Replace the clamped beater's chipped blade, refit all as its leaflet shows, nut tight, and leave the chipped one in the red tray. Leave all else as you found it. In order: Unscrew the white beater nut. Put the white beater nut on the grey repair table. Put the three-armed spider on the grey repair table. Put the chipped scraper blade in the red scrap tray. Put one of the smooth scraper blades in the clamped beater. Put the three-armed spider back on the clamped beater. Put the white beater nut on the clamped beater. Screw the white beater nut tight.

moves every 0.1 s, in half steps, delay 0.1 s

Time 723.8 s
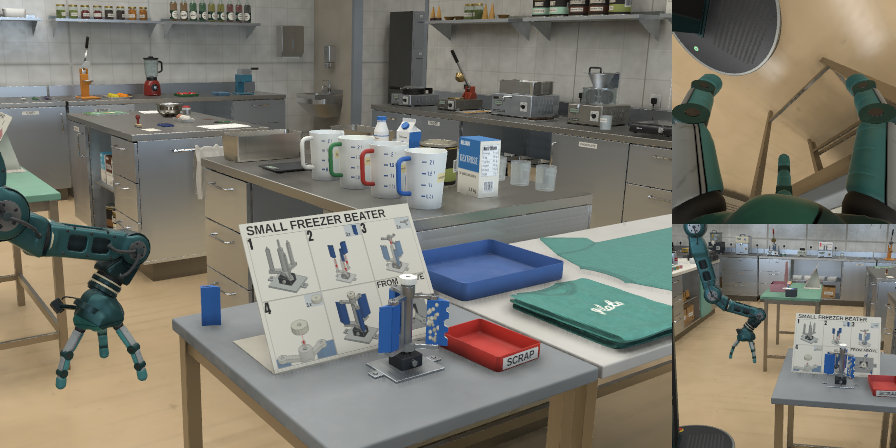C513 R388648593500600500570500572148t500416653i573542653m427542653e358564563

hold
R505488503508490492500t500506500i495497500m505497500
R511468509521474478500t500512500i490494500m510494500
R511448511527464470500t500511500i490494500m510494500
R509434510525458470500t500509500i491495500m509495500
R509424512519454472500t500506500i491495500m509495500
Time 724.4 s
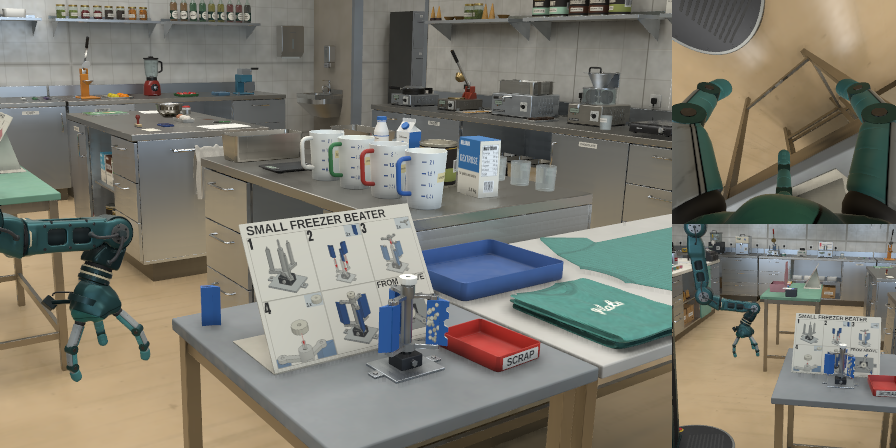C513 R391640595514598516553479582128t500427653i563536653m437536653e349566556

R511420516515450471500t500505500i491495500m509495500
R517418524509448473500t500505500i491495500m509495500
R522418533503446474500t500507500i491495500m509495500
R526420543499446475500t500508500i491495500m509495500
R528420550497446476500t500508500i490494500m510494500
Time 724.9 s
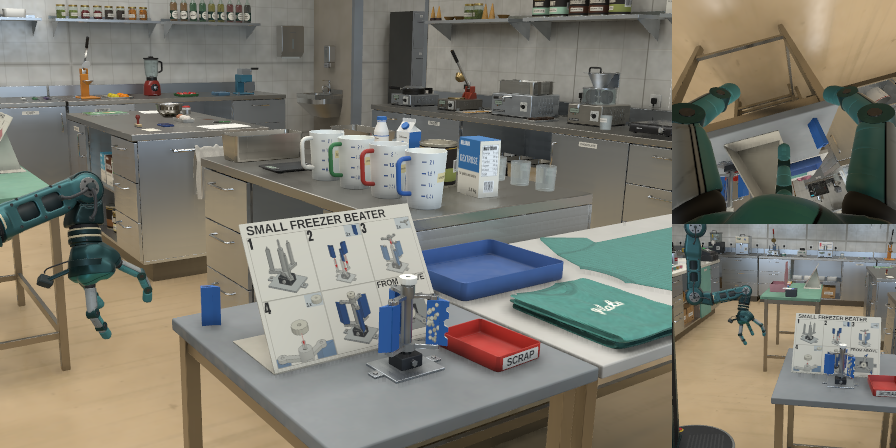C513 R395618602524591535503464593102t500437653i550529653m450529653e341566547

R533420559494448477500t500508500i490494500m510494500
R536422565488448478500t500508500i490494500m510494500
R538424570484450480500t500508500i490494500m510494500
R539426572483452482500t500508500i489494500m511494500
R537424573479454483500t500511500i490494500m510494500
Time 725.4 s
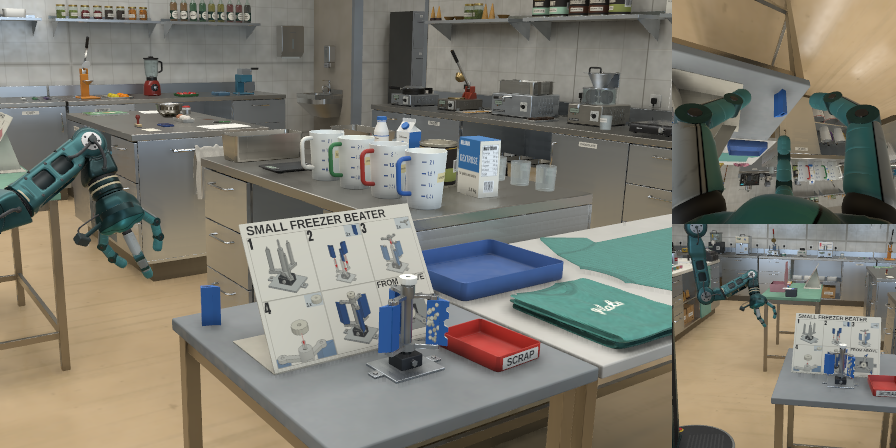C513 R404597619524589538453477585072t500449653i535520653m465520653e349566558

R534422572475454486500t500512500i495497500m505497500
R532422570471452491500t500513500i497498500m503498500
R529424567467452494500t500502499i497498499m503498499
R528430565466456503500t500509497i486492495m514492495
R530438564464460512500t500504500i499500500m501500500
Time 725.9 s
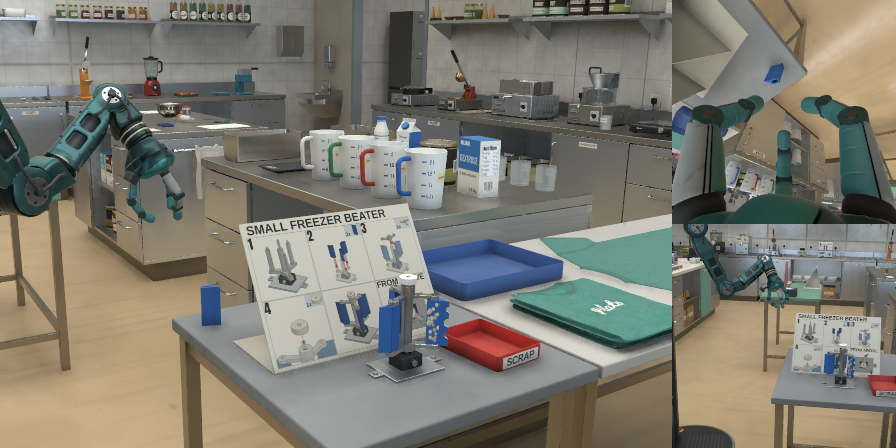C513 R413577637518596523419501559049t500463652i527515652m473515652e361558582

R530446556466466520500t500507499i494497498m506497498
R522454542471474523500t500514496i488493494m512493494
R513468523481484515500t500500501i505503501m495503501
R504486507493494506500
hold
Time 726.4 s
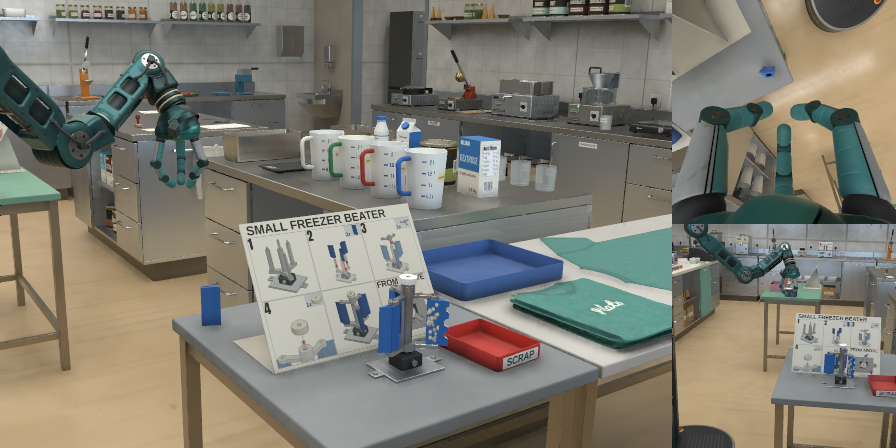C513 R418566648500600500407500538030t500474651i519511650m481511650e373540603

hold
R500500500500500500500t500499500
B500500498
B500500492
B500500484
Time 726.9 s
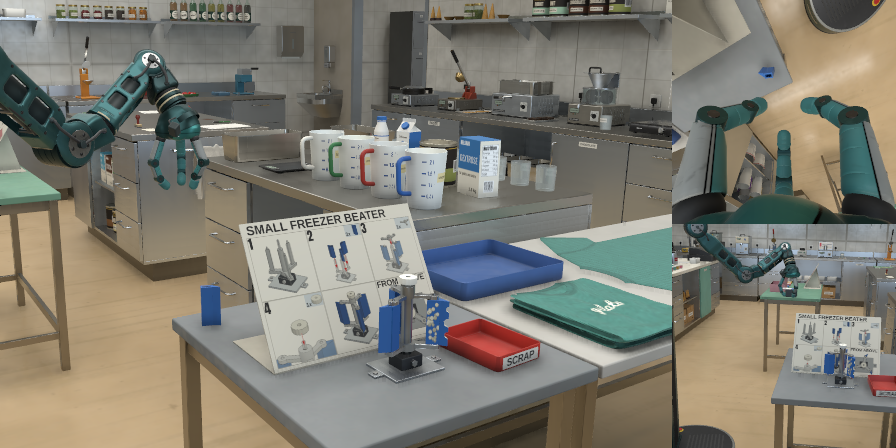C513 R418566647500600500407500538046t500469653i527516652m473516652e374540604

B500500475
R501498498 B500500467
B500500460
B500500453
R502500499 B500500446
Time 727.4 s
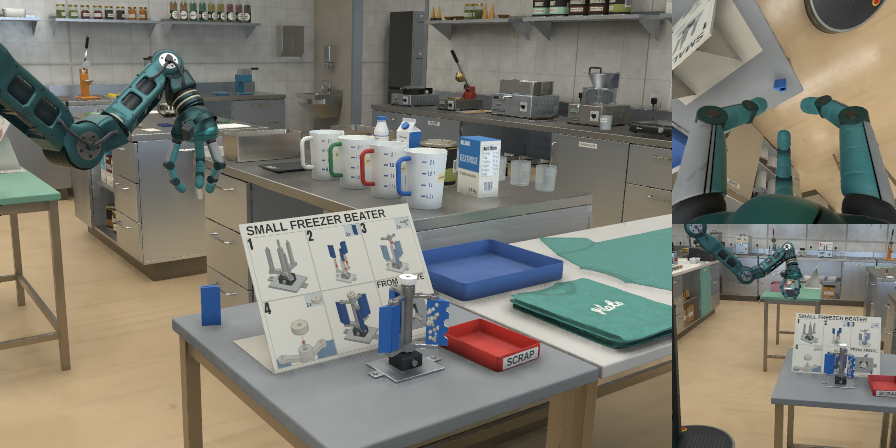C513 R430565636500600500412500548046t500469653i527516652m473516652e380540599

B500500440
R501500498 B500500435
B500500430
B500500426
B500500422
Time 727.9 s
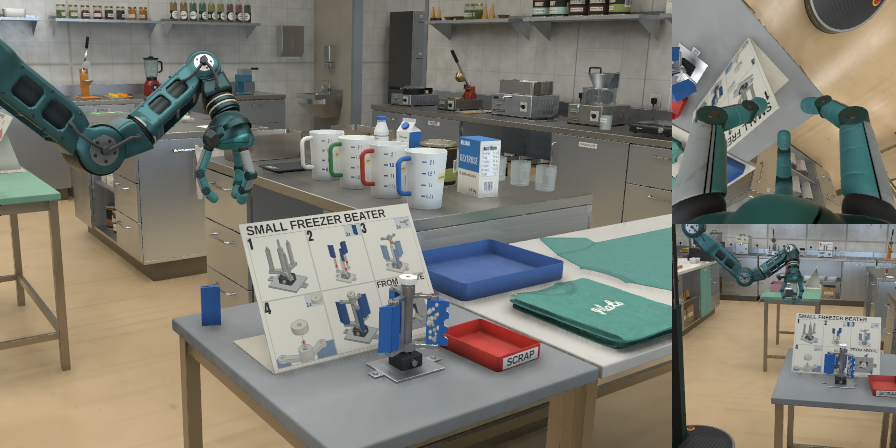C513 R452565610500600500426500568046t500469653i527516652m473516652e393540586

B500500419
B500500417
R499500498 B500500416
B500500415
B500500415
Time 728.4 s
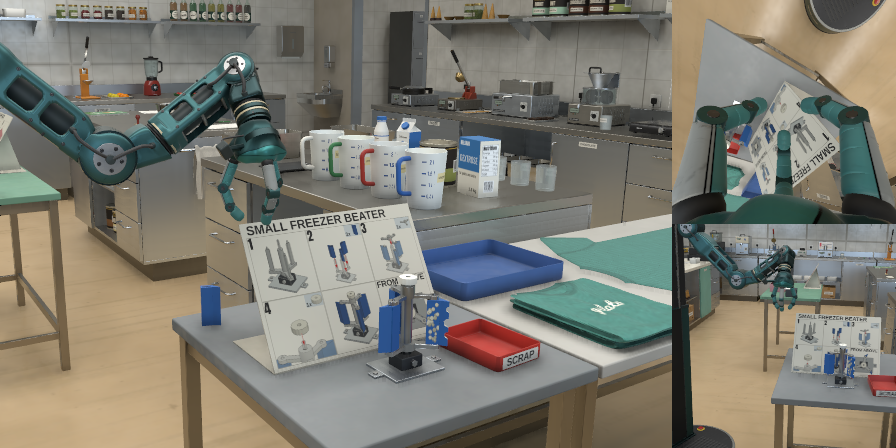C513 R468565569500600500450500587046t500469653i527516652m473516652e406540564

B500500417
B500500419
B500500421
B500500424
B500500429
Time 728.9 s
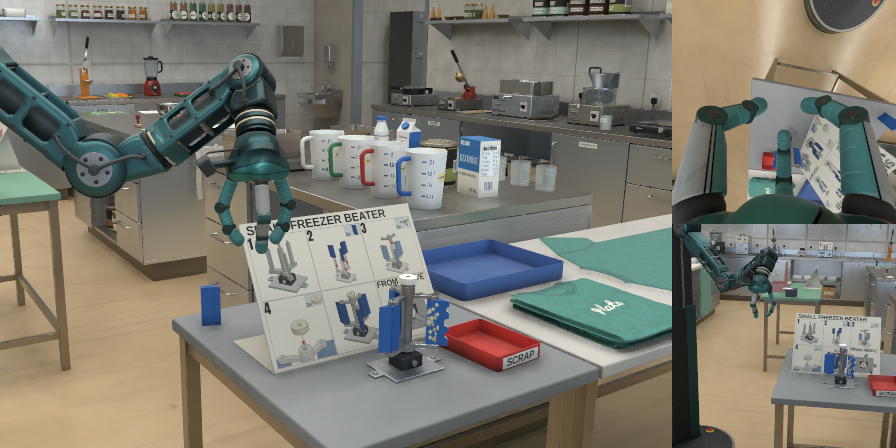C513 R472565526500600500478500598046t500469653i527516652m473516652e411540540

B500500435
R501500502 B500500440
B500500446
B500500452
B500500459
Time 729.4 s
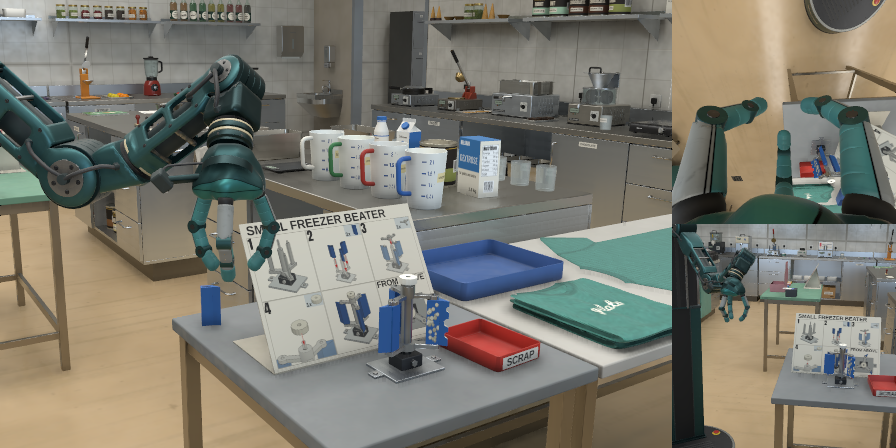C513 R466566494500600500501500600046t500468653i527516652m473516652e410540521

R501498502 B500500467
B500500475
R501500502 B500500483
R501500504 B500500491
B502500500
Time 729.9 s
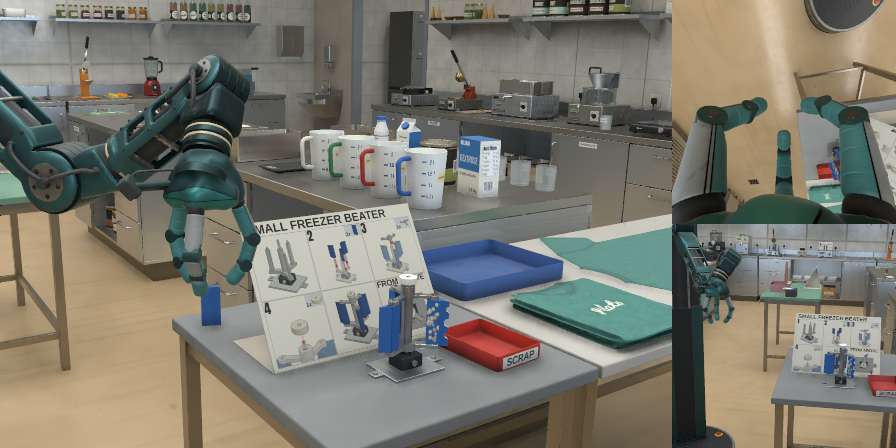C513 R462565481500600500511500599046t500468653i527516652m473516652e408540512

B506500510
B513500521
B521501532
R506504498 B528501542
B533502551
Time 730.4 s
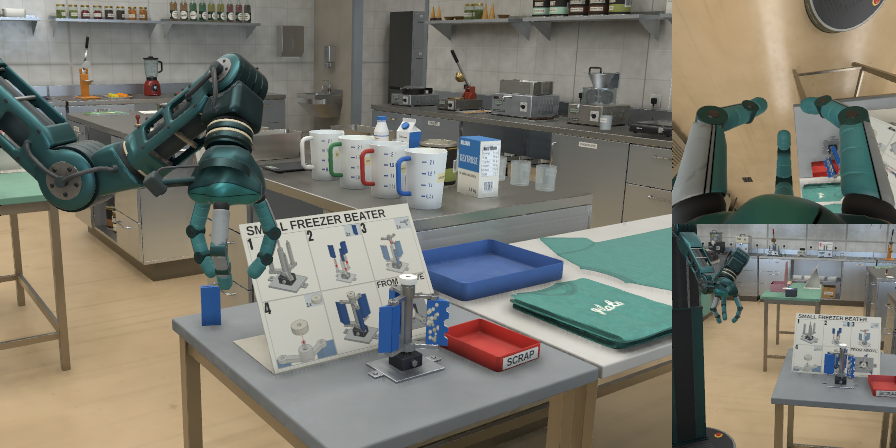C513 R470565488500600500504500600046t500468653i527516652m473516652e413540513

R506504500 B539502559
R503500503 B544503566
R501500504 B547503571
B550503576
B552504578
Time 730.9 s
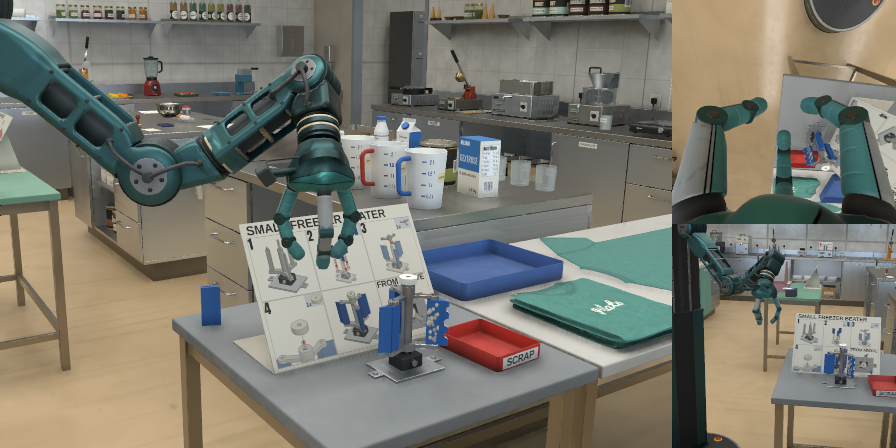C513 R499565514500600500480500598046t500468653i527516652m473516652e436540525

B553504581
R501500504 B553504580
B552504577
B549504574
B546503569
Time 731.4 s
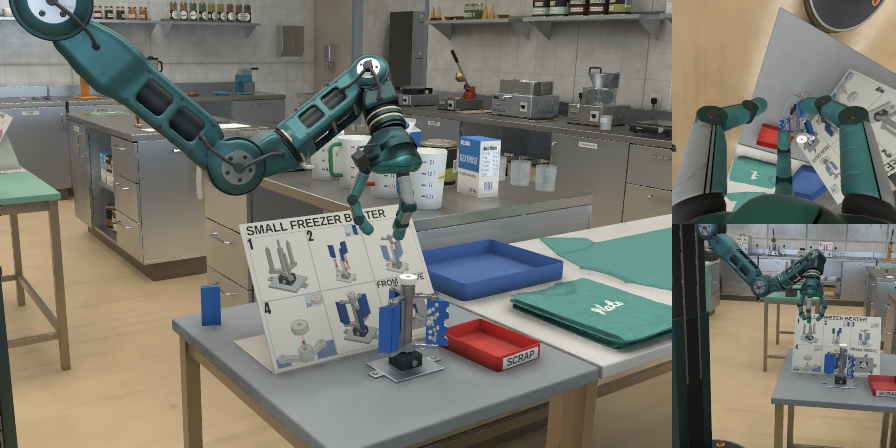C513 R525566555500600500452500588046t500468653i527516652m473516652e460540547

B542503563
R498498499 B537503556
B532502547
R497498497 B526502536
B519501527
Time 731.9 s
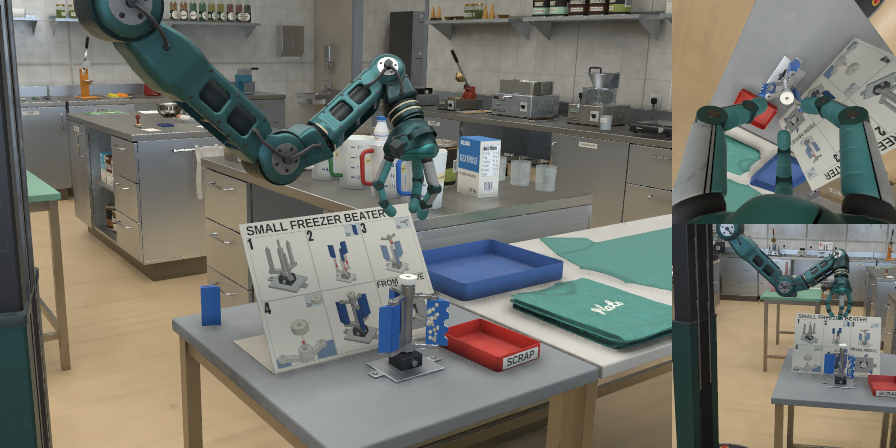C513 R535566589500600500435500576046t500468653i527516652m473516652e474540568

B511501517
R496498495 B504501508
R496496495
hold
hold
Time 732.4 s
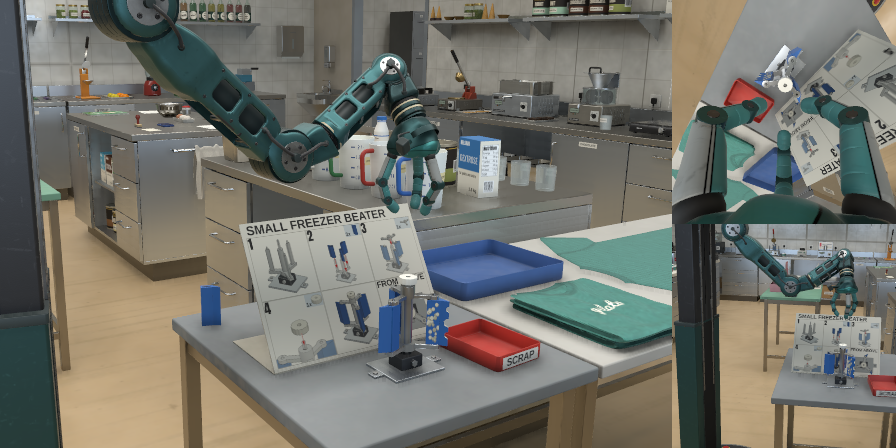C513 R536565595500600500432500573046t500468653i527516652m473516652e477540574

hold
hold
hold
hold
hold
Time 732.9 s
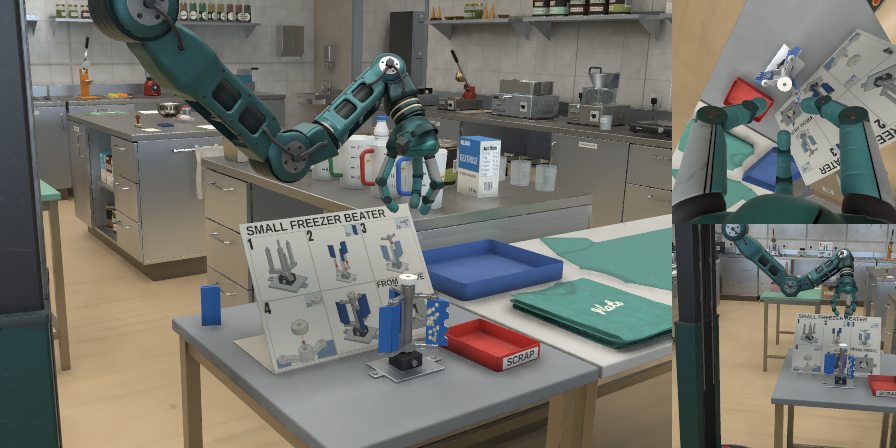C513 R536565595500600500431500573046t500468653i527516652m473516652e477540574

R499504498 B500500500
R500516500e500516500
R501534502e500534500
R501546502e500544500
R500552500e498546499
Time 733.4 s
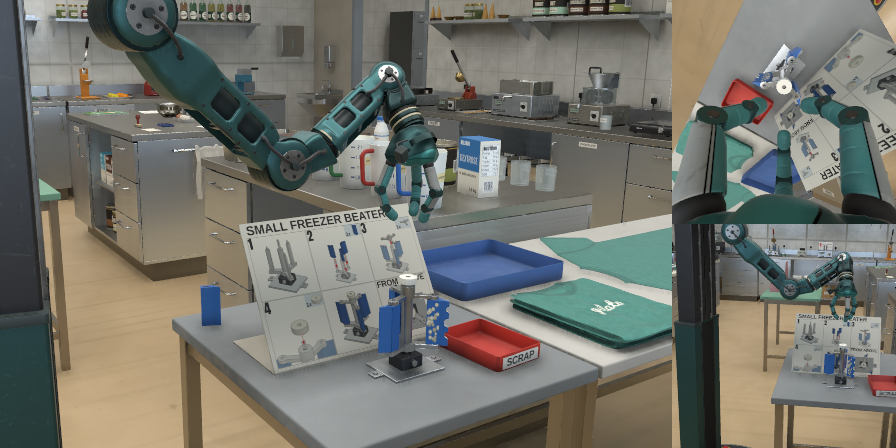C513 R536571595500600500431500573046t500468653i527516652m473516652e477543574

R499550498e498546499
R499546498e500544500
R500542500e500542500
R500536500e501540502
R500526500e503536503
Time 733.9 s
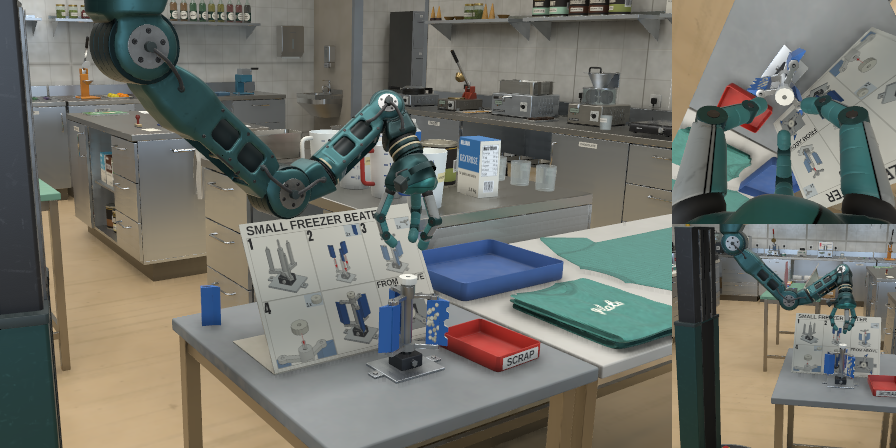C513 R536583595500600500431500573046t500468653i527516652m473516652e477555573

hold
hold
hold
hold
hold
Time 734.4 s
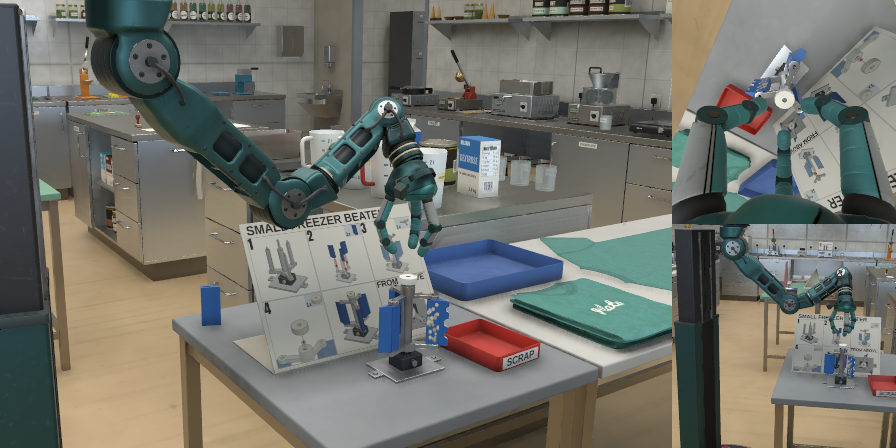C513 R536585595500600500431500573046t500468653i527516652m473516652e477560574

R501522504
R502544508
R502554508
R502550506
R501546502
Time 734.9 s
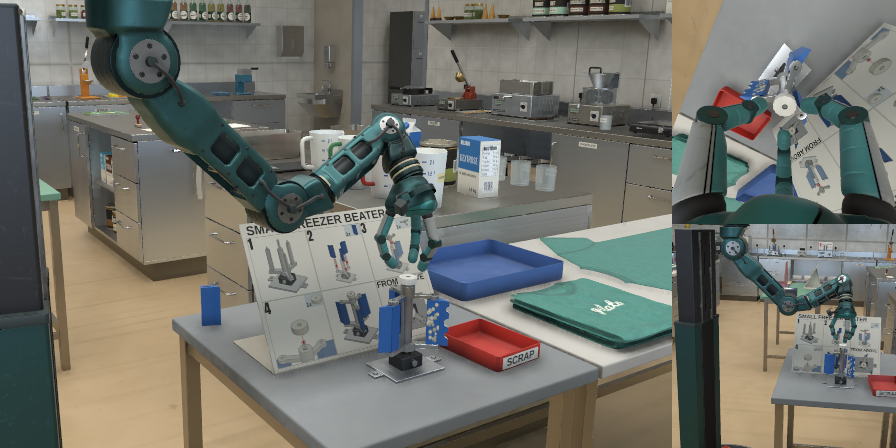C513 R536594596500600500431500573046t500468653i527516652m473516652e476561573

R500540500
R500526500
hold
hold
Rt500503500i498499500m502499500
Rt500509500i493496500m507496500
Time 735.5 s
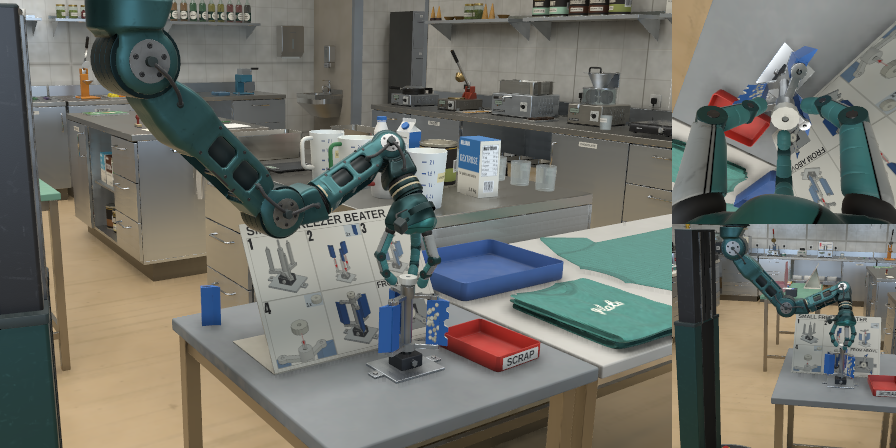C513 R536601597500600500431500573046t500468653i527516652m473516652e474563572

Rt500512500i490494500m510494500
Rt500505500i493496500m507496500
Rt500507498i492495497m508495497
Rt500513493i483490490m516491491
R500502500500492500500t500518491i478487487m522488487
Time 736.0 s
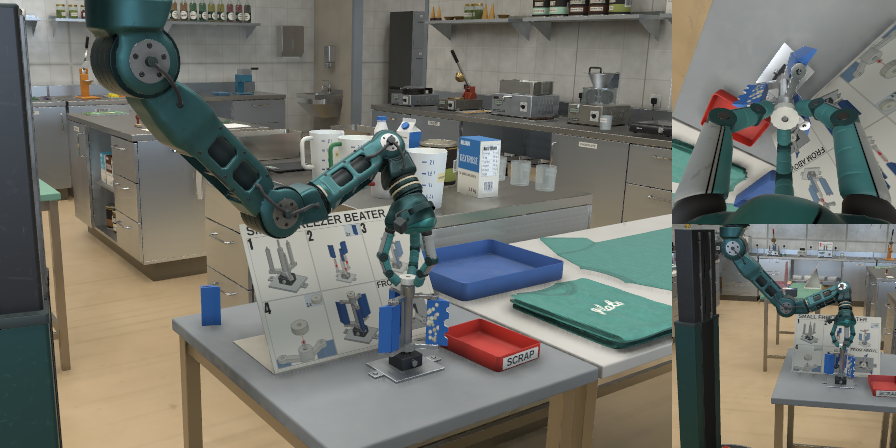C513 R536601597500600500431500573030t500477653i521512653m480512653e474563572

R500500500500454500500i478487487
R500498500500412500500i479488488
R500498500500392500500
R499498498502396499500t500519490i476486485m523487486
R499498498501434498500t500521489i473484483m526485484
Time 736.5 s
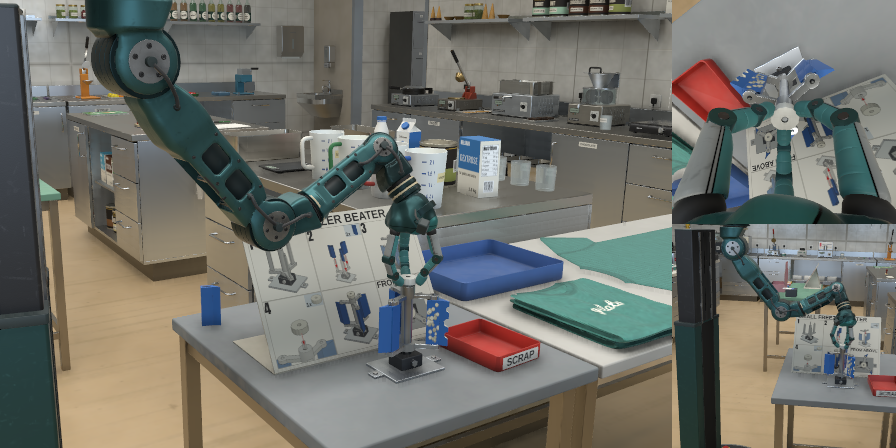C513 R536601597499600499404499527027t500479652i520511652m481511651e470569567

R499498498501476498500t500523487i471483480m528484481
R499498498500496500500i472483481
Rt500517491i478487487m522487487
Rt500515493i480488489m519489489
hold
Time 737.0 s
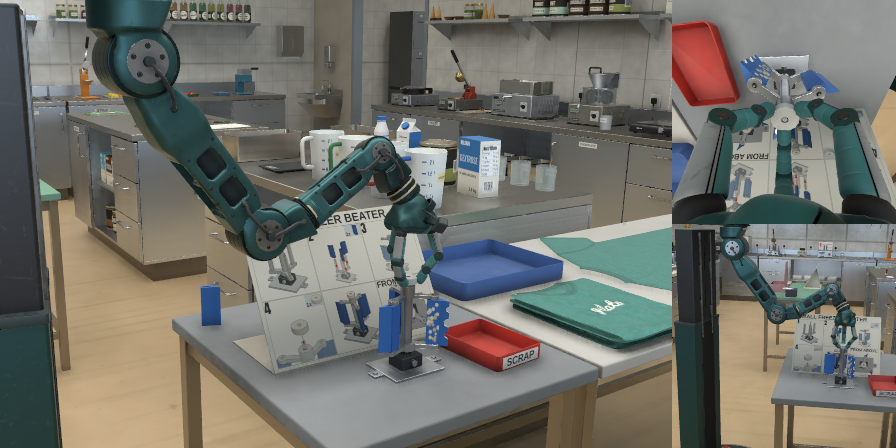C513 R536601597500600500400500498027t500479651i519511652m481511651e468571564

hold
Rt500508497i489494495m510494495
Rt500500499i499500500m501500500
Rt500499500i501500500m499500500
Rt500499500i501501500m499501500
Rt500499500i501501500m499501500
R500500500t500498500i502501500m498501500
Rt500493500i505503500m495503500
Rt500493500m495503500
Ri504502500
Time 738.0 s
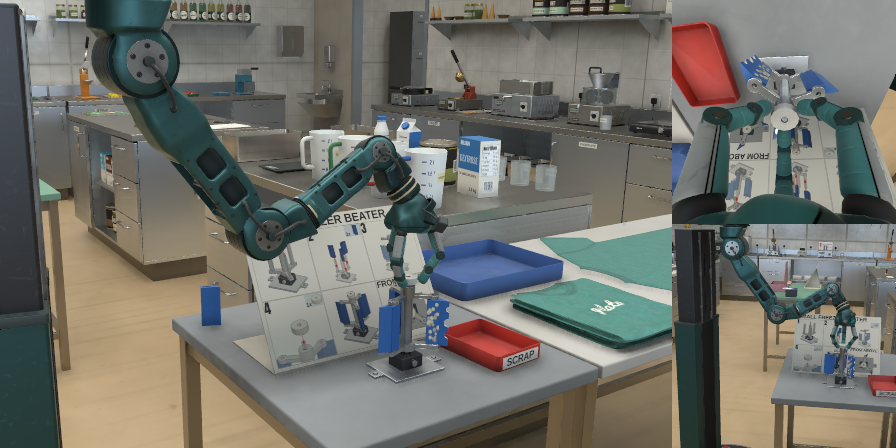C513 R536601597500600500400500498039t500473652i524514652m476514652e468571564

hold
R518502499
R550504501
R543502492
R494500477
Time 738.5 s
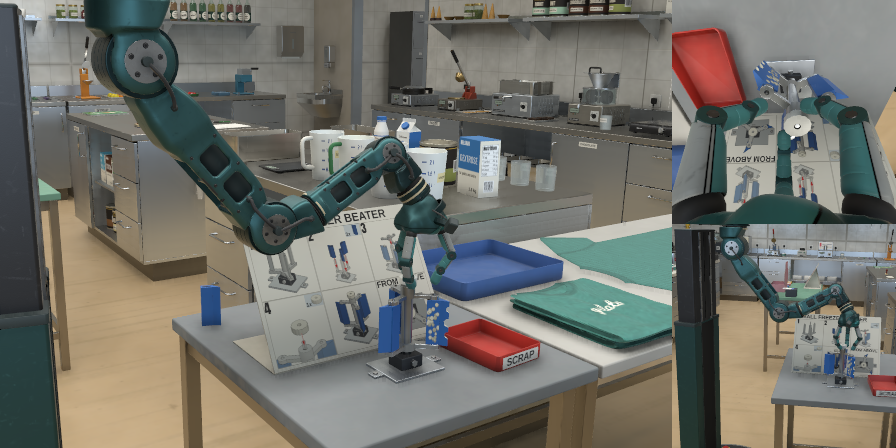C513 R542601597500600500400500498045t500469652i527515652m473516652e472569564

R449500464
R431500459
R442500477m507496499
R471498524
R495502564m502499500
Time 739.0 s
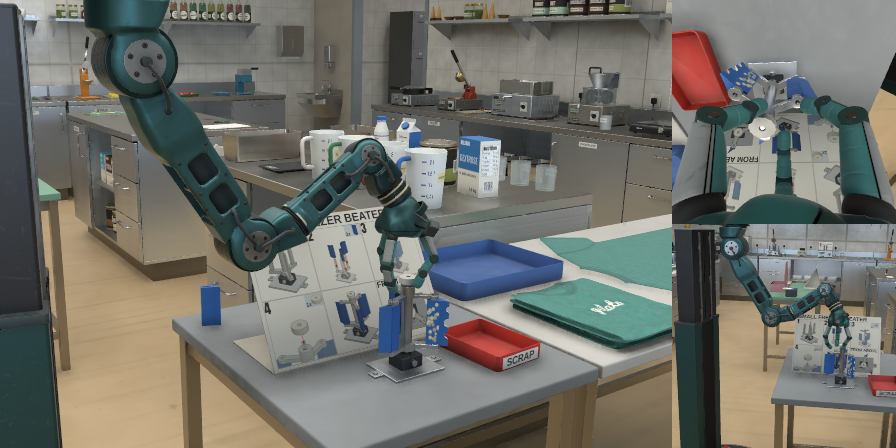C513 R531601591501600500400501498046t500469652i527515652m472516653e464574560

R502502584
R510504568t500506499m499500500
R533500516t500507499
R555496474t500501500
R569496456
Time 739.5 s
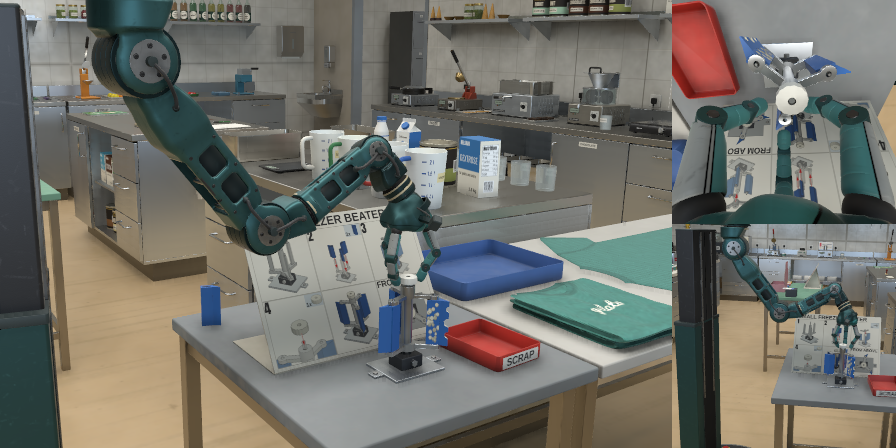C513 R535602603499600499400499498048t500470652i531518653m473516653e468570567

R550498455
R497502459i493496499
R449502464i498499500
R425500462
R436500478m508496498
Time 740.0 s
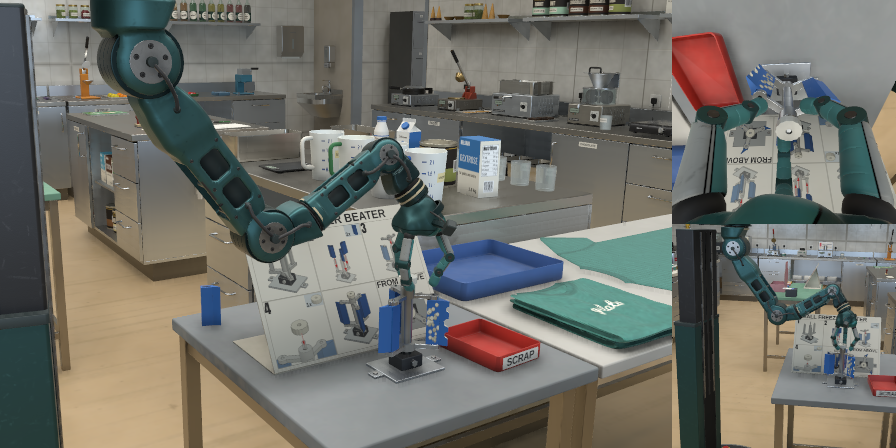C513 R537601593500600500400500498050t500469652i526515652m466520654e469571562

R471498523
R496502559m502499500
R504504584
R511504572t500506499
R531500521t500507499
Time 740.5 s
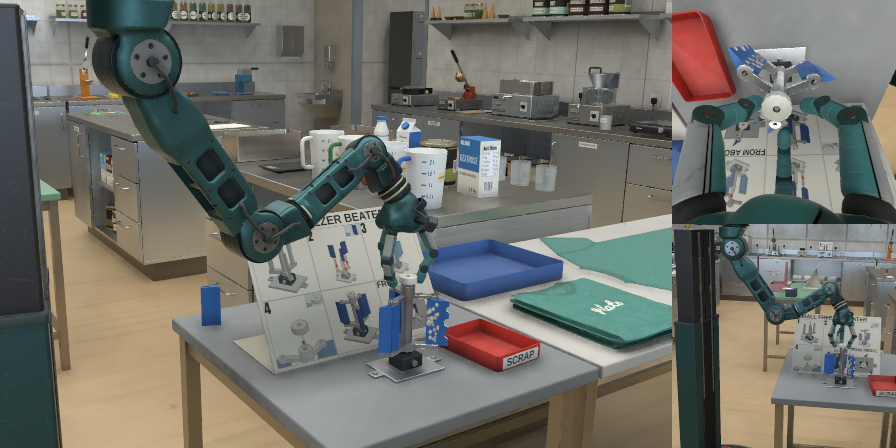C513 R532602602499600500400499499047t500466653i526515652m473515653e466572565

R553496475t500502500
R570496452t500500499
R553498452t500499500
R499502459i494496498
R449502466i498499500
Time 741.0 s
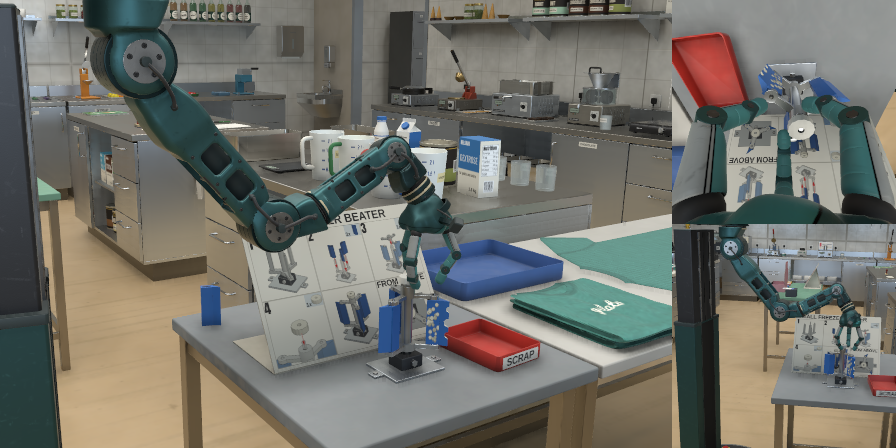C513 R543601595499600500400499498046t500469652i528516653m473516653e473567565

R425500462m502499499
R433500477i501500500m508496498
R468498521
R496502559m501499500
R506504583
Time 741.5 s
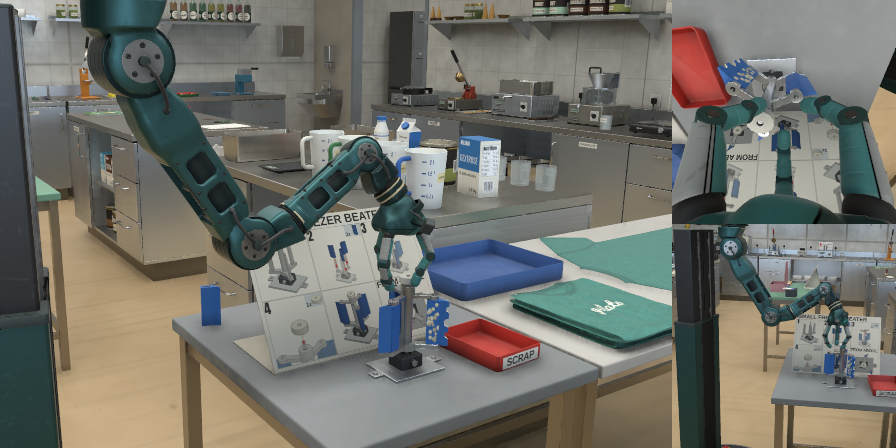C513 R531600592501600499400501499048t500466653i527516652m473515652e464574561

R511504572t500506499
R531500523t500507498
R554496477t500502499
R568494452
R553498450t500499501i493496499
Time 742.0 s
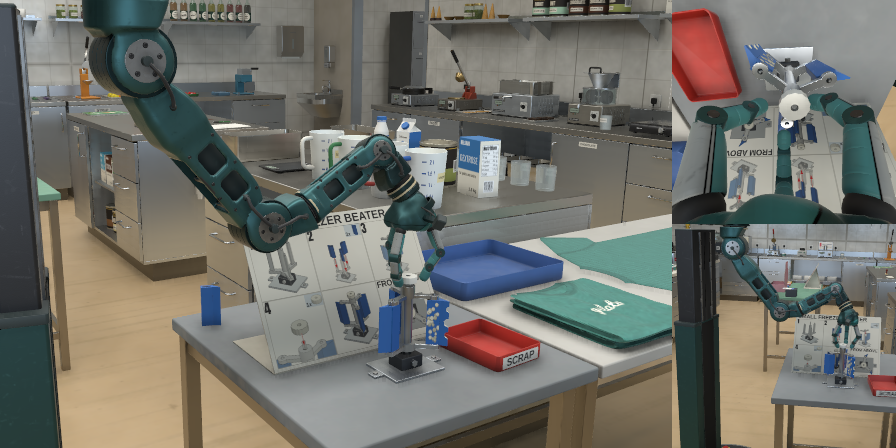C513 R538601600499600499400499498051t500470652i534520654m473516653e470569567

R499504459i493496499
R449504466i498499500
R423500463
R433498477m508495498
R470496521
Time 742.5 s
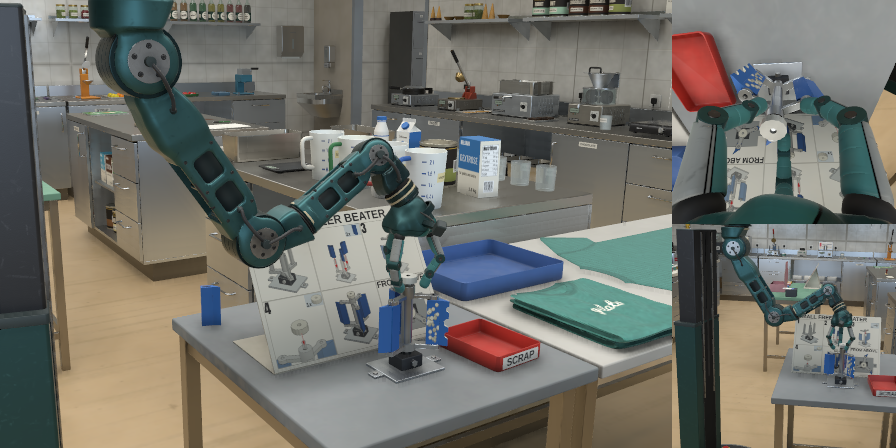C513 R533601591500600500400500498048t500469653i527515653m470517653e466573560

R497502559m502499500
R506504583t500501499
R497504580m499500500
R489502544t500507498
Rt500501500
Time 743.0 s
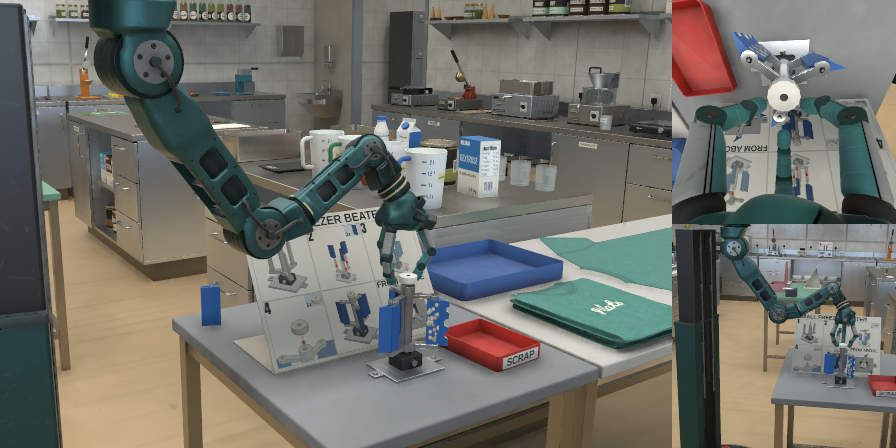C513 R532601605500600499400500498046t500468652i527515653m473515653e466571567

R498496492
R504498491
R520502490
R543502482
R559500471
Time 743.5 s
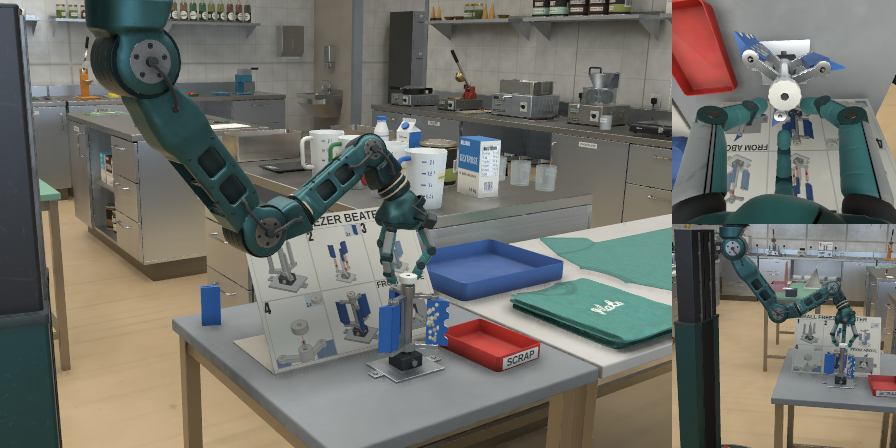C513 R533601603500600500400500498046t500469653i527515653m473516652e467570567

R566498461
R545500459i493496498
R493502460i494496498
R450500462i498499499
R429500459
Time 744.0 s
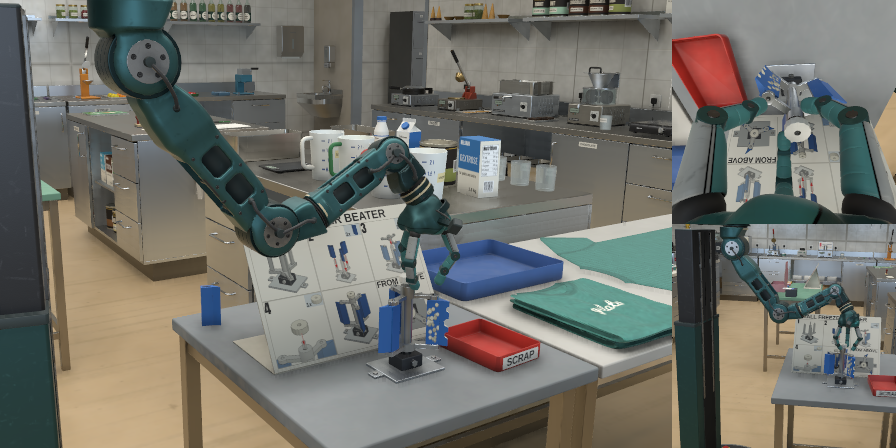C513 R541601594500600501400500498050t500469653i527515652m468519653e472569563

R438500478m508495499
R469498523m507496499
R494500562m502499500
R504502582
R511504570t500506499
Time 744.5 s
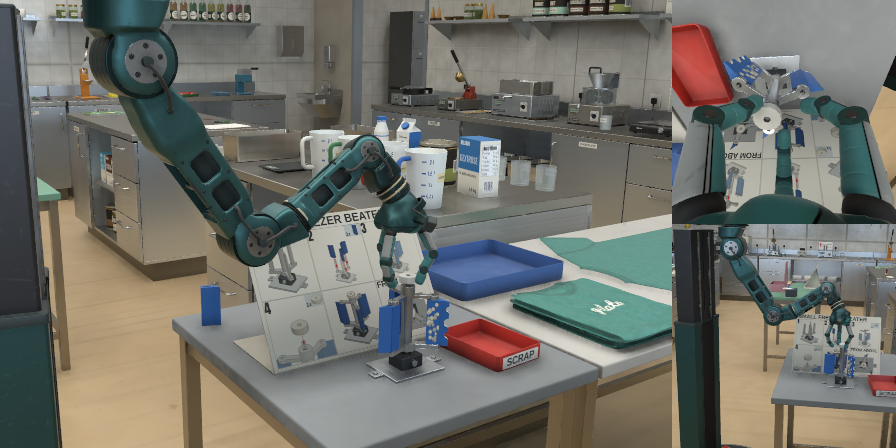C513 R532600596501600500400501499049t500462654i526515652m474515653e465573563

R531502521t500507498
R553496475t500502500
R570496454
R553498452t500499500
R497504459i494497499
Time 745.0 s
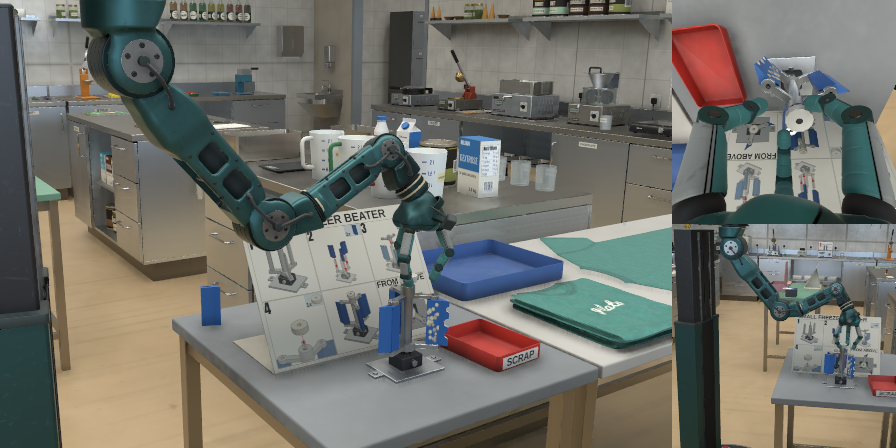C513 R542600597500600500400500498047t500469653i529517653m474515653e472568566

R449502466i499499500
R423502461
R433500477m508495498
R468496521
R496500559m502499499
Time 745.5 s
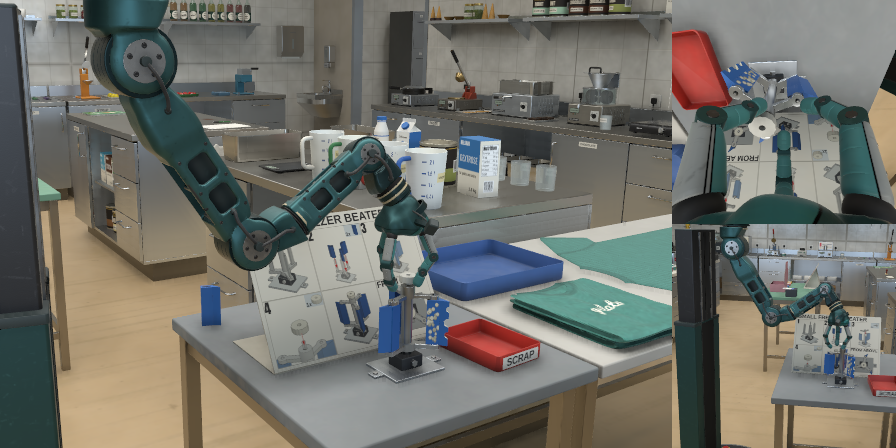C513 R531600591501600500400501498046t500469652i527515652m473516653e465574560

R506504581
R511504572t500506499m499500500
R531502521500498500500t500507498
R551496476t500502499
R568494452t500500501
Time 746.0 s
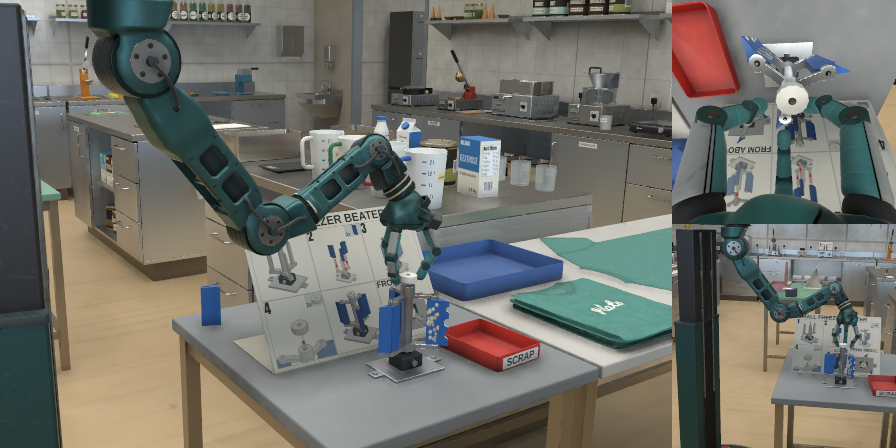C513 R535601603499600499400499498048t500469652i531518653m473515652e468570567

R553498452t500499501i493496499
R499504459
R449504466i498499500
R423502461
R433500477i501500500m508495499
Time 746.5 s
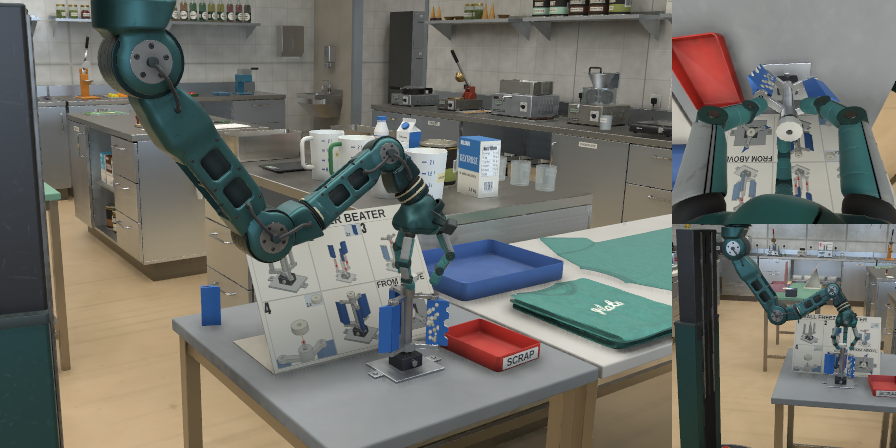C513 R537601593500600501400500498051t500469653i527515653m466520654e469571562

R468496521
R497502559m502499500
R506504583
R511504572
R531500521t500507498
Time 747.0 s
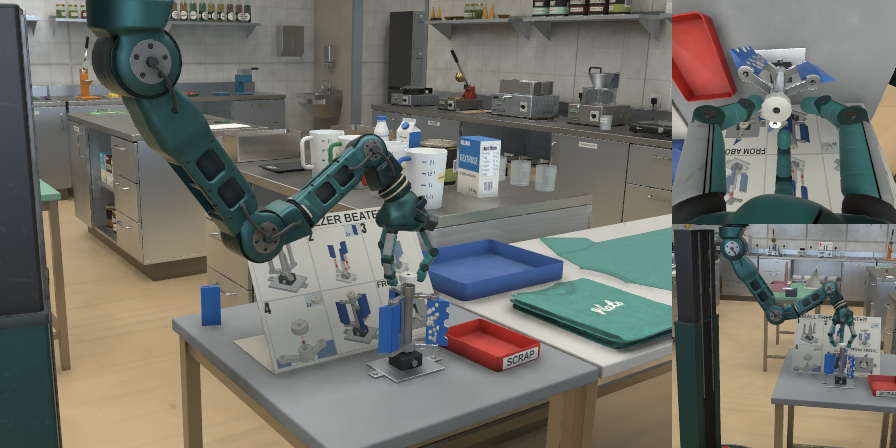C513 R532601601500600500400500498048t500466653i527516653m473515653e466572565

R553496475t500502499
R568494454
R551498453t500499500i493496498
R497504459i494497498
R449504466i498499500
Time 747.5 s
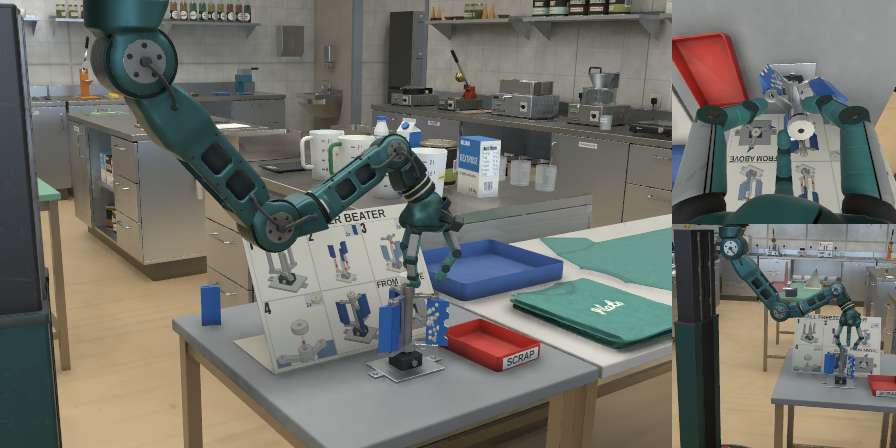C513 R543600595500600501400500498047t500469652i528516652m473516653e473567565

R423502461
R433500475m508495498
R468496519
R496500559m502499500
R506504583m499500500
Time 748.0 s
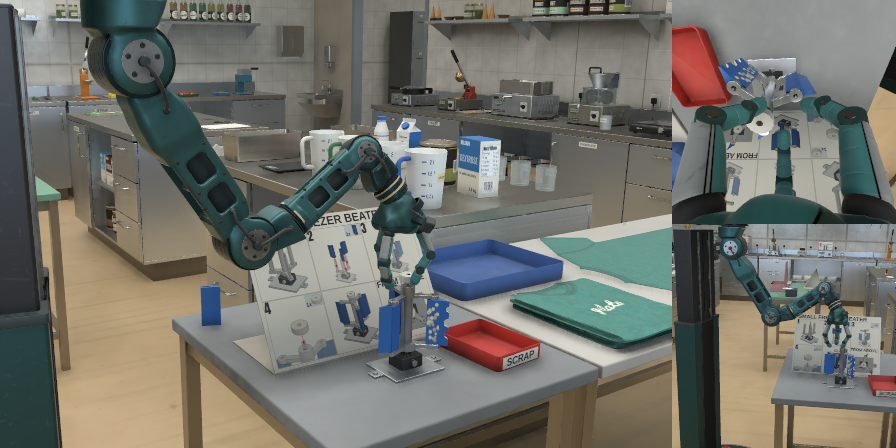C513 R531600592501600500400501499047t500466653i527515653m473515652e464574561

R499504581t500506499
R489502544t500507499
Rt500502500
R497496490
Rt500499500
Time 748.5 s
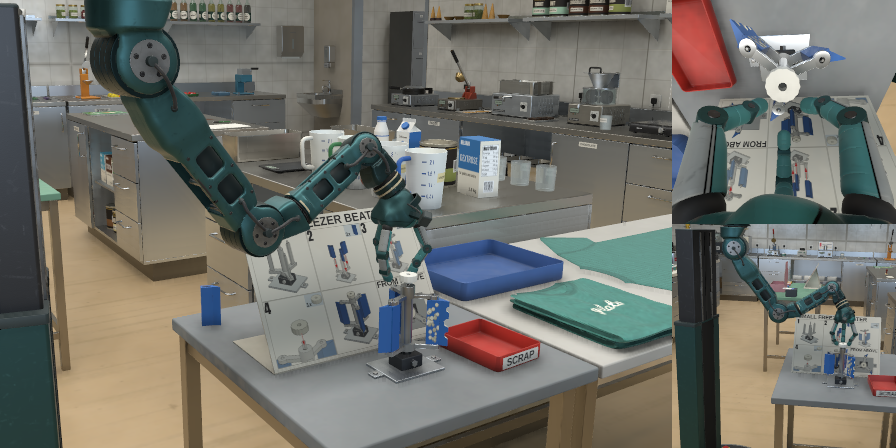C513 R530600605500600500400500498046t500469652i527515653m473516652e466571567

R520502490
R543502482
R559500471
R567498463
R543498461i494496498
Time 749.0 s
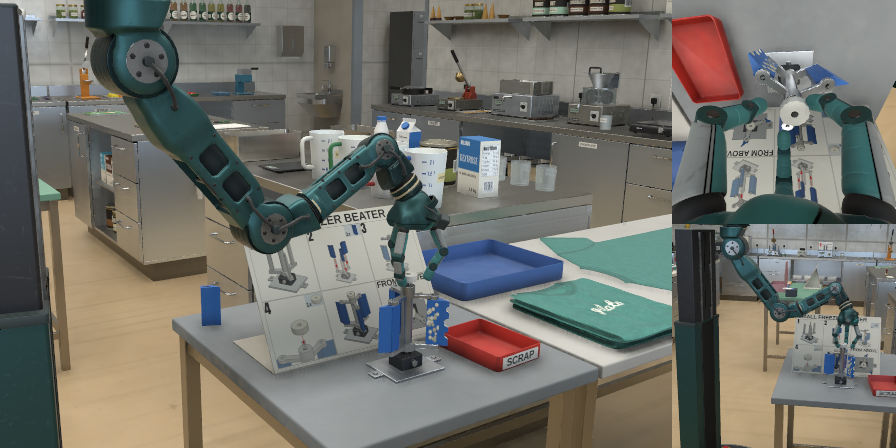C513 R539600599500600500400500498051t500469652i532519654m473516652e470569566

R491500461i495497498
R448502462i499499499
R429502459
R440500479m509495498
R471500524
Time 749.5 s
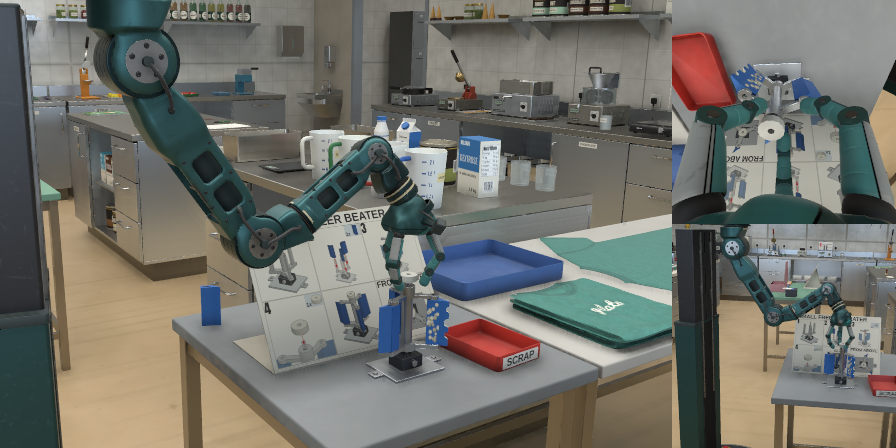C513 R533600590501600500400501498048t500469652i527515652m470517653e466573560

R496502561m502499500
R503502580
R505502557t500507499
R518496491500502500500t500506499
R525490456t500502500
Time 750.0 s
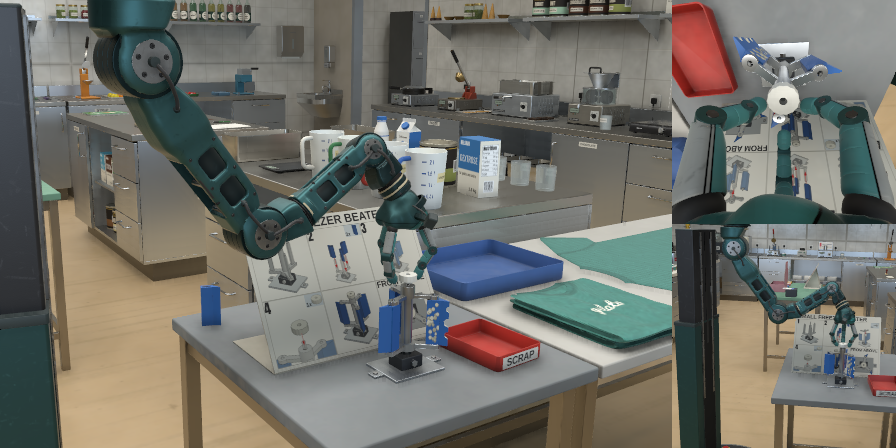C513 R533600602500600500400500498046t500469653i527515652m473516652e466571566

R517494464t500499500
Rt500499500
hold
Rt500506500i496498500m505497500
Rt500512500i491495500m510494500
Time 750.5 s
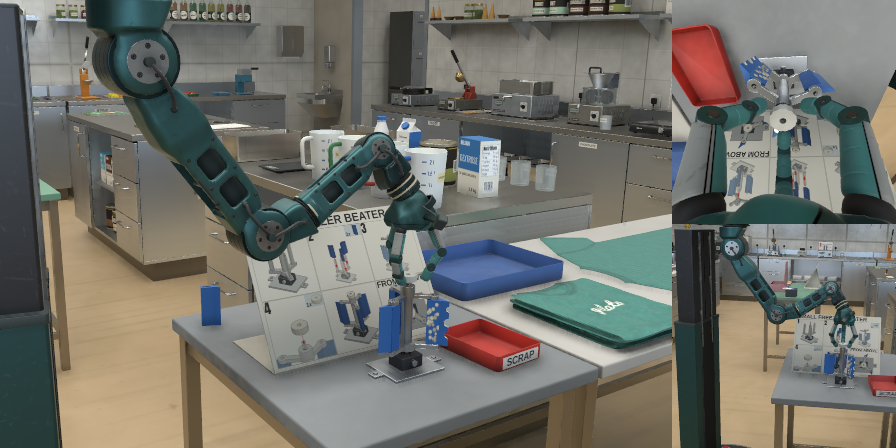C513 R536599596500600500400500499045t500469652i527515652m473515652e468571564

Ri491495500
Rt500504499i495497499m505497498
Rt500506496i492496496m509495495
Rt500511494i487493493m515491491
R500498500498492501500t500512494m516491492
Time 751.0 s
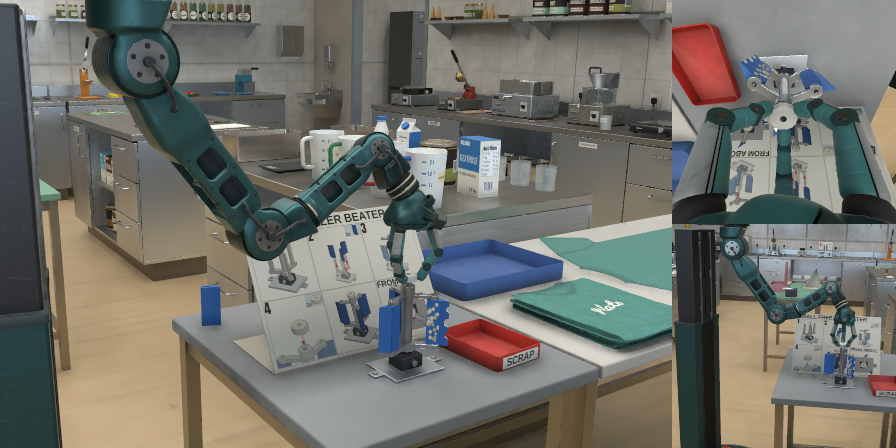C513 R536599596500600501400500499029t500477652i519511651m480512652e468571564

R499494498500478500500
R501484498500466500500t500508497i488493494
R501470498500462500500t500504499i493496497m509494496
R499468498500472500500t500505498i492496496m510494495
R500482500500486500500i493496497m509494496
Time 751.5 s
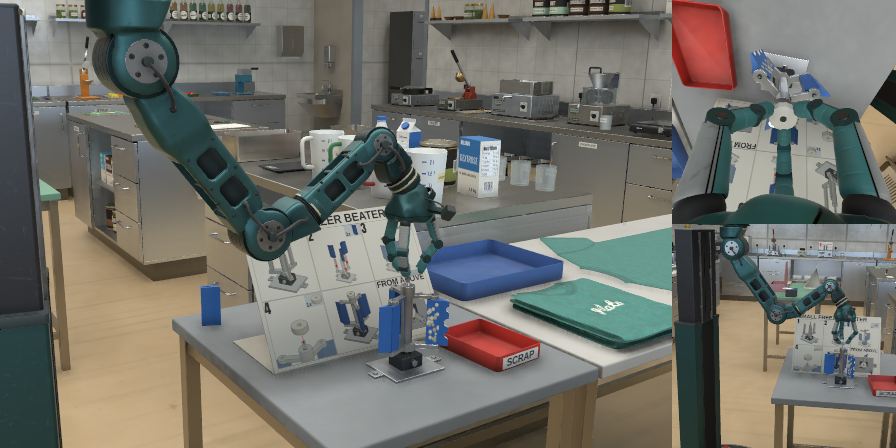C513 R536595596500600500403500475028t500478652i519511651m481511651e469571563

hold
hold
R520498466502516501500
R539498429502530501500
R545512415500536500500
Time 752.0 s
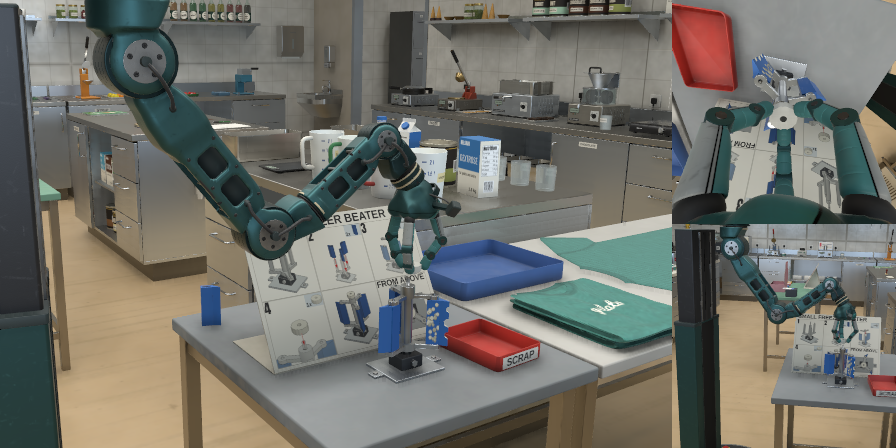C513 R538593591500600501402500479028t500477652i519511651m480511652e471570561

R543530416498534501500
R538548425500534500500t500508497i492495496m510493495
R534562437499536498500m510493495
R527574449498536499500t500509496i490494495m511492494
R523584456500536500500t500510495i489493494m513491493
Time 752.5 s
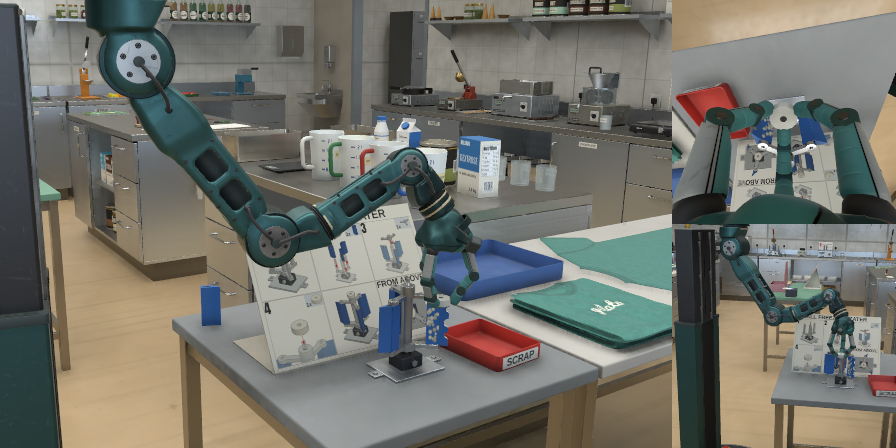C513 R549605572499600501401499512028t500477652i519511651m480511652e474571554

R518590466499534498500t500511495i488493494m514491493
R512594474499534498500m514491493
R508596485499534498500t500510496m514491493
R506592492499534498500m514491493
R501578498499528498500m514490493
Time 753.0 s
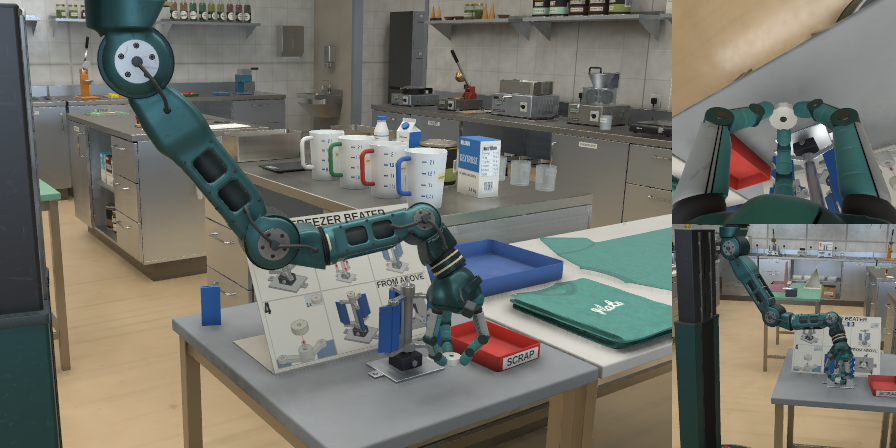C513 R553630564499600501410499543028t500477651i519511651m481511651e474571551

R500560500499520498500m513490493
R500546500500512500500m513490493
R500536500m513490493
R500520500m513490493
Rt500506498i493496497m508493496
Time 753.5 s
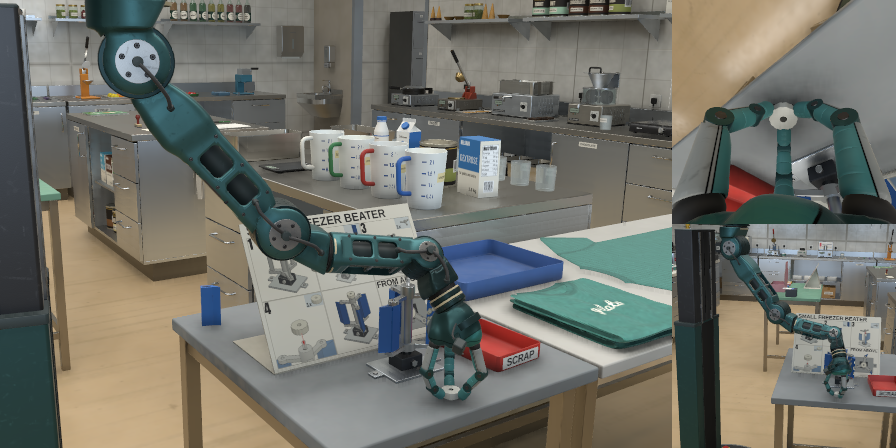C513 R553643564499600501416499554028t500477651i519511651m481511651e478567553

Rt500507498i492495497m509492496
Rt500508497i491494496m511491495
Rt500507497i492495496m509493495
Rt500502499i497498499m503498499
Rt500499500i501500500m499500500
Rt500498500i501501500m499501500
Rt500498500i502501500m498501500
R500502500t500498500i502501500m498501500
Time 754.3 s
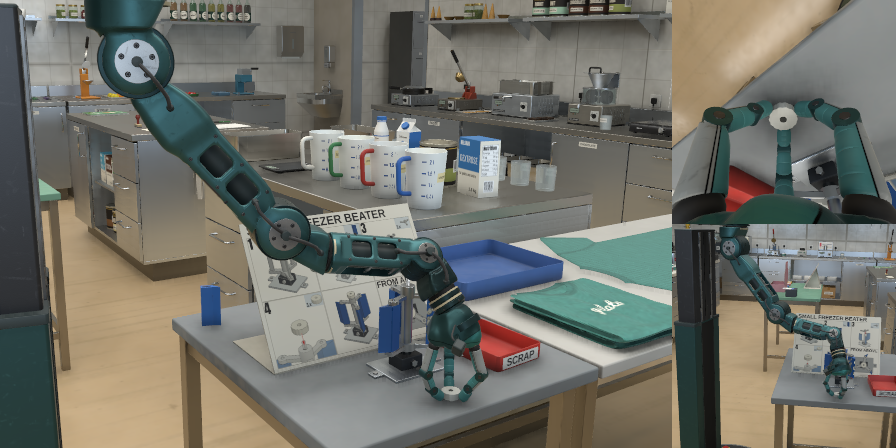C513 R553644564500600501416499554032t500475652i520512651m479512652e478567553

Rt500497500i503502500m497502500
Ri503502500m497502500
Rt500497501i503502501
Ri503502501m498501500
R500492500i502501501
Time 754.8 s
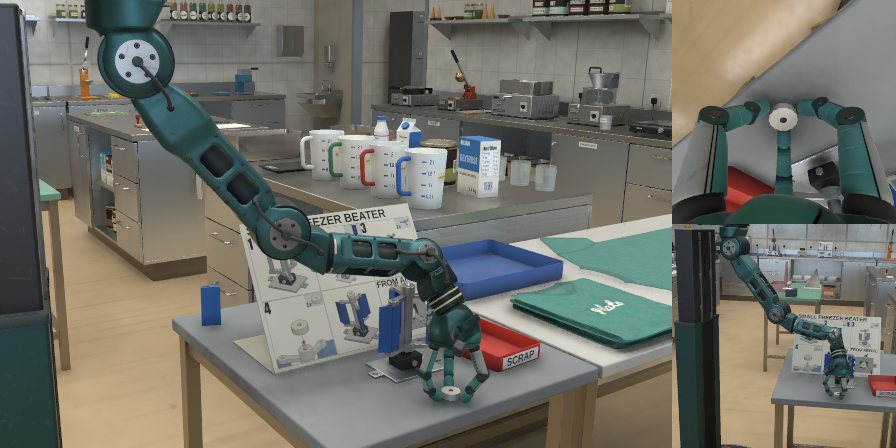C513 R553644564500600501416499554040t500471652i524514652m475514652e478567554

R501458502t500503499i497498499m504497499
R497420505500502500500t500501500i500500501m501500501
R491398513500504500500t500504499i496498499m504498499
R485394523498506501500t500499501i501501501m499501501
R481398536t500499500
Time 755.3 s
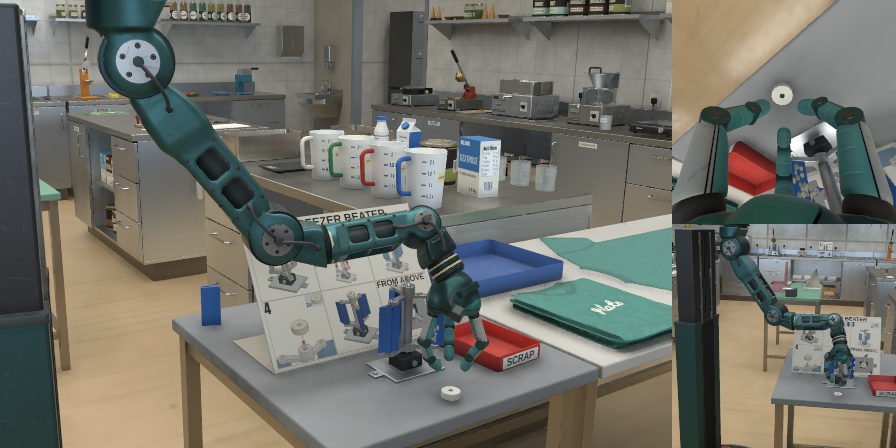C513 R552626566500600501417500556037t500473652i523513652m477513652e475570553

R477402546501504502500
R473408553501506502500
R469412560501506502500
R465420568499506502500
R460432575499506502500
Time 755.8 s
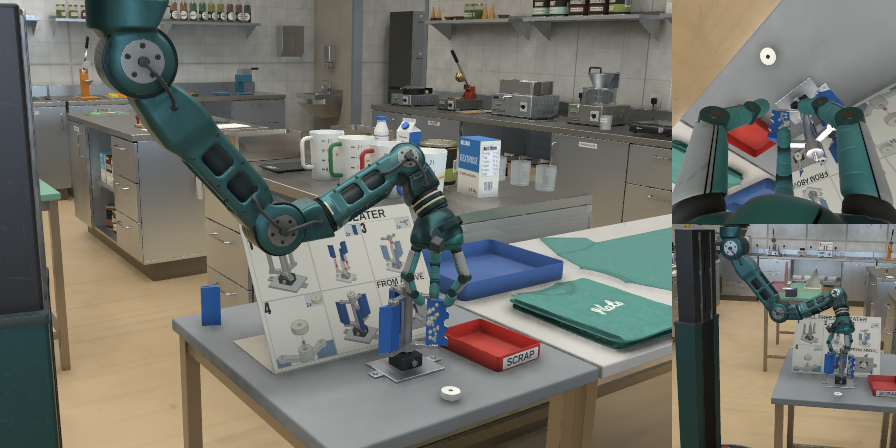C513 R545601579500600501420500560040t500472652i524514653m476514653e475568560

R458456582
R460484580500504500500
R473520553
R487546522501502502500
R497556503
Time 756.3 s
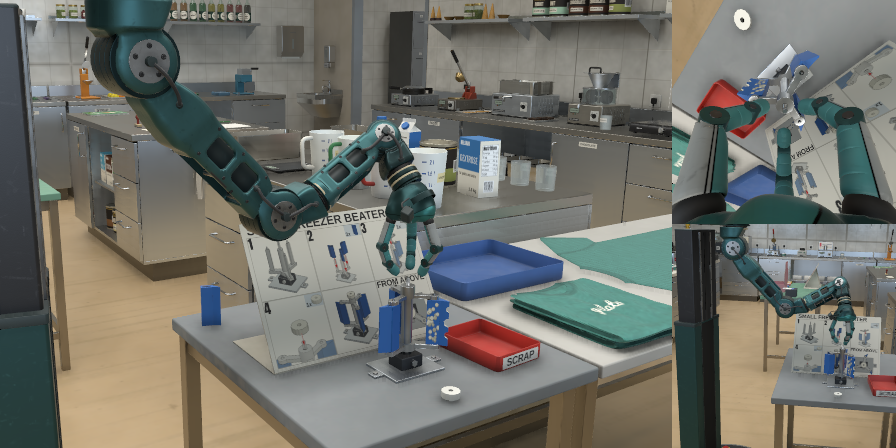C513 R536597596500600500422500563040t500472652i524514653m476514653e473564571

R500552500
R502532499
hold
hold
Rt500502500i497498500m503498500
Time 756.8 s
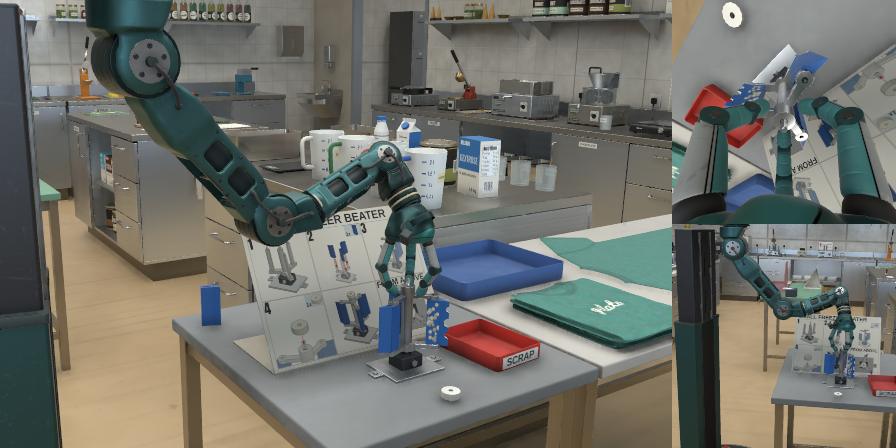C513 R536606596499600500422500563040t500472652i524514653m476514653e471566570

Rt500508500i493496500m508496500
Rt500511500i489494500m511494500
R500500500t500511500i490494500m507496500
Rt500504500i495497499m500500499
Rt500502499i495497497m506497497
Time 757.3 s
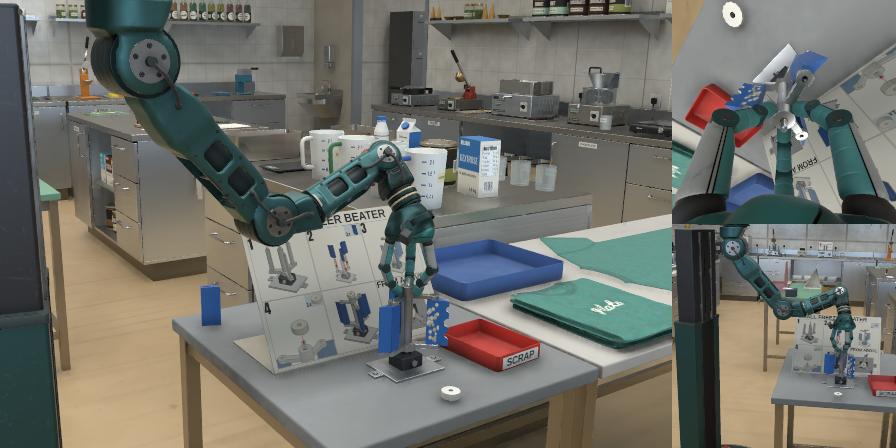C513 R536606596500600500422500563024t500480653i517510654m482510654e471566570

Rt500507496i489494494m512493494
Rt500509495i487493493m515491493
Rm513492493
Rt500510495i486492492m514492493
Rt500512495i485491491m516491492
Rt500513494i483490490m517490491
hold
Rt500509496i489493494m512493494
hold
R500484500
R500456500
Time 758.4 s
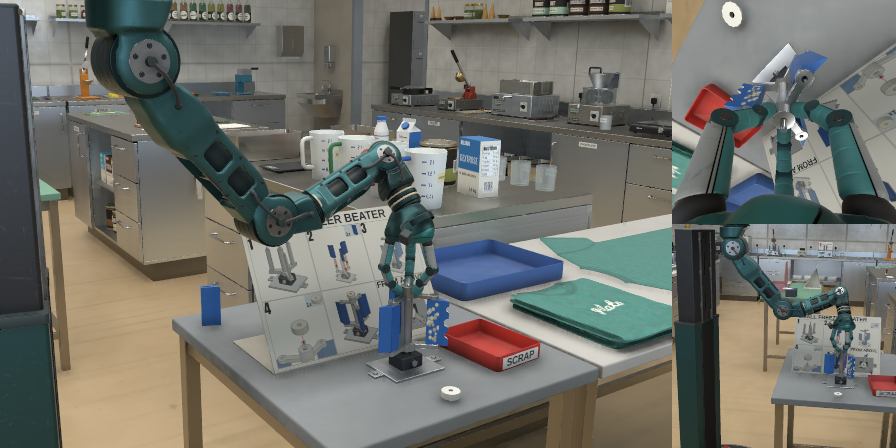C513 R536606597499600500422499563022t500481652i516509652m483510653e471566570

R497432490500498500500i488493494m513492494
R491422475500494500500i489493494m512492494
R479438448500490500500i488493493m514491493
R469470417500488500500t500510496i487492493m516490492
R462508400500484500500t500512495i485491492m517489491
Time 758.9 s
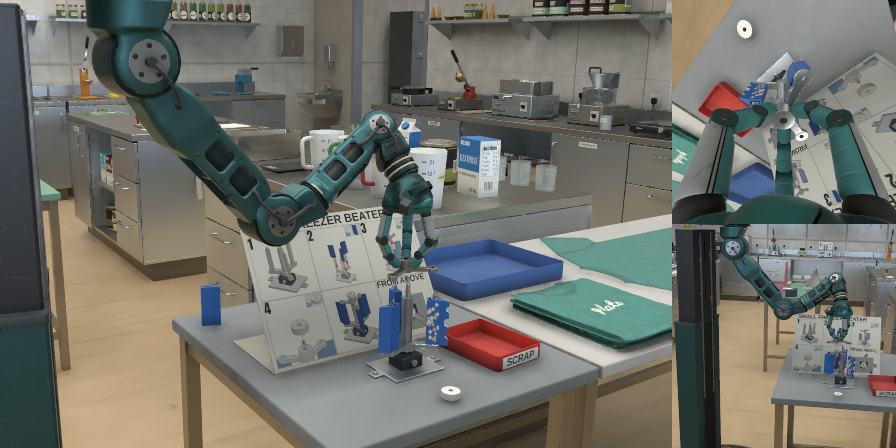C513 R533590589500600501419500559022t500481652i516509652m482510653e473566569

R463538402500482500500t500512494m518489490
R468564415498484501500m518489490
R472582429498484501500m518489490
R476592442500484500500
R481600453500484500500
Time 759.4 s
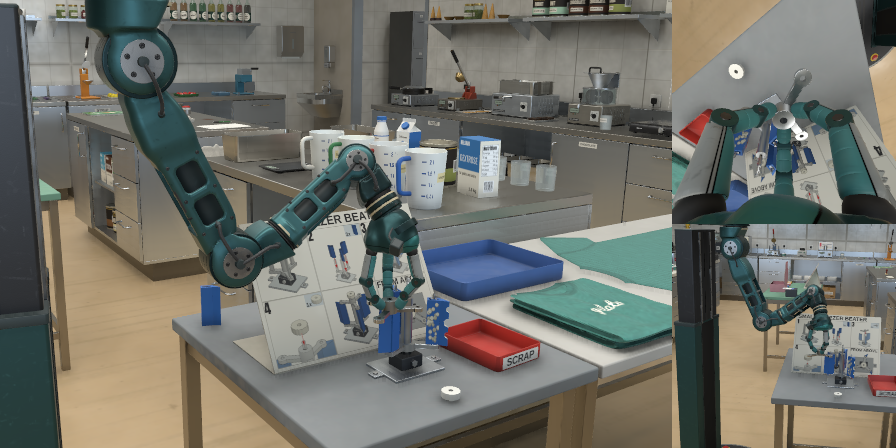C513 R524605566500600500411500546022t500481652i516509652m483510653e459579552

R486606464500484500500
R491610475500482500500
R494602485499484498500
R496586493499488498500
R499566498499492498500
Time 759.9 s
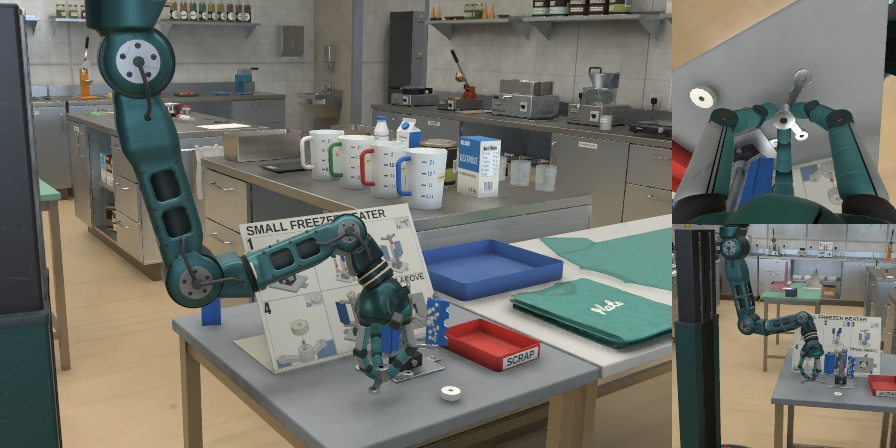C513 R521633558499600500405499532022t500481652i516509652m483510653e444584543

R500550500
R500532500
Rm518488490
R501502502m518488490
Rm518488490
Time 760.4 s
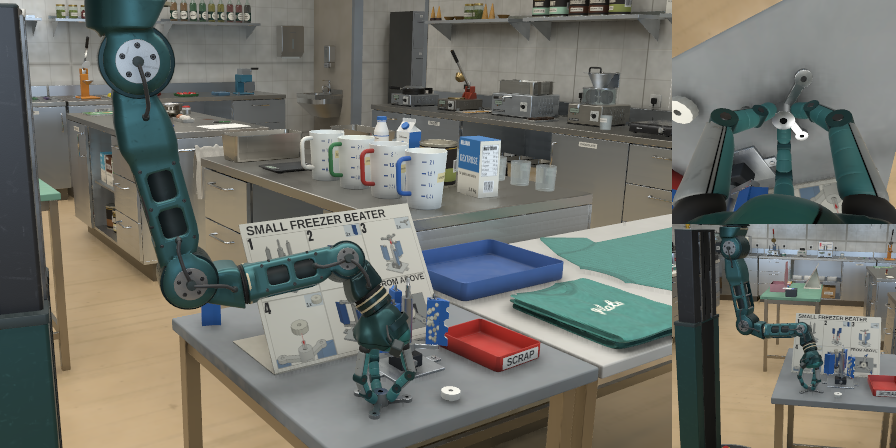C513 R522642558500600500405500530022t500481652i516509652m483510653e442585542

Rm517488490
R500500500m517488490
Rm517488490
Rm517488490
Rm517488490
Rm517488490
Rm517488490
Rm517488490
Rm517488490
Rt500509497i489494495m512491494
Rt500502499i497498499m504497499
Rt500499500i501500500m499500500
Rt500499500i501501500m499501500
Rt500498500i502501500m499501500
Rt500498500i502501500m498501500
Rt500496499i503502499m497502499
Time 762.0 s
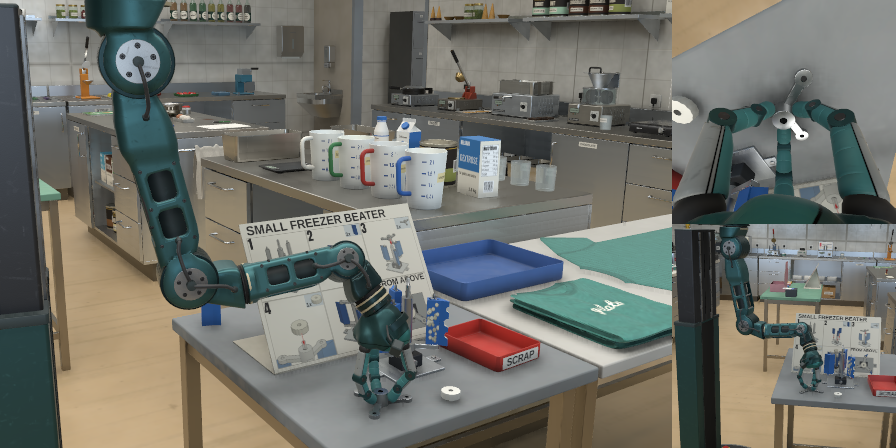C513 R522642558500600500405500530027t500478652i518510652m481511654e442585542

Rt500498499
Rt500499500i503502500
Rt500499501
R500490500t500495501i505503501m496502500
R501456502500496500500t500491501i508504501m493504500
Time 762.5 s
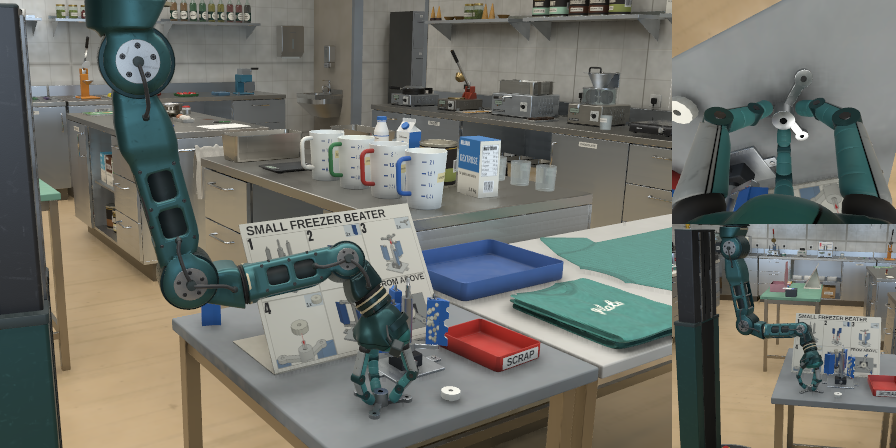C513 R522642558500600500405500530034t500475652i521512652m478513653e442585542

R503420503500492500500i507504500
R509400510500488500500
R515398517501484502500
R523400529501484502500
R530404540501484502500
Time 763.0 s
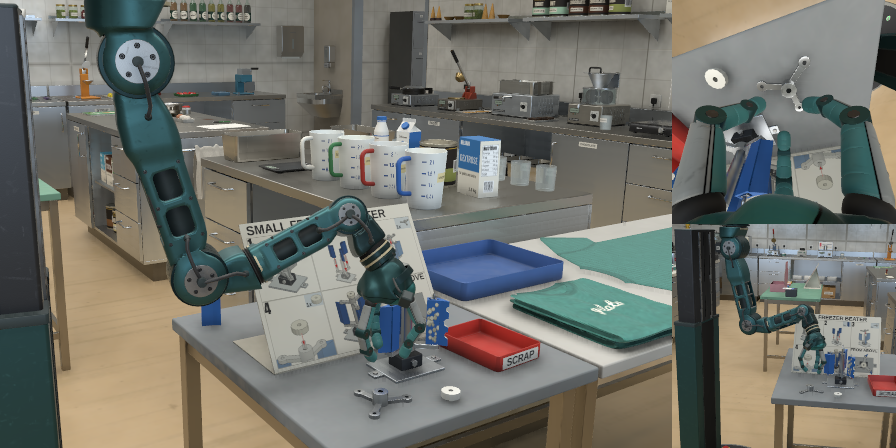C513 R524620561500600500402500520050t500467653i529517652m471517653e446584544

R539412550500484500500
R545422558500484500500
R552436567501484502500
R557446573500484500500
R561464579500484500500
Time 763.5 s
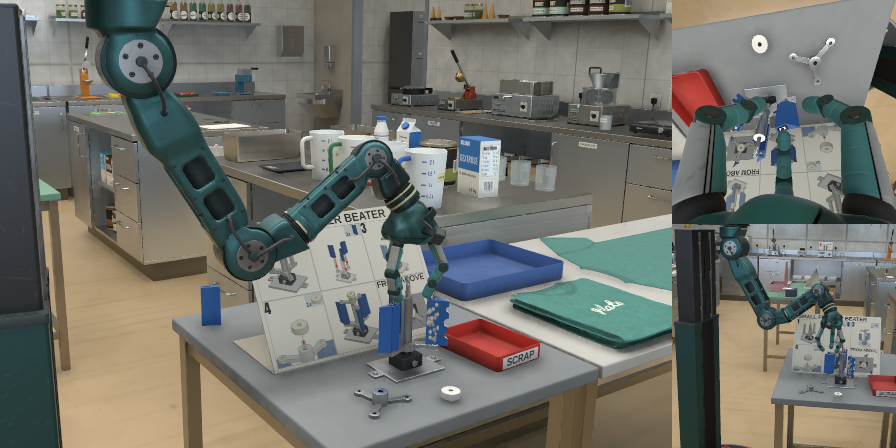C513 R535599576500600500400500505050t500467653i529517652m471517653e464576553

R562484583500484500500
R558516575500484500500
R548546561502484499500
R526566534501490498500
R507574511
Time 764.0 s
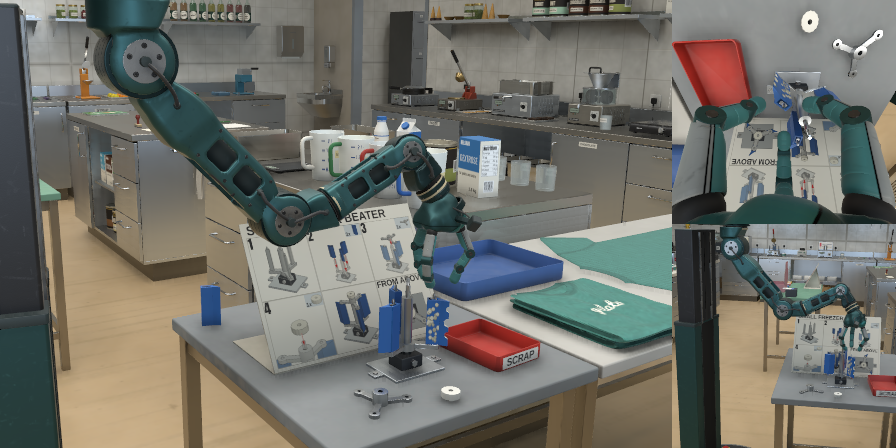C513 R550601595499600499400499491050t500467653i529517652m471517653e477565564

R498580499
R499572496
R499544498502500499500
hold
hold
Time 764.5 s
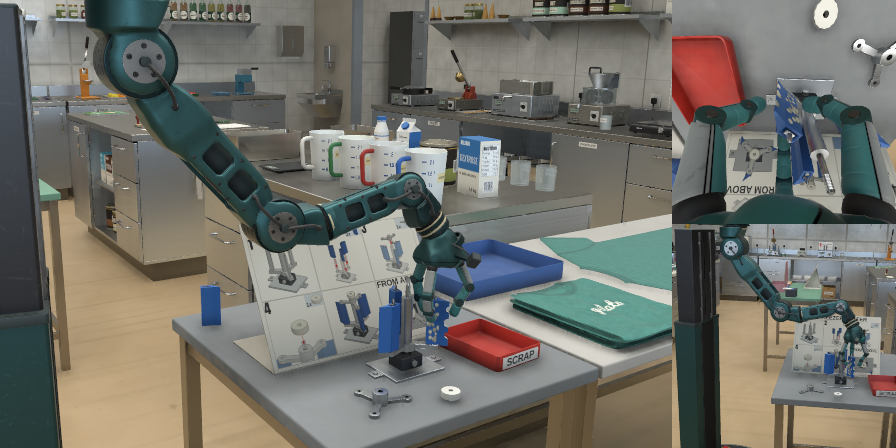C513 R550617596499600500400499490050t500467653i529517652m471517653e475567563

Rt500504500i498499500m503498500
Rt500510500i493496500m508495500
Rt500513500i490494500m511494500
Rt500513500i490494501m511494500
Rt500512500i490494500m511494500
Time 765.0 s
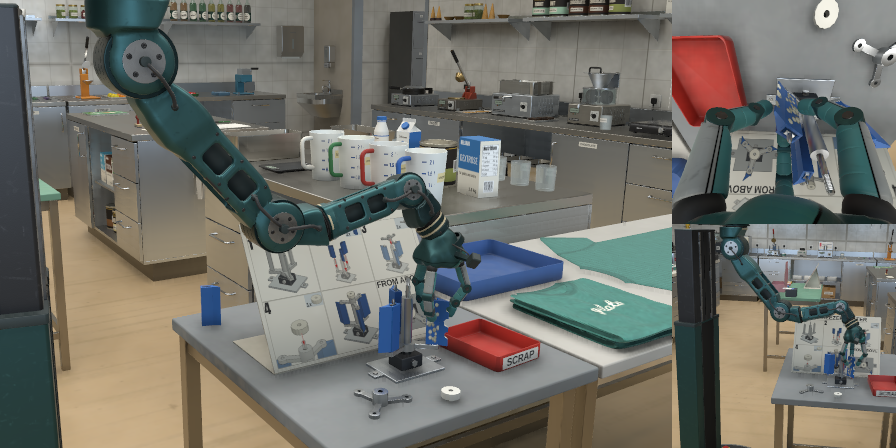C513 R550617596500600500400500490032t500477653i522513652m479512653e475567563

Rt500506500i490494500m505497500
Rt500505499i494497499m505497499
Ri498499498
Rt500507497i494496496m508495496
Rt500510495i489494493m512493493
Rt500508496i490494495m509494495
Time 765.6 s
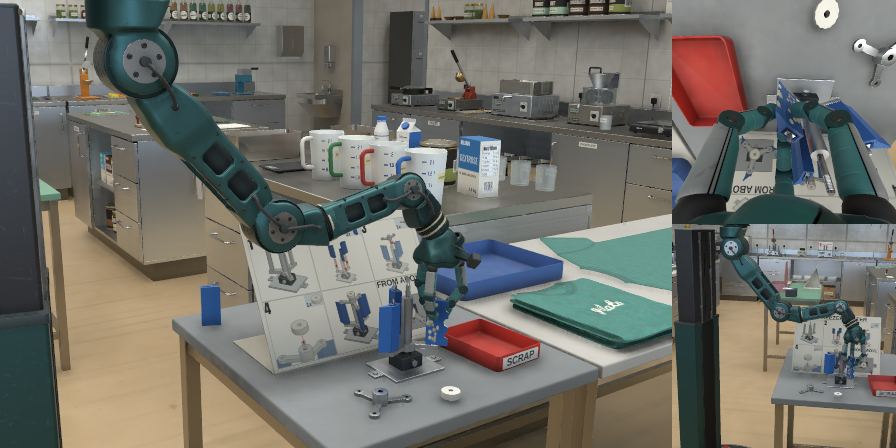C513 R550617596500600500400500490017t500485653i516509653m486508653e475567563

hold
hold
R500462500
R500426500t500508496i489494494m509495495
R499408498t500507497i491494495m508496496
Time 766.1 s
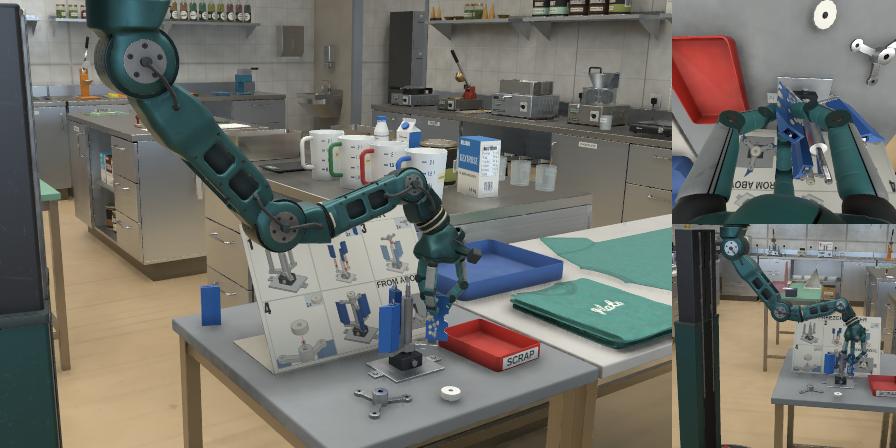C513 R550612596500600500400500490015t500486652i515509652m487508652e475567563

R498410499t500508497i489493495m509495496
R500408500t500509496i488493494m510494495
R504406505500496500500
R517408522500492500500i486492492m511494494
R528412542498490501500
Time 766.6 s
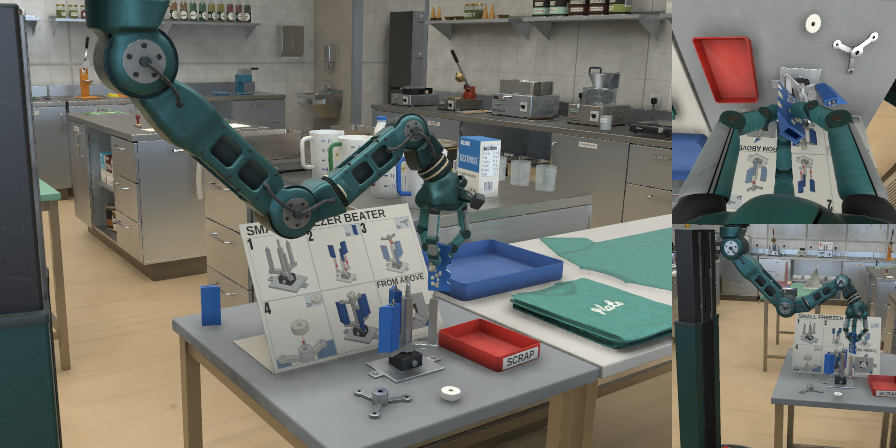C513 R550588596501600501401501488014t500487652i516509653m488507652e480562566

R541426559499488502500
R549440572500486500500i487492493
R553454579500488500500
R552464577500488500500
R544476563502490499500
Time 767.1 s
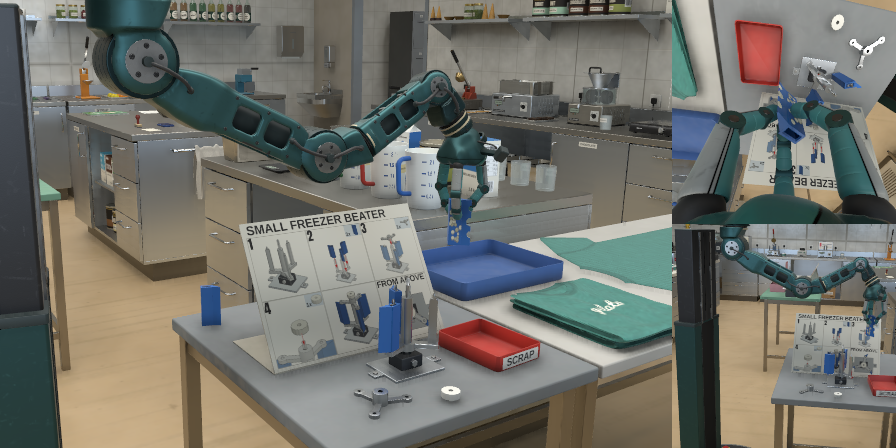C513 R562571614499600499403499477014t500487652i515509652m488507652e492540577

R532488547501494498500
R517496524501496498500
hold
Ri487492493m511495495
Ri487492493m511495495
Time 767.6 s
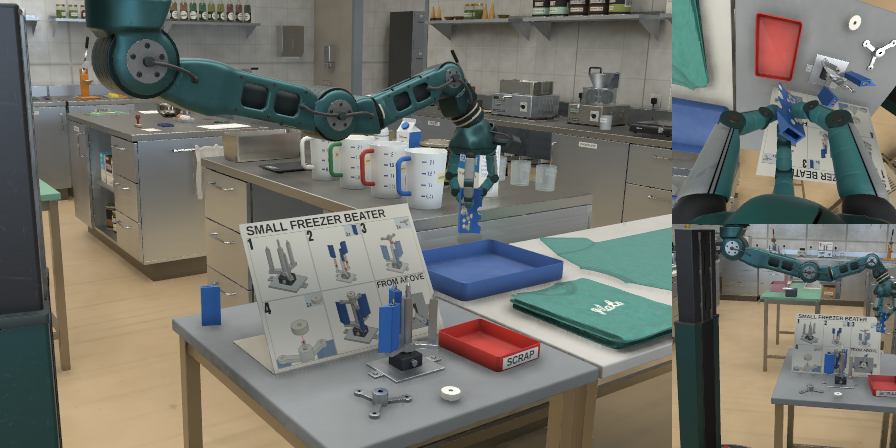C513 R568568622499600500404499473014t500487652i515509652m488507652e497523582

Ri487492493m511495495
R501506502i487492493m511495494
R501516502i487492493m511496494e500516500
R500526500i487492493m511496494e500530500
R499536498i487492493m511496495e500542500
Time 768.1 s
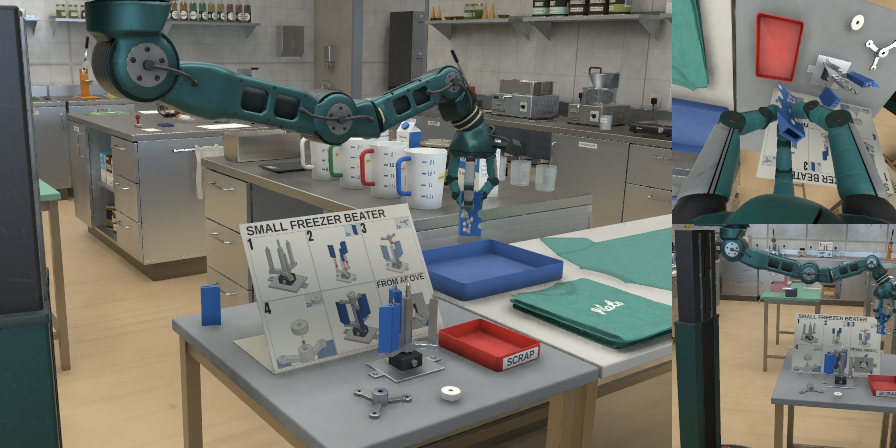C513 R568571622500600500404500473013t500487652i516509652m488507652e497524582

R502544499i487491493m511496495e500544500
R500556500t501509496i487491493m511496495e498550501
R500558500t501509496i487491493m511496495e498552499
R500550500t501509496i487491493m511496495e498550501
R500546500i487491492m512496494e500546500
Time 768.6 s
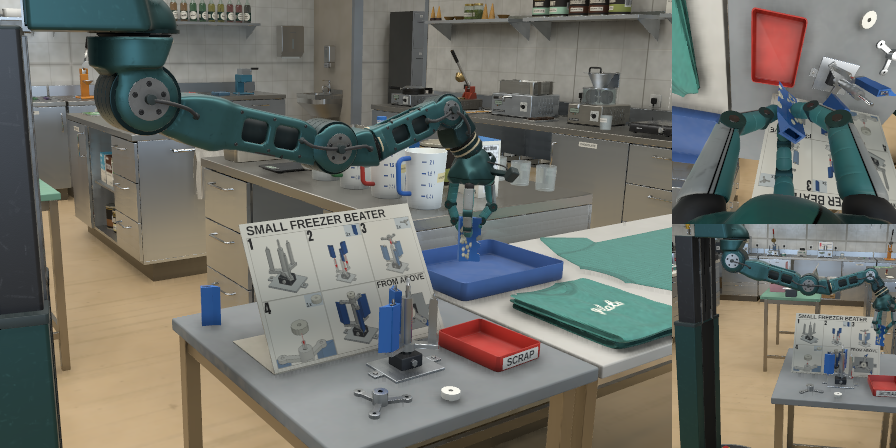C513 R568585622500600500404500473013t500487652i516509652m488507652e497537582

R500544500i486491492m512496494e500546500
R500548500i486491492m511496494e498548501
R500546500t501508496i487491493m511496495e500548500
R500544500t501508496i487491493m511497495e500546500
R500546500t501508496i487491493m511497495e500546500
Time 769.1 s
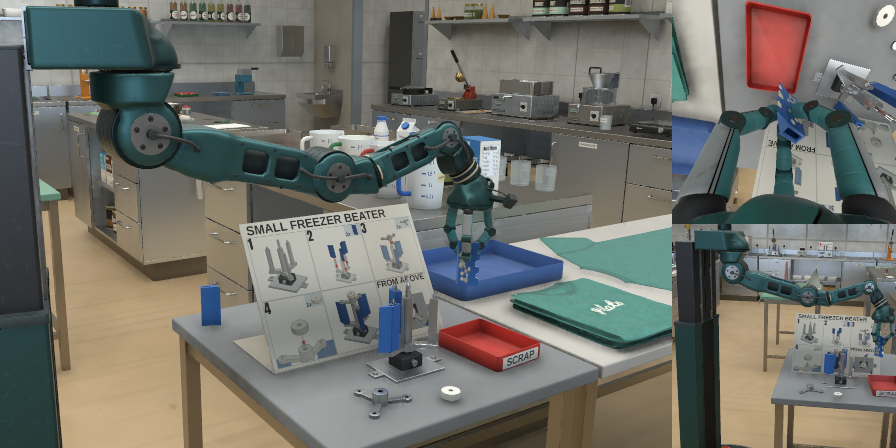C513 R568597622500600500404500473013t500487652i515509652m488507652e496550582

R500544500t501508496i487491493m511497495e500546500
R500544500t501508496i486491493m511497495e500548500
R500544500t501508496m511497495e500548500
R500546500t501508496i486491492m511497495e500548500
R500546500t501508496i486491492m511497495e500548500
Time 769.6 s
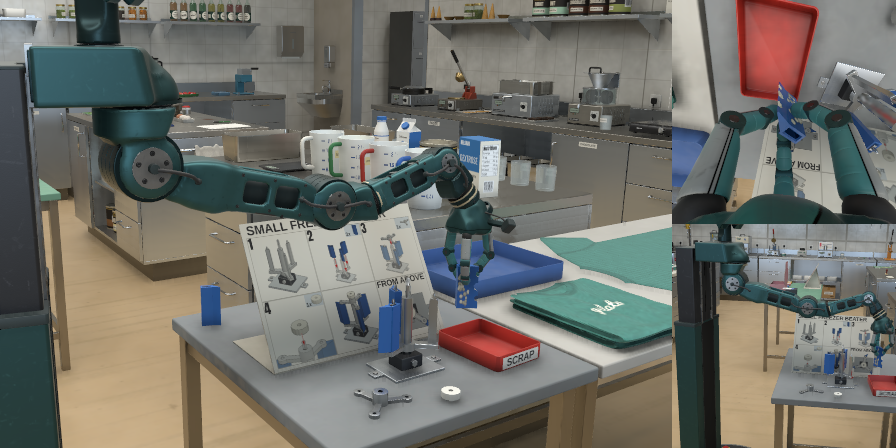C513 R568609622500600500404500473013t500487652i516509653m488507652e497562582

R500542500t501508496i486491492m511497495e500546500
R500534500t501508496i486491492m511497495e500542500
R500522500t501508496i486491492m511497495e500530500
R500510500t501508496i486491492m511498495
Rt501508496i486491492m511498495
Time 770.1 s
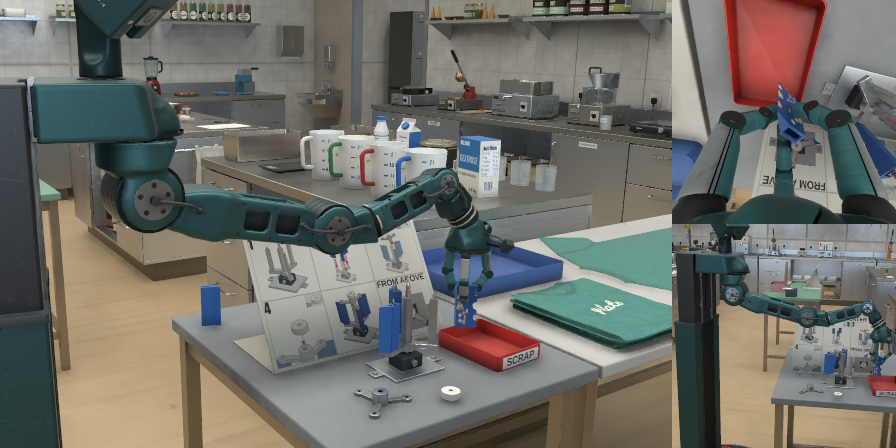C513 R568618622500600500404500473013t500487652i515509652m488507652e497573582

Rt501508496i486491492m511498495
Rt501508496i486491492m511498495
Rt501508496i486491492m511498495
R500502500t501508496i486491492m511498495
R500520500t501508496i486491492m511498495
R500548500t501508496i486491492m511498495
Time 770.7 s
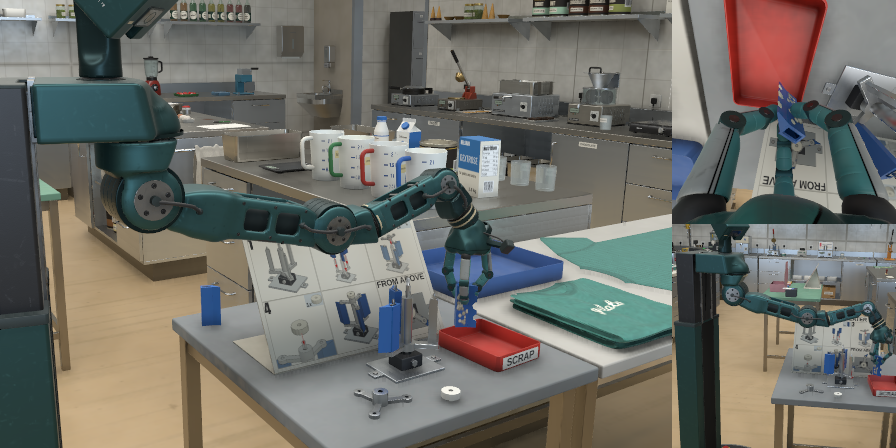C513 R568618622500600500404500473013t500487652i515509652m488507652e497573582

R498560499t501508496i486491492m511498495
R500550500t501508496i486491492m511498495
R500528500t501508496i486491492m511498495
R500510500t501508496i486491492m511499496
Rt501508496i486491492m510499496
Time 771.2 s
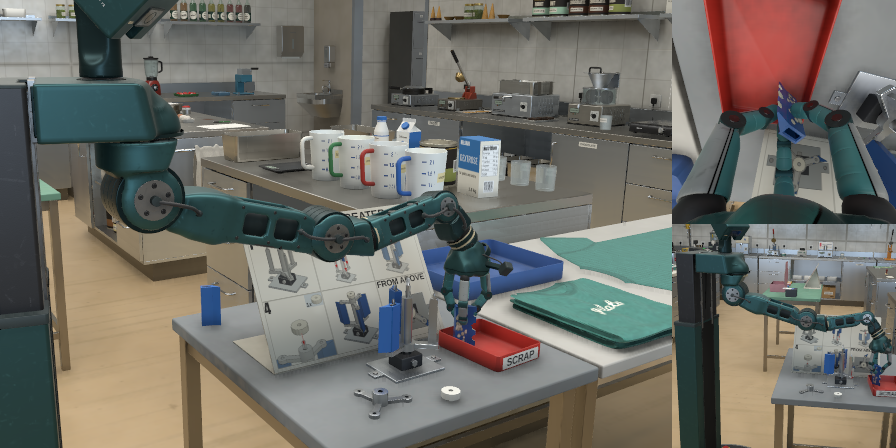C513 R568630622500600500404500473013t500487652i515509652m488507652e496577582

Rt501508496i486491492m510499496
Rt501507496i487491492m510498495
Rt500504498i493496497m505499498
Rt500500501i500500501m500500501
Rt500499500i501500500m499501500
Rt500498500i501501500m499501500
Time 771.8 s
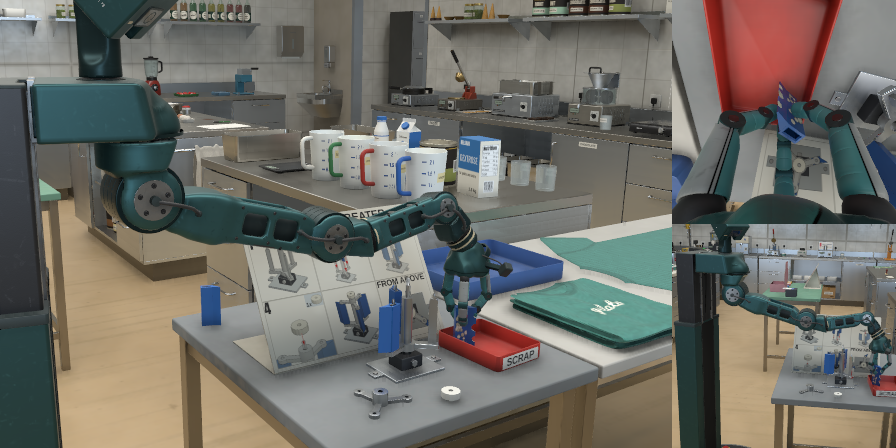C513 R568630622500600500404500473016t500486653i517510653m487508653e496577582

Rt500498499i501501499m498501499
R500502500t500497500i502501500m497502500
Rt500490500i508505499m491505500
Rt500486500i511506500m489507500
Ri508505500
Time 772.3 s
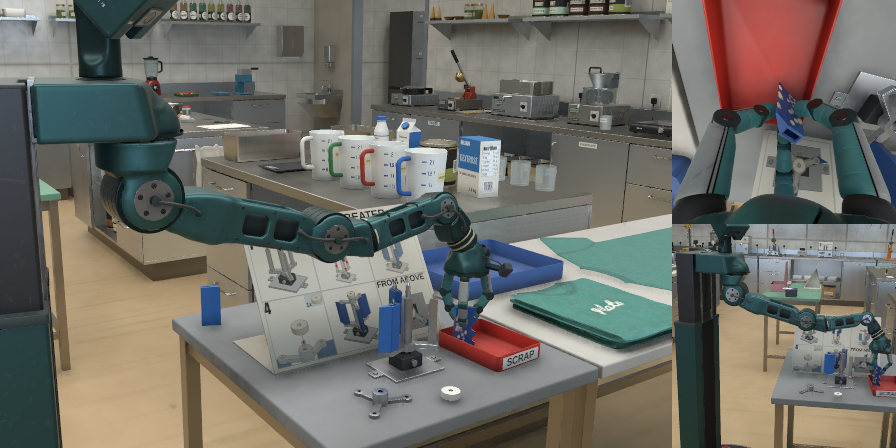C513 R568630622500600500404500473028t500479653i521512652m481511652e496577581

Ri503502500
hold
hold
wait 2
R500494500e498496501
R500484500e498486501
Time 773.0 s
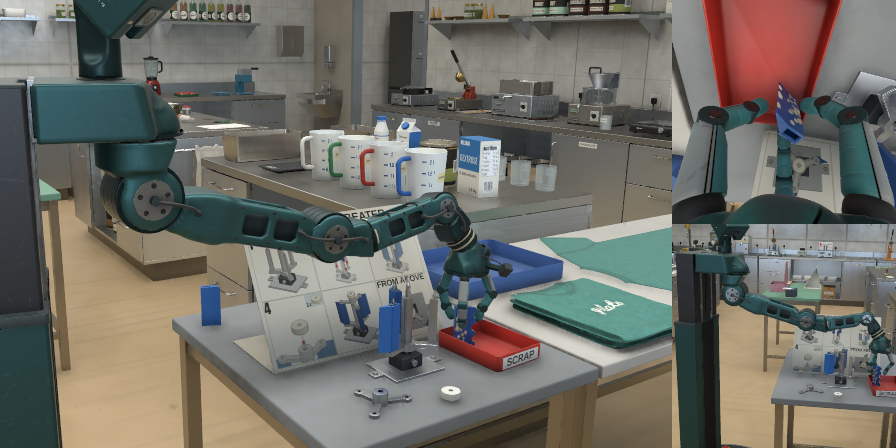C513 R568630622500600500404500473044t500470652i527515652m474515652e496577581

R500472500e498474501
R500462500e500466500
R500454500e500464500
R500460500e498466499
R500464500e498466499
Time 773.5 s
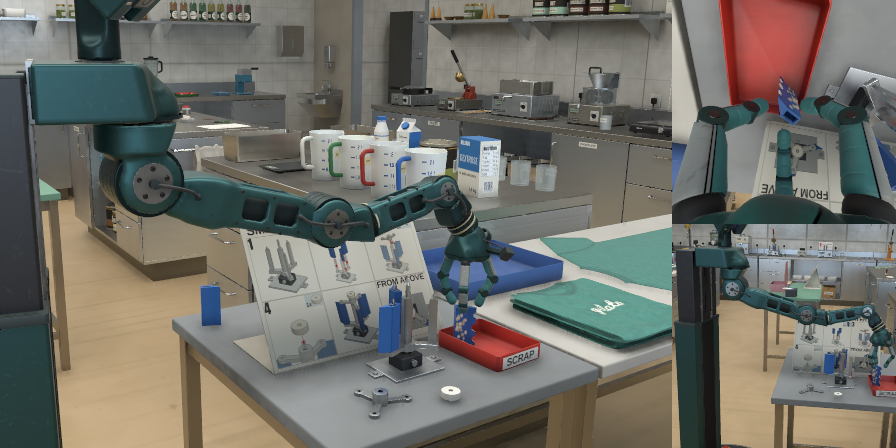C513 R568621622500600500404500473044t500470652i527515652m474515652e496570582

R500468500e498466499
R500468500e498466499
R500466500e498466501
R500464500e498466499
R500464500e498466501
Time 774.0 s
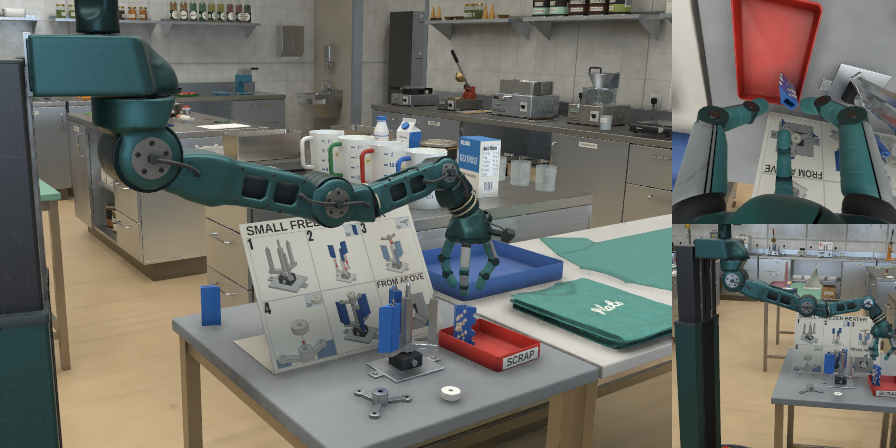C513 R568612622500600500404500473044t500470652i527515652m474515652e496561582

R500468500e498468499
R500470500e498470499
R500470500e498470499
R500468500e498468501
R500468500e498468499
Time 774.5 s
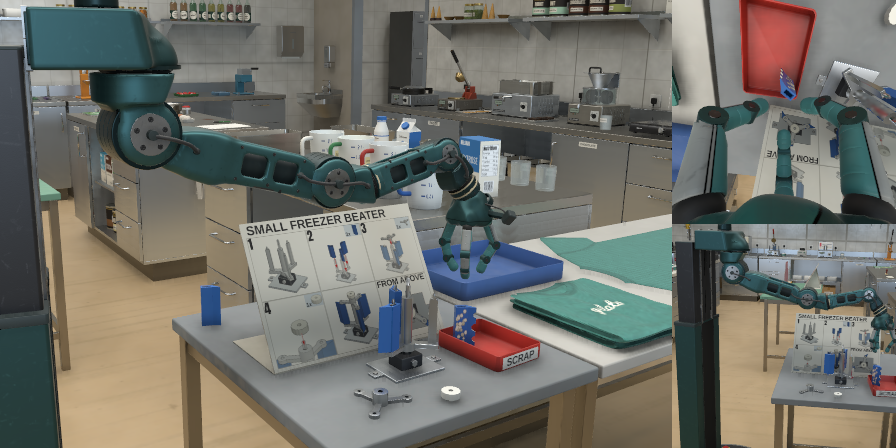C513 R568603622500600500404500473044t500470652i527515652m474515652e496552582

R500466500e498468499
R500468500e498468499
R500468500e498468499
R500468500e498468501
R500468500e498468499
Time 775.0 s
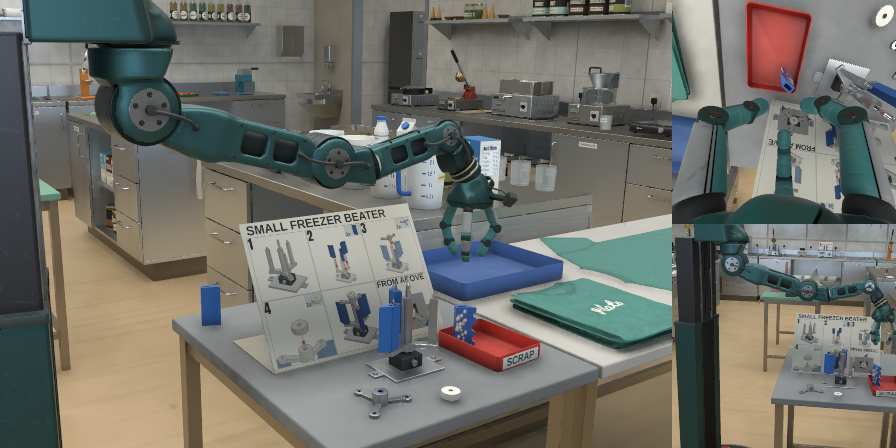C513 R568594622500600500404500473044t500470652i527515652m474515652e496543582

R500466500e500466500
R500468500e498468499
R499468498e498468499
R500464500e498464499
R500464500e500464500
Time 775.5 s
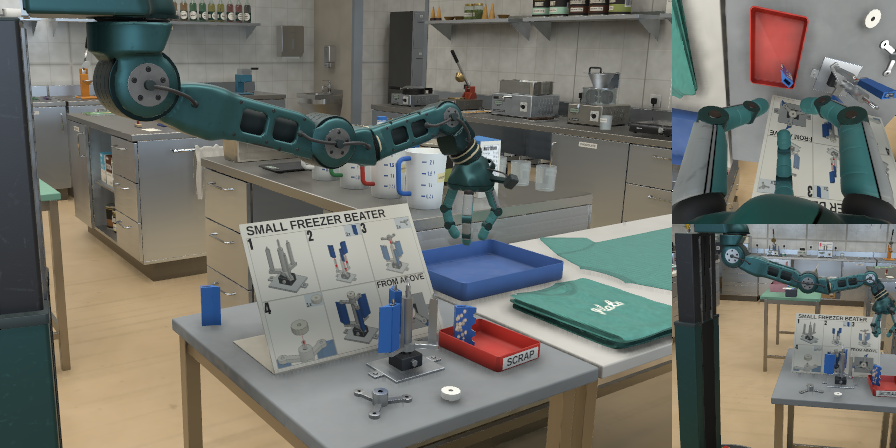C513 R568585622500600500404500473044t500470652i527515652m474515652e496535582

R500470500e498468501
R500482500e498472499
Re498482499
hold
hold
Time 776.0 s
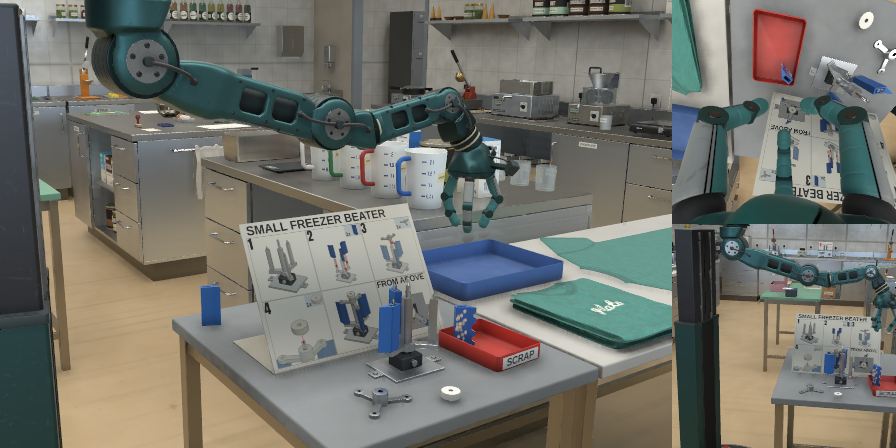C513 R568580622500600500404500473044t500470652i527515652m474515652e496527582

hold
hold
R465474516495506505500t500497500i502501500m497502500
R429452530489510511500
R409446538487510514500t500497500m498501500
R404452537485512514500
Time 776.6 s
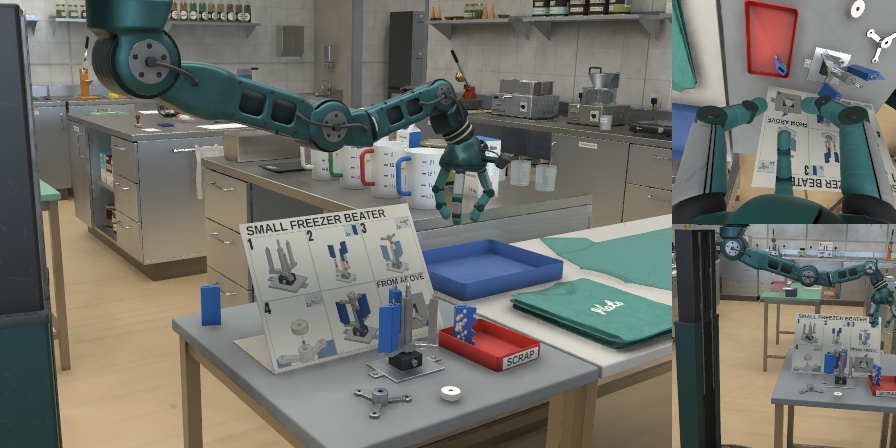C513 R561575625496600497403495476048t500468652i528516652m472516652e493528585

R400460536487514512500
R400464536488514509500
R397470534489512507500
R396474535491512505500
R395480539492512500500
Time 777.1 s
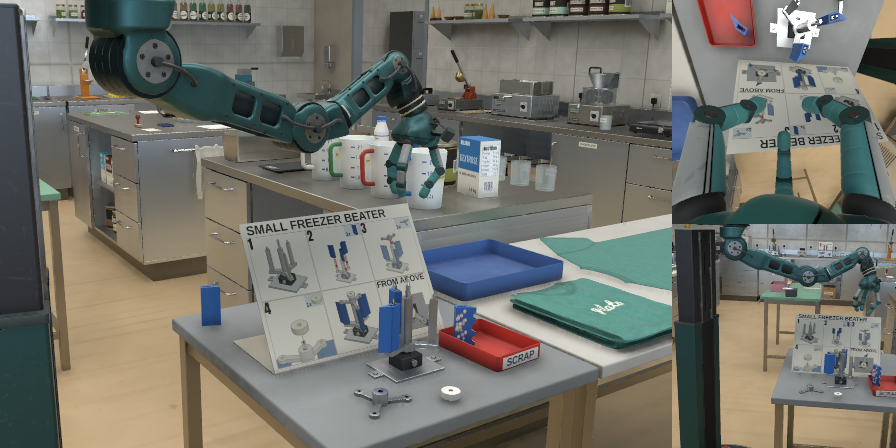C513 R535565634487598487402485489050t500467652i529517652m471517652e483531595

R396484543494510493500
R396488545500508485500
R396494545505506480500
R394498544510502476500
R395502539514500475500
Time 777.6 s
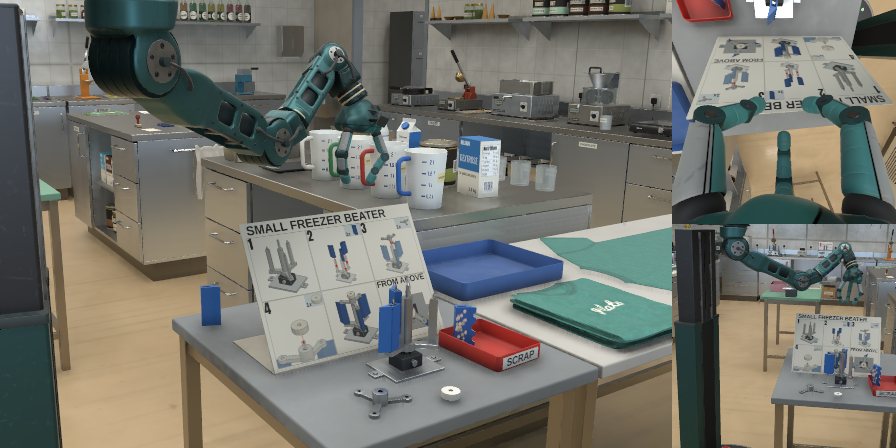C513 R507561645496599487400495497050t500467652i529517652m471517652e465539604

R393506532519498478500
R393510525520494482500
R394518521520490488500
R395524517517488493500
R396530514513486501500
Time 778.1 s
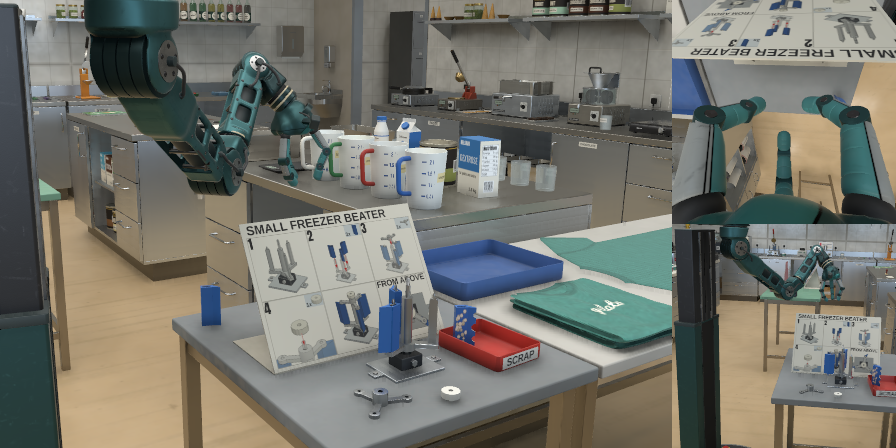C513 R479563654514599505401515494050t500467652i529517652m471517652e442554603

R397538512508484506500
R403548508503482510500
R408556505499482511500
R415564501493484512500
R422574496489484511500
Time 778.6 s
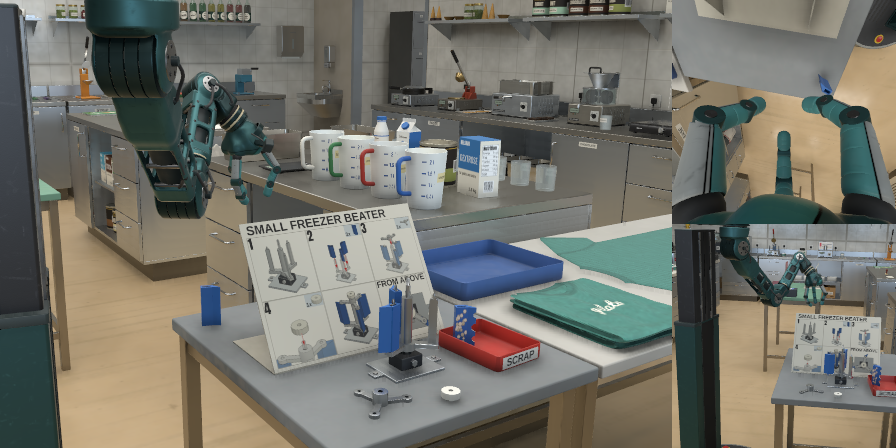C513 R452575657509599513403511481050t500467652i529517652m471517652e429563596

R434584493488484509500
R443590489488484508500
R455596487489486505500
R468598488492486502500
R477586492496486501500
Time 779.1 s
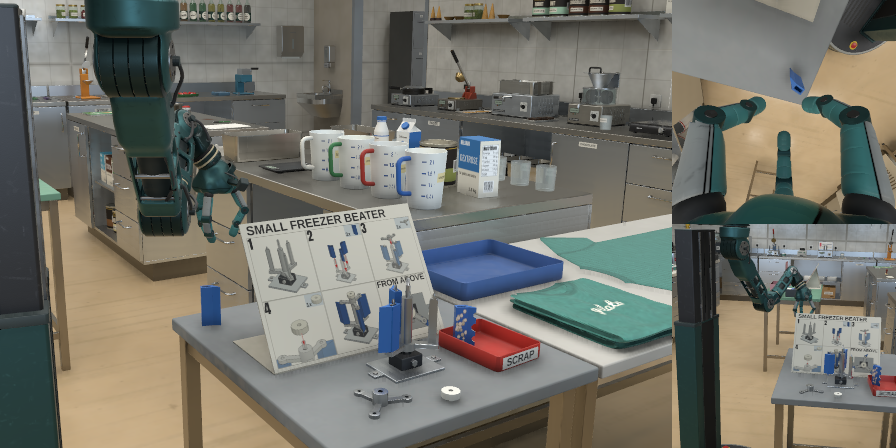C513 R435597654501600503406502467050t500467652i529517652m471517652e423569588

R486570494498490501500
R490554494500492500500
R494542493500494500500
R497522497
hold
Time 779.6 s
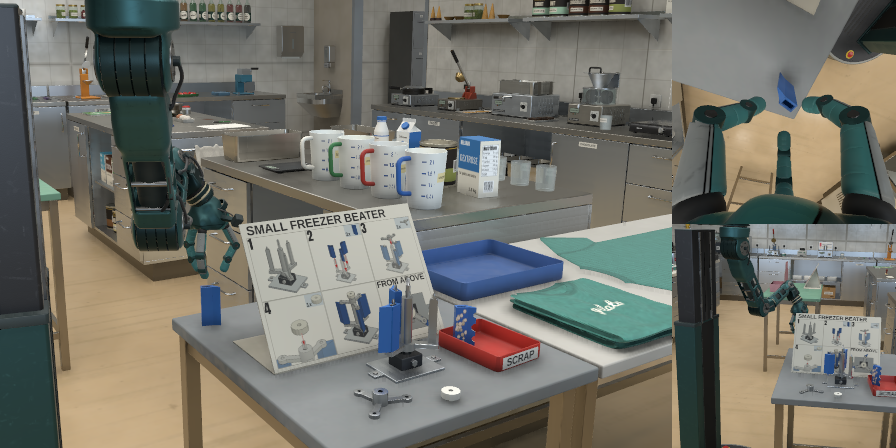C513 R431616652500600500409500458050t500467652i529517652m471517652e422574581

R500500500
hold
hold
R501524502500496500500
R501550502500492500500
R501566502
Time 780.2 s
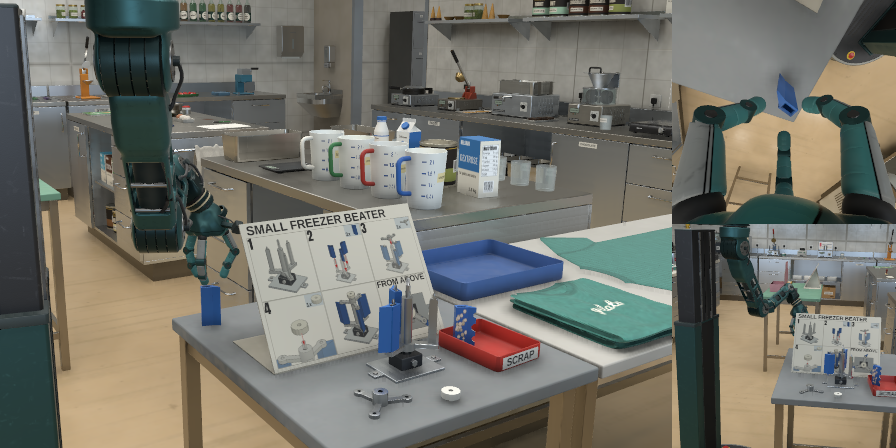C513 R431620652500600500410500456050t500467652i529517652m471517652e422574580

R501566502
R500542500
R500514500
R500500500
Rt500503500i498499500m502499500
Rt500508500i493496500m507496500
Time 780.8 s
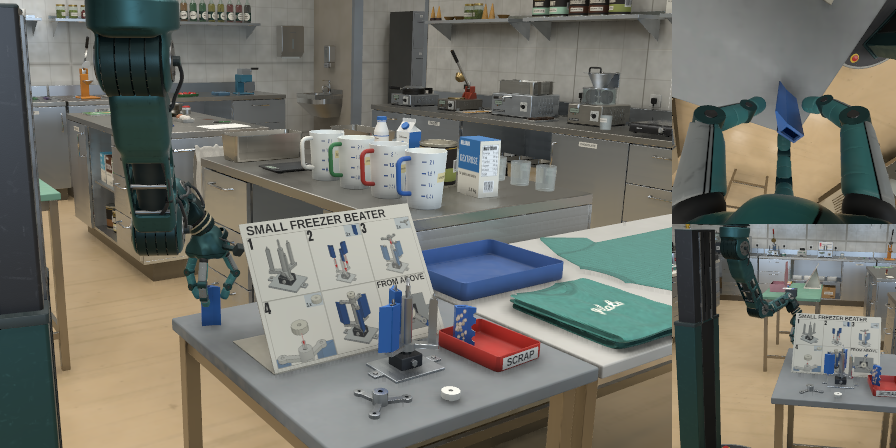C513 R431631653500600500411500455050t500467652i529517652m471517652e422575579

Rt500512500i490494500m510494500
Rt500512500i489494500m510494500
Rt500512500i489494500m510494500
Rt500506500i495497500m505497500
Rt500504498i494497497m506497497
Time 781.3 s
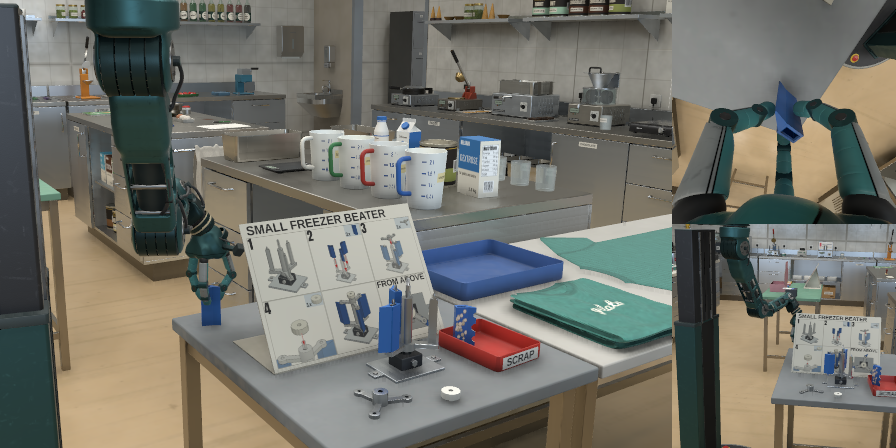C513 R431631653500600500411500455023t500481653i517510653m482510653e422575579

Rt500506497i491495495m509495496
Rt500508496i489493494m511494495
hold
Rm509495495
hold
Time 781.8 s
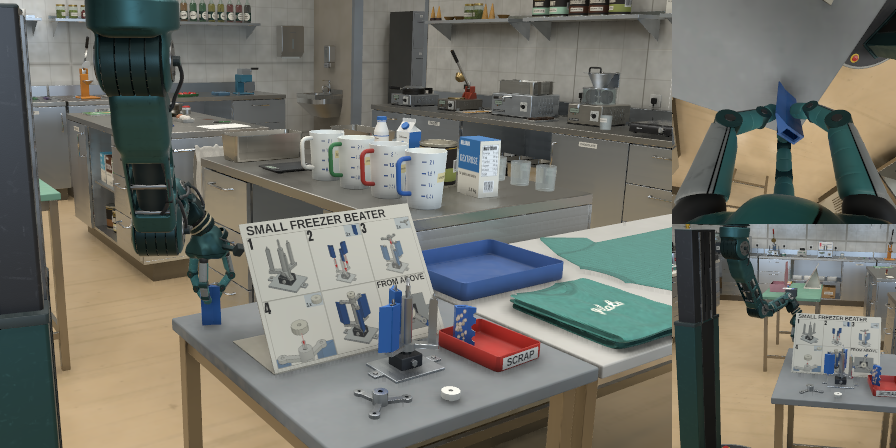C513 R431631653500600500411500455015t500485651i515509652m486508652e422575579

hold
R505456505500506500500
R513412509500512500500m508496496
R519388509502516501500
R522390506503518503500
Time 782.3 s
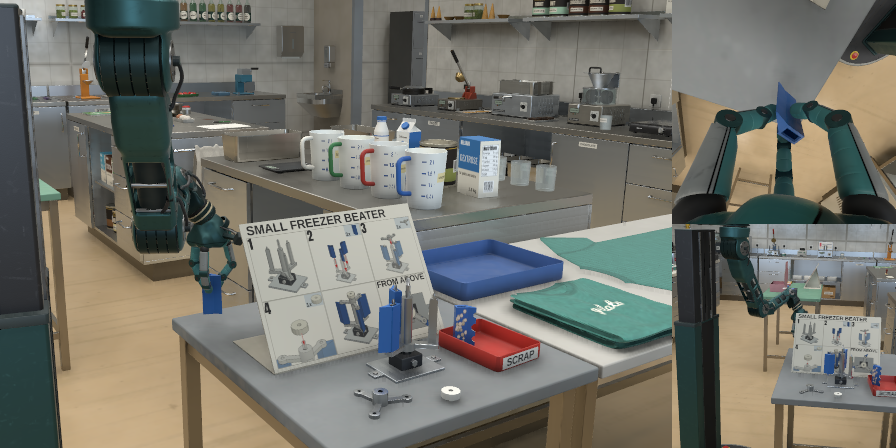C513 R432622654500600501409501458015t500485651i515509652m486508651e423574581

R528388503507518502500
R534390501511516501500
R539394498516516500500
R546398494520514499500
R553402490524514496500
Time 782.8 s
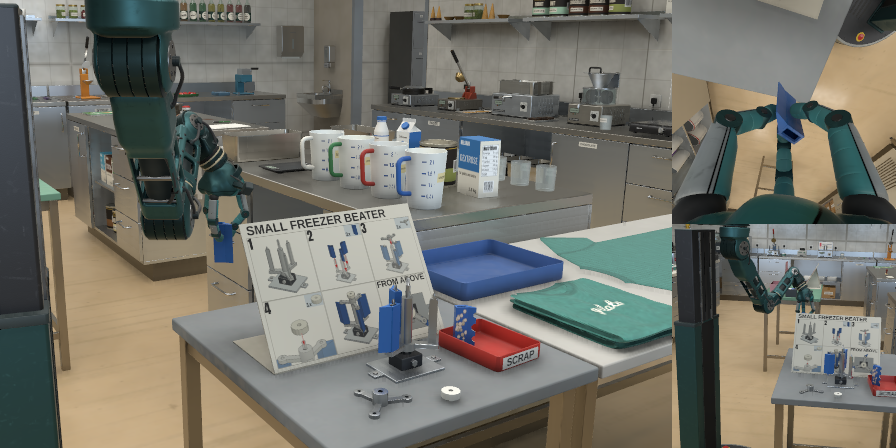C513 R440593655499599510404502473015t500485651i515509652m486508651e425570587

R561406487525512493500
R567410481526512491500
R570416477526514489500
R576422473522516488500
R579428470518516489500
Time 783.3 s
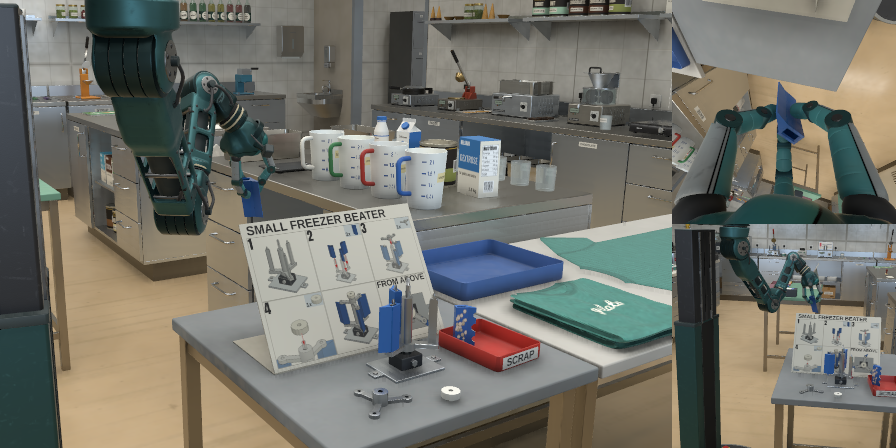C513 R456567651508594533402513487015t500485651i515509652m486508651e431568590

R582434467516518489500t500505498i489493494m509497496
R586438464513520488500i489493494m509497496
R589444461509520489500i489493494m509497496
R590450459506520490500i489493494m509497496
R592456456500522492500i489493494m509497496
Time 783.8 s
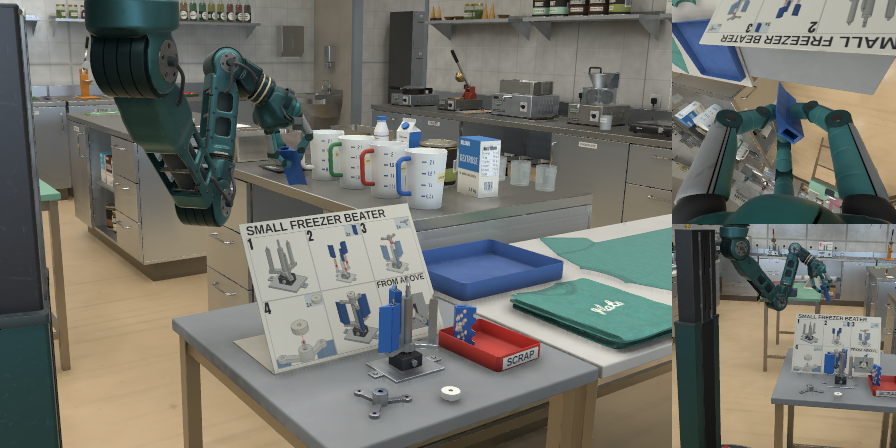C513 R479550643523587544403523506015t500485651i515509652m486508651e442564593

R593460454498522492500i489493494m509497496
R593468447495520495500i489493494m509497496
R592476444493518496500i489493494m509497496
R591484438489516499500i489493494m509497496
R590492434486514502500i489492494m509497496
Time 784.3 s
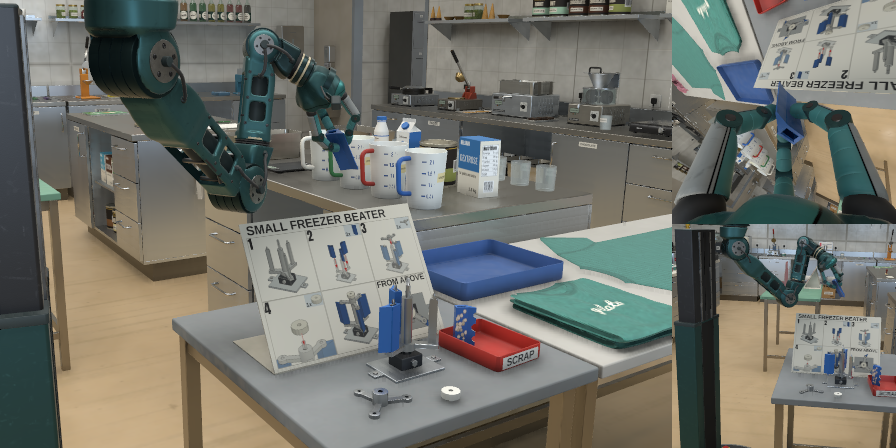C513 R505540629535586536407529523015t500485651i515509652m486508651e458558593

R587506432485508504500i489492494m509497496
R587518432481504507500i489492494m509497496
R584532435480498512500i489492494m509497496
R581544438480494516500i489492494m509497496
R576560444479488520500i489492494m509497496
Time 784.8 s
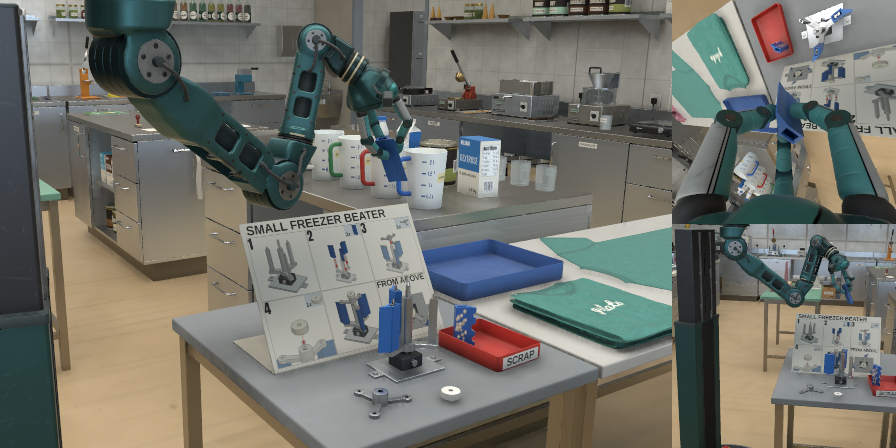C513 R528543611532593519407527524015t500485651i515509652m486508651e474554585

R568574452481484520500i489492494m509497496
R558586463482480519500i489492493m509498496
R550594472484478519500i489492493m508498496
R540602479488478516500i489492494m508498496
R529602486492480515500i490493494m509497496
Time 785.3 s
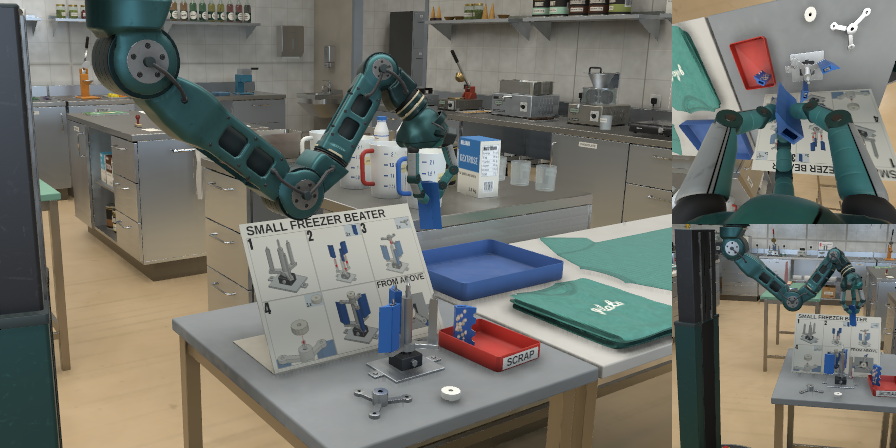C513 R545564599511599505401511505015t500485651i515508652m486508651e483556572

R516590491495482512500i490493494m509497496
R507572494498486507500i489492494m509498496
R501556498499490502500t501505497i489492494m509498496
R501542498499494502500t501505497i489492494m509498496
R499524498t501505497i489492494m509498496
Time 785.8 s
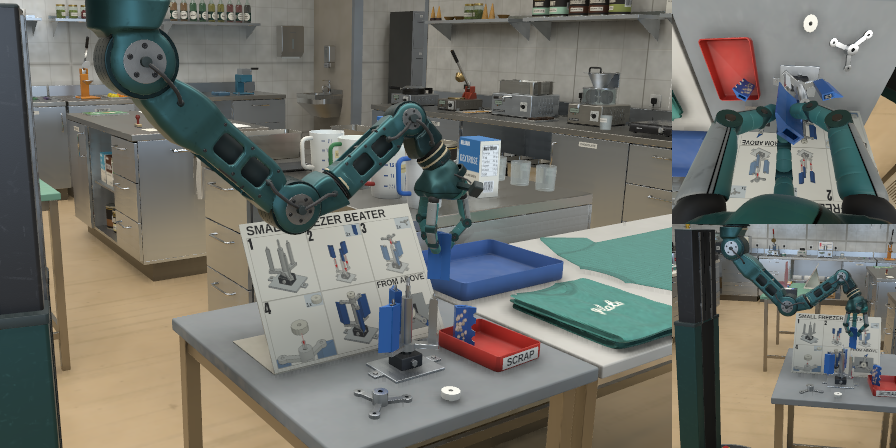C513 R550586596501600501400501490015t500485651i515508652m486508651e481560566

R500508500500498500500t501505498i489492494m509498497
Rt501505498i489492494m509498496
Rt501505498i489492494m509498496
Rt501505498i489492494m509498496
Rt501505498i489492494m508498496
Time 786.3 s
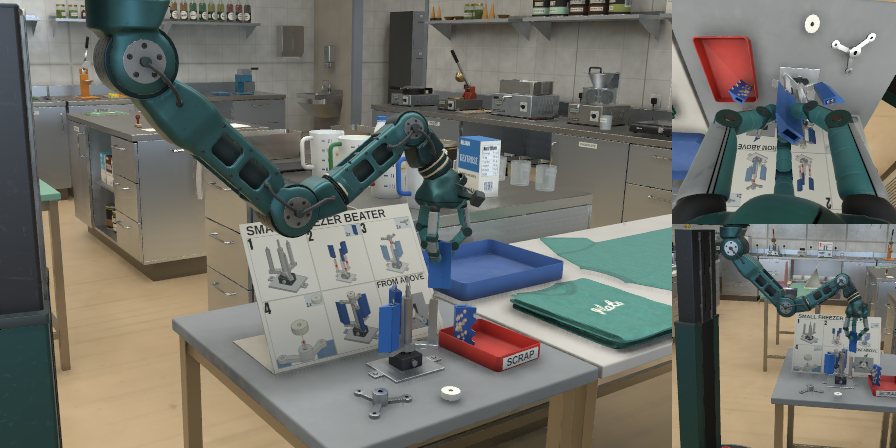C513 R550589596500600500401500489015t500485651i515508652m486508651e481561566

R500504500t501505498i489492495m508498497
R499514498500502500500t501505498i489492494m508498497
R499524498t501505498i489492494m508498497
R499528498i489492493m509498496
R500530500i489492493m509498496
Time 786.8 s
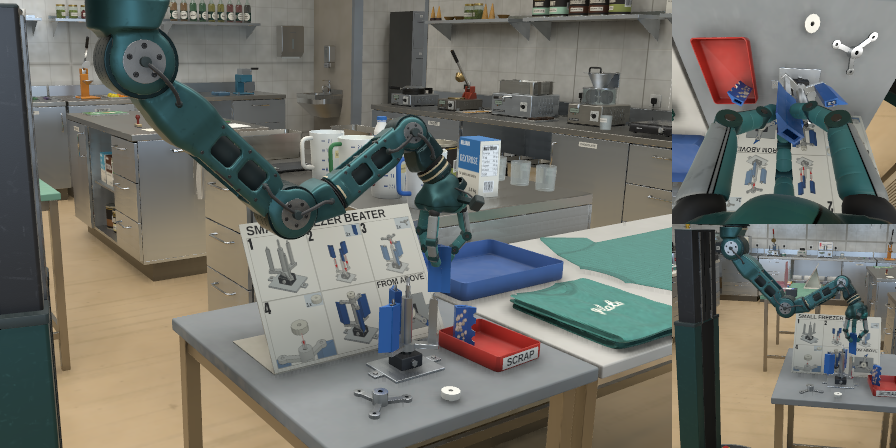C513 R550592596500600500401500489015t500485651i515508652m486508652e480562565

R500534500t501505498i489492494m509498497
R500548500i490493494m509498496
R500568500t501505497i490492494m509498496
R500576500t501505497i490492494m509498496
R502570501t501505498i489492494m508498497
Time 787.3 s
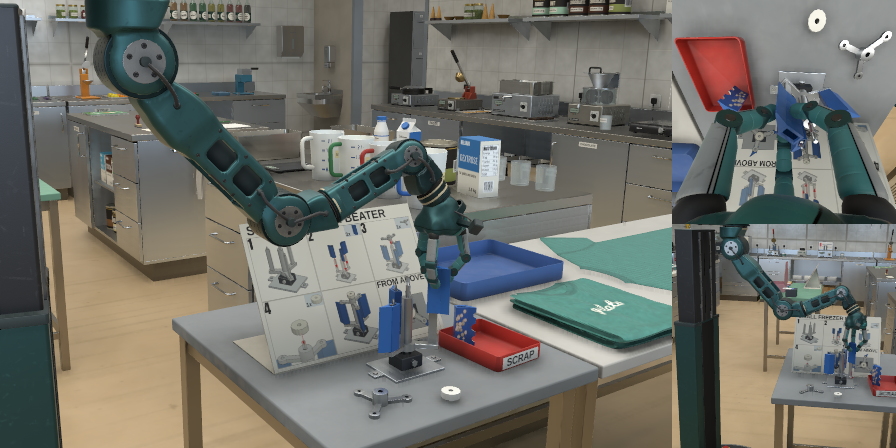C513 R550604596500600500401500489015t500485651i515508652m486508651e477565564

R502554501t501505498i490492494m508498496
R500540500t501505498i490492494m508498496
R500526500i490492494m508498496
R500512500t501505498i490492494m508498497
Rt501505498i490492494m508498497
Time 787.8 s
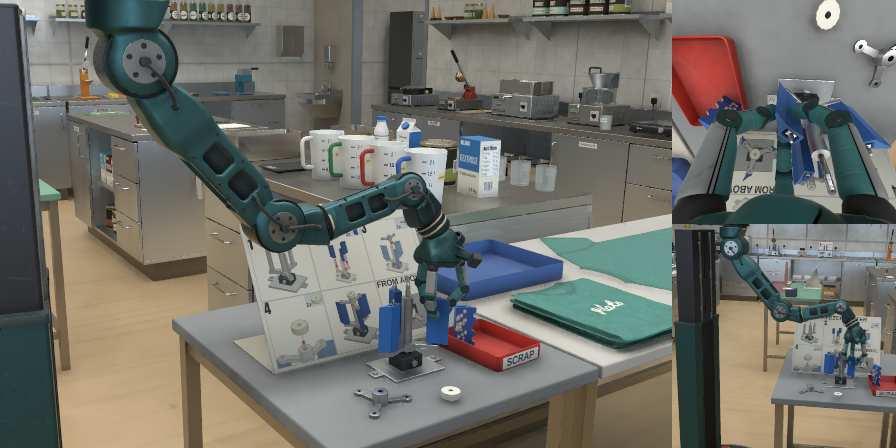C513 R550617596500600500401500489015t500485651i515508652m486508651e475567563

Rt501505498i490492494m508498497
Rt501505498i490492494m508498497
Rt500503499i495496497m504499498
Rt500499500i499500500m501500500
Ri501500500m499500500
Rt500498500i501501500m498501500
Rt500498500i502501500m498501500
Rt500497500i502501500m497502500
Rt500490500i508504500m492505500
Rt500488501i509505500m491505501
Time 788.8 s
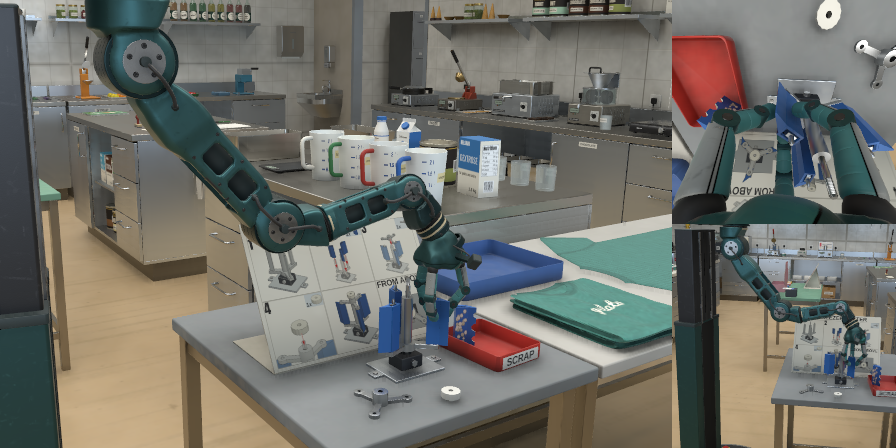C513 R550618596500600500401500489021t500482652i517510652m484510652e475567563

hold
hold
Rt500498500m498501500
hold
R500480500
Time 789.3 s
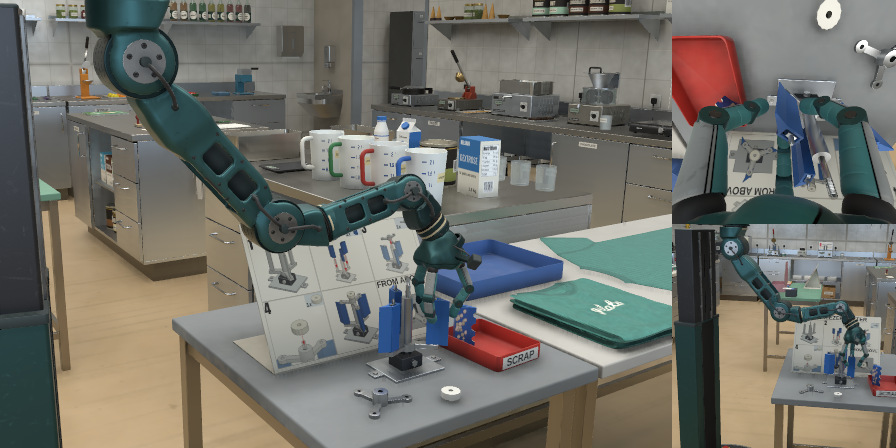C513 R550618596500600500401500489043t500470652i526515652m475515652e475567563

R500442500
R494412493500504500500
R485400483500510500500
R469420461499514502500
R449454435499516502500
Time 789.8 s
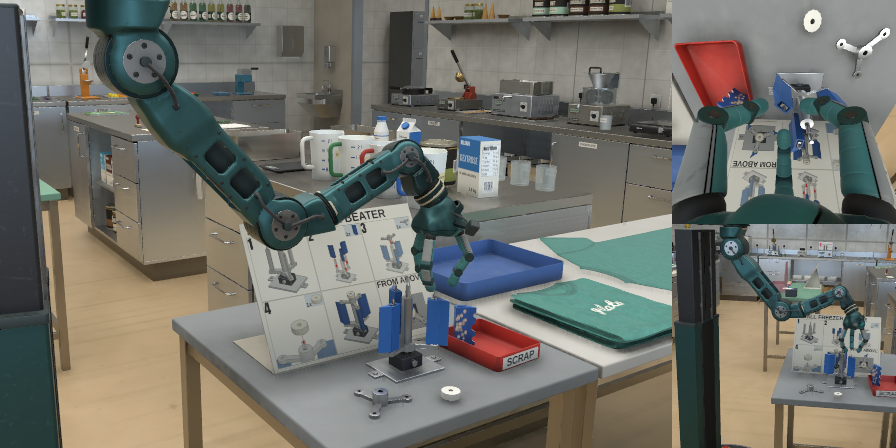C513 R548599593501600501400501494043t500470652i526515652m474515652e476566563

R436492418501518502500
R432522413501518502500
R435546416499518502500
R441564421499518502500
R448576431498518501500
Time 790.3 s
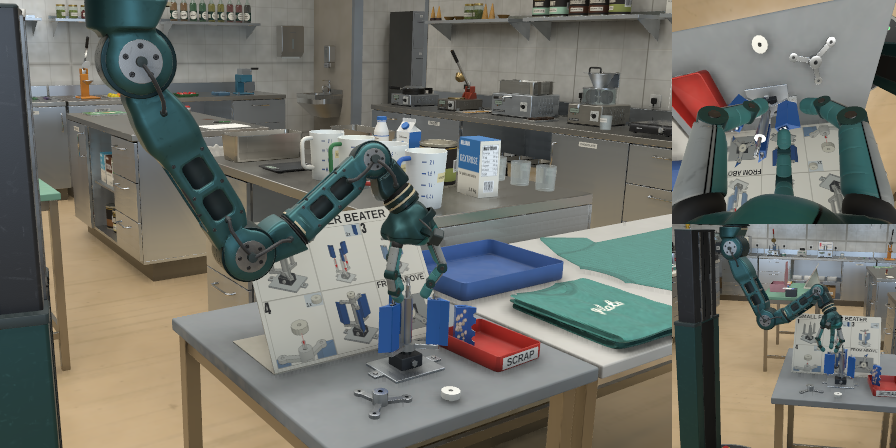C513 R532602572501600501401501510043t500470652i526515652m474515652e464576553

R454586444498518501500
R463594454498518501500
R474598466500516500500
R484586480500514500500
R493566491500510500500
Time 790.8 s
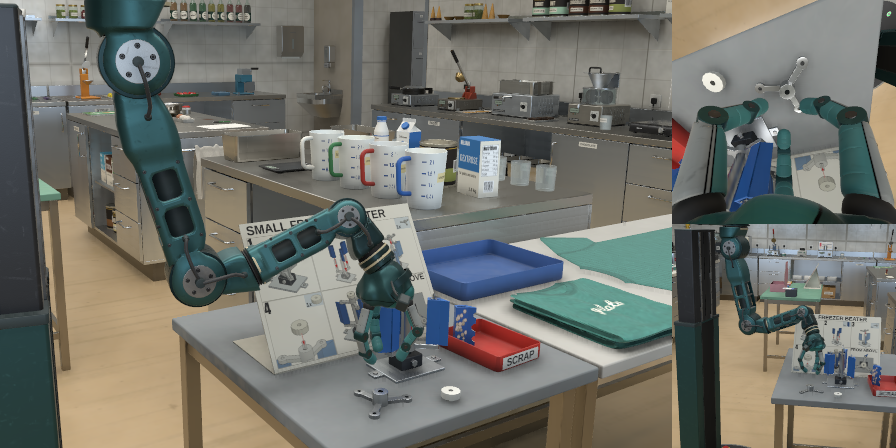C513 R522626559500600500403500526043t500470652i526515652m474515652e446584543

R498542499500506500500
hold
R500504500
R500500500
hold
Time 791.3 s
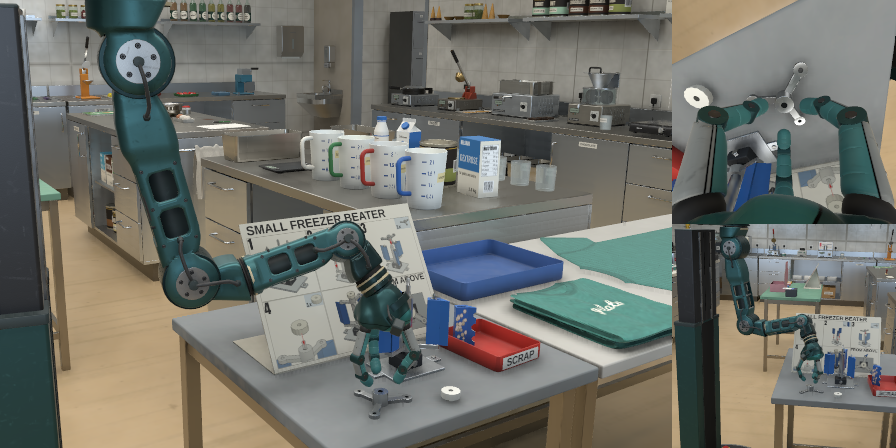C513 R522633559500600500404500530043t500470652i526515652m474515652e443585542

hold
R500516500500498500500
R502532499
R502542499500498500500
R500540500
R500524500
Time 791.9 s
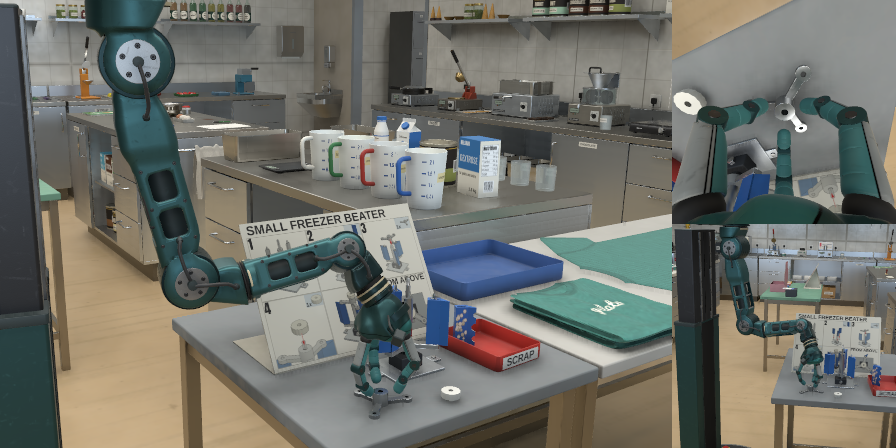C513 R522639559500600500404500528043t500470652i526515652m474515652e443585542

R500508500
hold
Rt500502500i498499500m502499500
Rt500508500i493496500m507496500
Rt500512500i490494500m510494500
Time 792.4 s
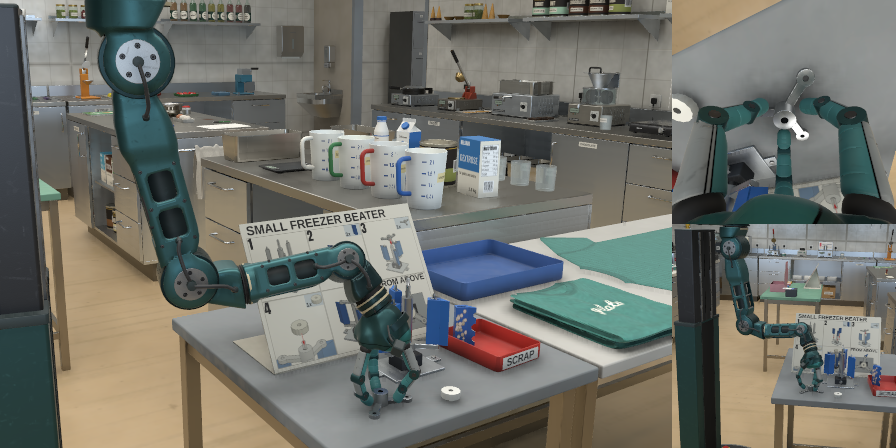C513 R522642559500600500404500528042t500471652i525515652m475514652e442585542

Rt500512500i490494500m510494500
Rt500503500i498499500m502499500
Rt500503498i494497497m506497497
Rt500508495i488493493m512493493
Rt500513494i484491491m516491491
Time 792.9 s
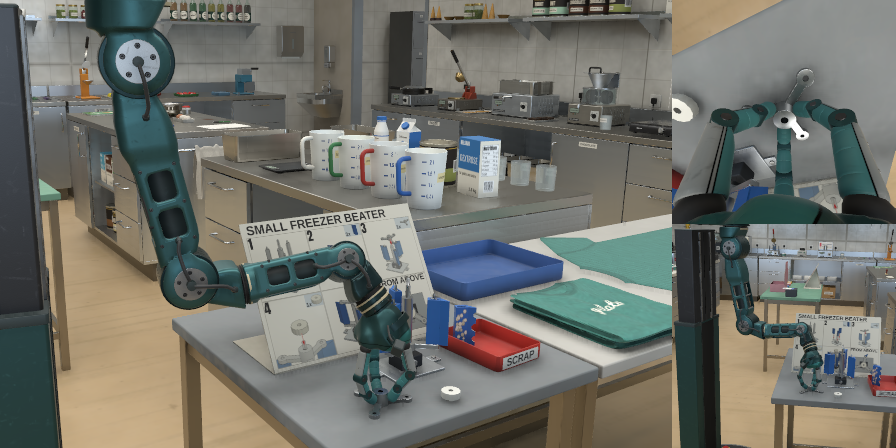C513 R522642559500600500404500528024t500480652i518510652m483510652e442585542

Rt500512495
Rt500511495
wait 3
R501458502500504500500
R501416504500510500500
R505396509500514500500
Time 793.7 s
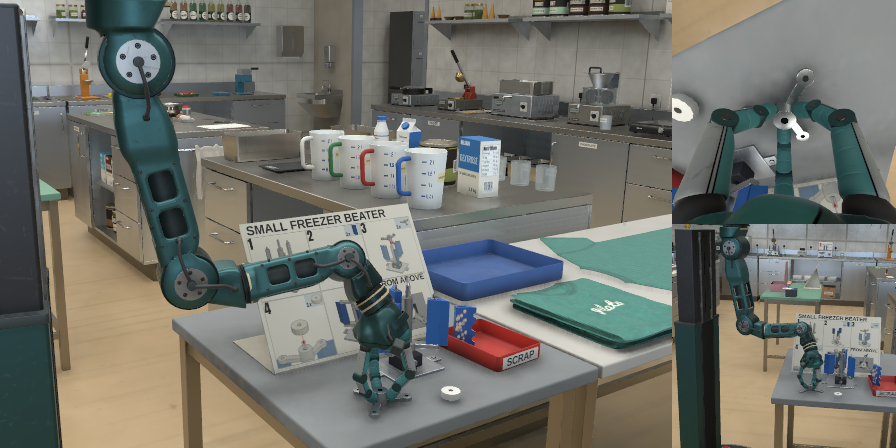C513 R522639559500600500404500529022t500481652i517510652m483510652e442585542

R504396513498514501500
R508396521500514500500
R510400528501516502500
R514404538501516502500
R517408547499516502500
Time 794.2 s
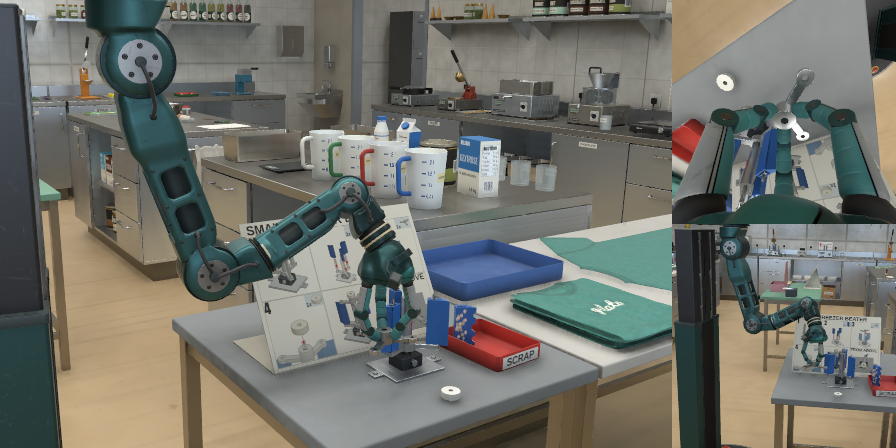C513 R523612563501600500409501542022t500481652i517510652m483510652e452582547

R522416556499516502500
R524426566500514500500
R529438577500514500500
R531452583501514502500
R532476587501514502500
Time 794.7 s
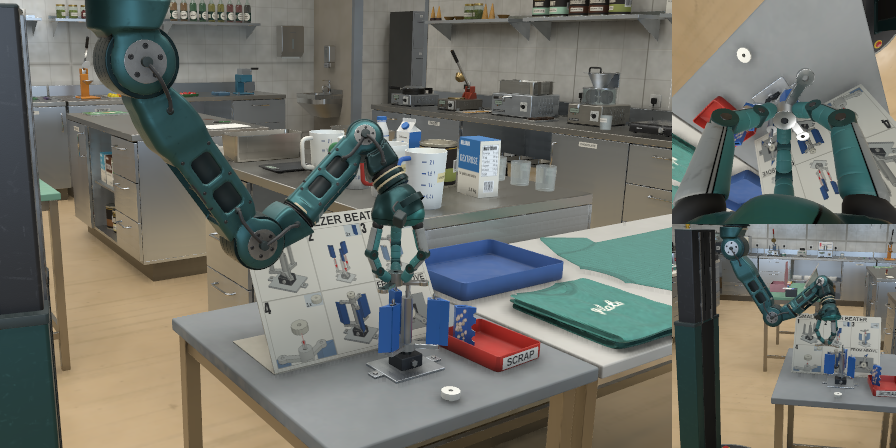C513 R529592579500600500416500554022t500481652i517510652m483510652e468572561

R529498581500514500500
R520518559499510498500
R510528530501508498500
R505522509
hold
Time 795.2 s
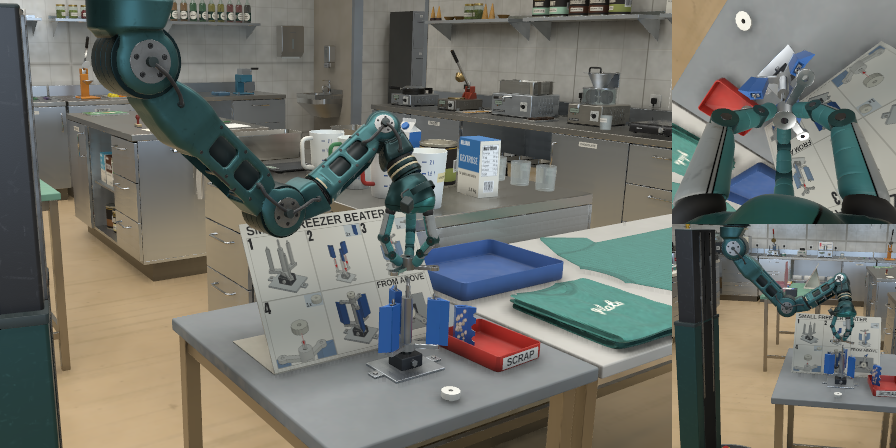C513 R536592597500600499422500563022t500481652i517510651m483510652e474563572

hold
R500498500
hold
R500506500
R501516498500502500500
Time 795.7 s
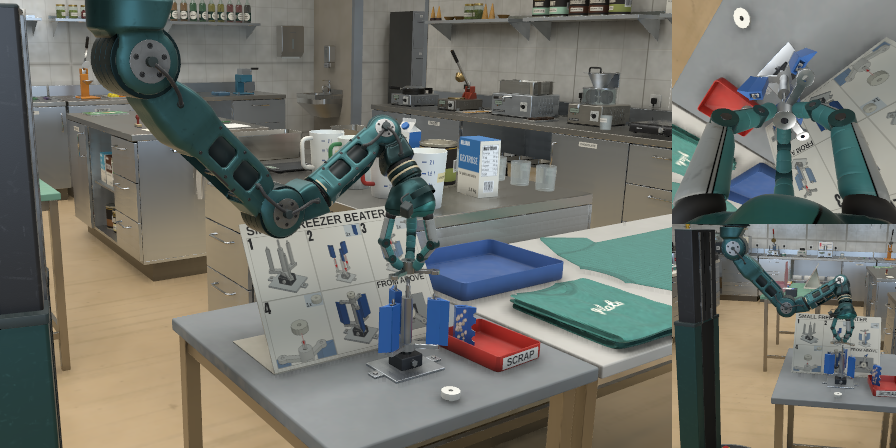C513 R536594597500600500423500563022t500481652i517510651m483510652e474563572

R501524498
R499528498
R498534501
R498536501
R500532500
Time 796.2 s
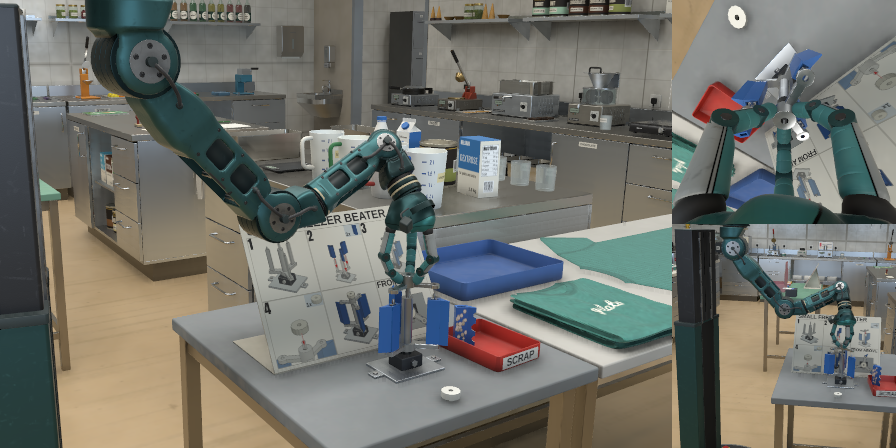C513 R536601597500600500423500564022t500481652i517510651m483510652e473565571

R500524500
R500514500
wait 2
Rt500508497i489493495m511493495
Rt500503499i496498499m504498499
Rt500499500i501500500m499500500
Rt500499500
Rt500498499i502501499m499501499
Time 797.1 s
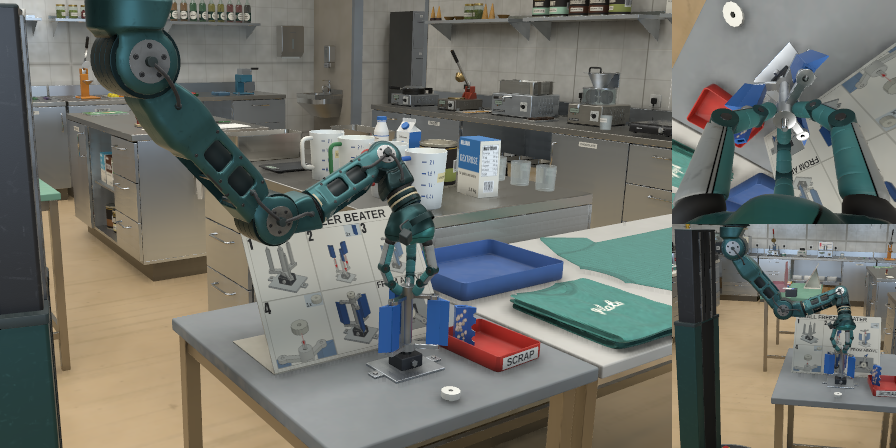C513 R536606597500600500423500564025t500480652i518511652m482510652e471566570

Rt500498500m498501500
Rt500498500i502501500m498501500
Rt500498500
R499494498t500496500i502501501m497502500
R501460498t500491501i507504501m492504501
R504426493500498500500t500490501i508505501m492505501
R516432469500496500500
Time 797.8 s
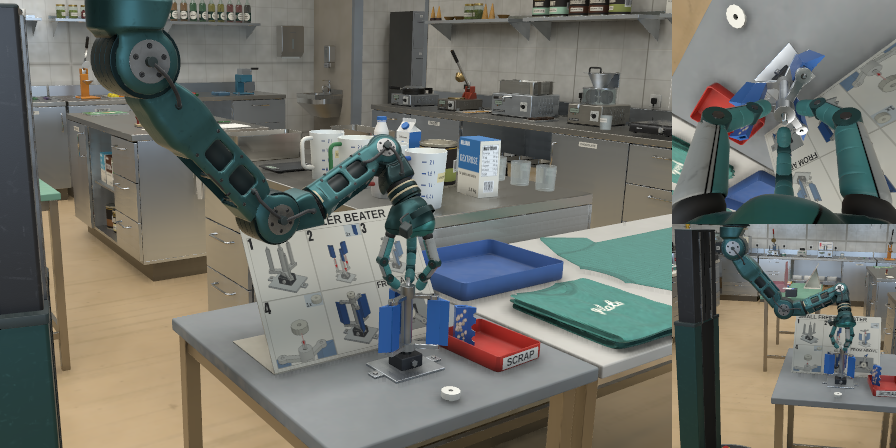C513 R536600596500600500423500564039t500472652i524514652m476514652e472566570

R530464442500494500500
R539512429501494502500
R539552429501494502500
R534578435498494501500
R531584440499494498500
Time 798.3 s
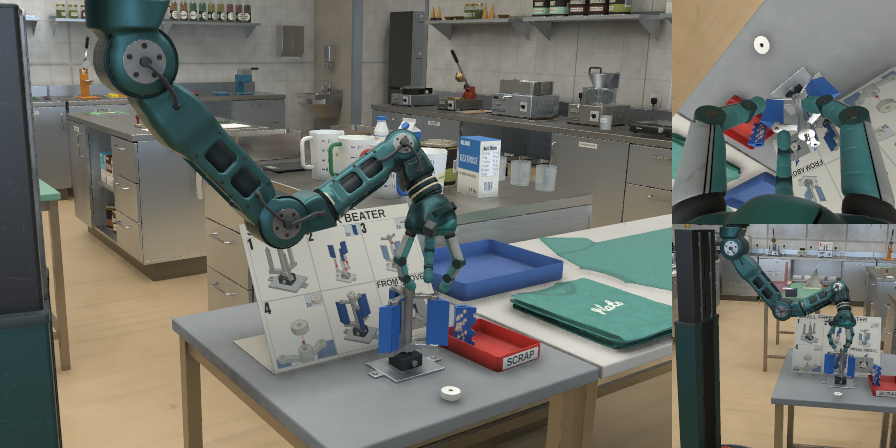C513 R545601581499600500420499560050t500467653i529517653m472516653e476566564

R528588445499494498500
R527590449
R525592454499496498500
R522588461499494498500
R513574473
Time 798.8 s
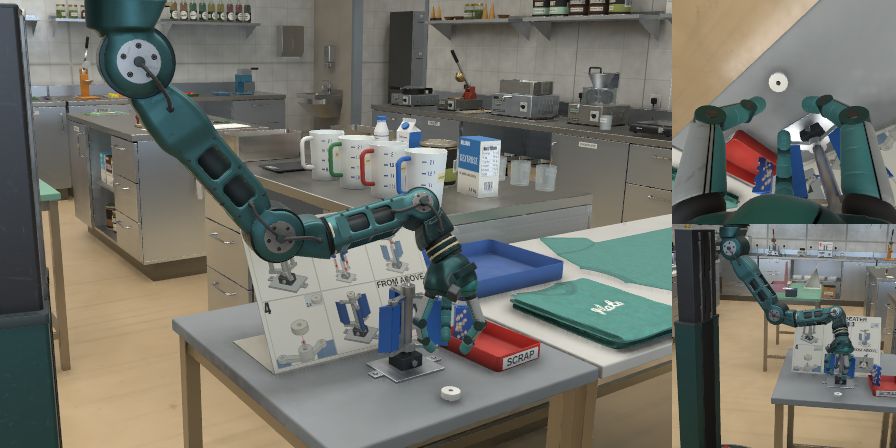C513 R552624567499600500417499556050t500467653i529517653m472516653e476569555

R507554488501498498500
R503528497
hold
R500500500
hold
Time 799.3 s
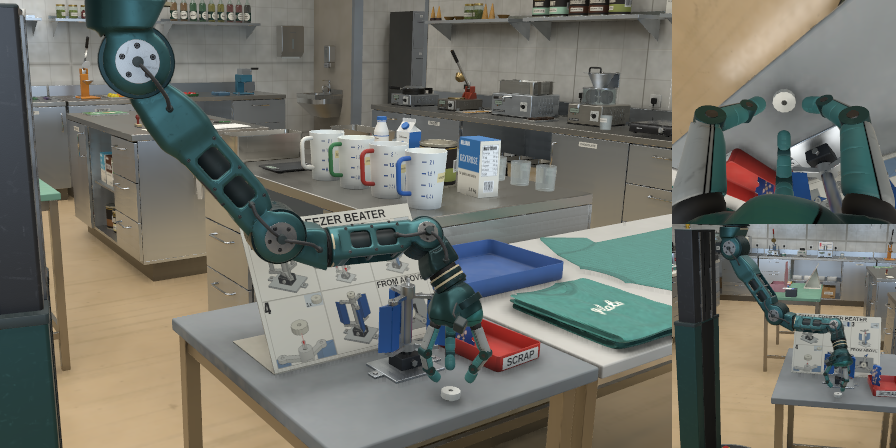C513 R553634565500600500416500554050t500467653i529517653m472516653e476569553

hold
hold
R499516498
R501532498
R501542498
R502540499
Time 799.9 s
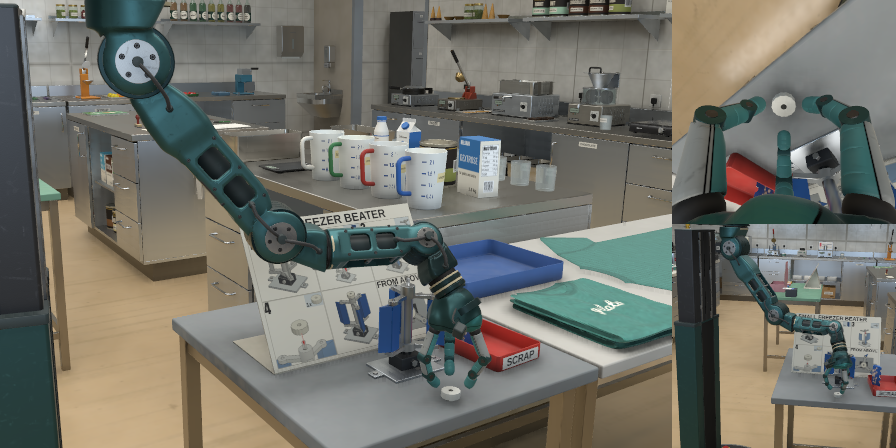C513 R553637564500600500416500554050t500467653i529517653m472516653e477569553

R500526500
hold
hold
Rt500504500i497498500m503498500
Rt500509500i492495500m508495500
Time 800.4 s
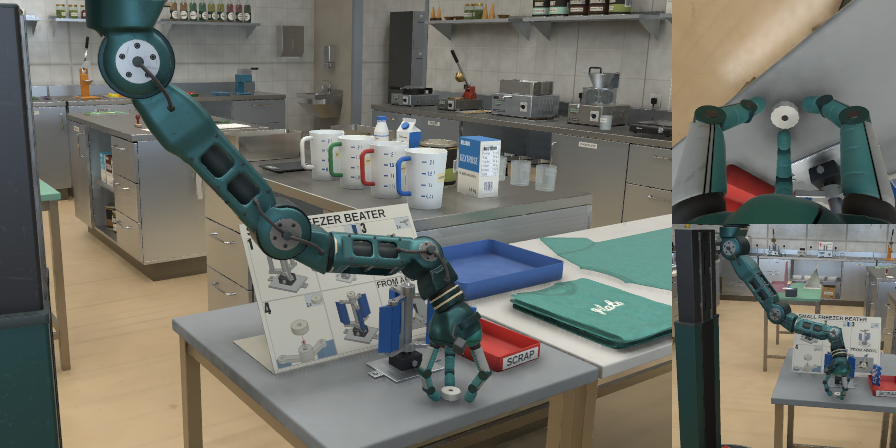C513 R554643564500600500416500554050t500467653i529517653m472516653e478567554

Rt500513500i489494500m511494500
Rt500503499i496498499m504498499
Rt500507497i491495496m509495496
Rt500504499i495497498m505497498
Rt500510498i489494496m511494496
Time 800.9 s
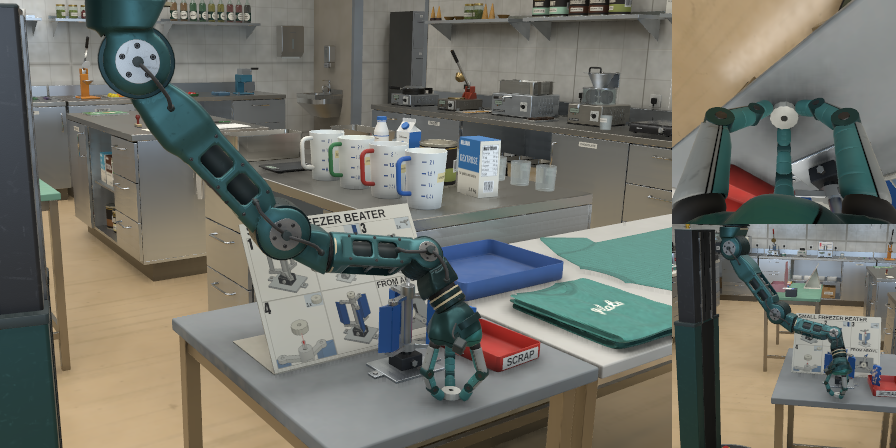C513 R554643564500600500416500554031t500476652i521512652m480512652e478567554

Rt500513496i484491493m516491493
Rt500514494i483490491m517490491
hold
hold
R499456502500488500500
R496412507500474500500
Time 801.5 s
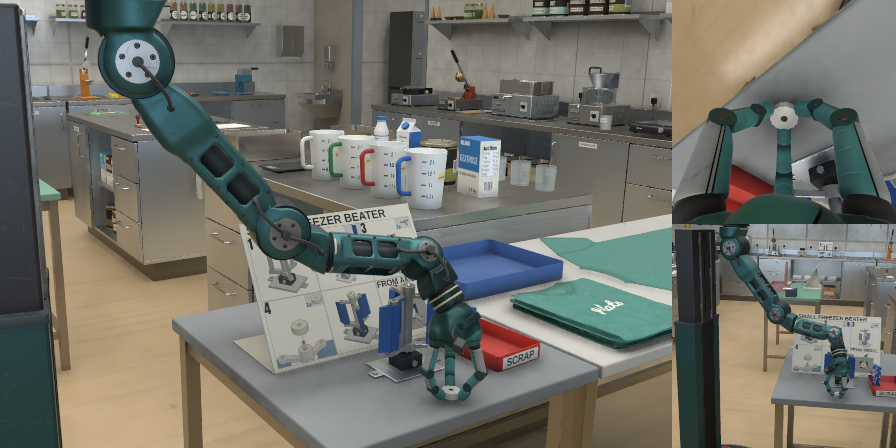C513 R554643564500600500416500554027t500478652i519511652m481511652e478567554

R490394517500466500500
R484396525500462500500
R478398535499462502500
R477402544499462502500
R475406552501460502500
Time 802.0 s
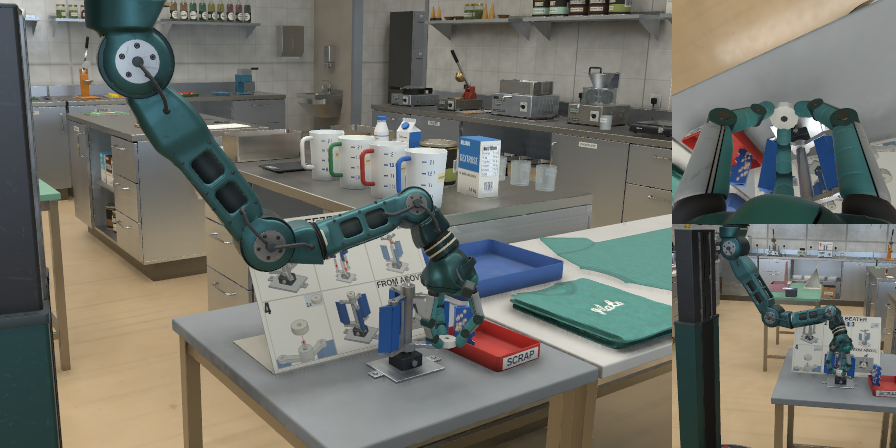C513 R551617569501600500404501528027t500478652i519511652m481511652e472572553

R470412558501460502500
R466416565501462502500
R463424570501462502500
R459442576501462502500
R459464576501466502500
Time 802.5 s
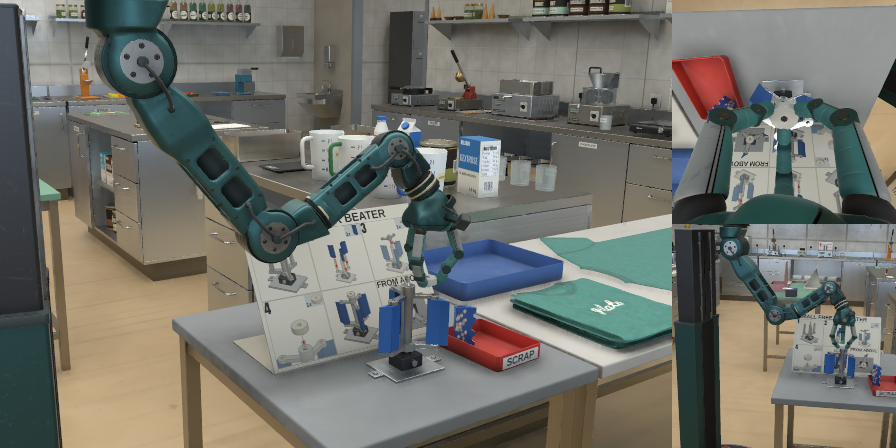C513 R542595585500600500400500492027t500478652i519511652m481511652e473570559

R471500554501474502500
R487528528500482500500
R494528510500490500500
hold
hold
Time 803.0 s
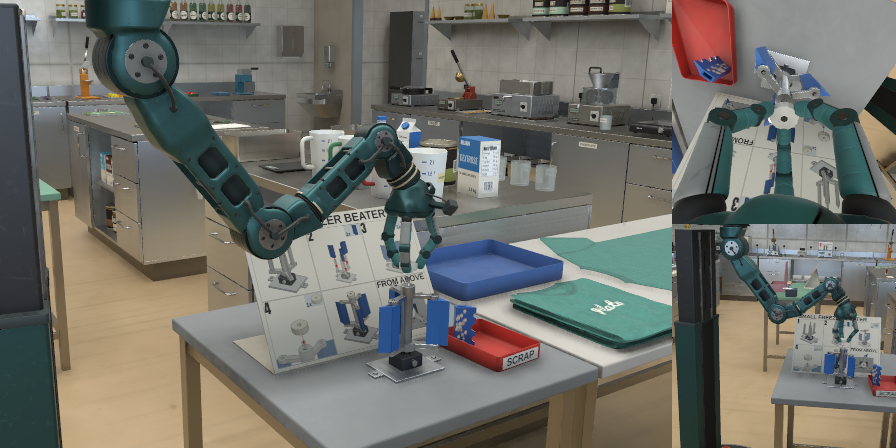C513 R536594597500600499404500471027t500478652i519511652m481511652e470570563

Ri483491492m517491492
hold
R500506500
R500512500
R500516500
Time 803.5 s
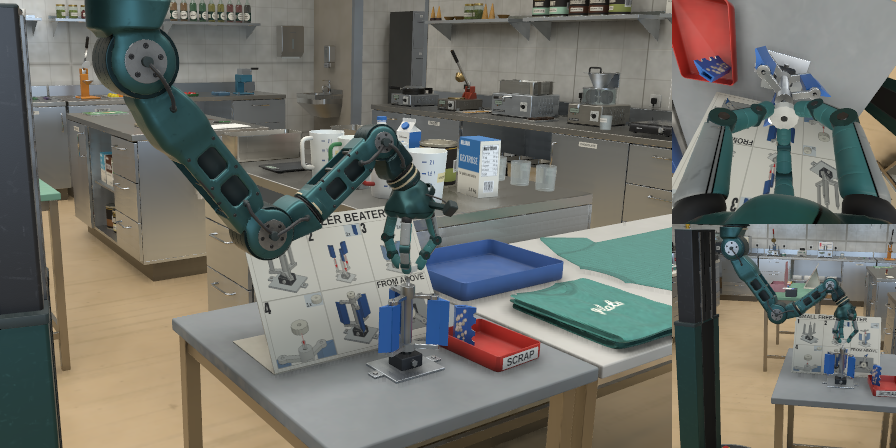C513 R536595597500600500404500471027t500478652i519511652m481511652e470570563

R501518502
R500520500i483492492m517492491
R500518500502508499500i483492492m517492491
R500512500500546500500i483492492m517492491
R498504501501588502500t500514494i483492492m517492492
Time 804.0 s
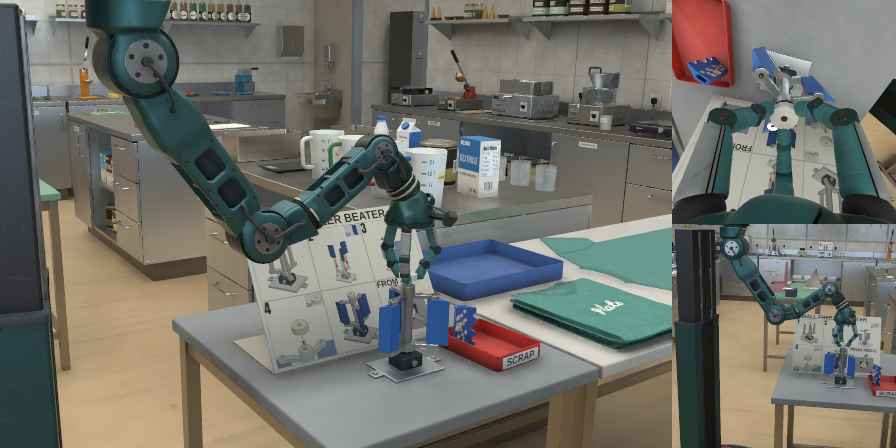C513 R536600597500600500404500473027t500478652i520511652m481511652e468572562

R499504502501610502500i483492492m517492492
R499504502500614500500i483492492m517492492
R499504502498614501500i483492492m517492492
R499504502498606501500i483492492m517492492
R501504502498568501500i483492492m517492492
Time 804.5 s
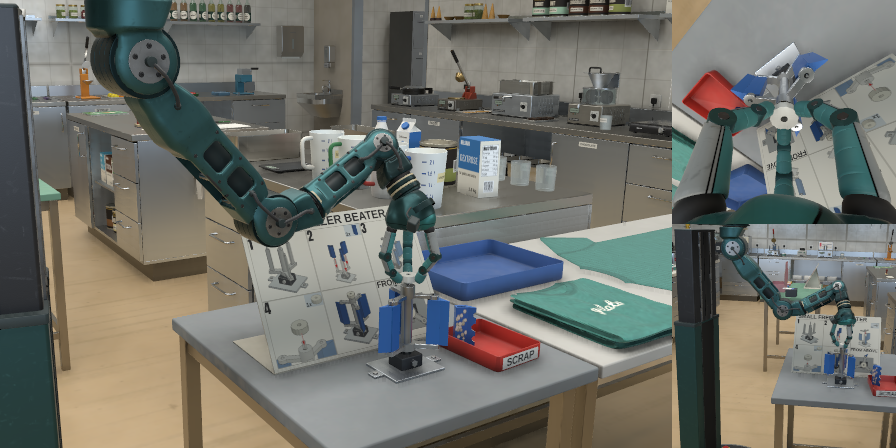C513 R536600597500600501421500561027t500478652i519511652m481511652e472565570

Ri483492492m517492492
Ri483492492m517492492
Ri483492492m517492492
R500500500500500500500i483492492m517492492
Ri483492492m517492492
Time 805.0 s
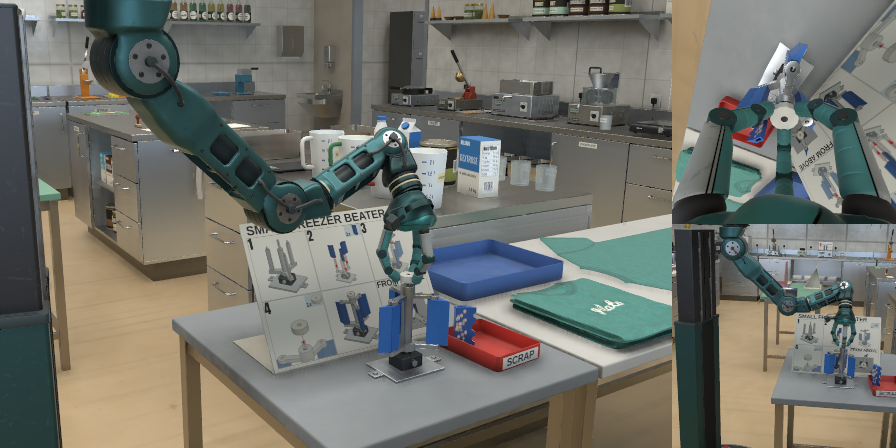C513 R536600597501600500442500581027t500478652i519511652m481511652e475562573

Ri483492492m517492492
Ri483492492m517492492
R500500500i483492492m517492492
Ri483492492m517492492
Ri483493492m517492492
Ri483493492m517493492
Rt500513494i484493493m517493493
Rt500506497i492497497m508497497
Rt500499500i500500501m501500500
Ri501500500m499500500
Rt500499500i501501500m499501500
Rt500498499i502501499m498501499
Rt500497500i503502500m497502500
Rt500492500i507504500m494504500
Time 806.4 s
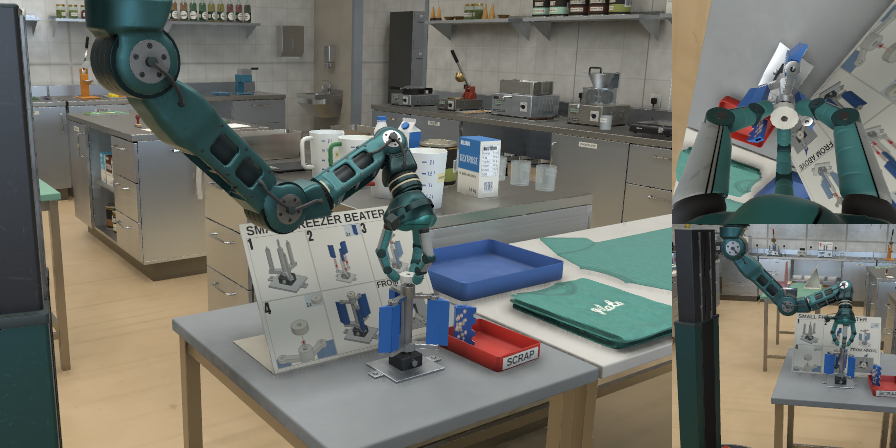C513 R536600597501600500442500581032t500476652i522512652m479512652e475562573

Rt500494500i505503500
Rt500496500
hold
R514502484501492502500
R538504458501476502500
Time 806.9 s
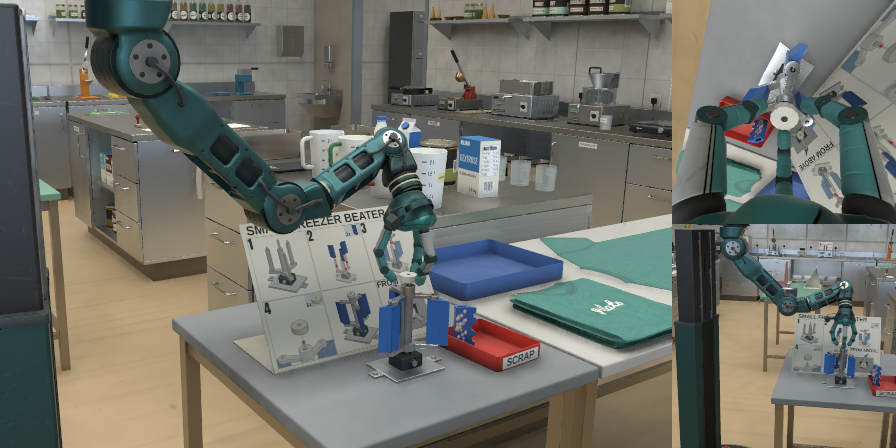C513 R536600597501600500442500581046t500469652i527516652m473515653e475562573

R535506476500476500500
R511502526
R489500565
R482498579
R473500553i492495498
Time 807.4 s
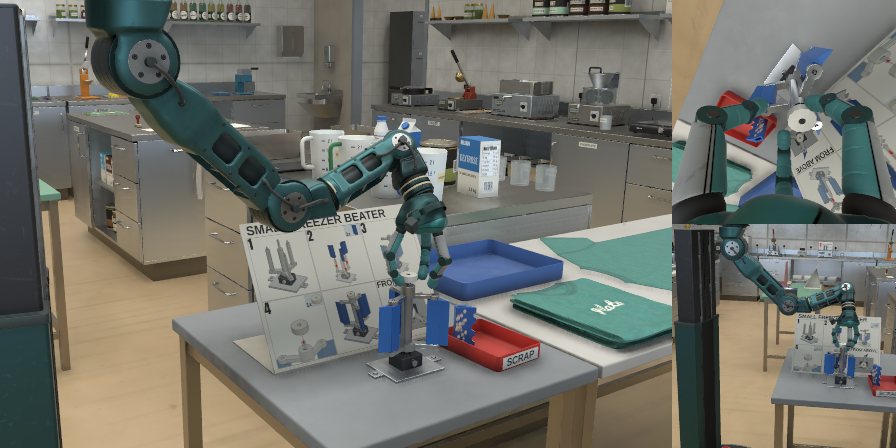C513 R540600597499600500432500573051t500469652i534520654m473516653e477560573

R458502499500500500500i494497499
R449502458i498499500
R440500440
R462500446t500508498
R518498466t500506499i501500500
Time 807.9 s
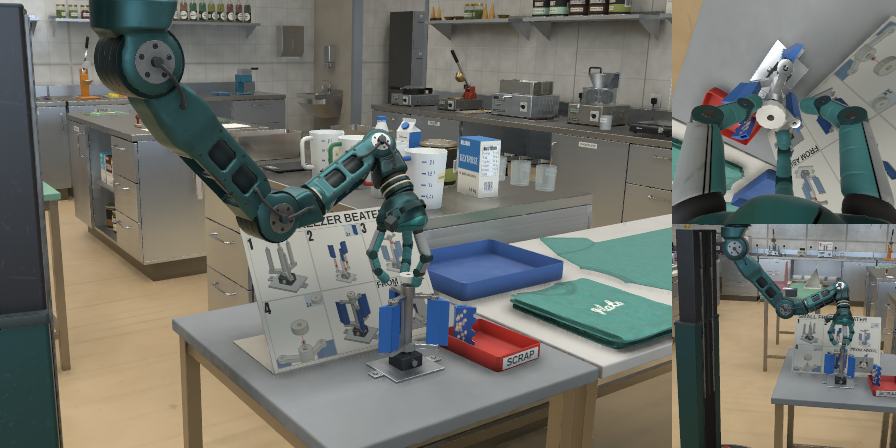C513 R531601597500600500431500573048t500465653i527515652m473516653e470567571

R561502479t500501500
R582504480
R563504495m507496498
R521500532t500499500m505497499
R488496563m501499500
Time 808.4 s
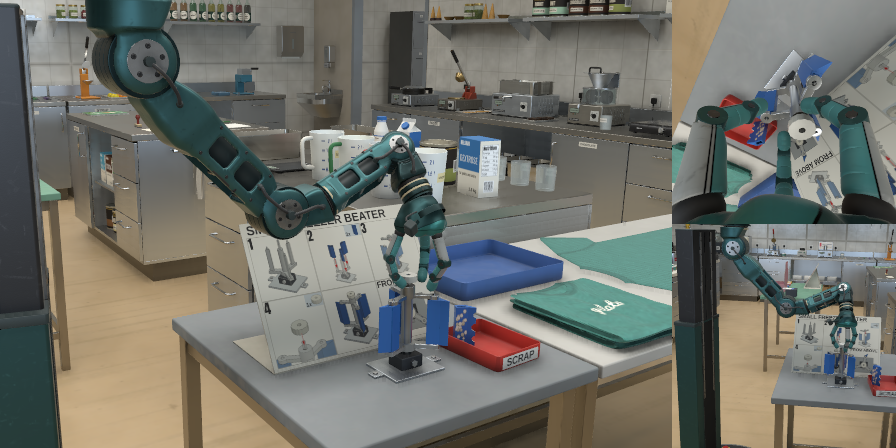C513 R541601592499600500432500573047t500469652i527516652m472516653e477562570

R477494581
R471498560i492495498
R462504504
R451504457i498499500
R443502437
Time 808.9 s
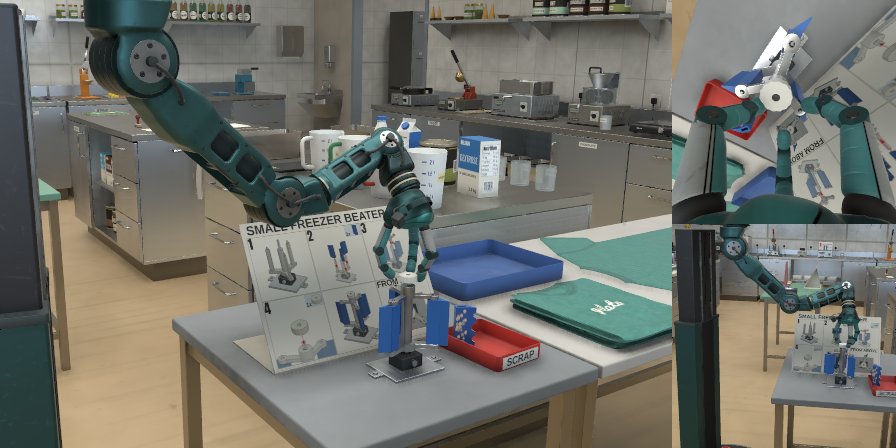C513 R535600604501600500431501573047t500467653i527516652m473516653e474561575

R461502442t500508499
R515496465t500506499
R559500480t500502500
R582504482t500499500
R565504495t500499500m507496498
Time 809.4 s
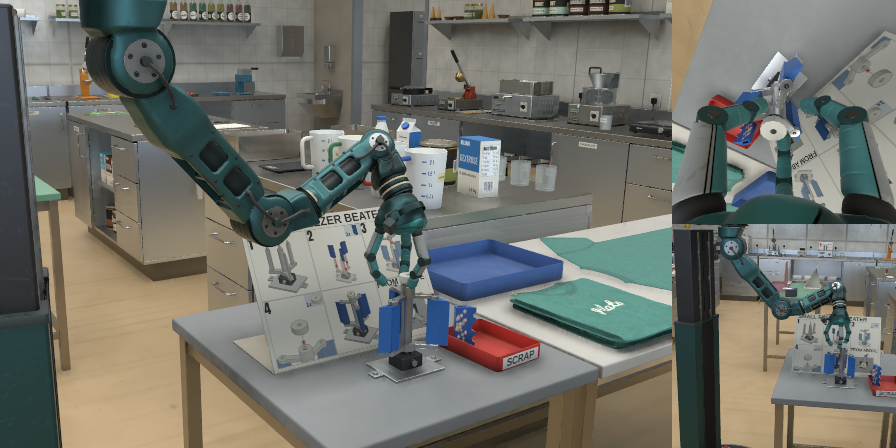C513 R533600593500600500431500572050t500469652i527515652m467519654e472566569

R523500531
R488496563m501499500
R475496584
R469498562i492495498
R460504507i494496498
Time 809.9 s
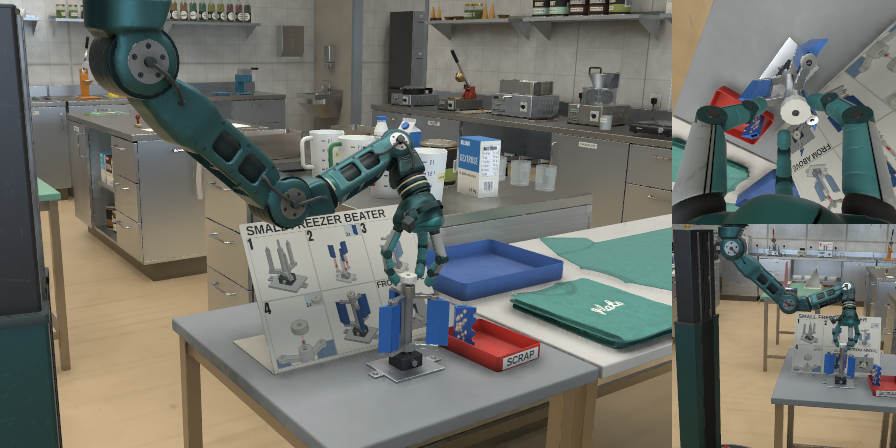C513 R539600601500600500431500573050t500468652i532518654m473516653e477559576

R451504457i498499500
R443502435
R463502440t500508498i501500500
R515496465t500507499
R557500480t500502500
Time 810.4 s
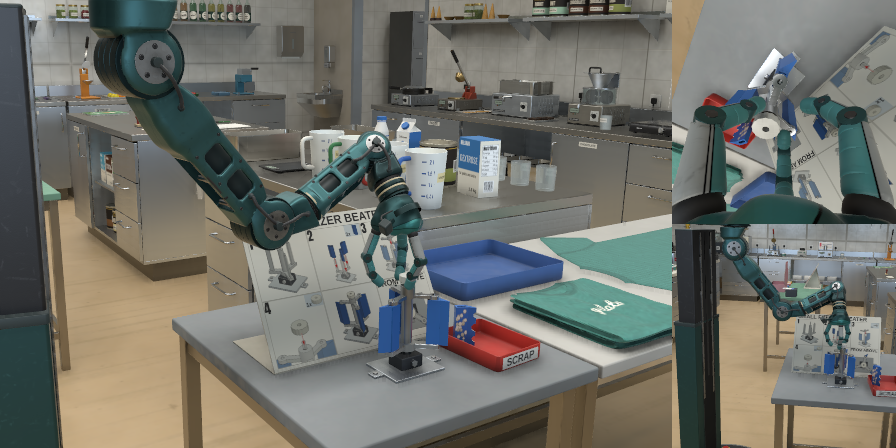C513 R529601594500600501432500573046t500467653i526515653m473516653e469568570

R582504482
R565504497t500499500m507496498
R523500531
R488496561m501499499
R477496583
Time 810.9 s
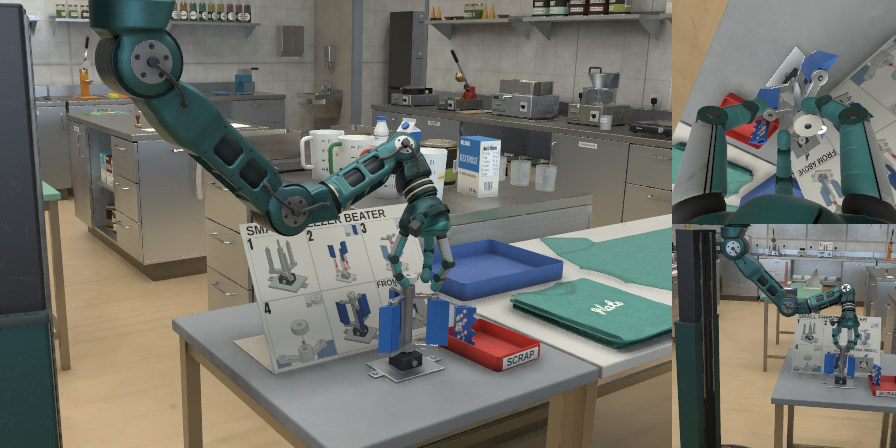C513 R542601594499600499432500573047t500469652i529517653m473516652e477561571

R471498562i492495498m499500500
R460502505i493496499
R451504457i498499500
R443502435
R442502447t500508498
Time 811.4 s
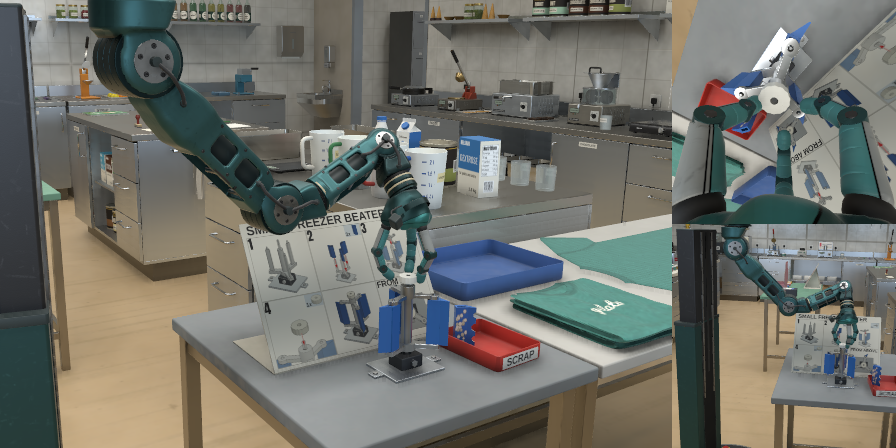C513 R534601602501600500431501573050t500462654i526515652m473516652e472564574

R468496480t500506499
Rt500501500
hold
hold
hold
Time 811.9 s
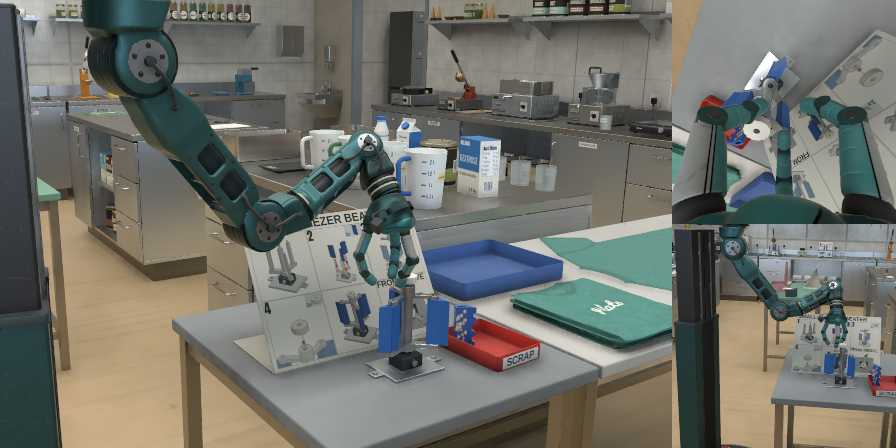C513 R527601595500600500432500573045t500469652i526515652m473516652e467569569

hold
R495496497
R499498498
R502502499
hold
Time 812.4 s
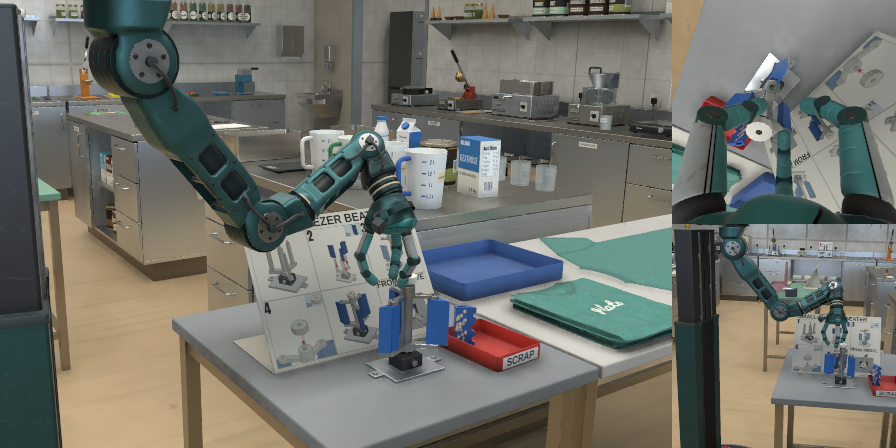C513 R527600594500600500432500573045t500469652i526515652m473516652e468569569

hold
R528498488
R557498480
R573500478
R575502479m506497499
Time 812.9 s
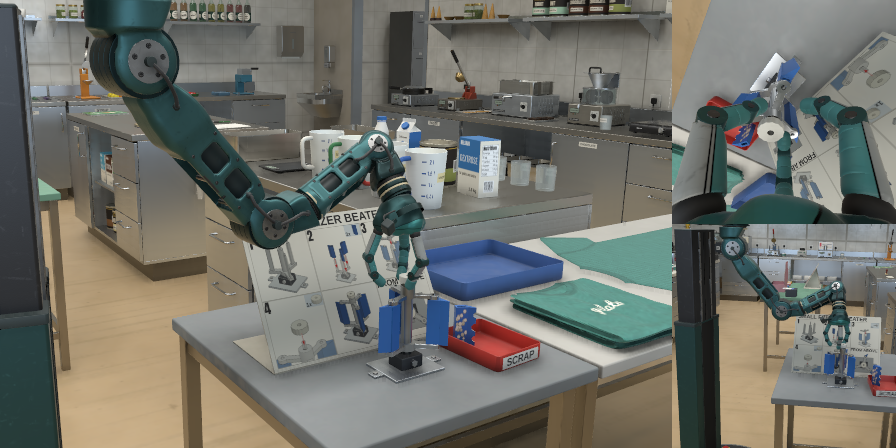C513 R532601593499600500431499572049t500469652i526515652m468519653e471567569

R544502509m509495498
R505498548m504498499
R483498573m501500500
R476498579
R467500538i492495498
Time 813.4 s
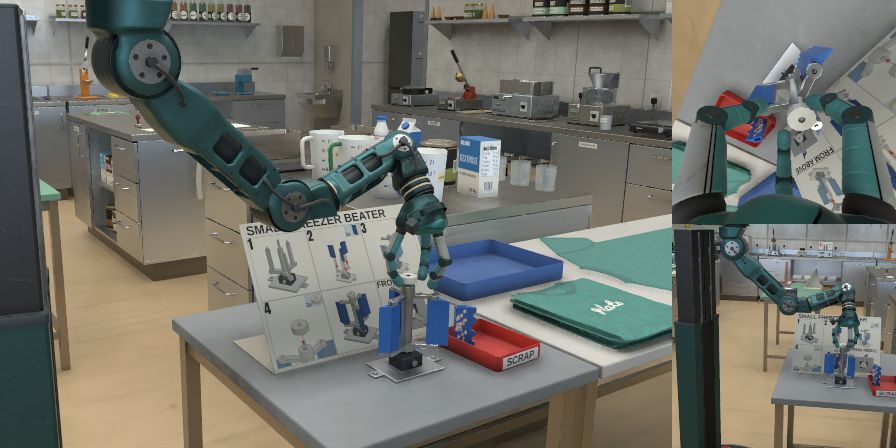C513 R540601598499600500432499573051t500469652i534520654m474515652e477560574

R454502484
R448502448i499499500
R445502436
R483498453t500508498
R536498472t500503499
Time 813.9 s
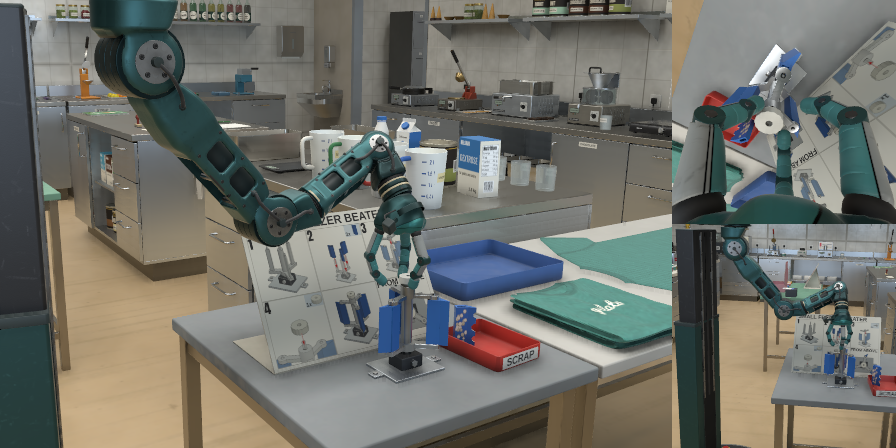C513 R530601596500600500431500573047t500467653i527515652m473515652e469568570

R571502480t500501500
R582504482t500499500
R550504507m508495498
R508498543t500499500
R480496570m501500500
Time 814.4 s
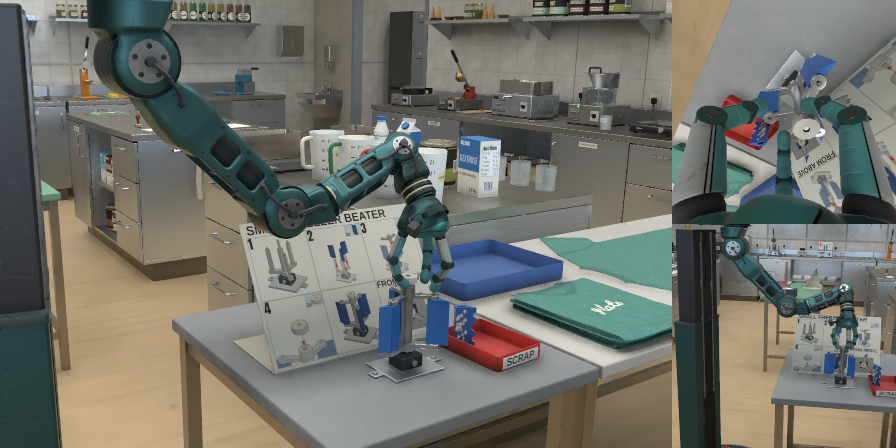C513 R542602592499600500432499573046t500469652i527515653m472516653e477562570

R473496582
R466500543
R456504485
R448504448
R445502434
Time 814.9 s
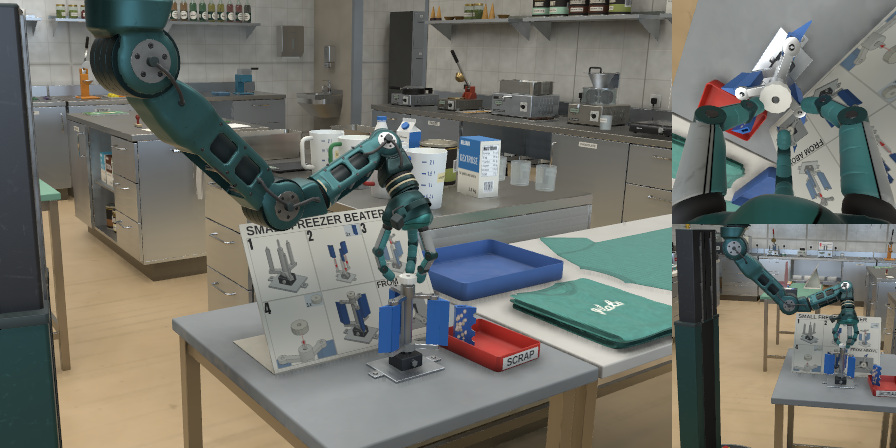C513 R535601603502600500431501573049t500465653i527516653m473515652e473562574

R482498451t500508499
R536498472t500503500
R572502482t500501500
R582504482
R550504507m508495498
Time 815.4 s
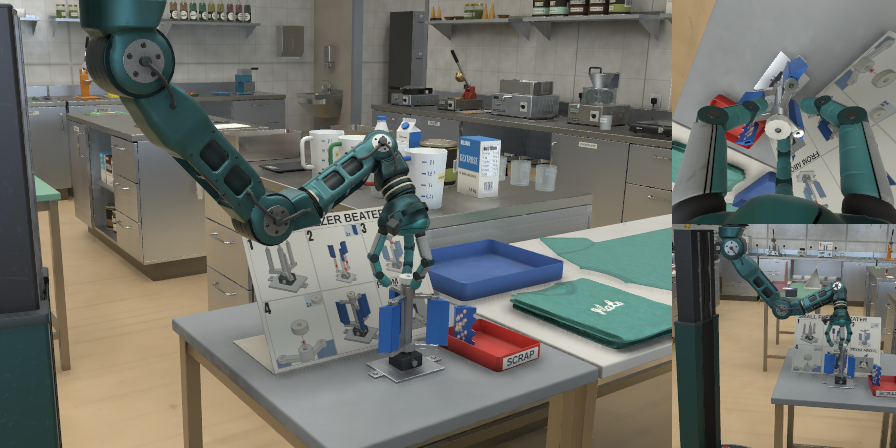C513 R535601593500600500431500572051t500469653i527516653m466519654e473565569

R508498543m503498499
R480494570
R473496582
R466500543i491495498m499500500
R456504485
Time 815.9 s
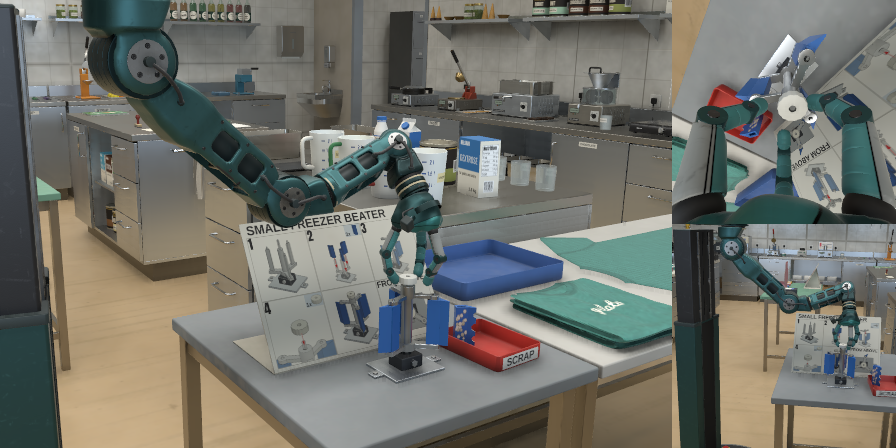C513 R538601602500600500431500573048t500469652i530518653m473515652e477559576

R450504447i499500499
R445504434i501500500
R482498451t500508498
R536496472t500503499
R570502483t500501500
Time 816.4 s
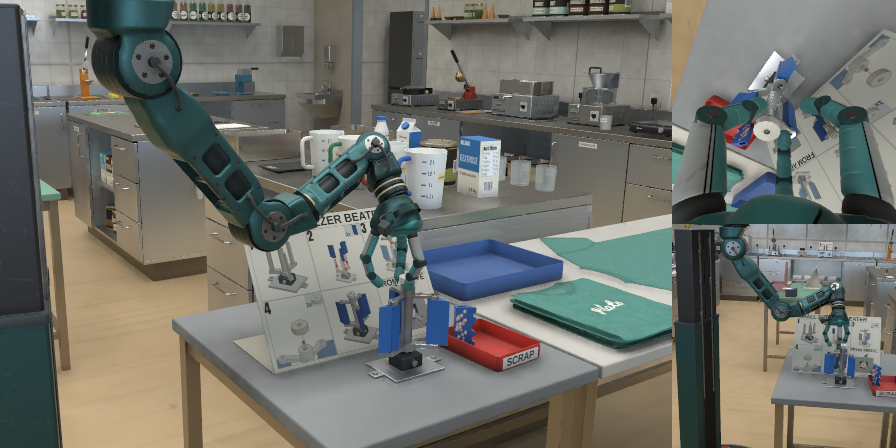C513 R530601593500600501431500573047t500469652i527515652m472516652e469568569

R582504482t500499500m506497499
R550504507m508495498
R507498542t500499500m503498499
R478494570m501500500
R471496583
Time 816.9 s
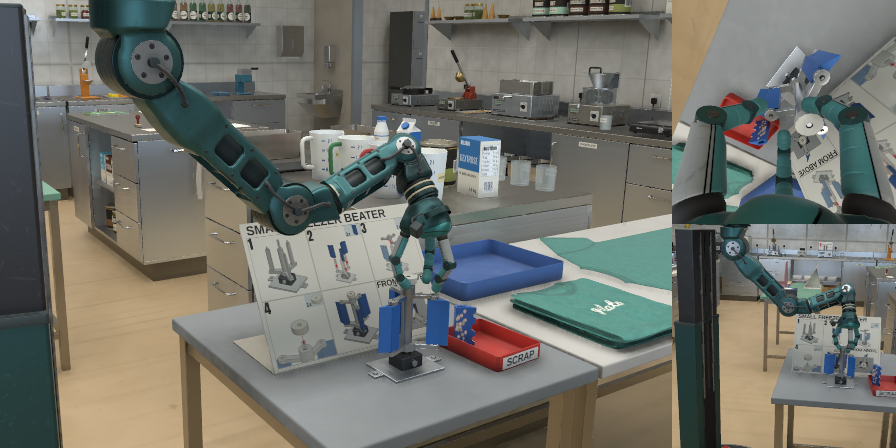C513 R542602594499600499432500573048t500469652i530517653m473515652e477561572

R467500544i491495498
R456504485
R450502447i499499499
R441502435
R454500461t500508499i501501500
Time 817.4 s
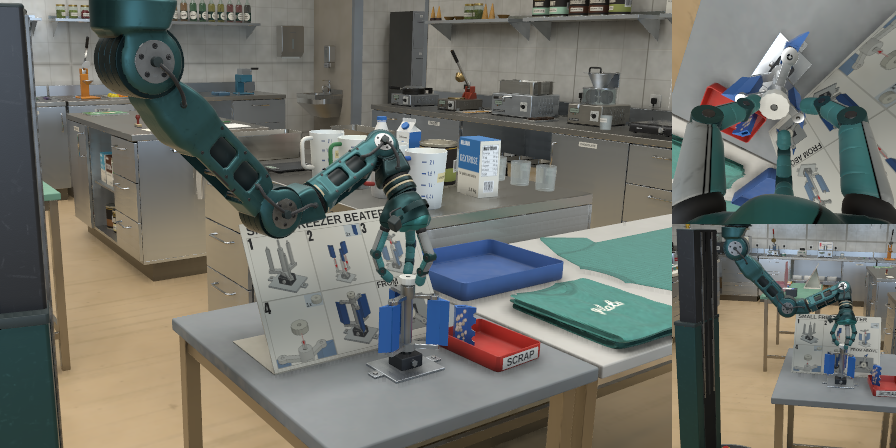C513 R533601599501600500431501573050t500462653i526515652m473516652e471565572

R479498491t500503500
Rt500501500
hold
Rt500499500
hold
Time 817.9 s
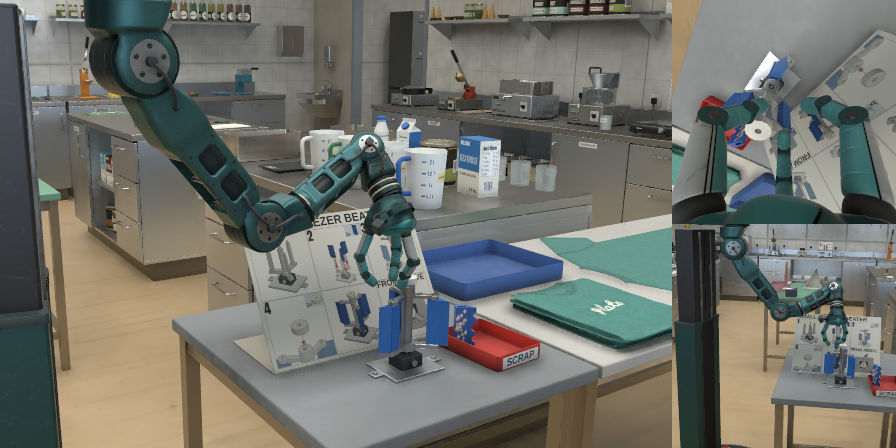C513 R527601595500600500432500573046t500469652i527516652m473516652e467569569

R512496491
R542498486
R566500482
R580502476
R563502489
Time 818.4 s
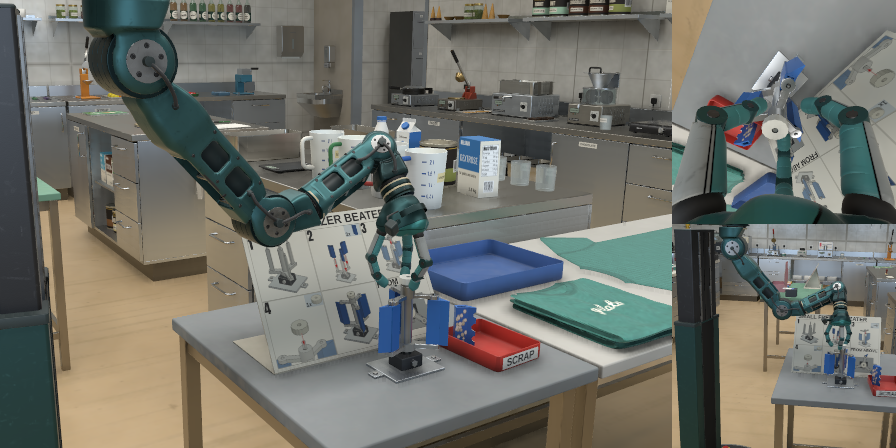C513 R534601593500600500431500572051t500469653i527516652m467519654e472566569

R523500529m505497499
R490498563m501499500
R478498579
R477498560501492498500i493496499
R479500493499476498500i491495499
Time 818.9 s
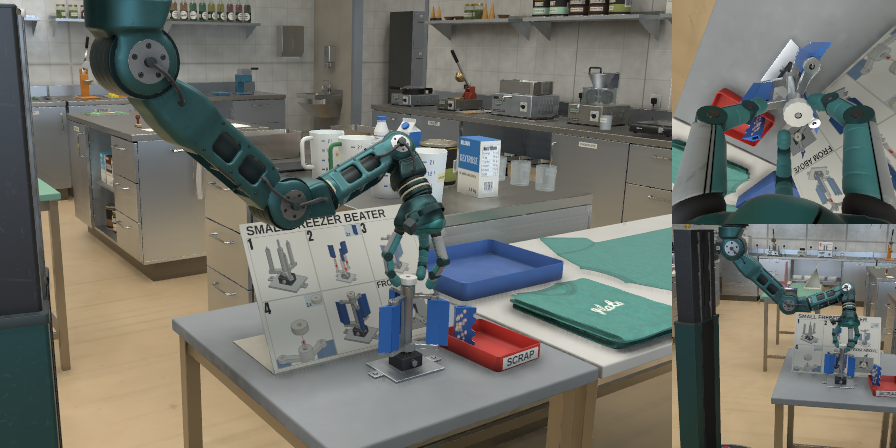C513 R539601600499600500431500573051t500468653i534519654m473516653e477559575

R485502452500454500500i497498500
R492498457502430501500
R497496482502414501500i501501500
R498498499500408500500
R500502506499426498500
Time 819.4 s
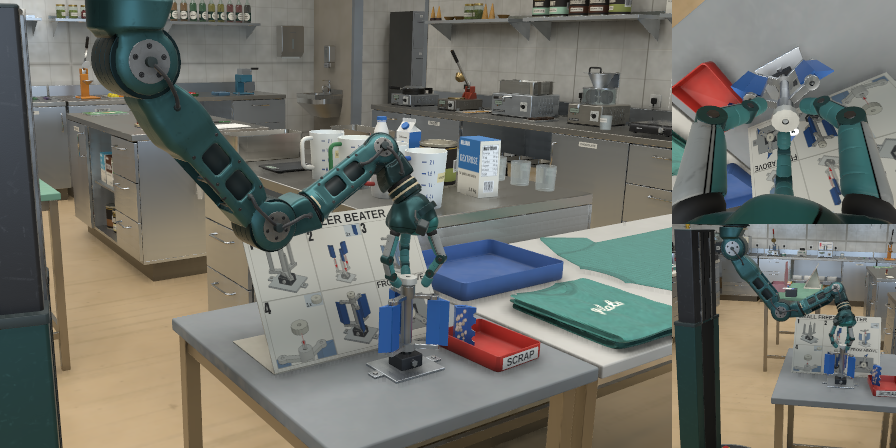C513 R536601596499600500405499531045t500468653i526515653m473516653e470569567

R501502504499464498500
hold
hold
Rt500506500i495497500m505497500
Rt500511500i490494500m510494500
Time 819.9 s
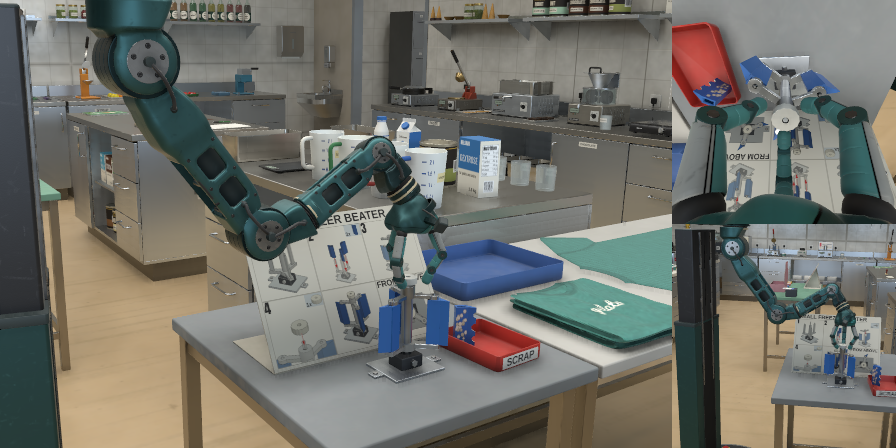C513 R536601597500600500400500498046t500468653i527516653m473516653e468571564

Rt500512500i489494500m510494500
Rt500507497i490494496m510494496
Rt500513493i481489489m520489488
Rt500518490i475486483m526485483
R502500499500514500500t500517491i477487485m524486485
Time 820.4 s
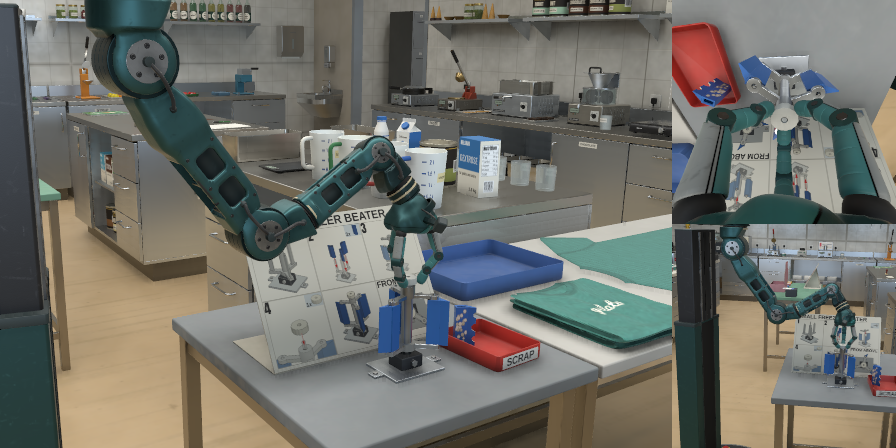C513 R536601597500600500400500499028t500478652i519511652m480512653e468571564

R500498500500540500500t500519490i474485483m527484482
R500498500500558500500t500522488i471483480m530482479
R502498499500566500500t500524486i469482477m533481476
R502498499500568500500
R502498499500568500500
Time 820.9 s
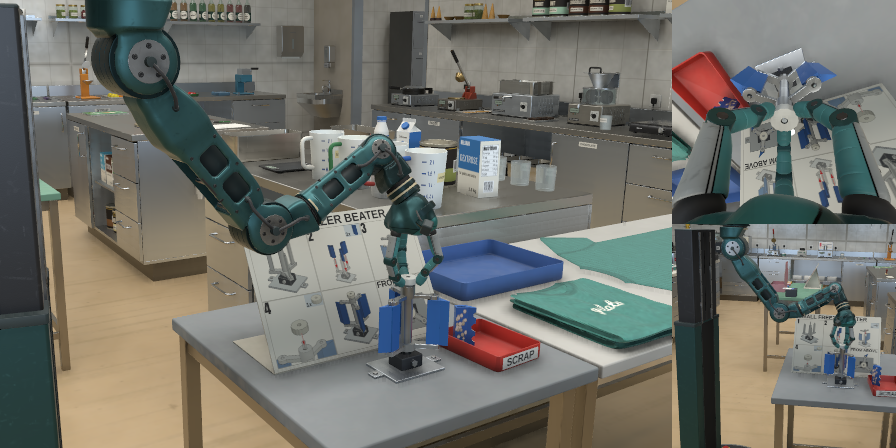C513 R536601597500600500406500535026t500480651i519511651m481511652e470569567

R502498499500552500500
R502498499500528500500
hold
hold
R502498499500530500500
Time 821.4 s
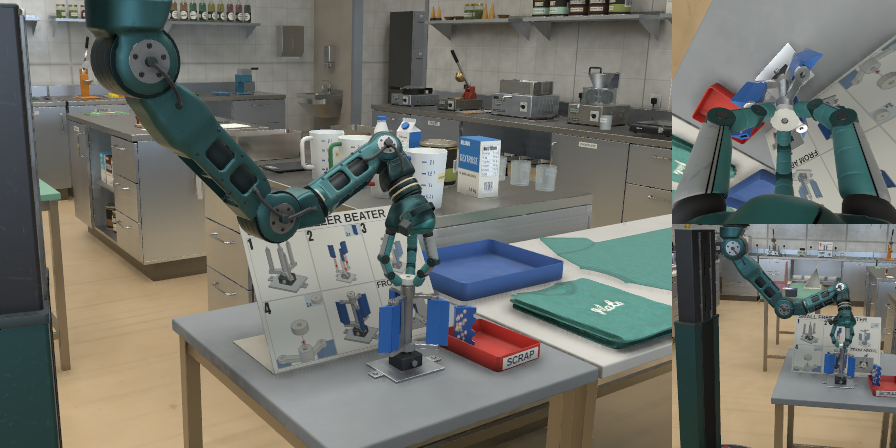C513 R536601596500600500424500565026t500480650i519511651m481511652e473565570

R502498499500556500500
R502498499498544501500
R502498499498520501500
Rt500523487i468481476
hold
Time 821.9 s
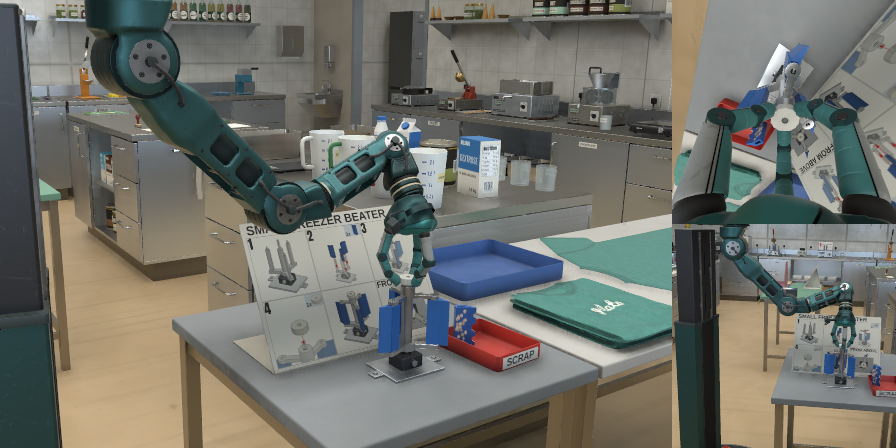C513 R536601597499600500443500582027t500480650i519511651m481511652e475562573

Rt500518491i474485484m526485484
Rt500506498i491495496m510495496
Rt500499500i501500500m500500501
R502498499t500499500m499501500
Rt500498499i501500499m499501499
Rt500498499i500500499m499501499
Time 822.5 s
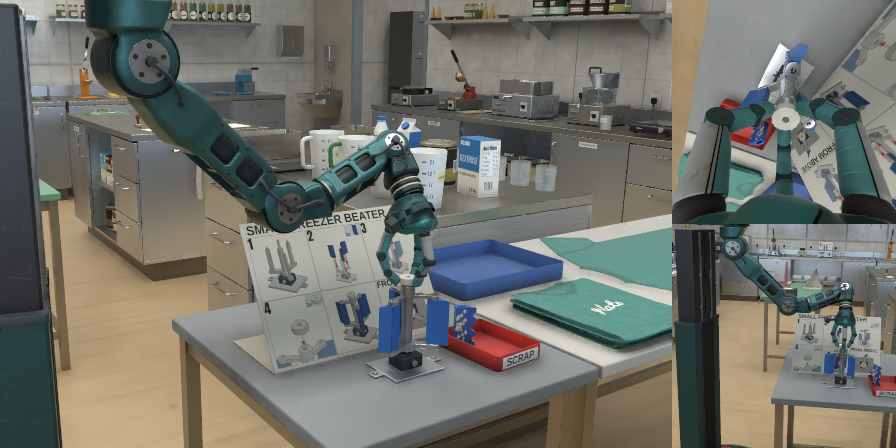C513 R536601596500600500444500583032t500478651i522513652m479512653e476561573

Rt500497500i501501499m498501499
Rt500498501
R498496501500498500500t500498501i502501500m497502500
R498476501500488500500t500491501i508504501m492504501
R498454499500478500500t500485501i513507501m488507501
R493446496500470500500t500482501i515508501m486508501
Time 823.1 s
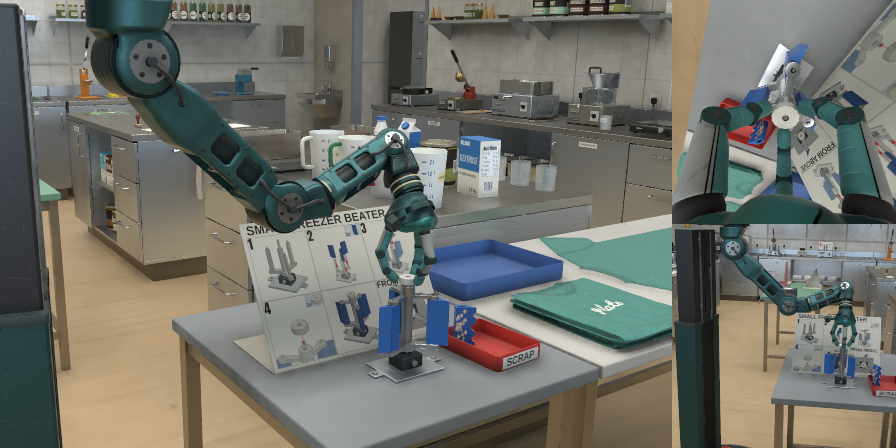C513 R536599596500600500442500581040t500473651i525514652m475515652e476561573

R485450492500466500500
R478456489500464500500t500493500
R478456487500464500500
R478456487500464500500
R478458487500466500500
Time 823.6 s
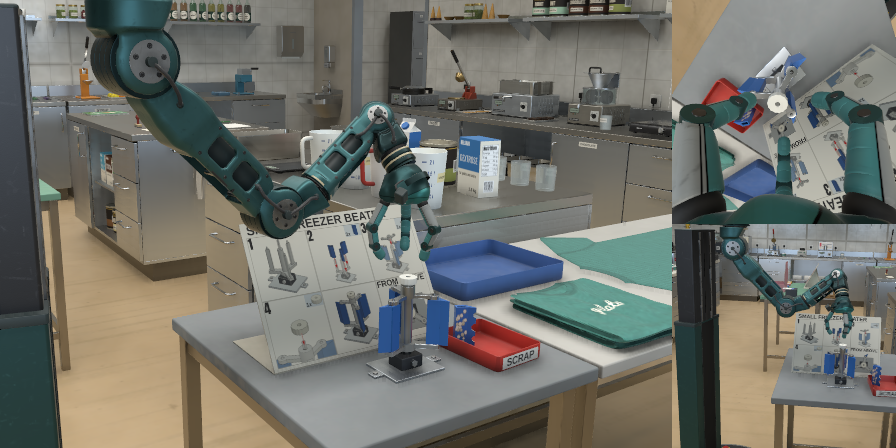C513 R532586594500600500420500559073t500455652i539523653m461522653e474564572

R478460489500468500500
R481464491500472500500
R490478492498482501500
hold
R500500500501500502500
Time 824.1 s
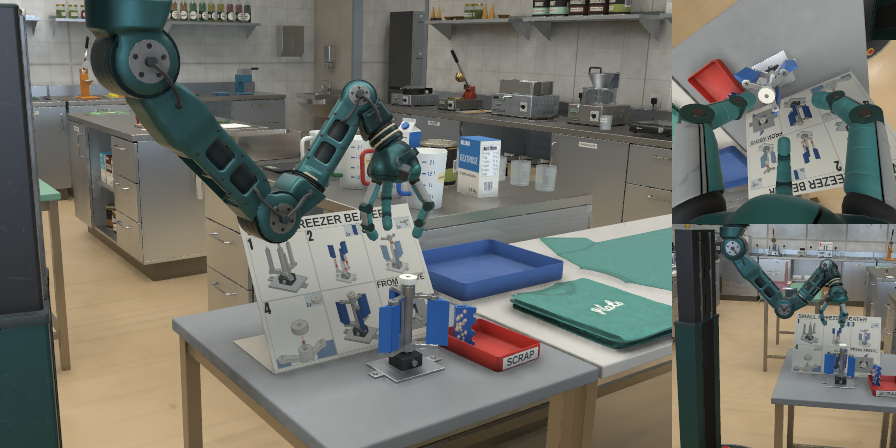C513 R527576592501600500407501536074t500455652i539523653m461522653e473565570

R501500502
hold
hold
hold
R501500502
R499502504
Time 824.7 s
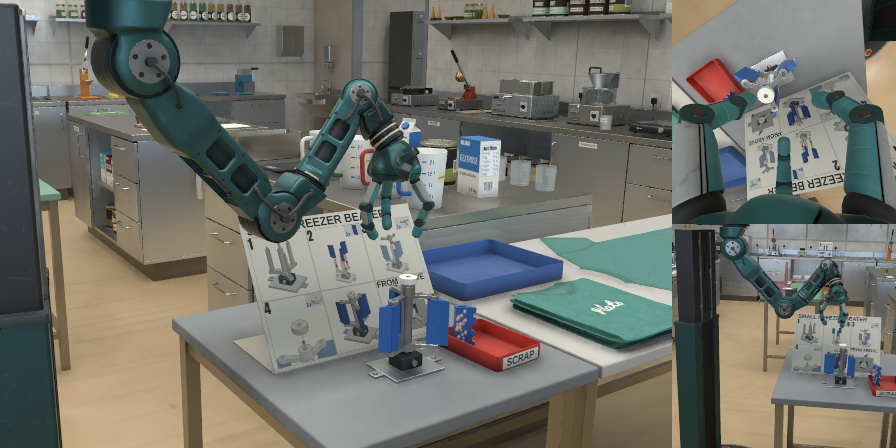C513 R527576592500600500407500536074t500455652i539523653m461522653e473565570

hold
hold
hold
hold
hold
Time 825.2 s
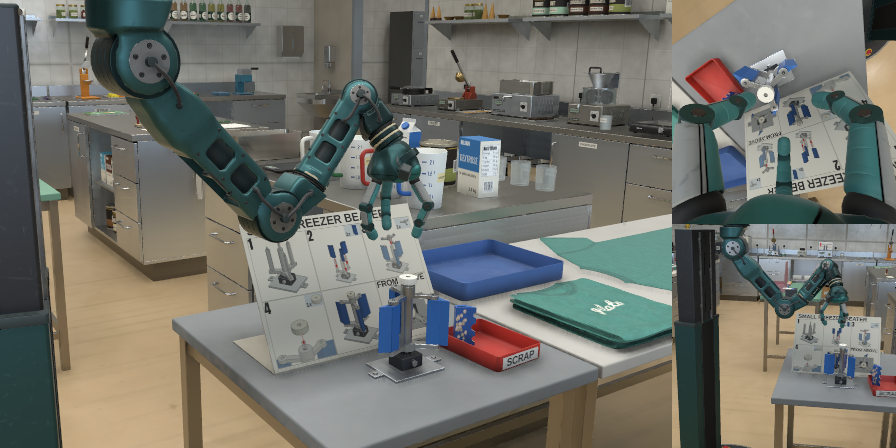C513 R527576592500600500407500536074t500455652i539523653m461522653e473565571

hold
hold
hold
hold
hold
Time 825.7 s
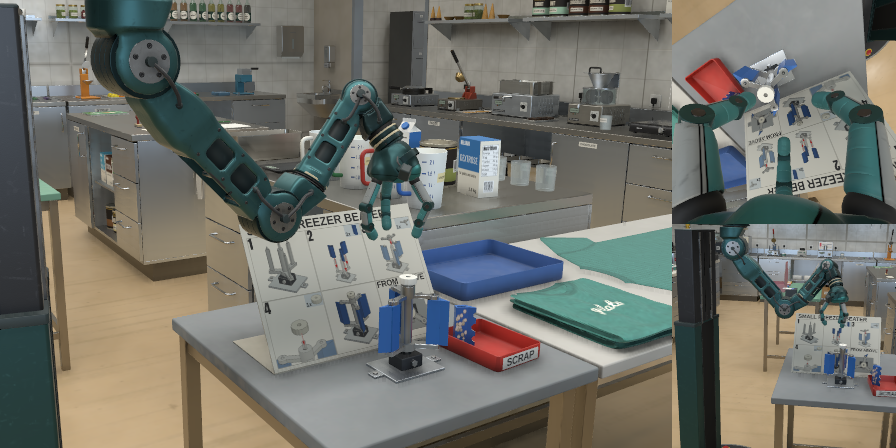C513 R527576592500600500407500536074t500455652i539523653m461522653e473565571

done
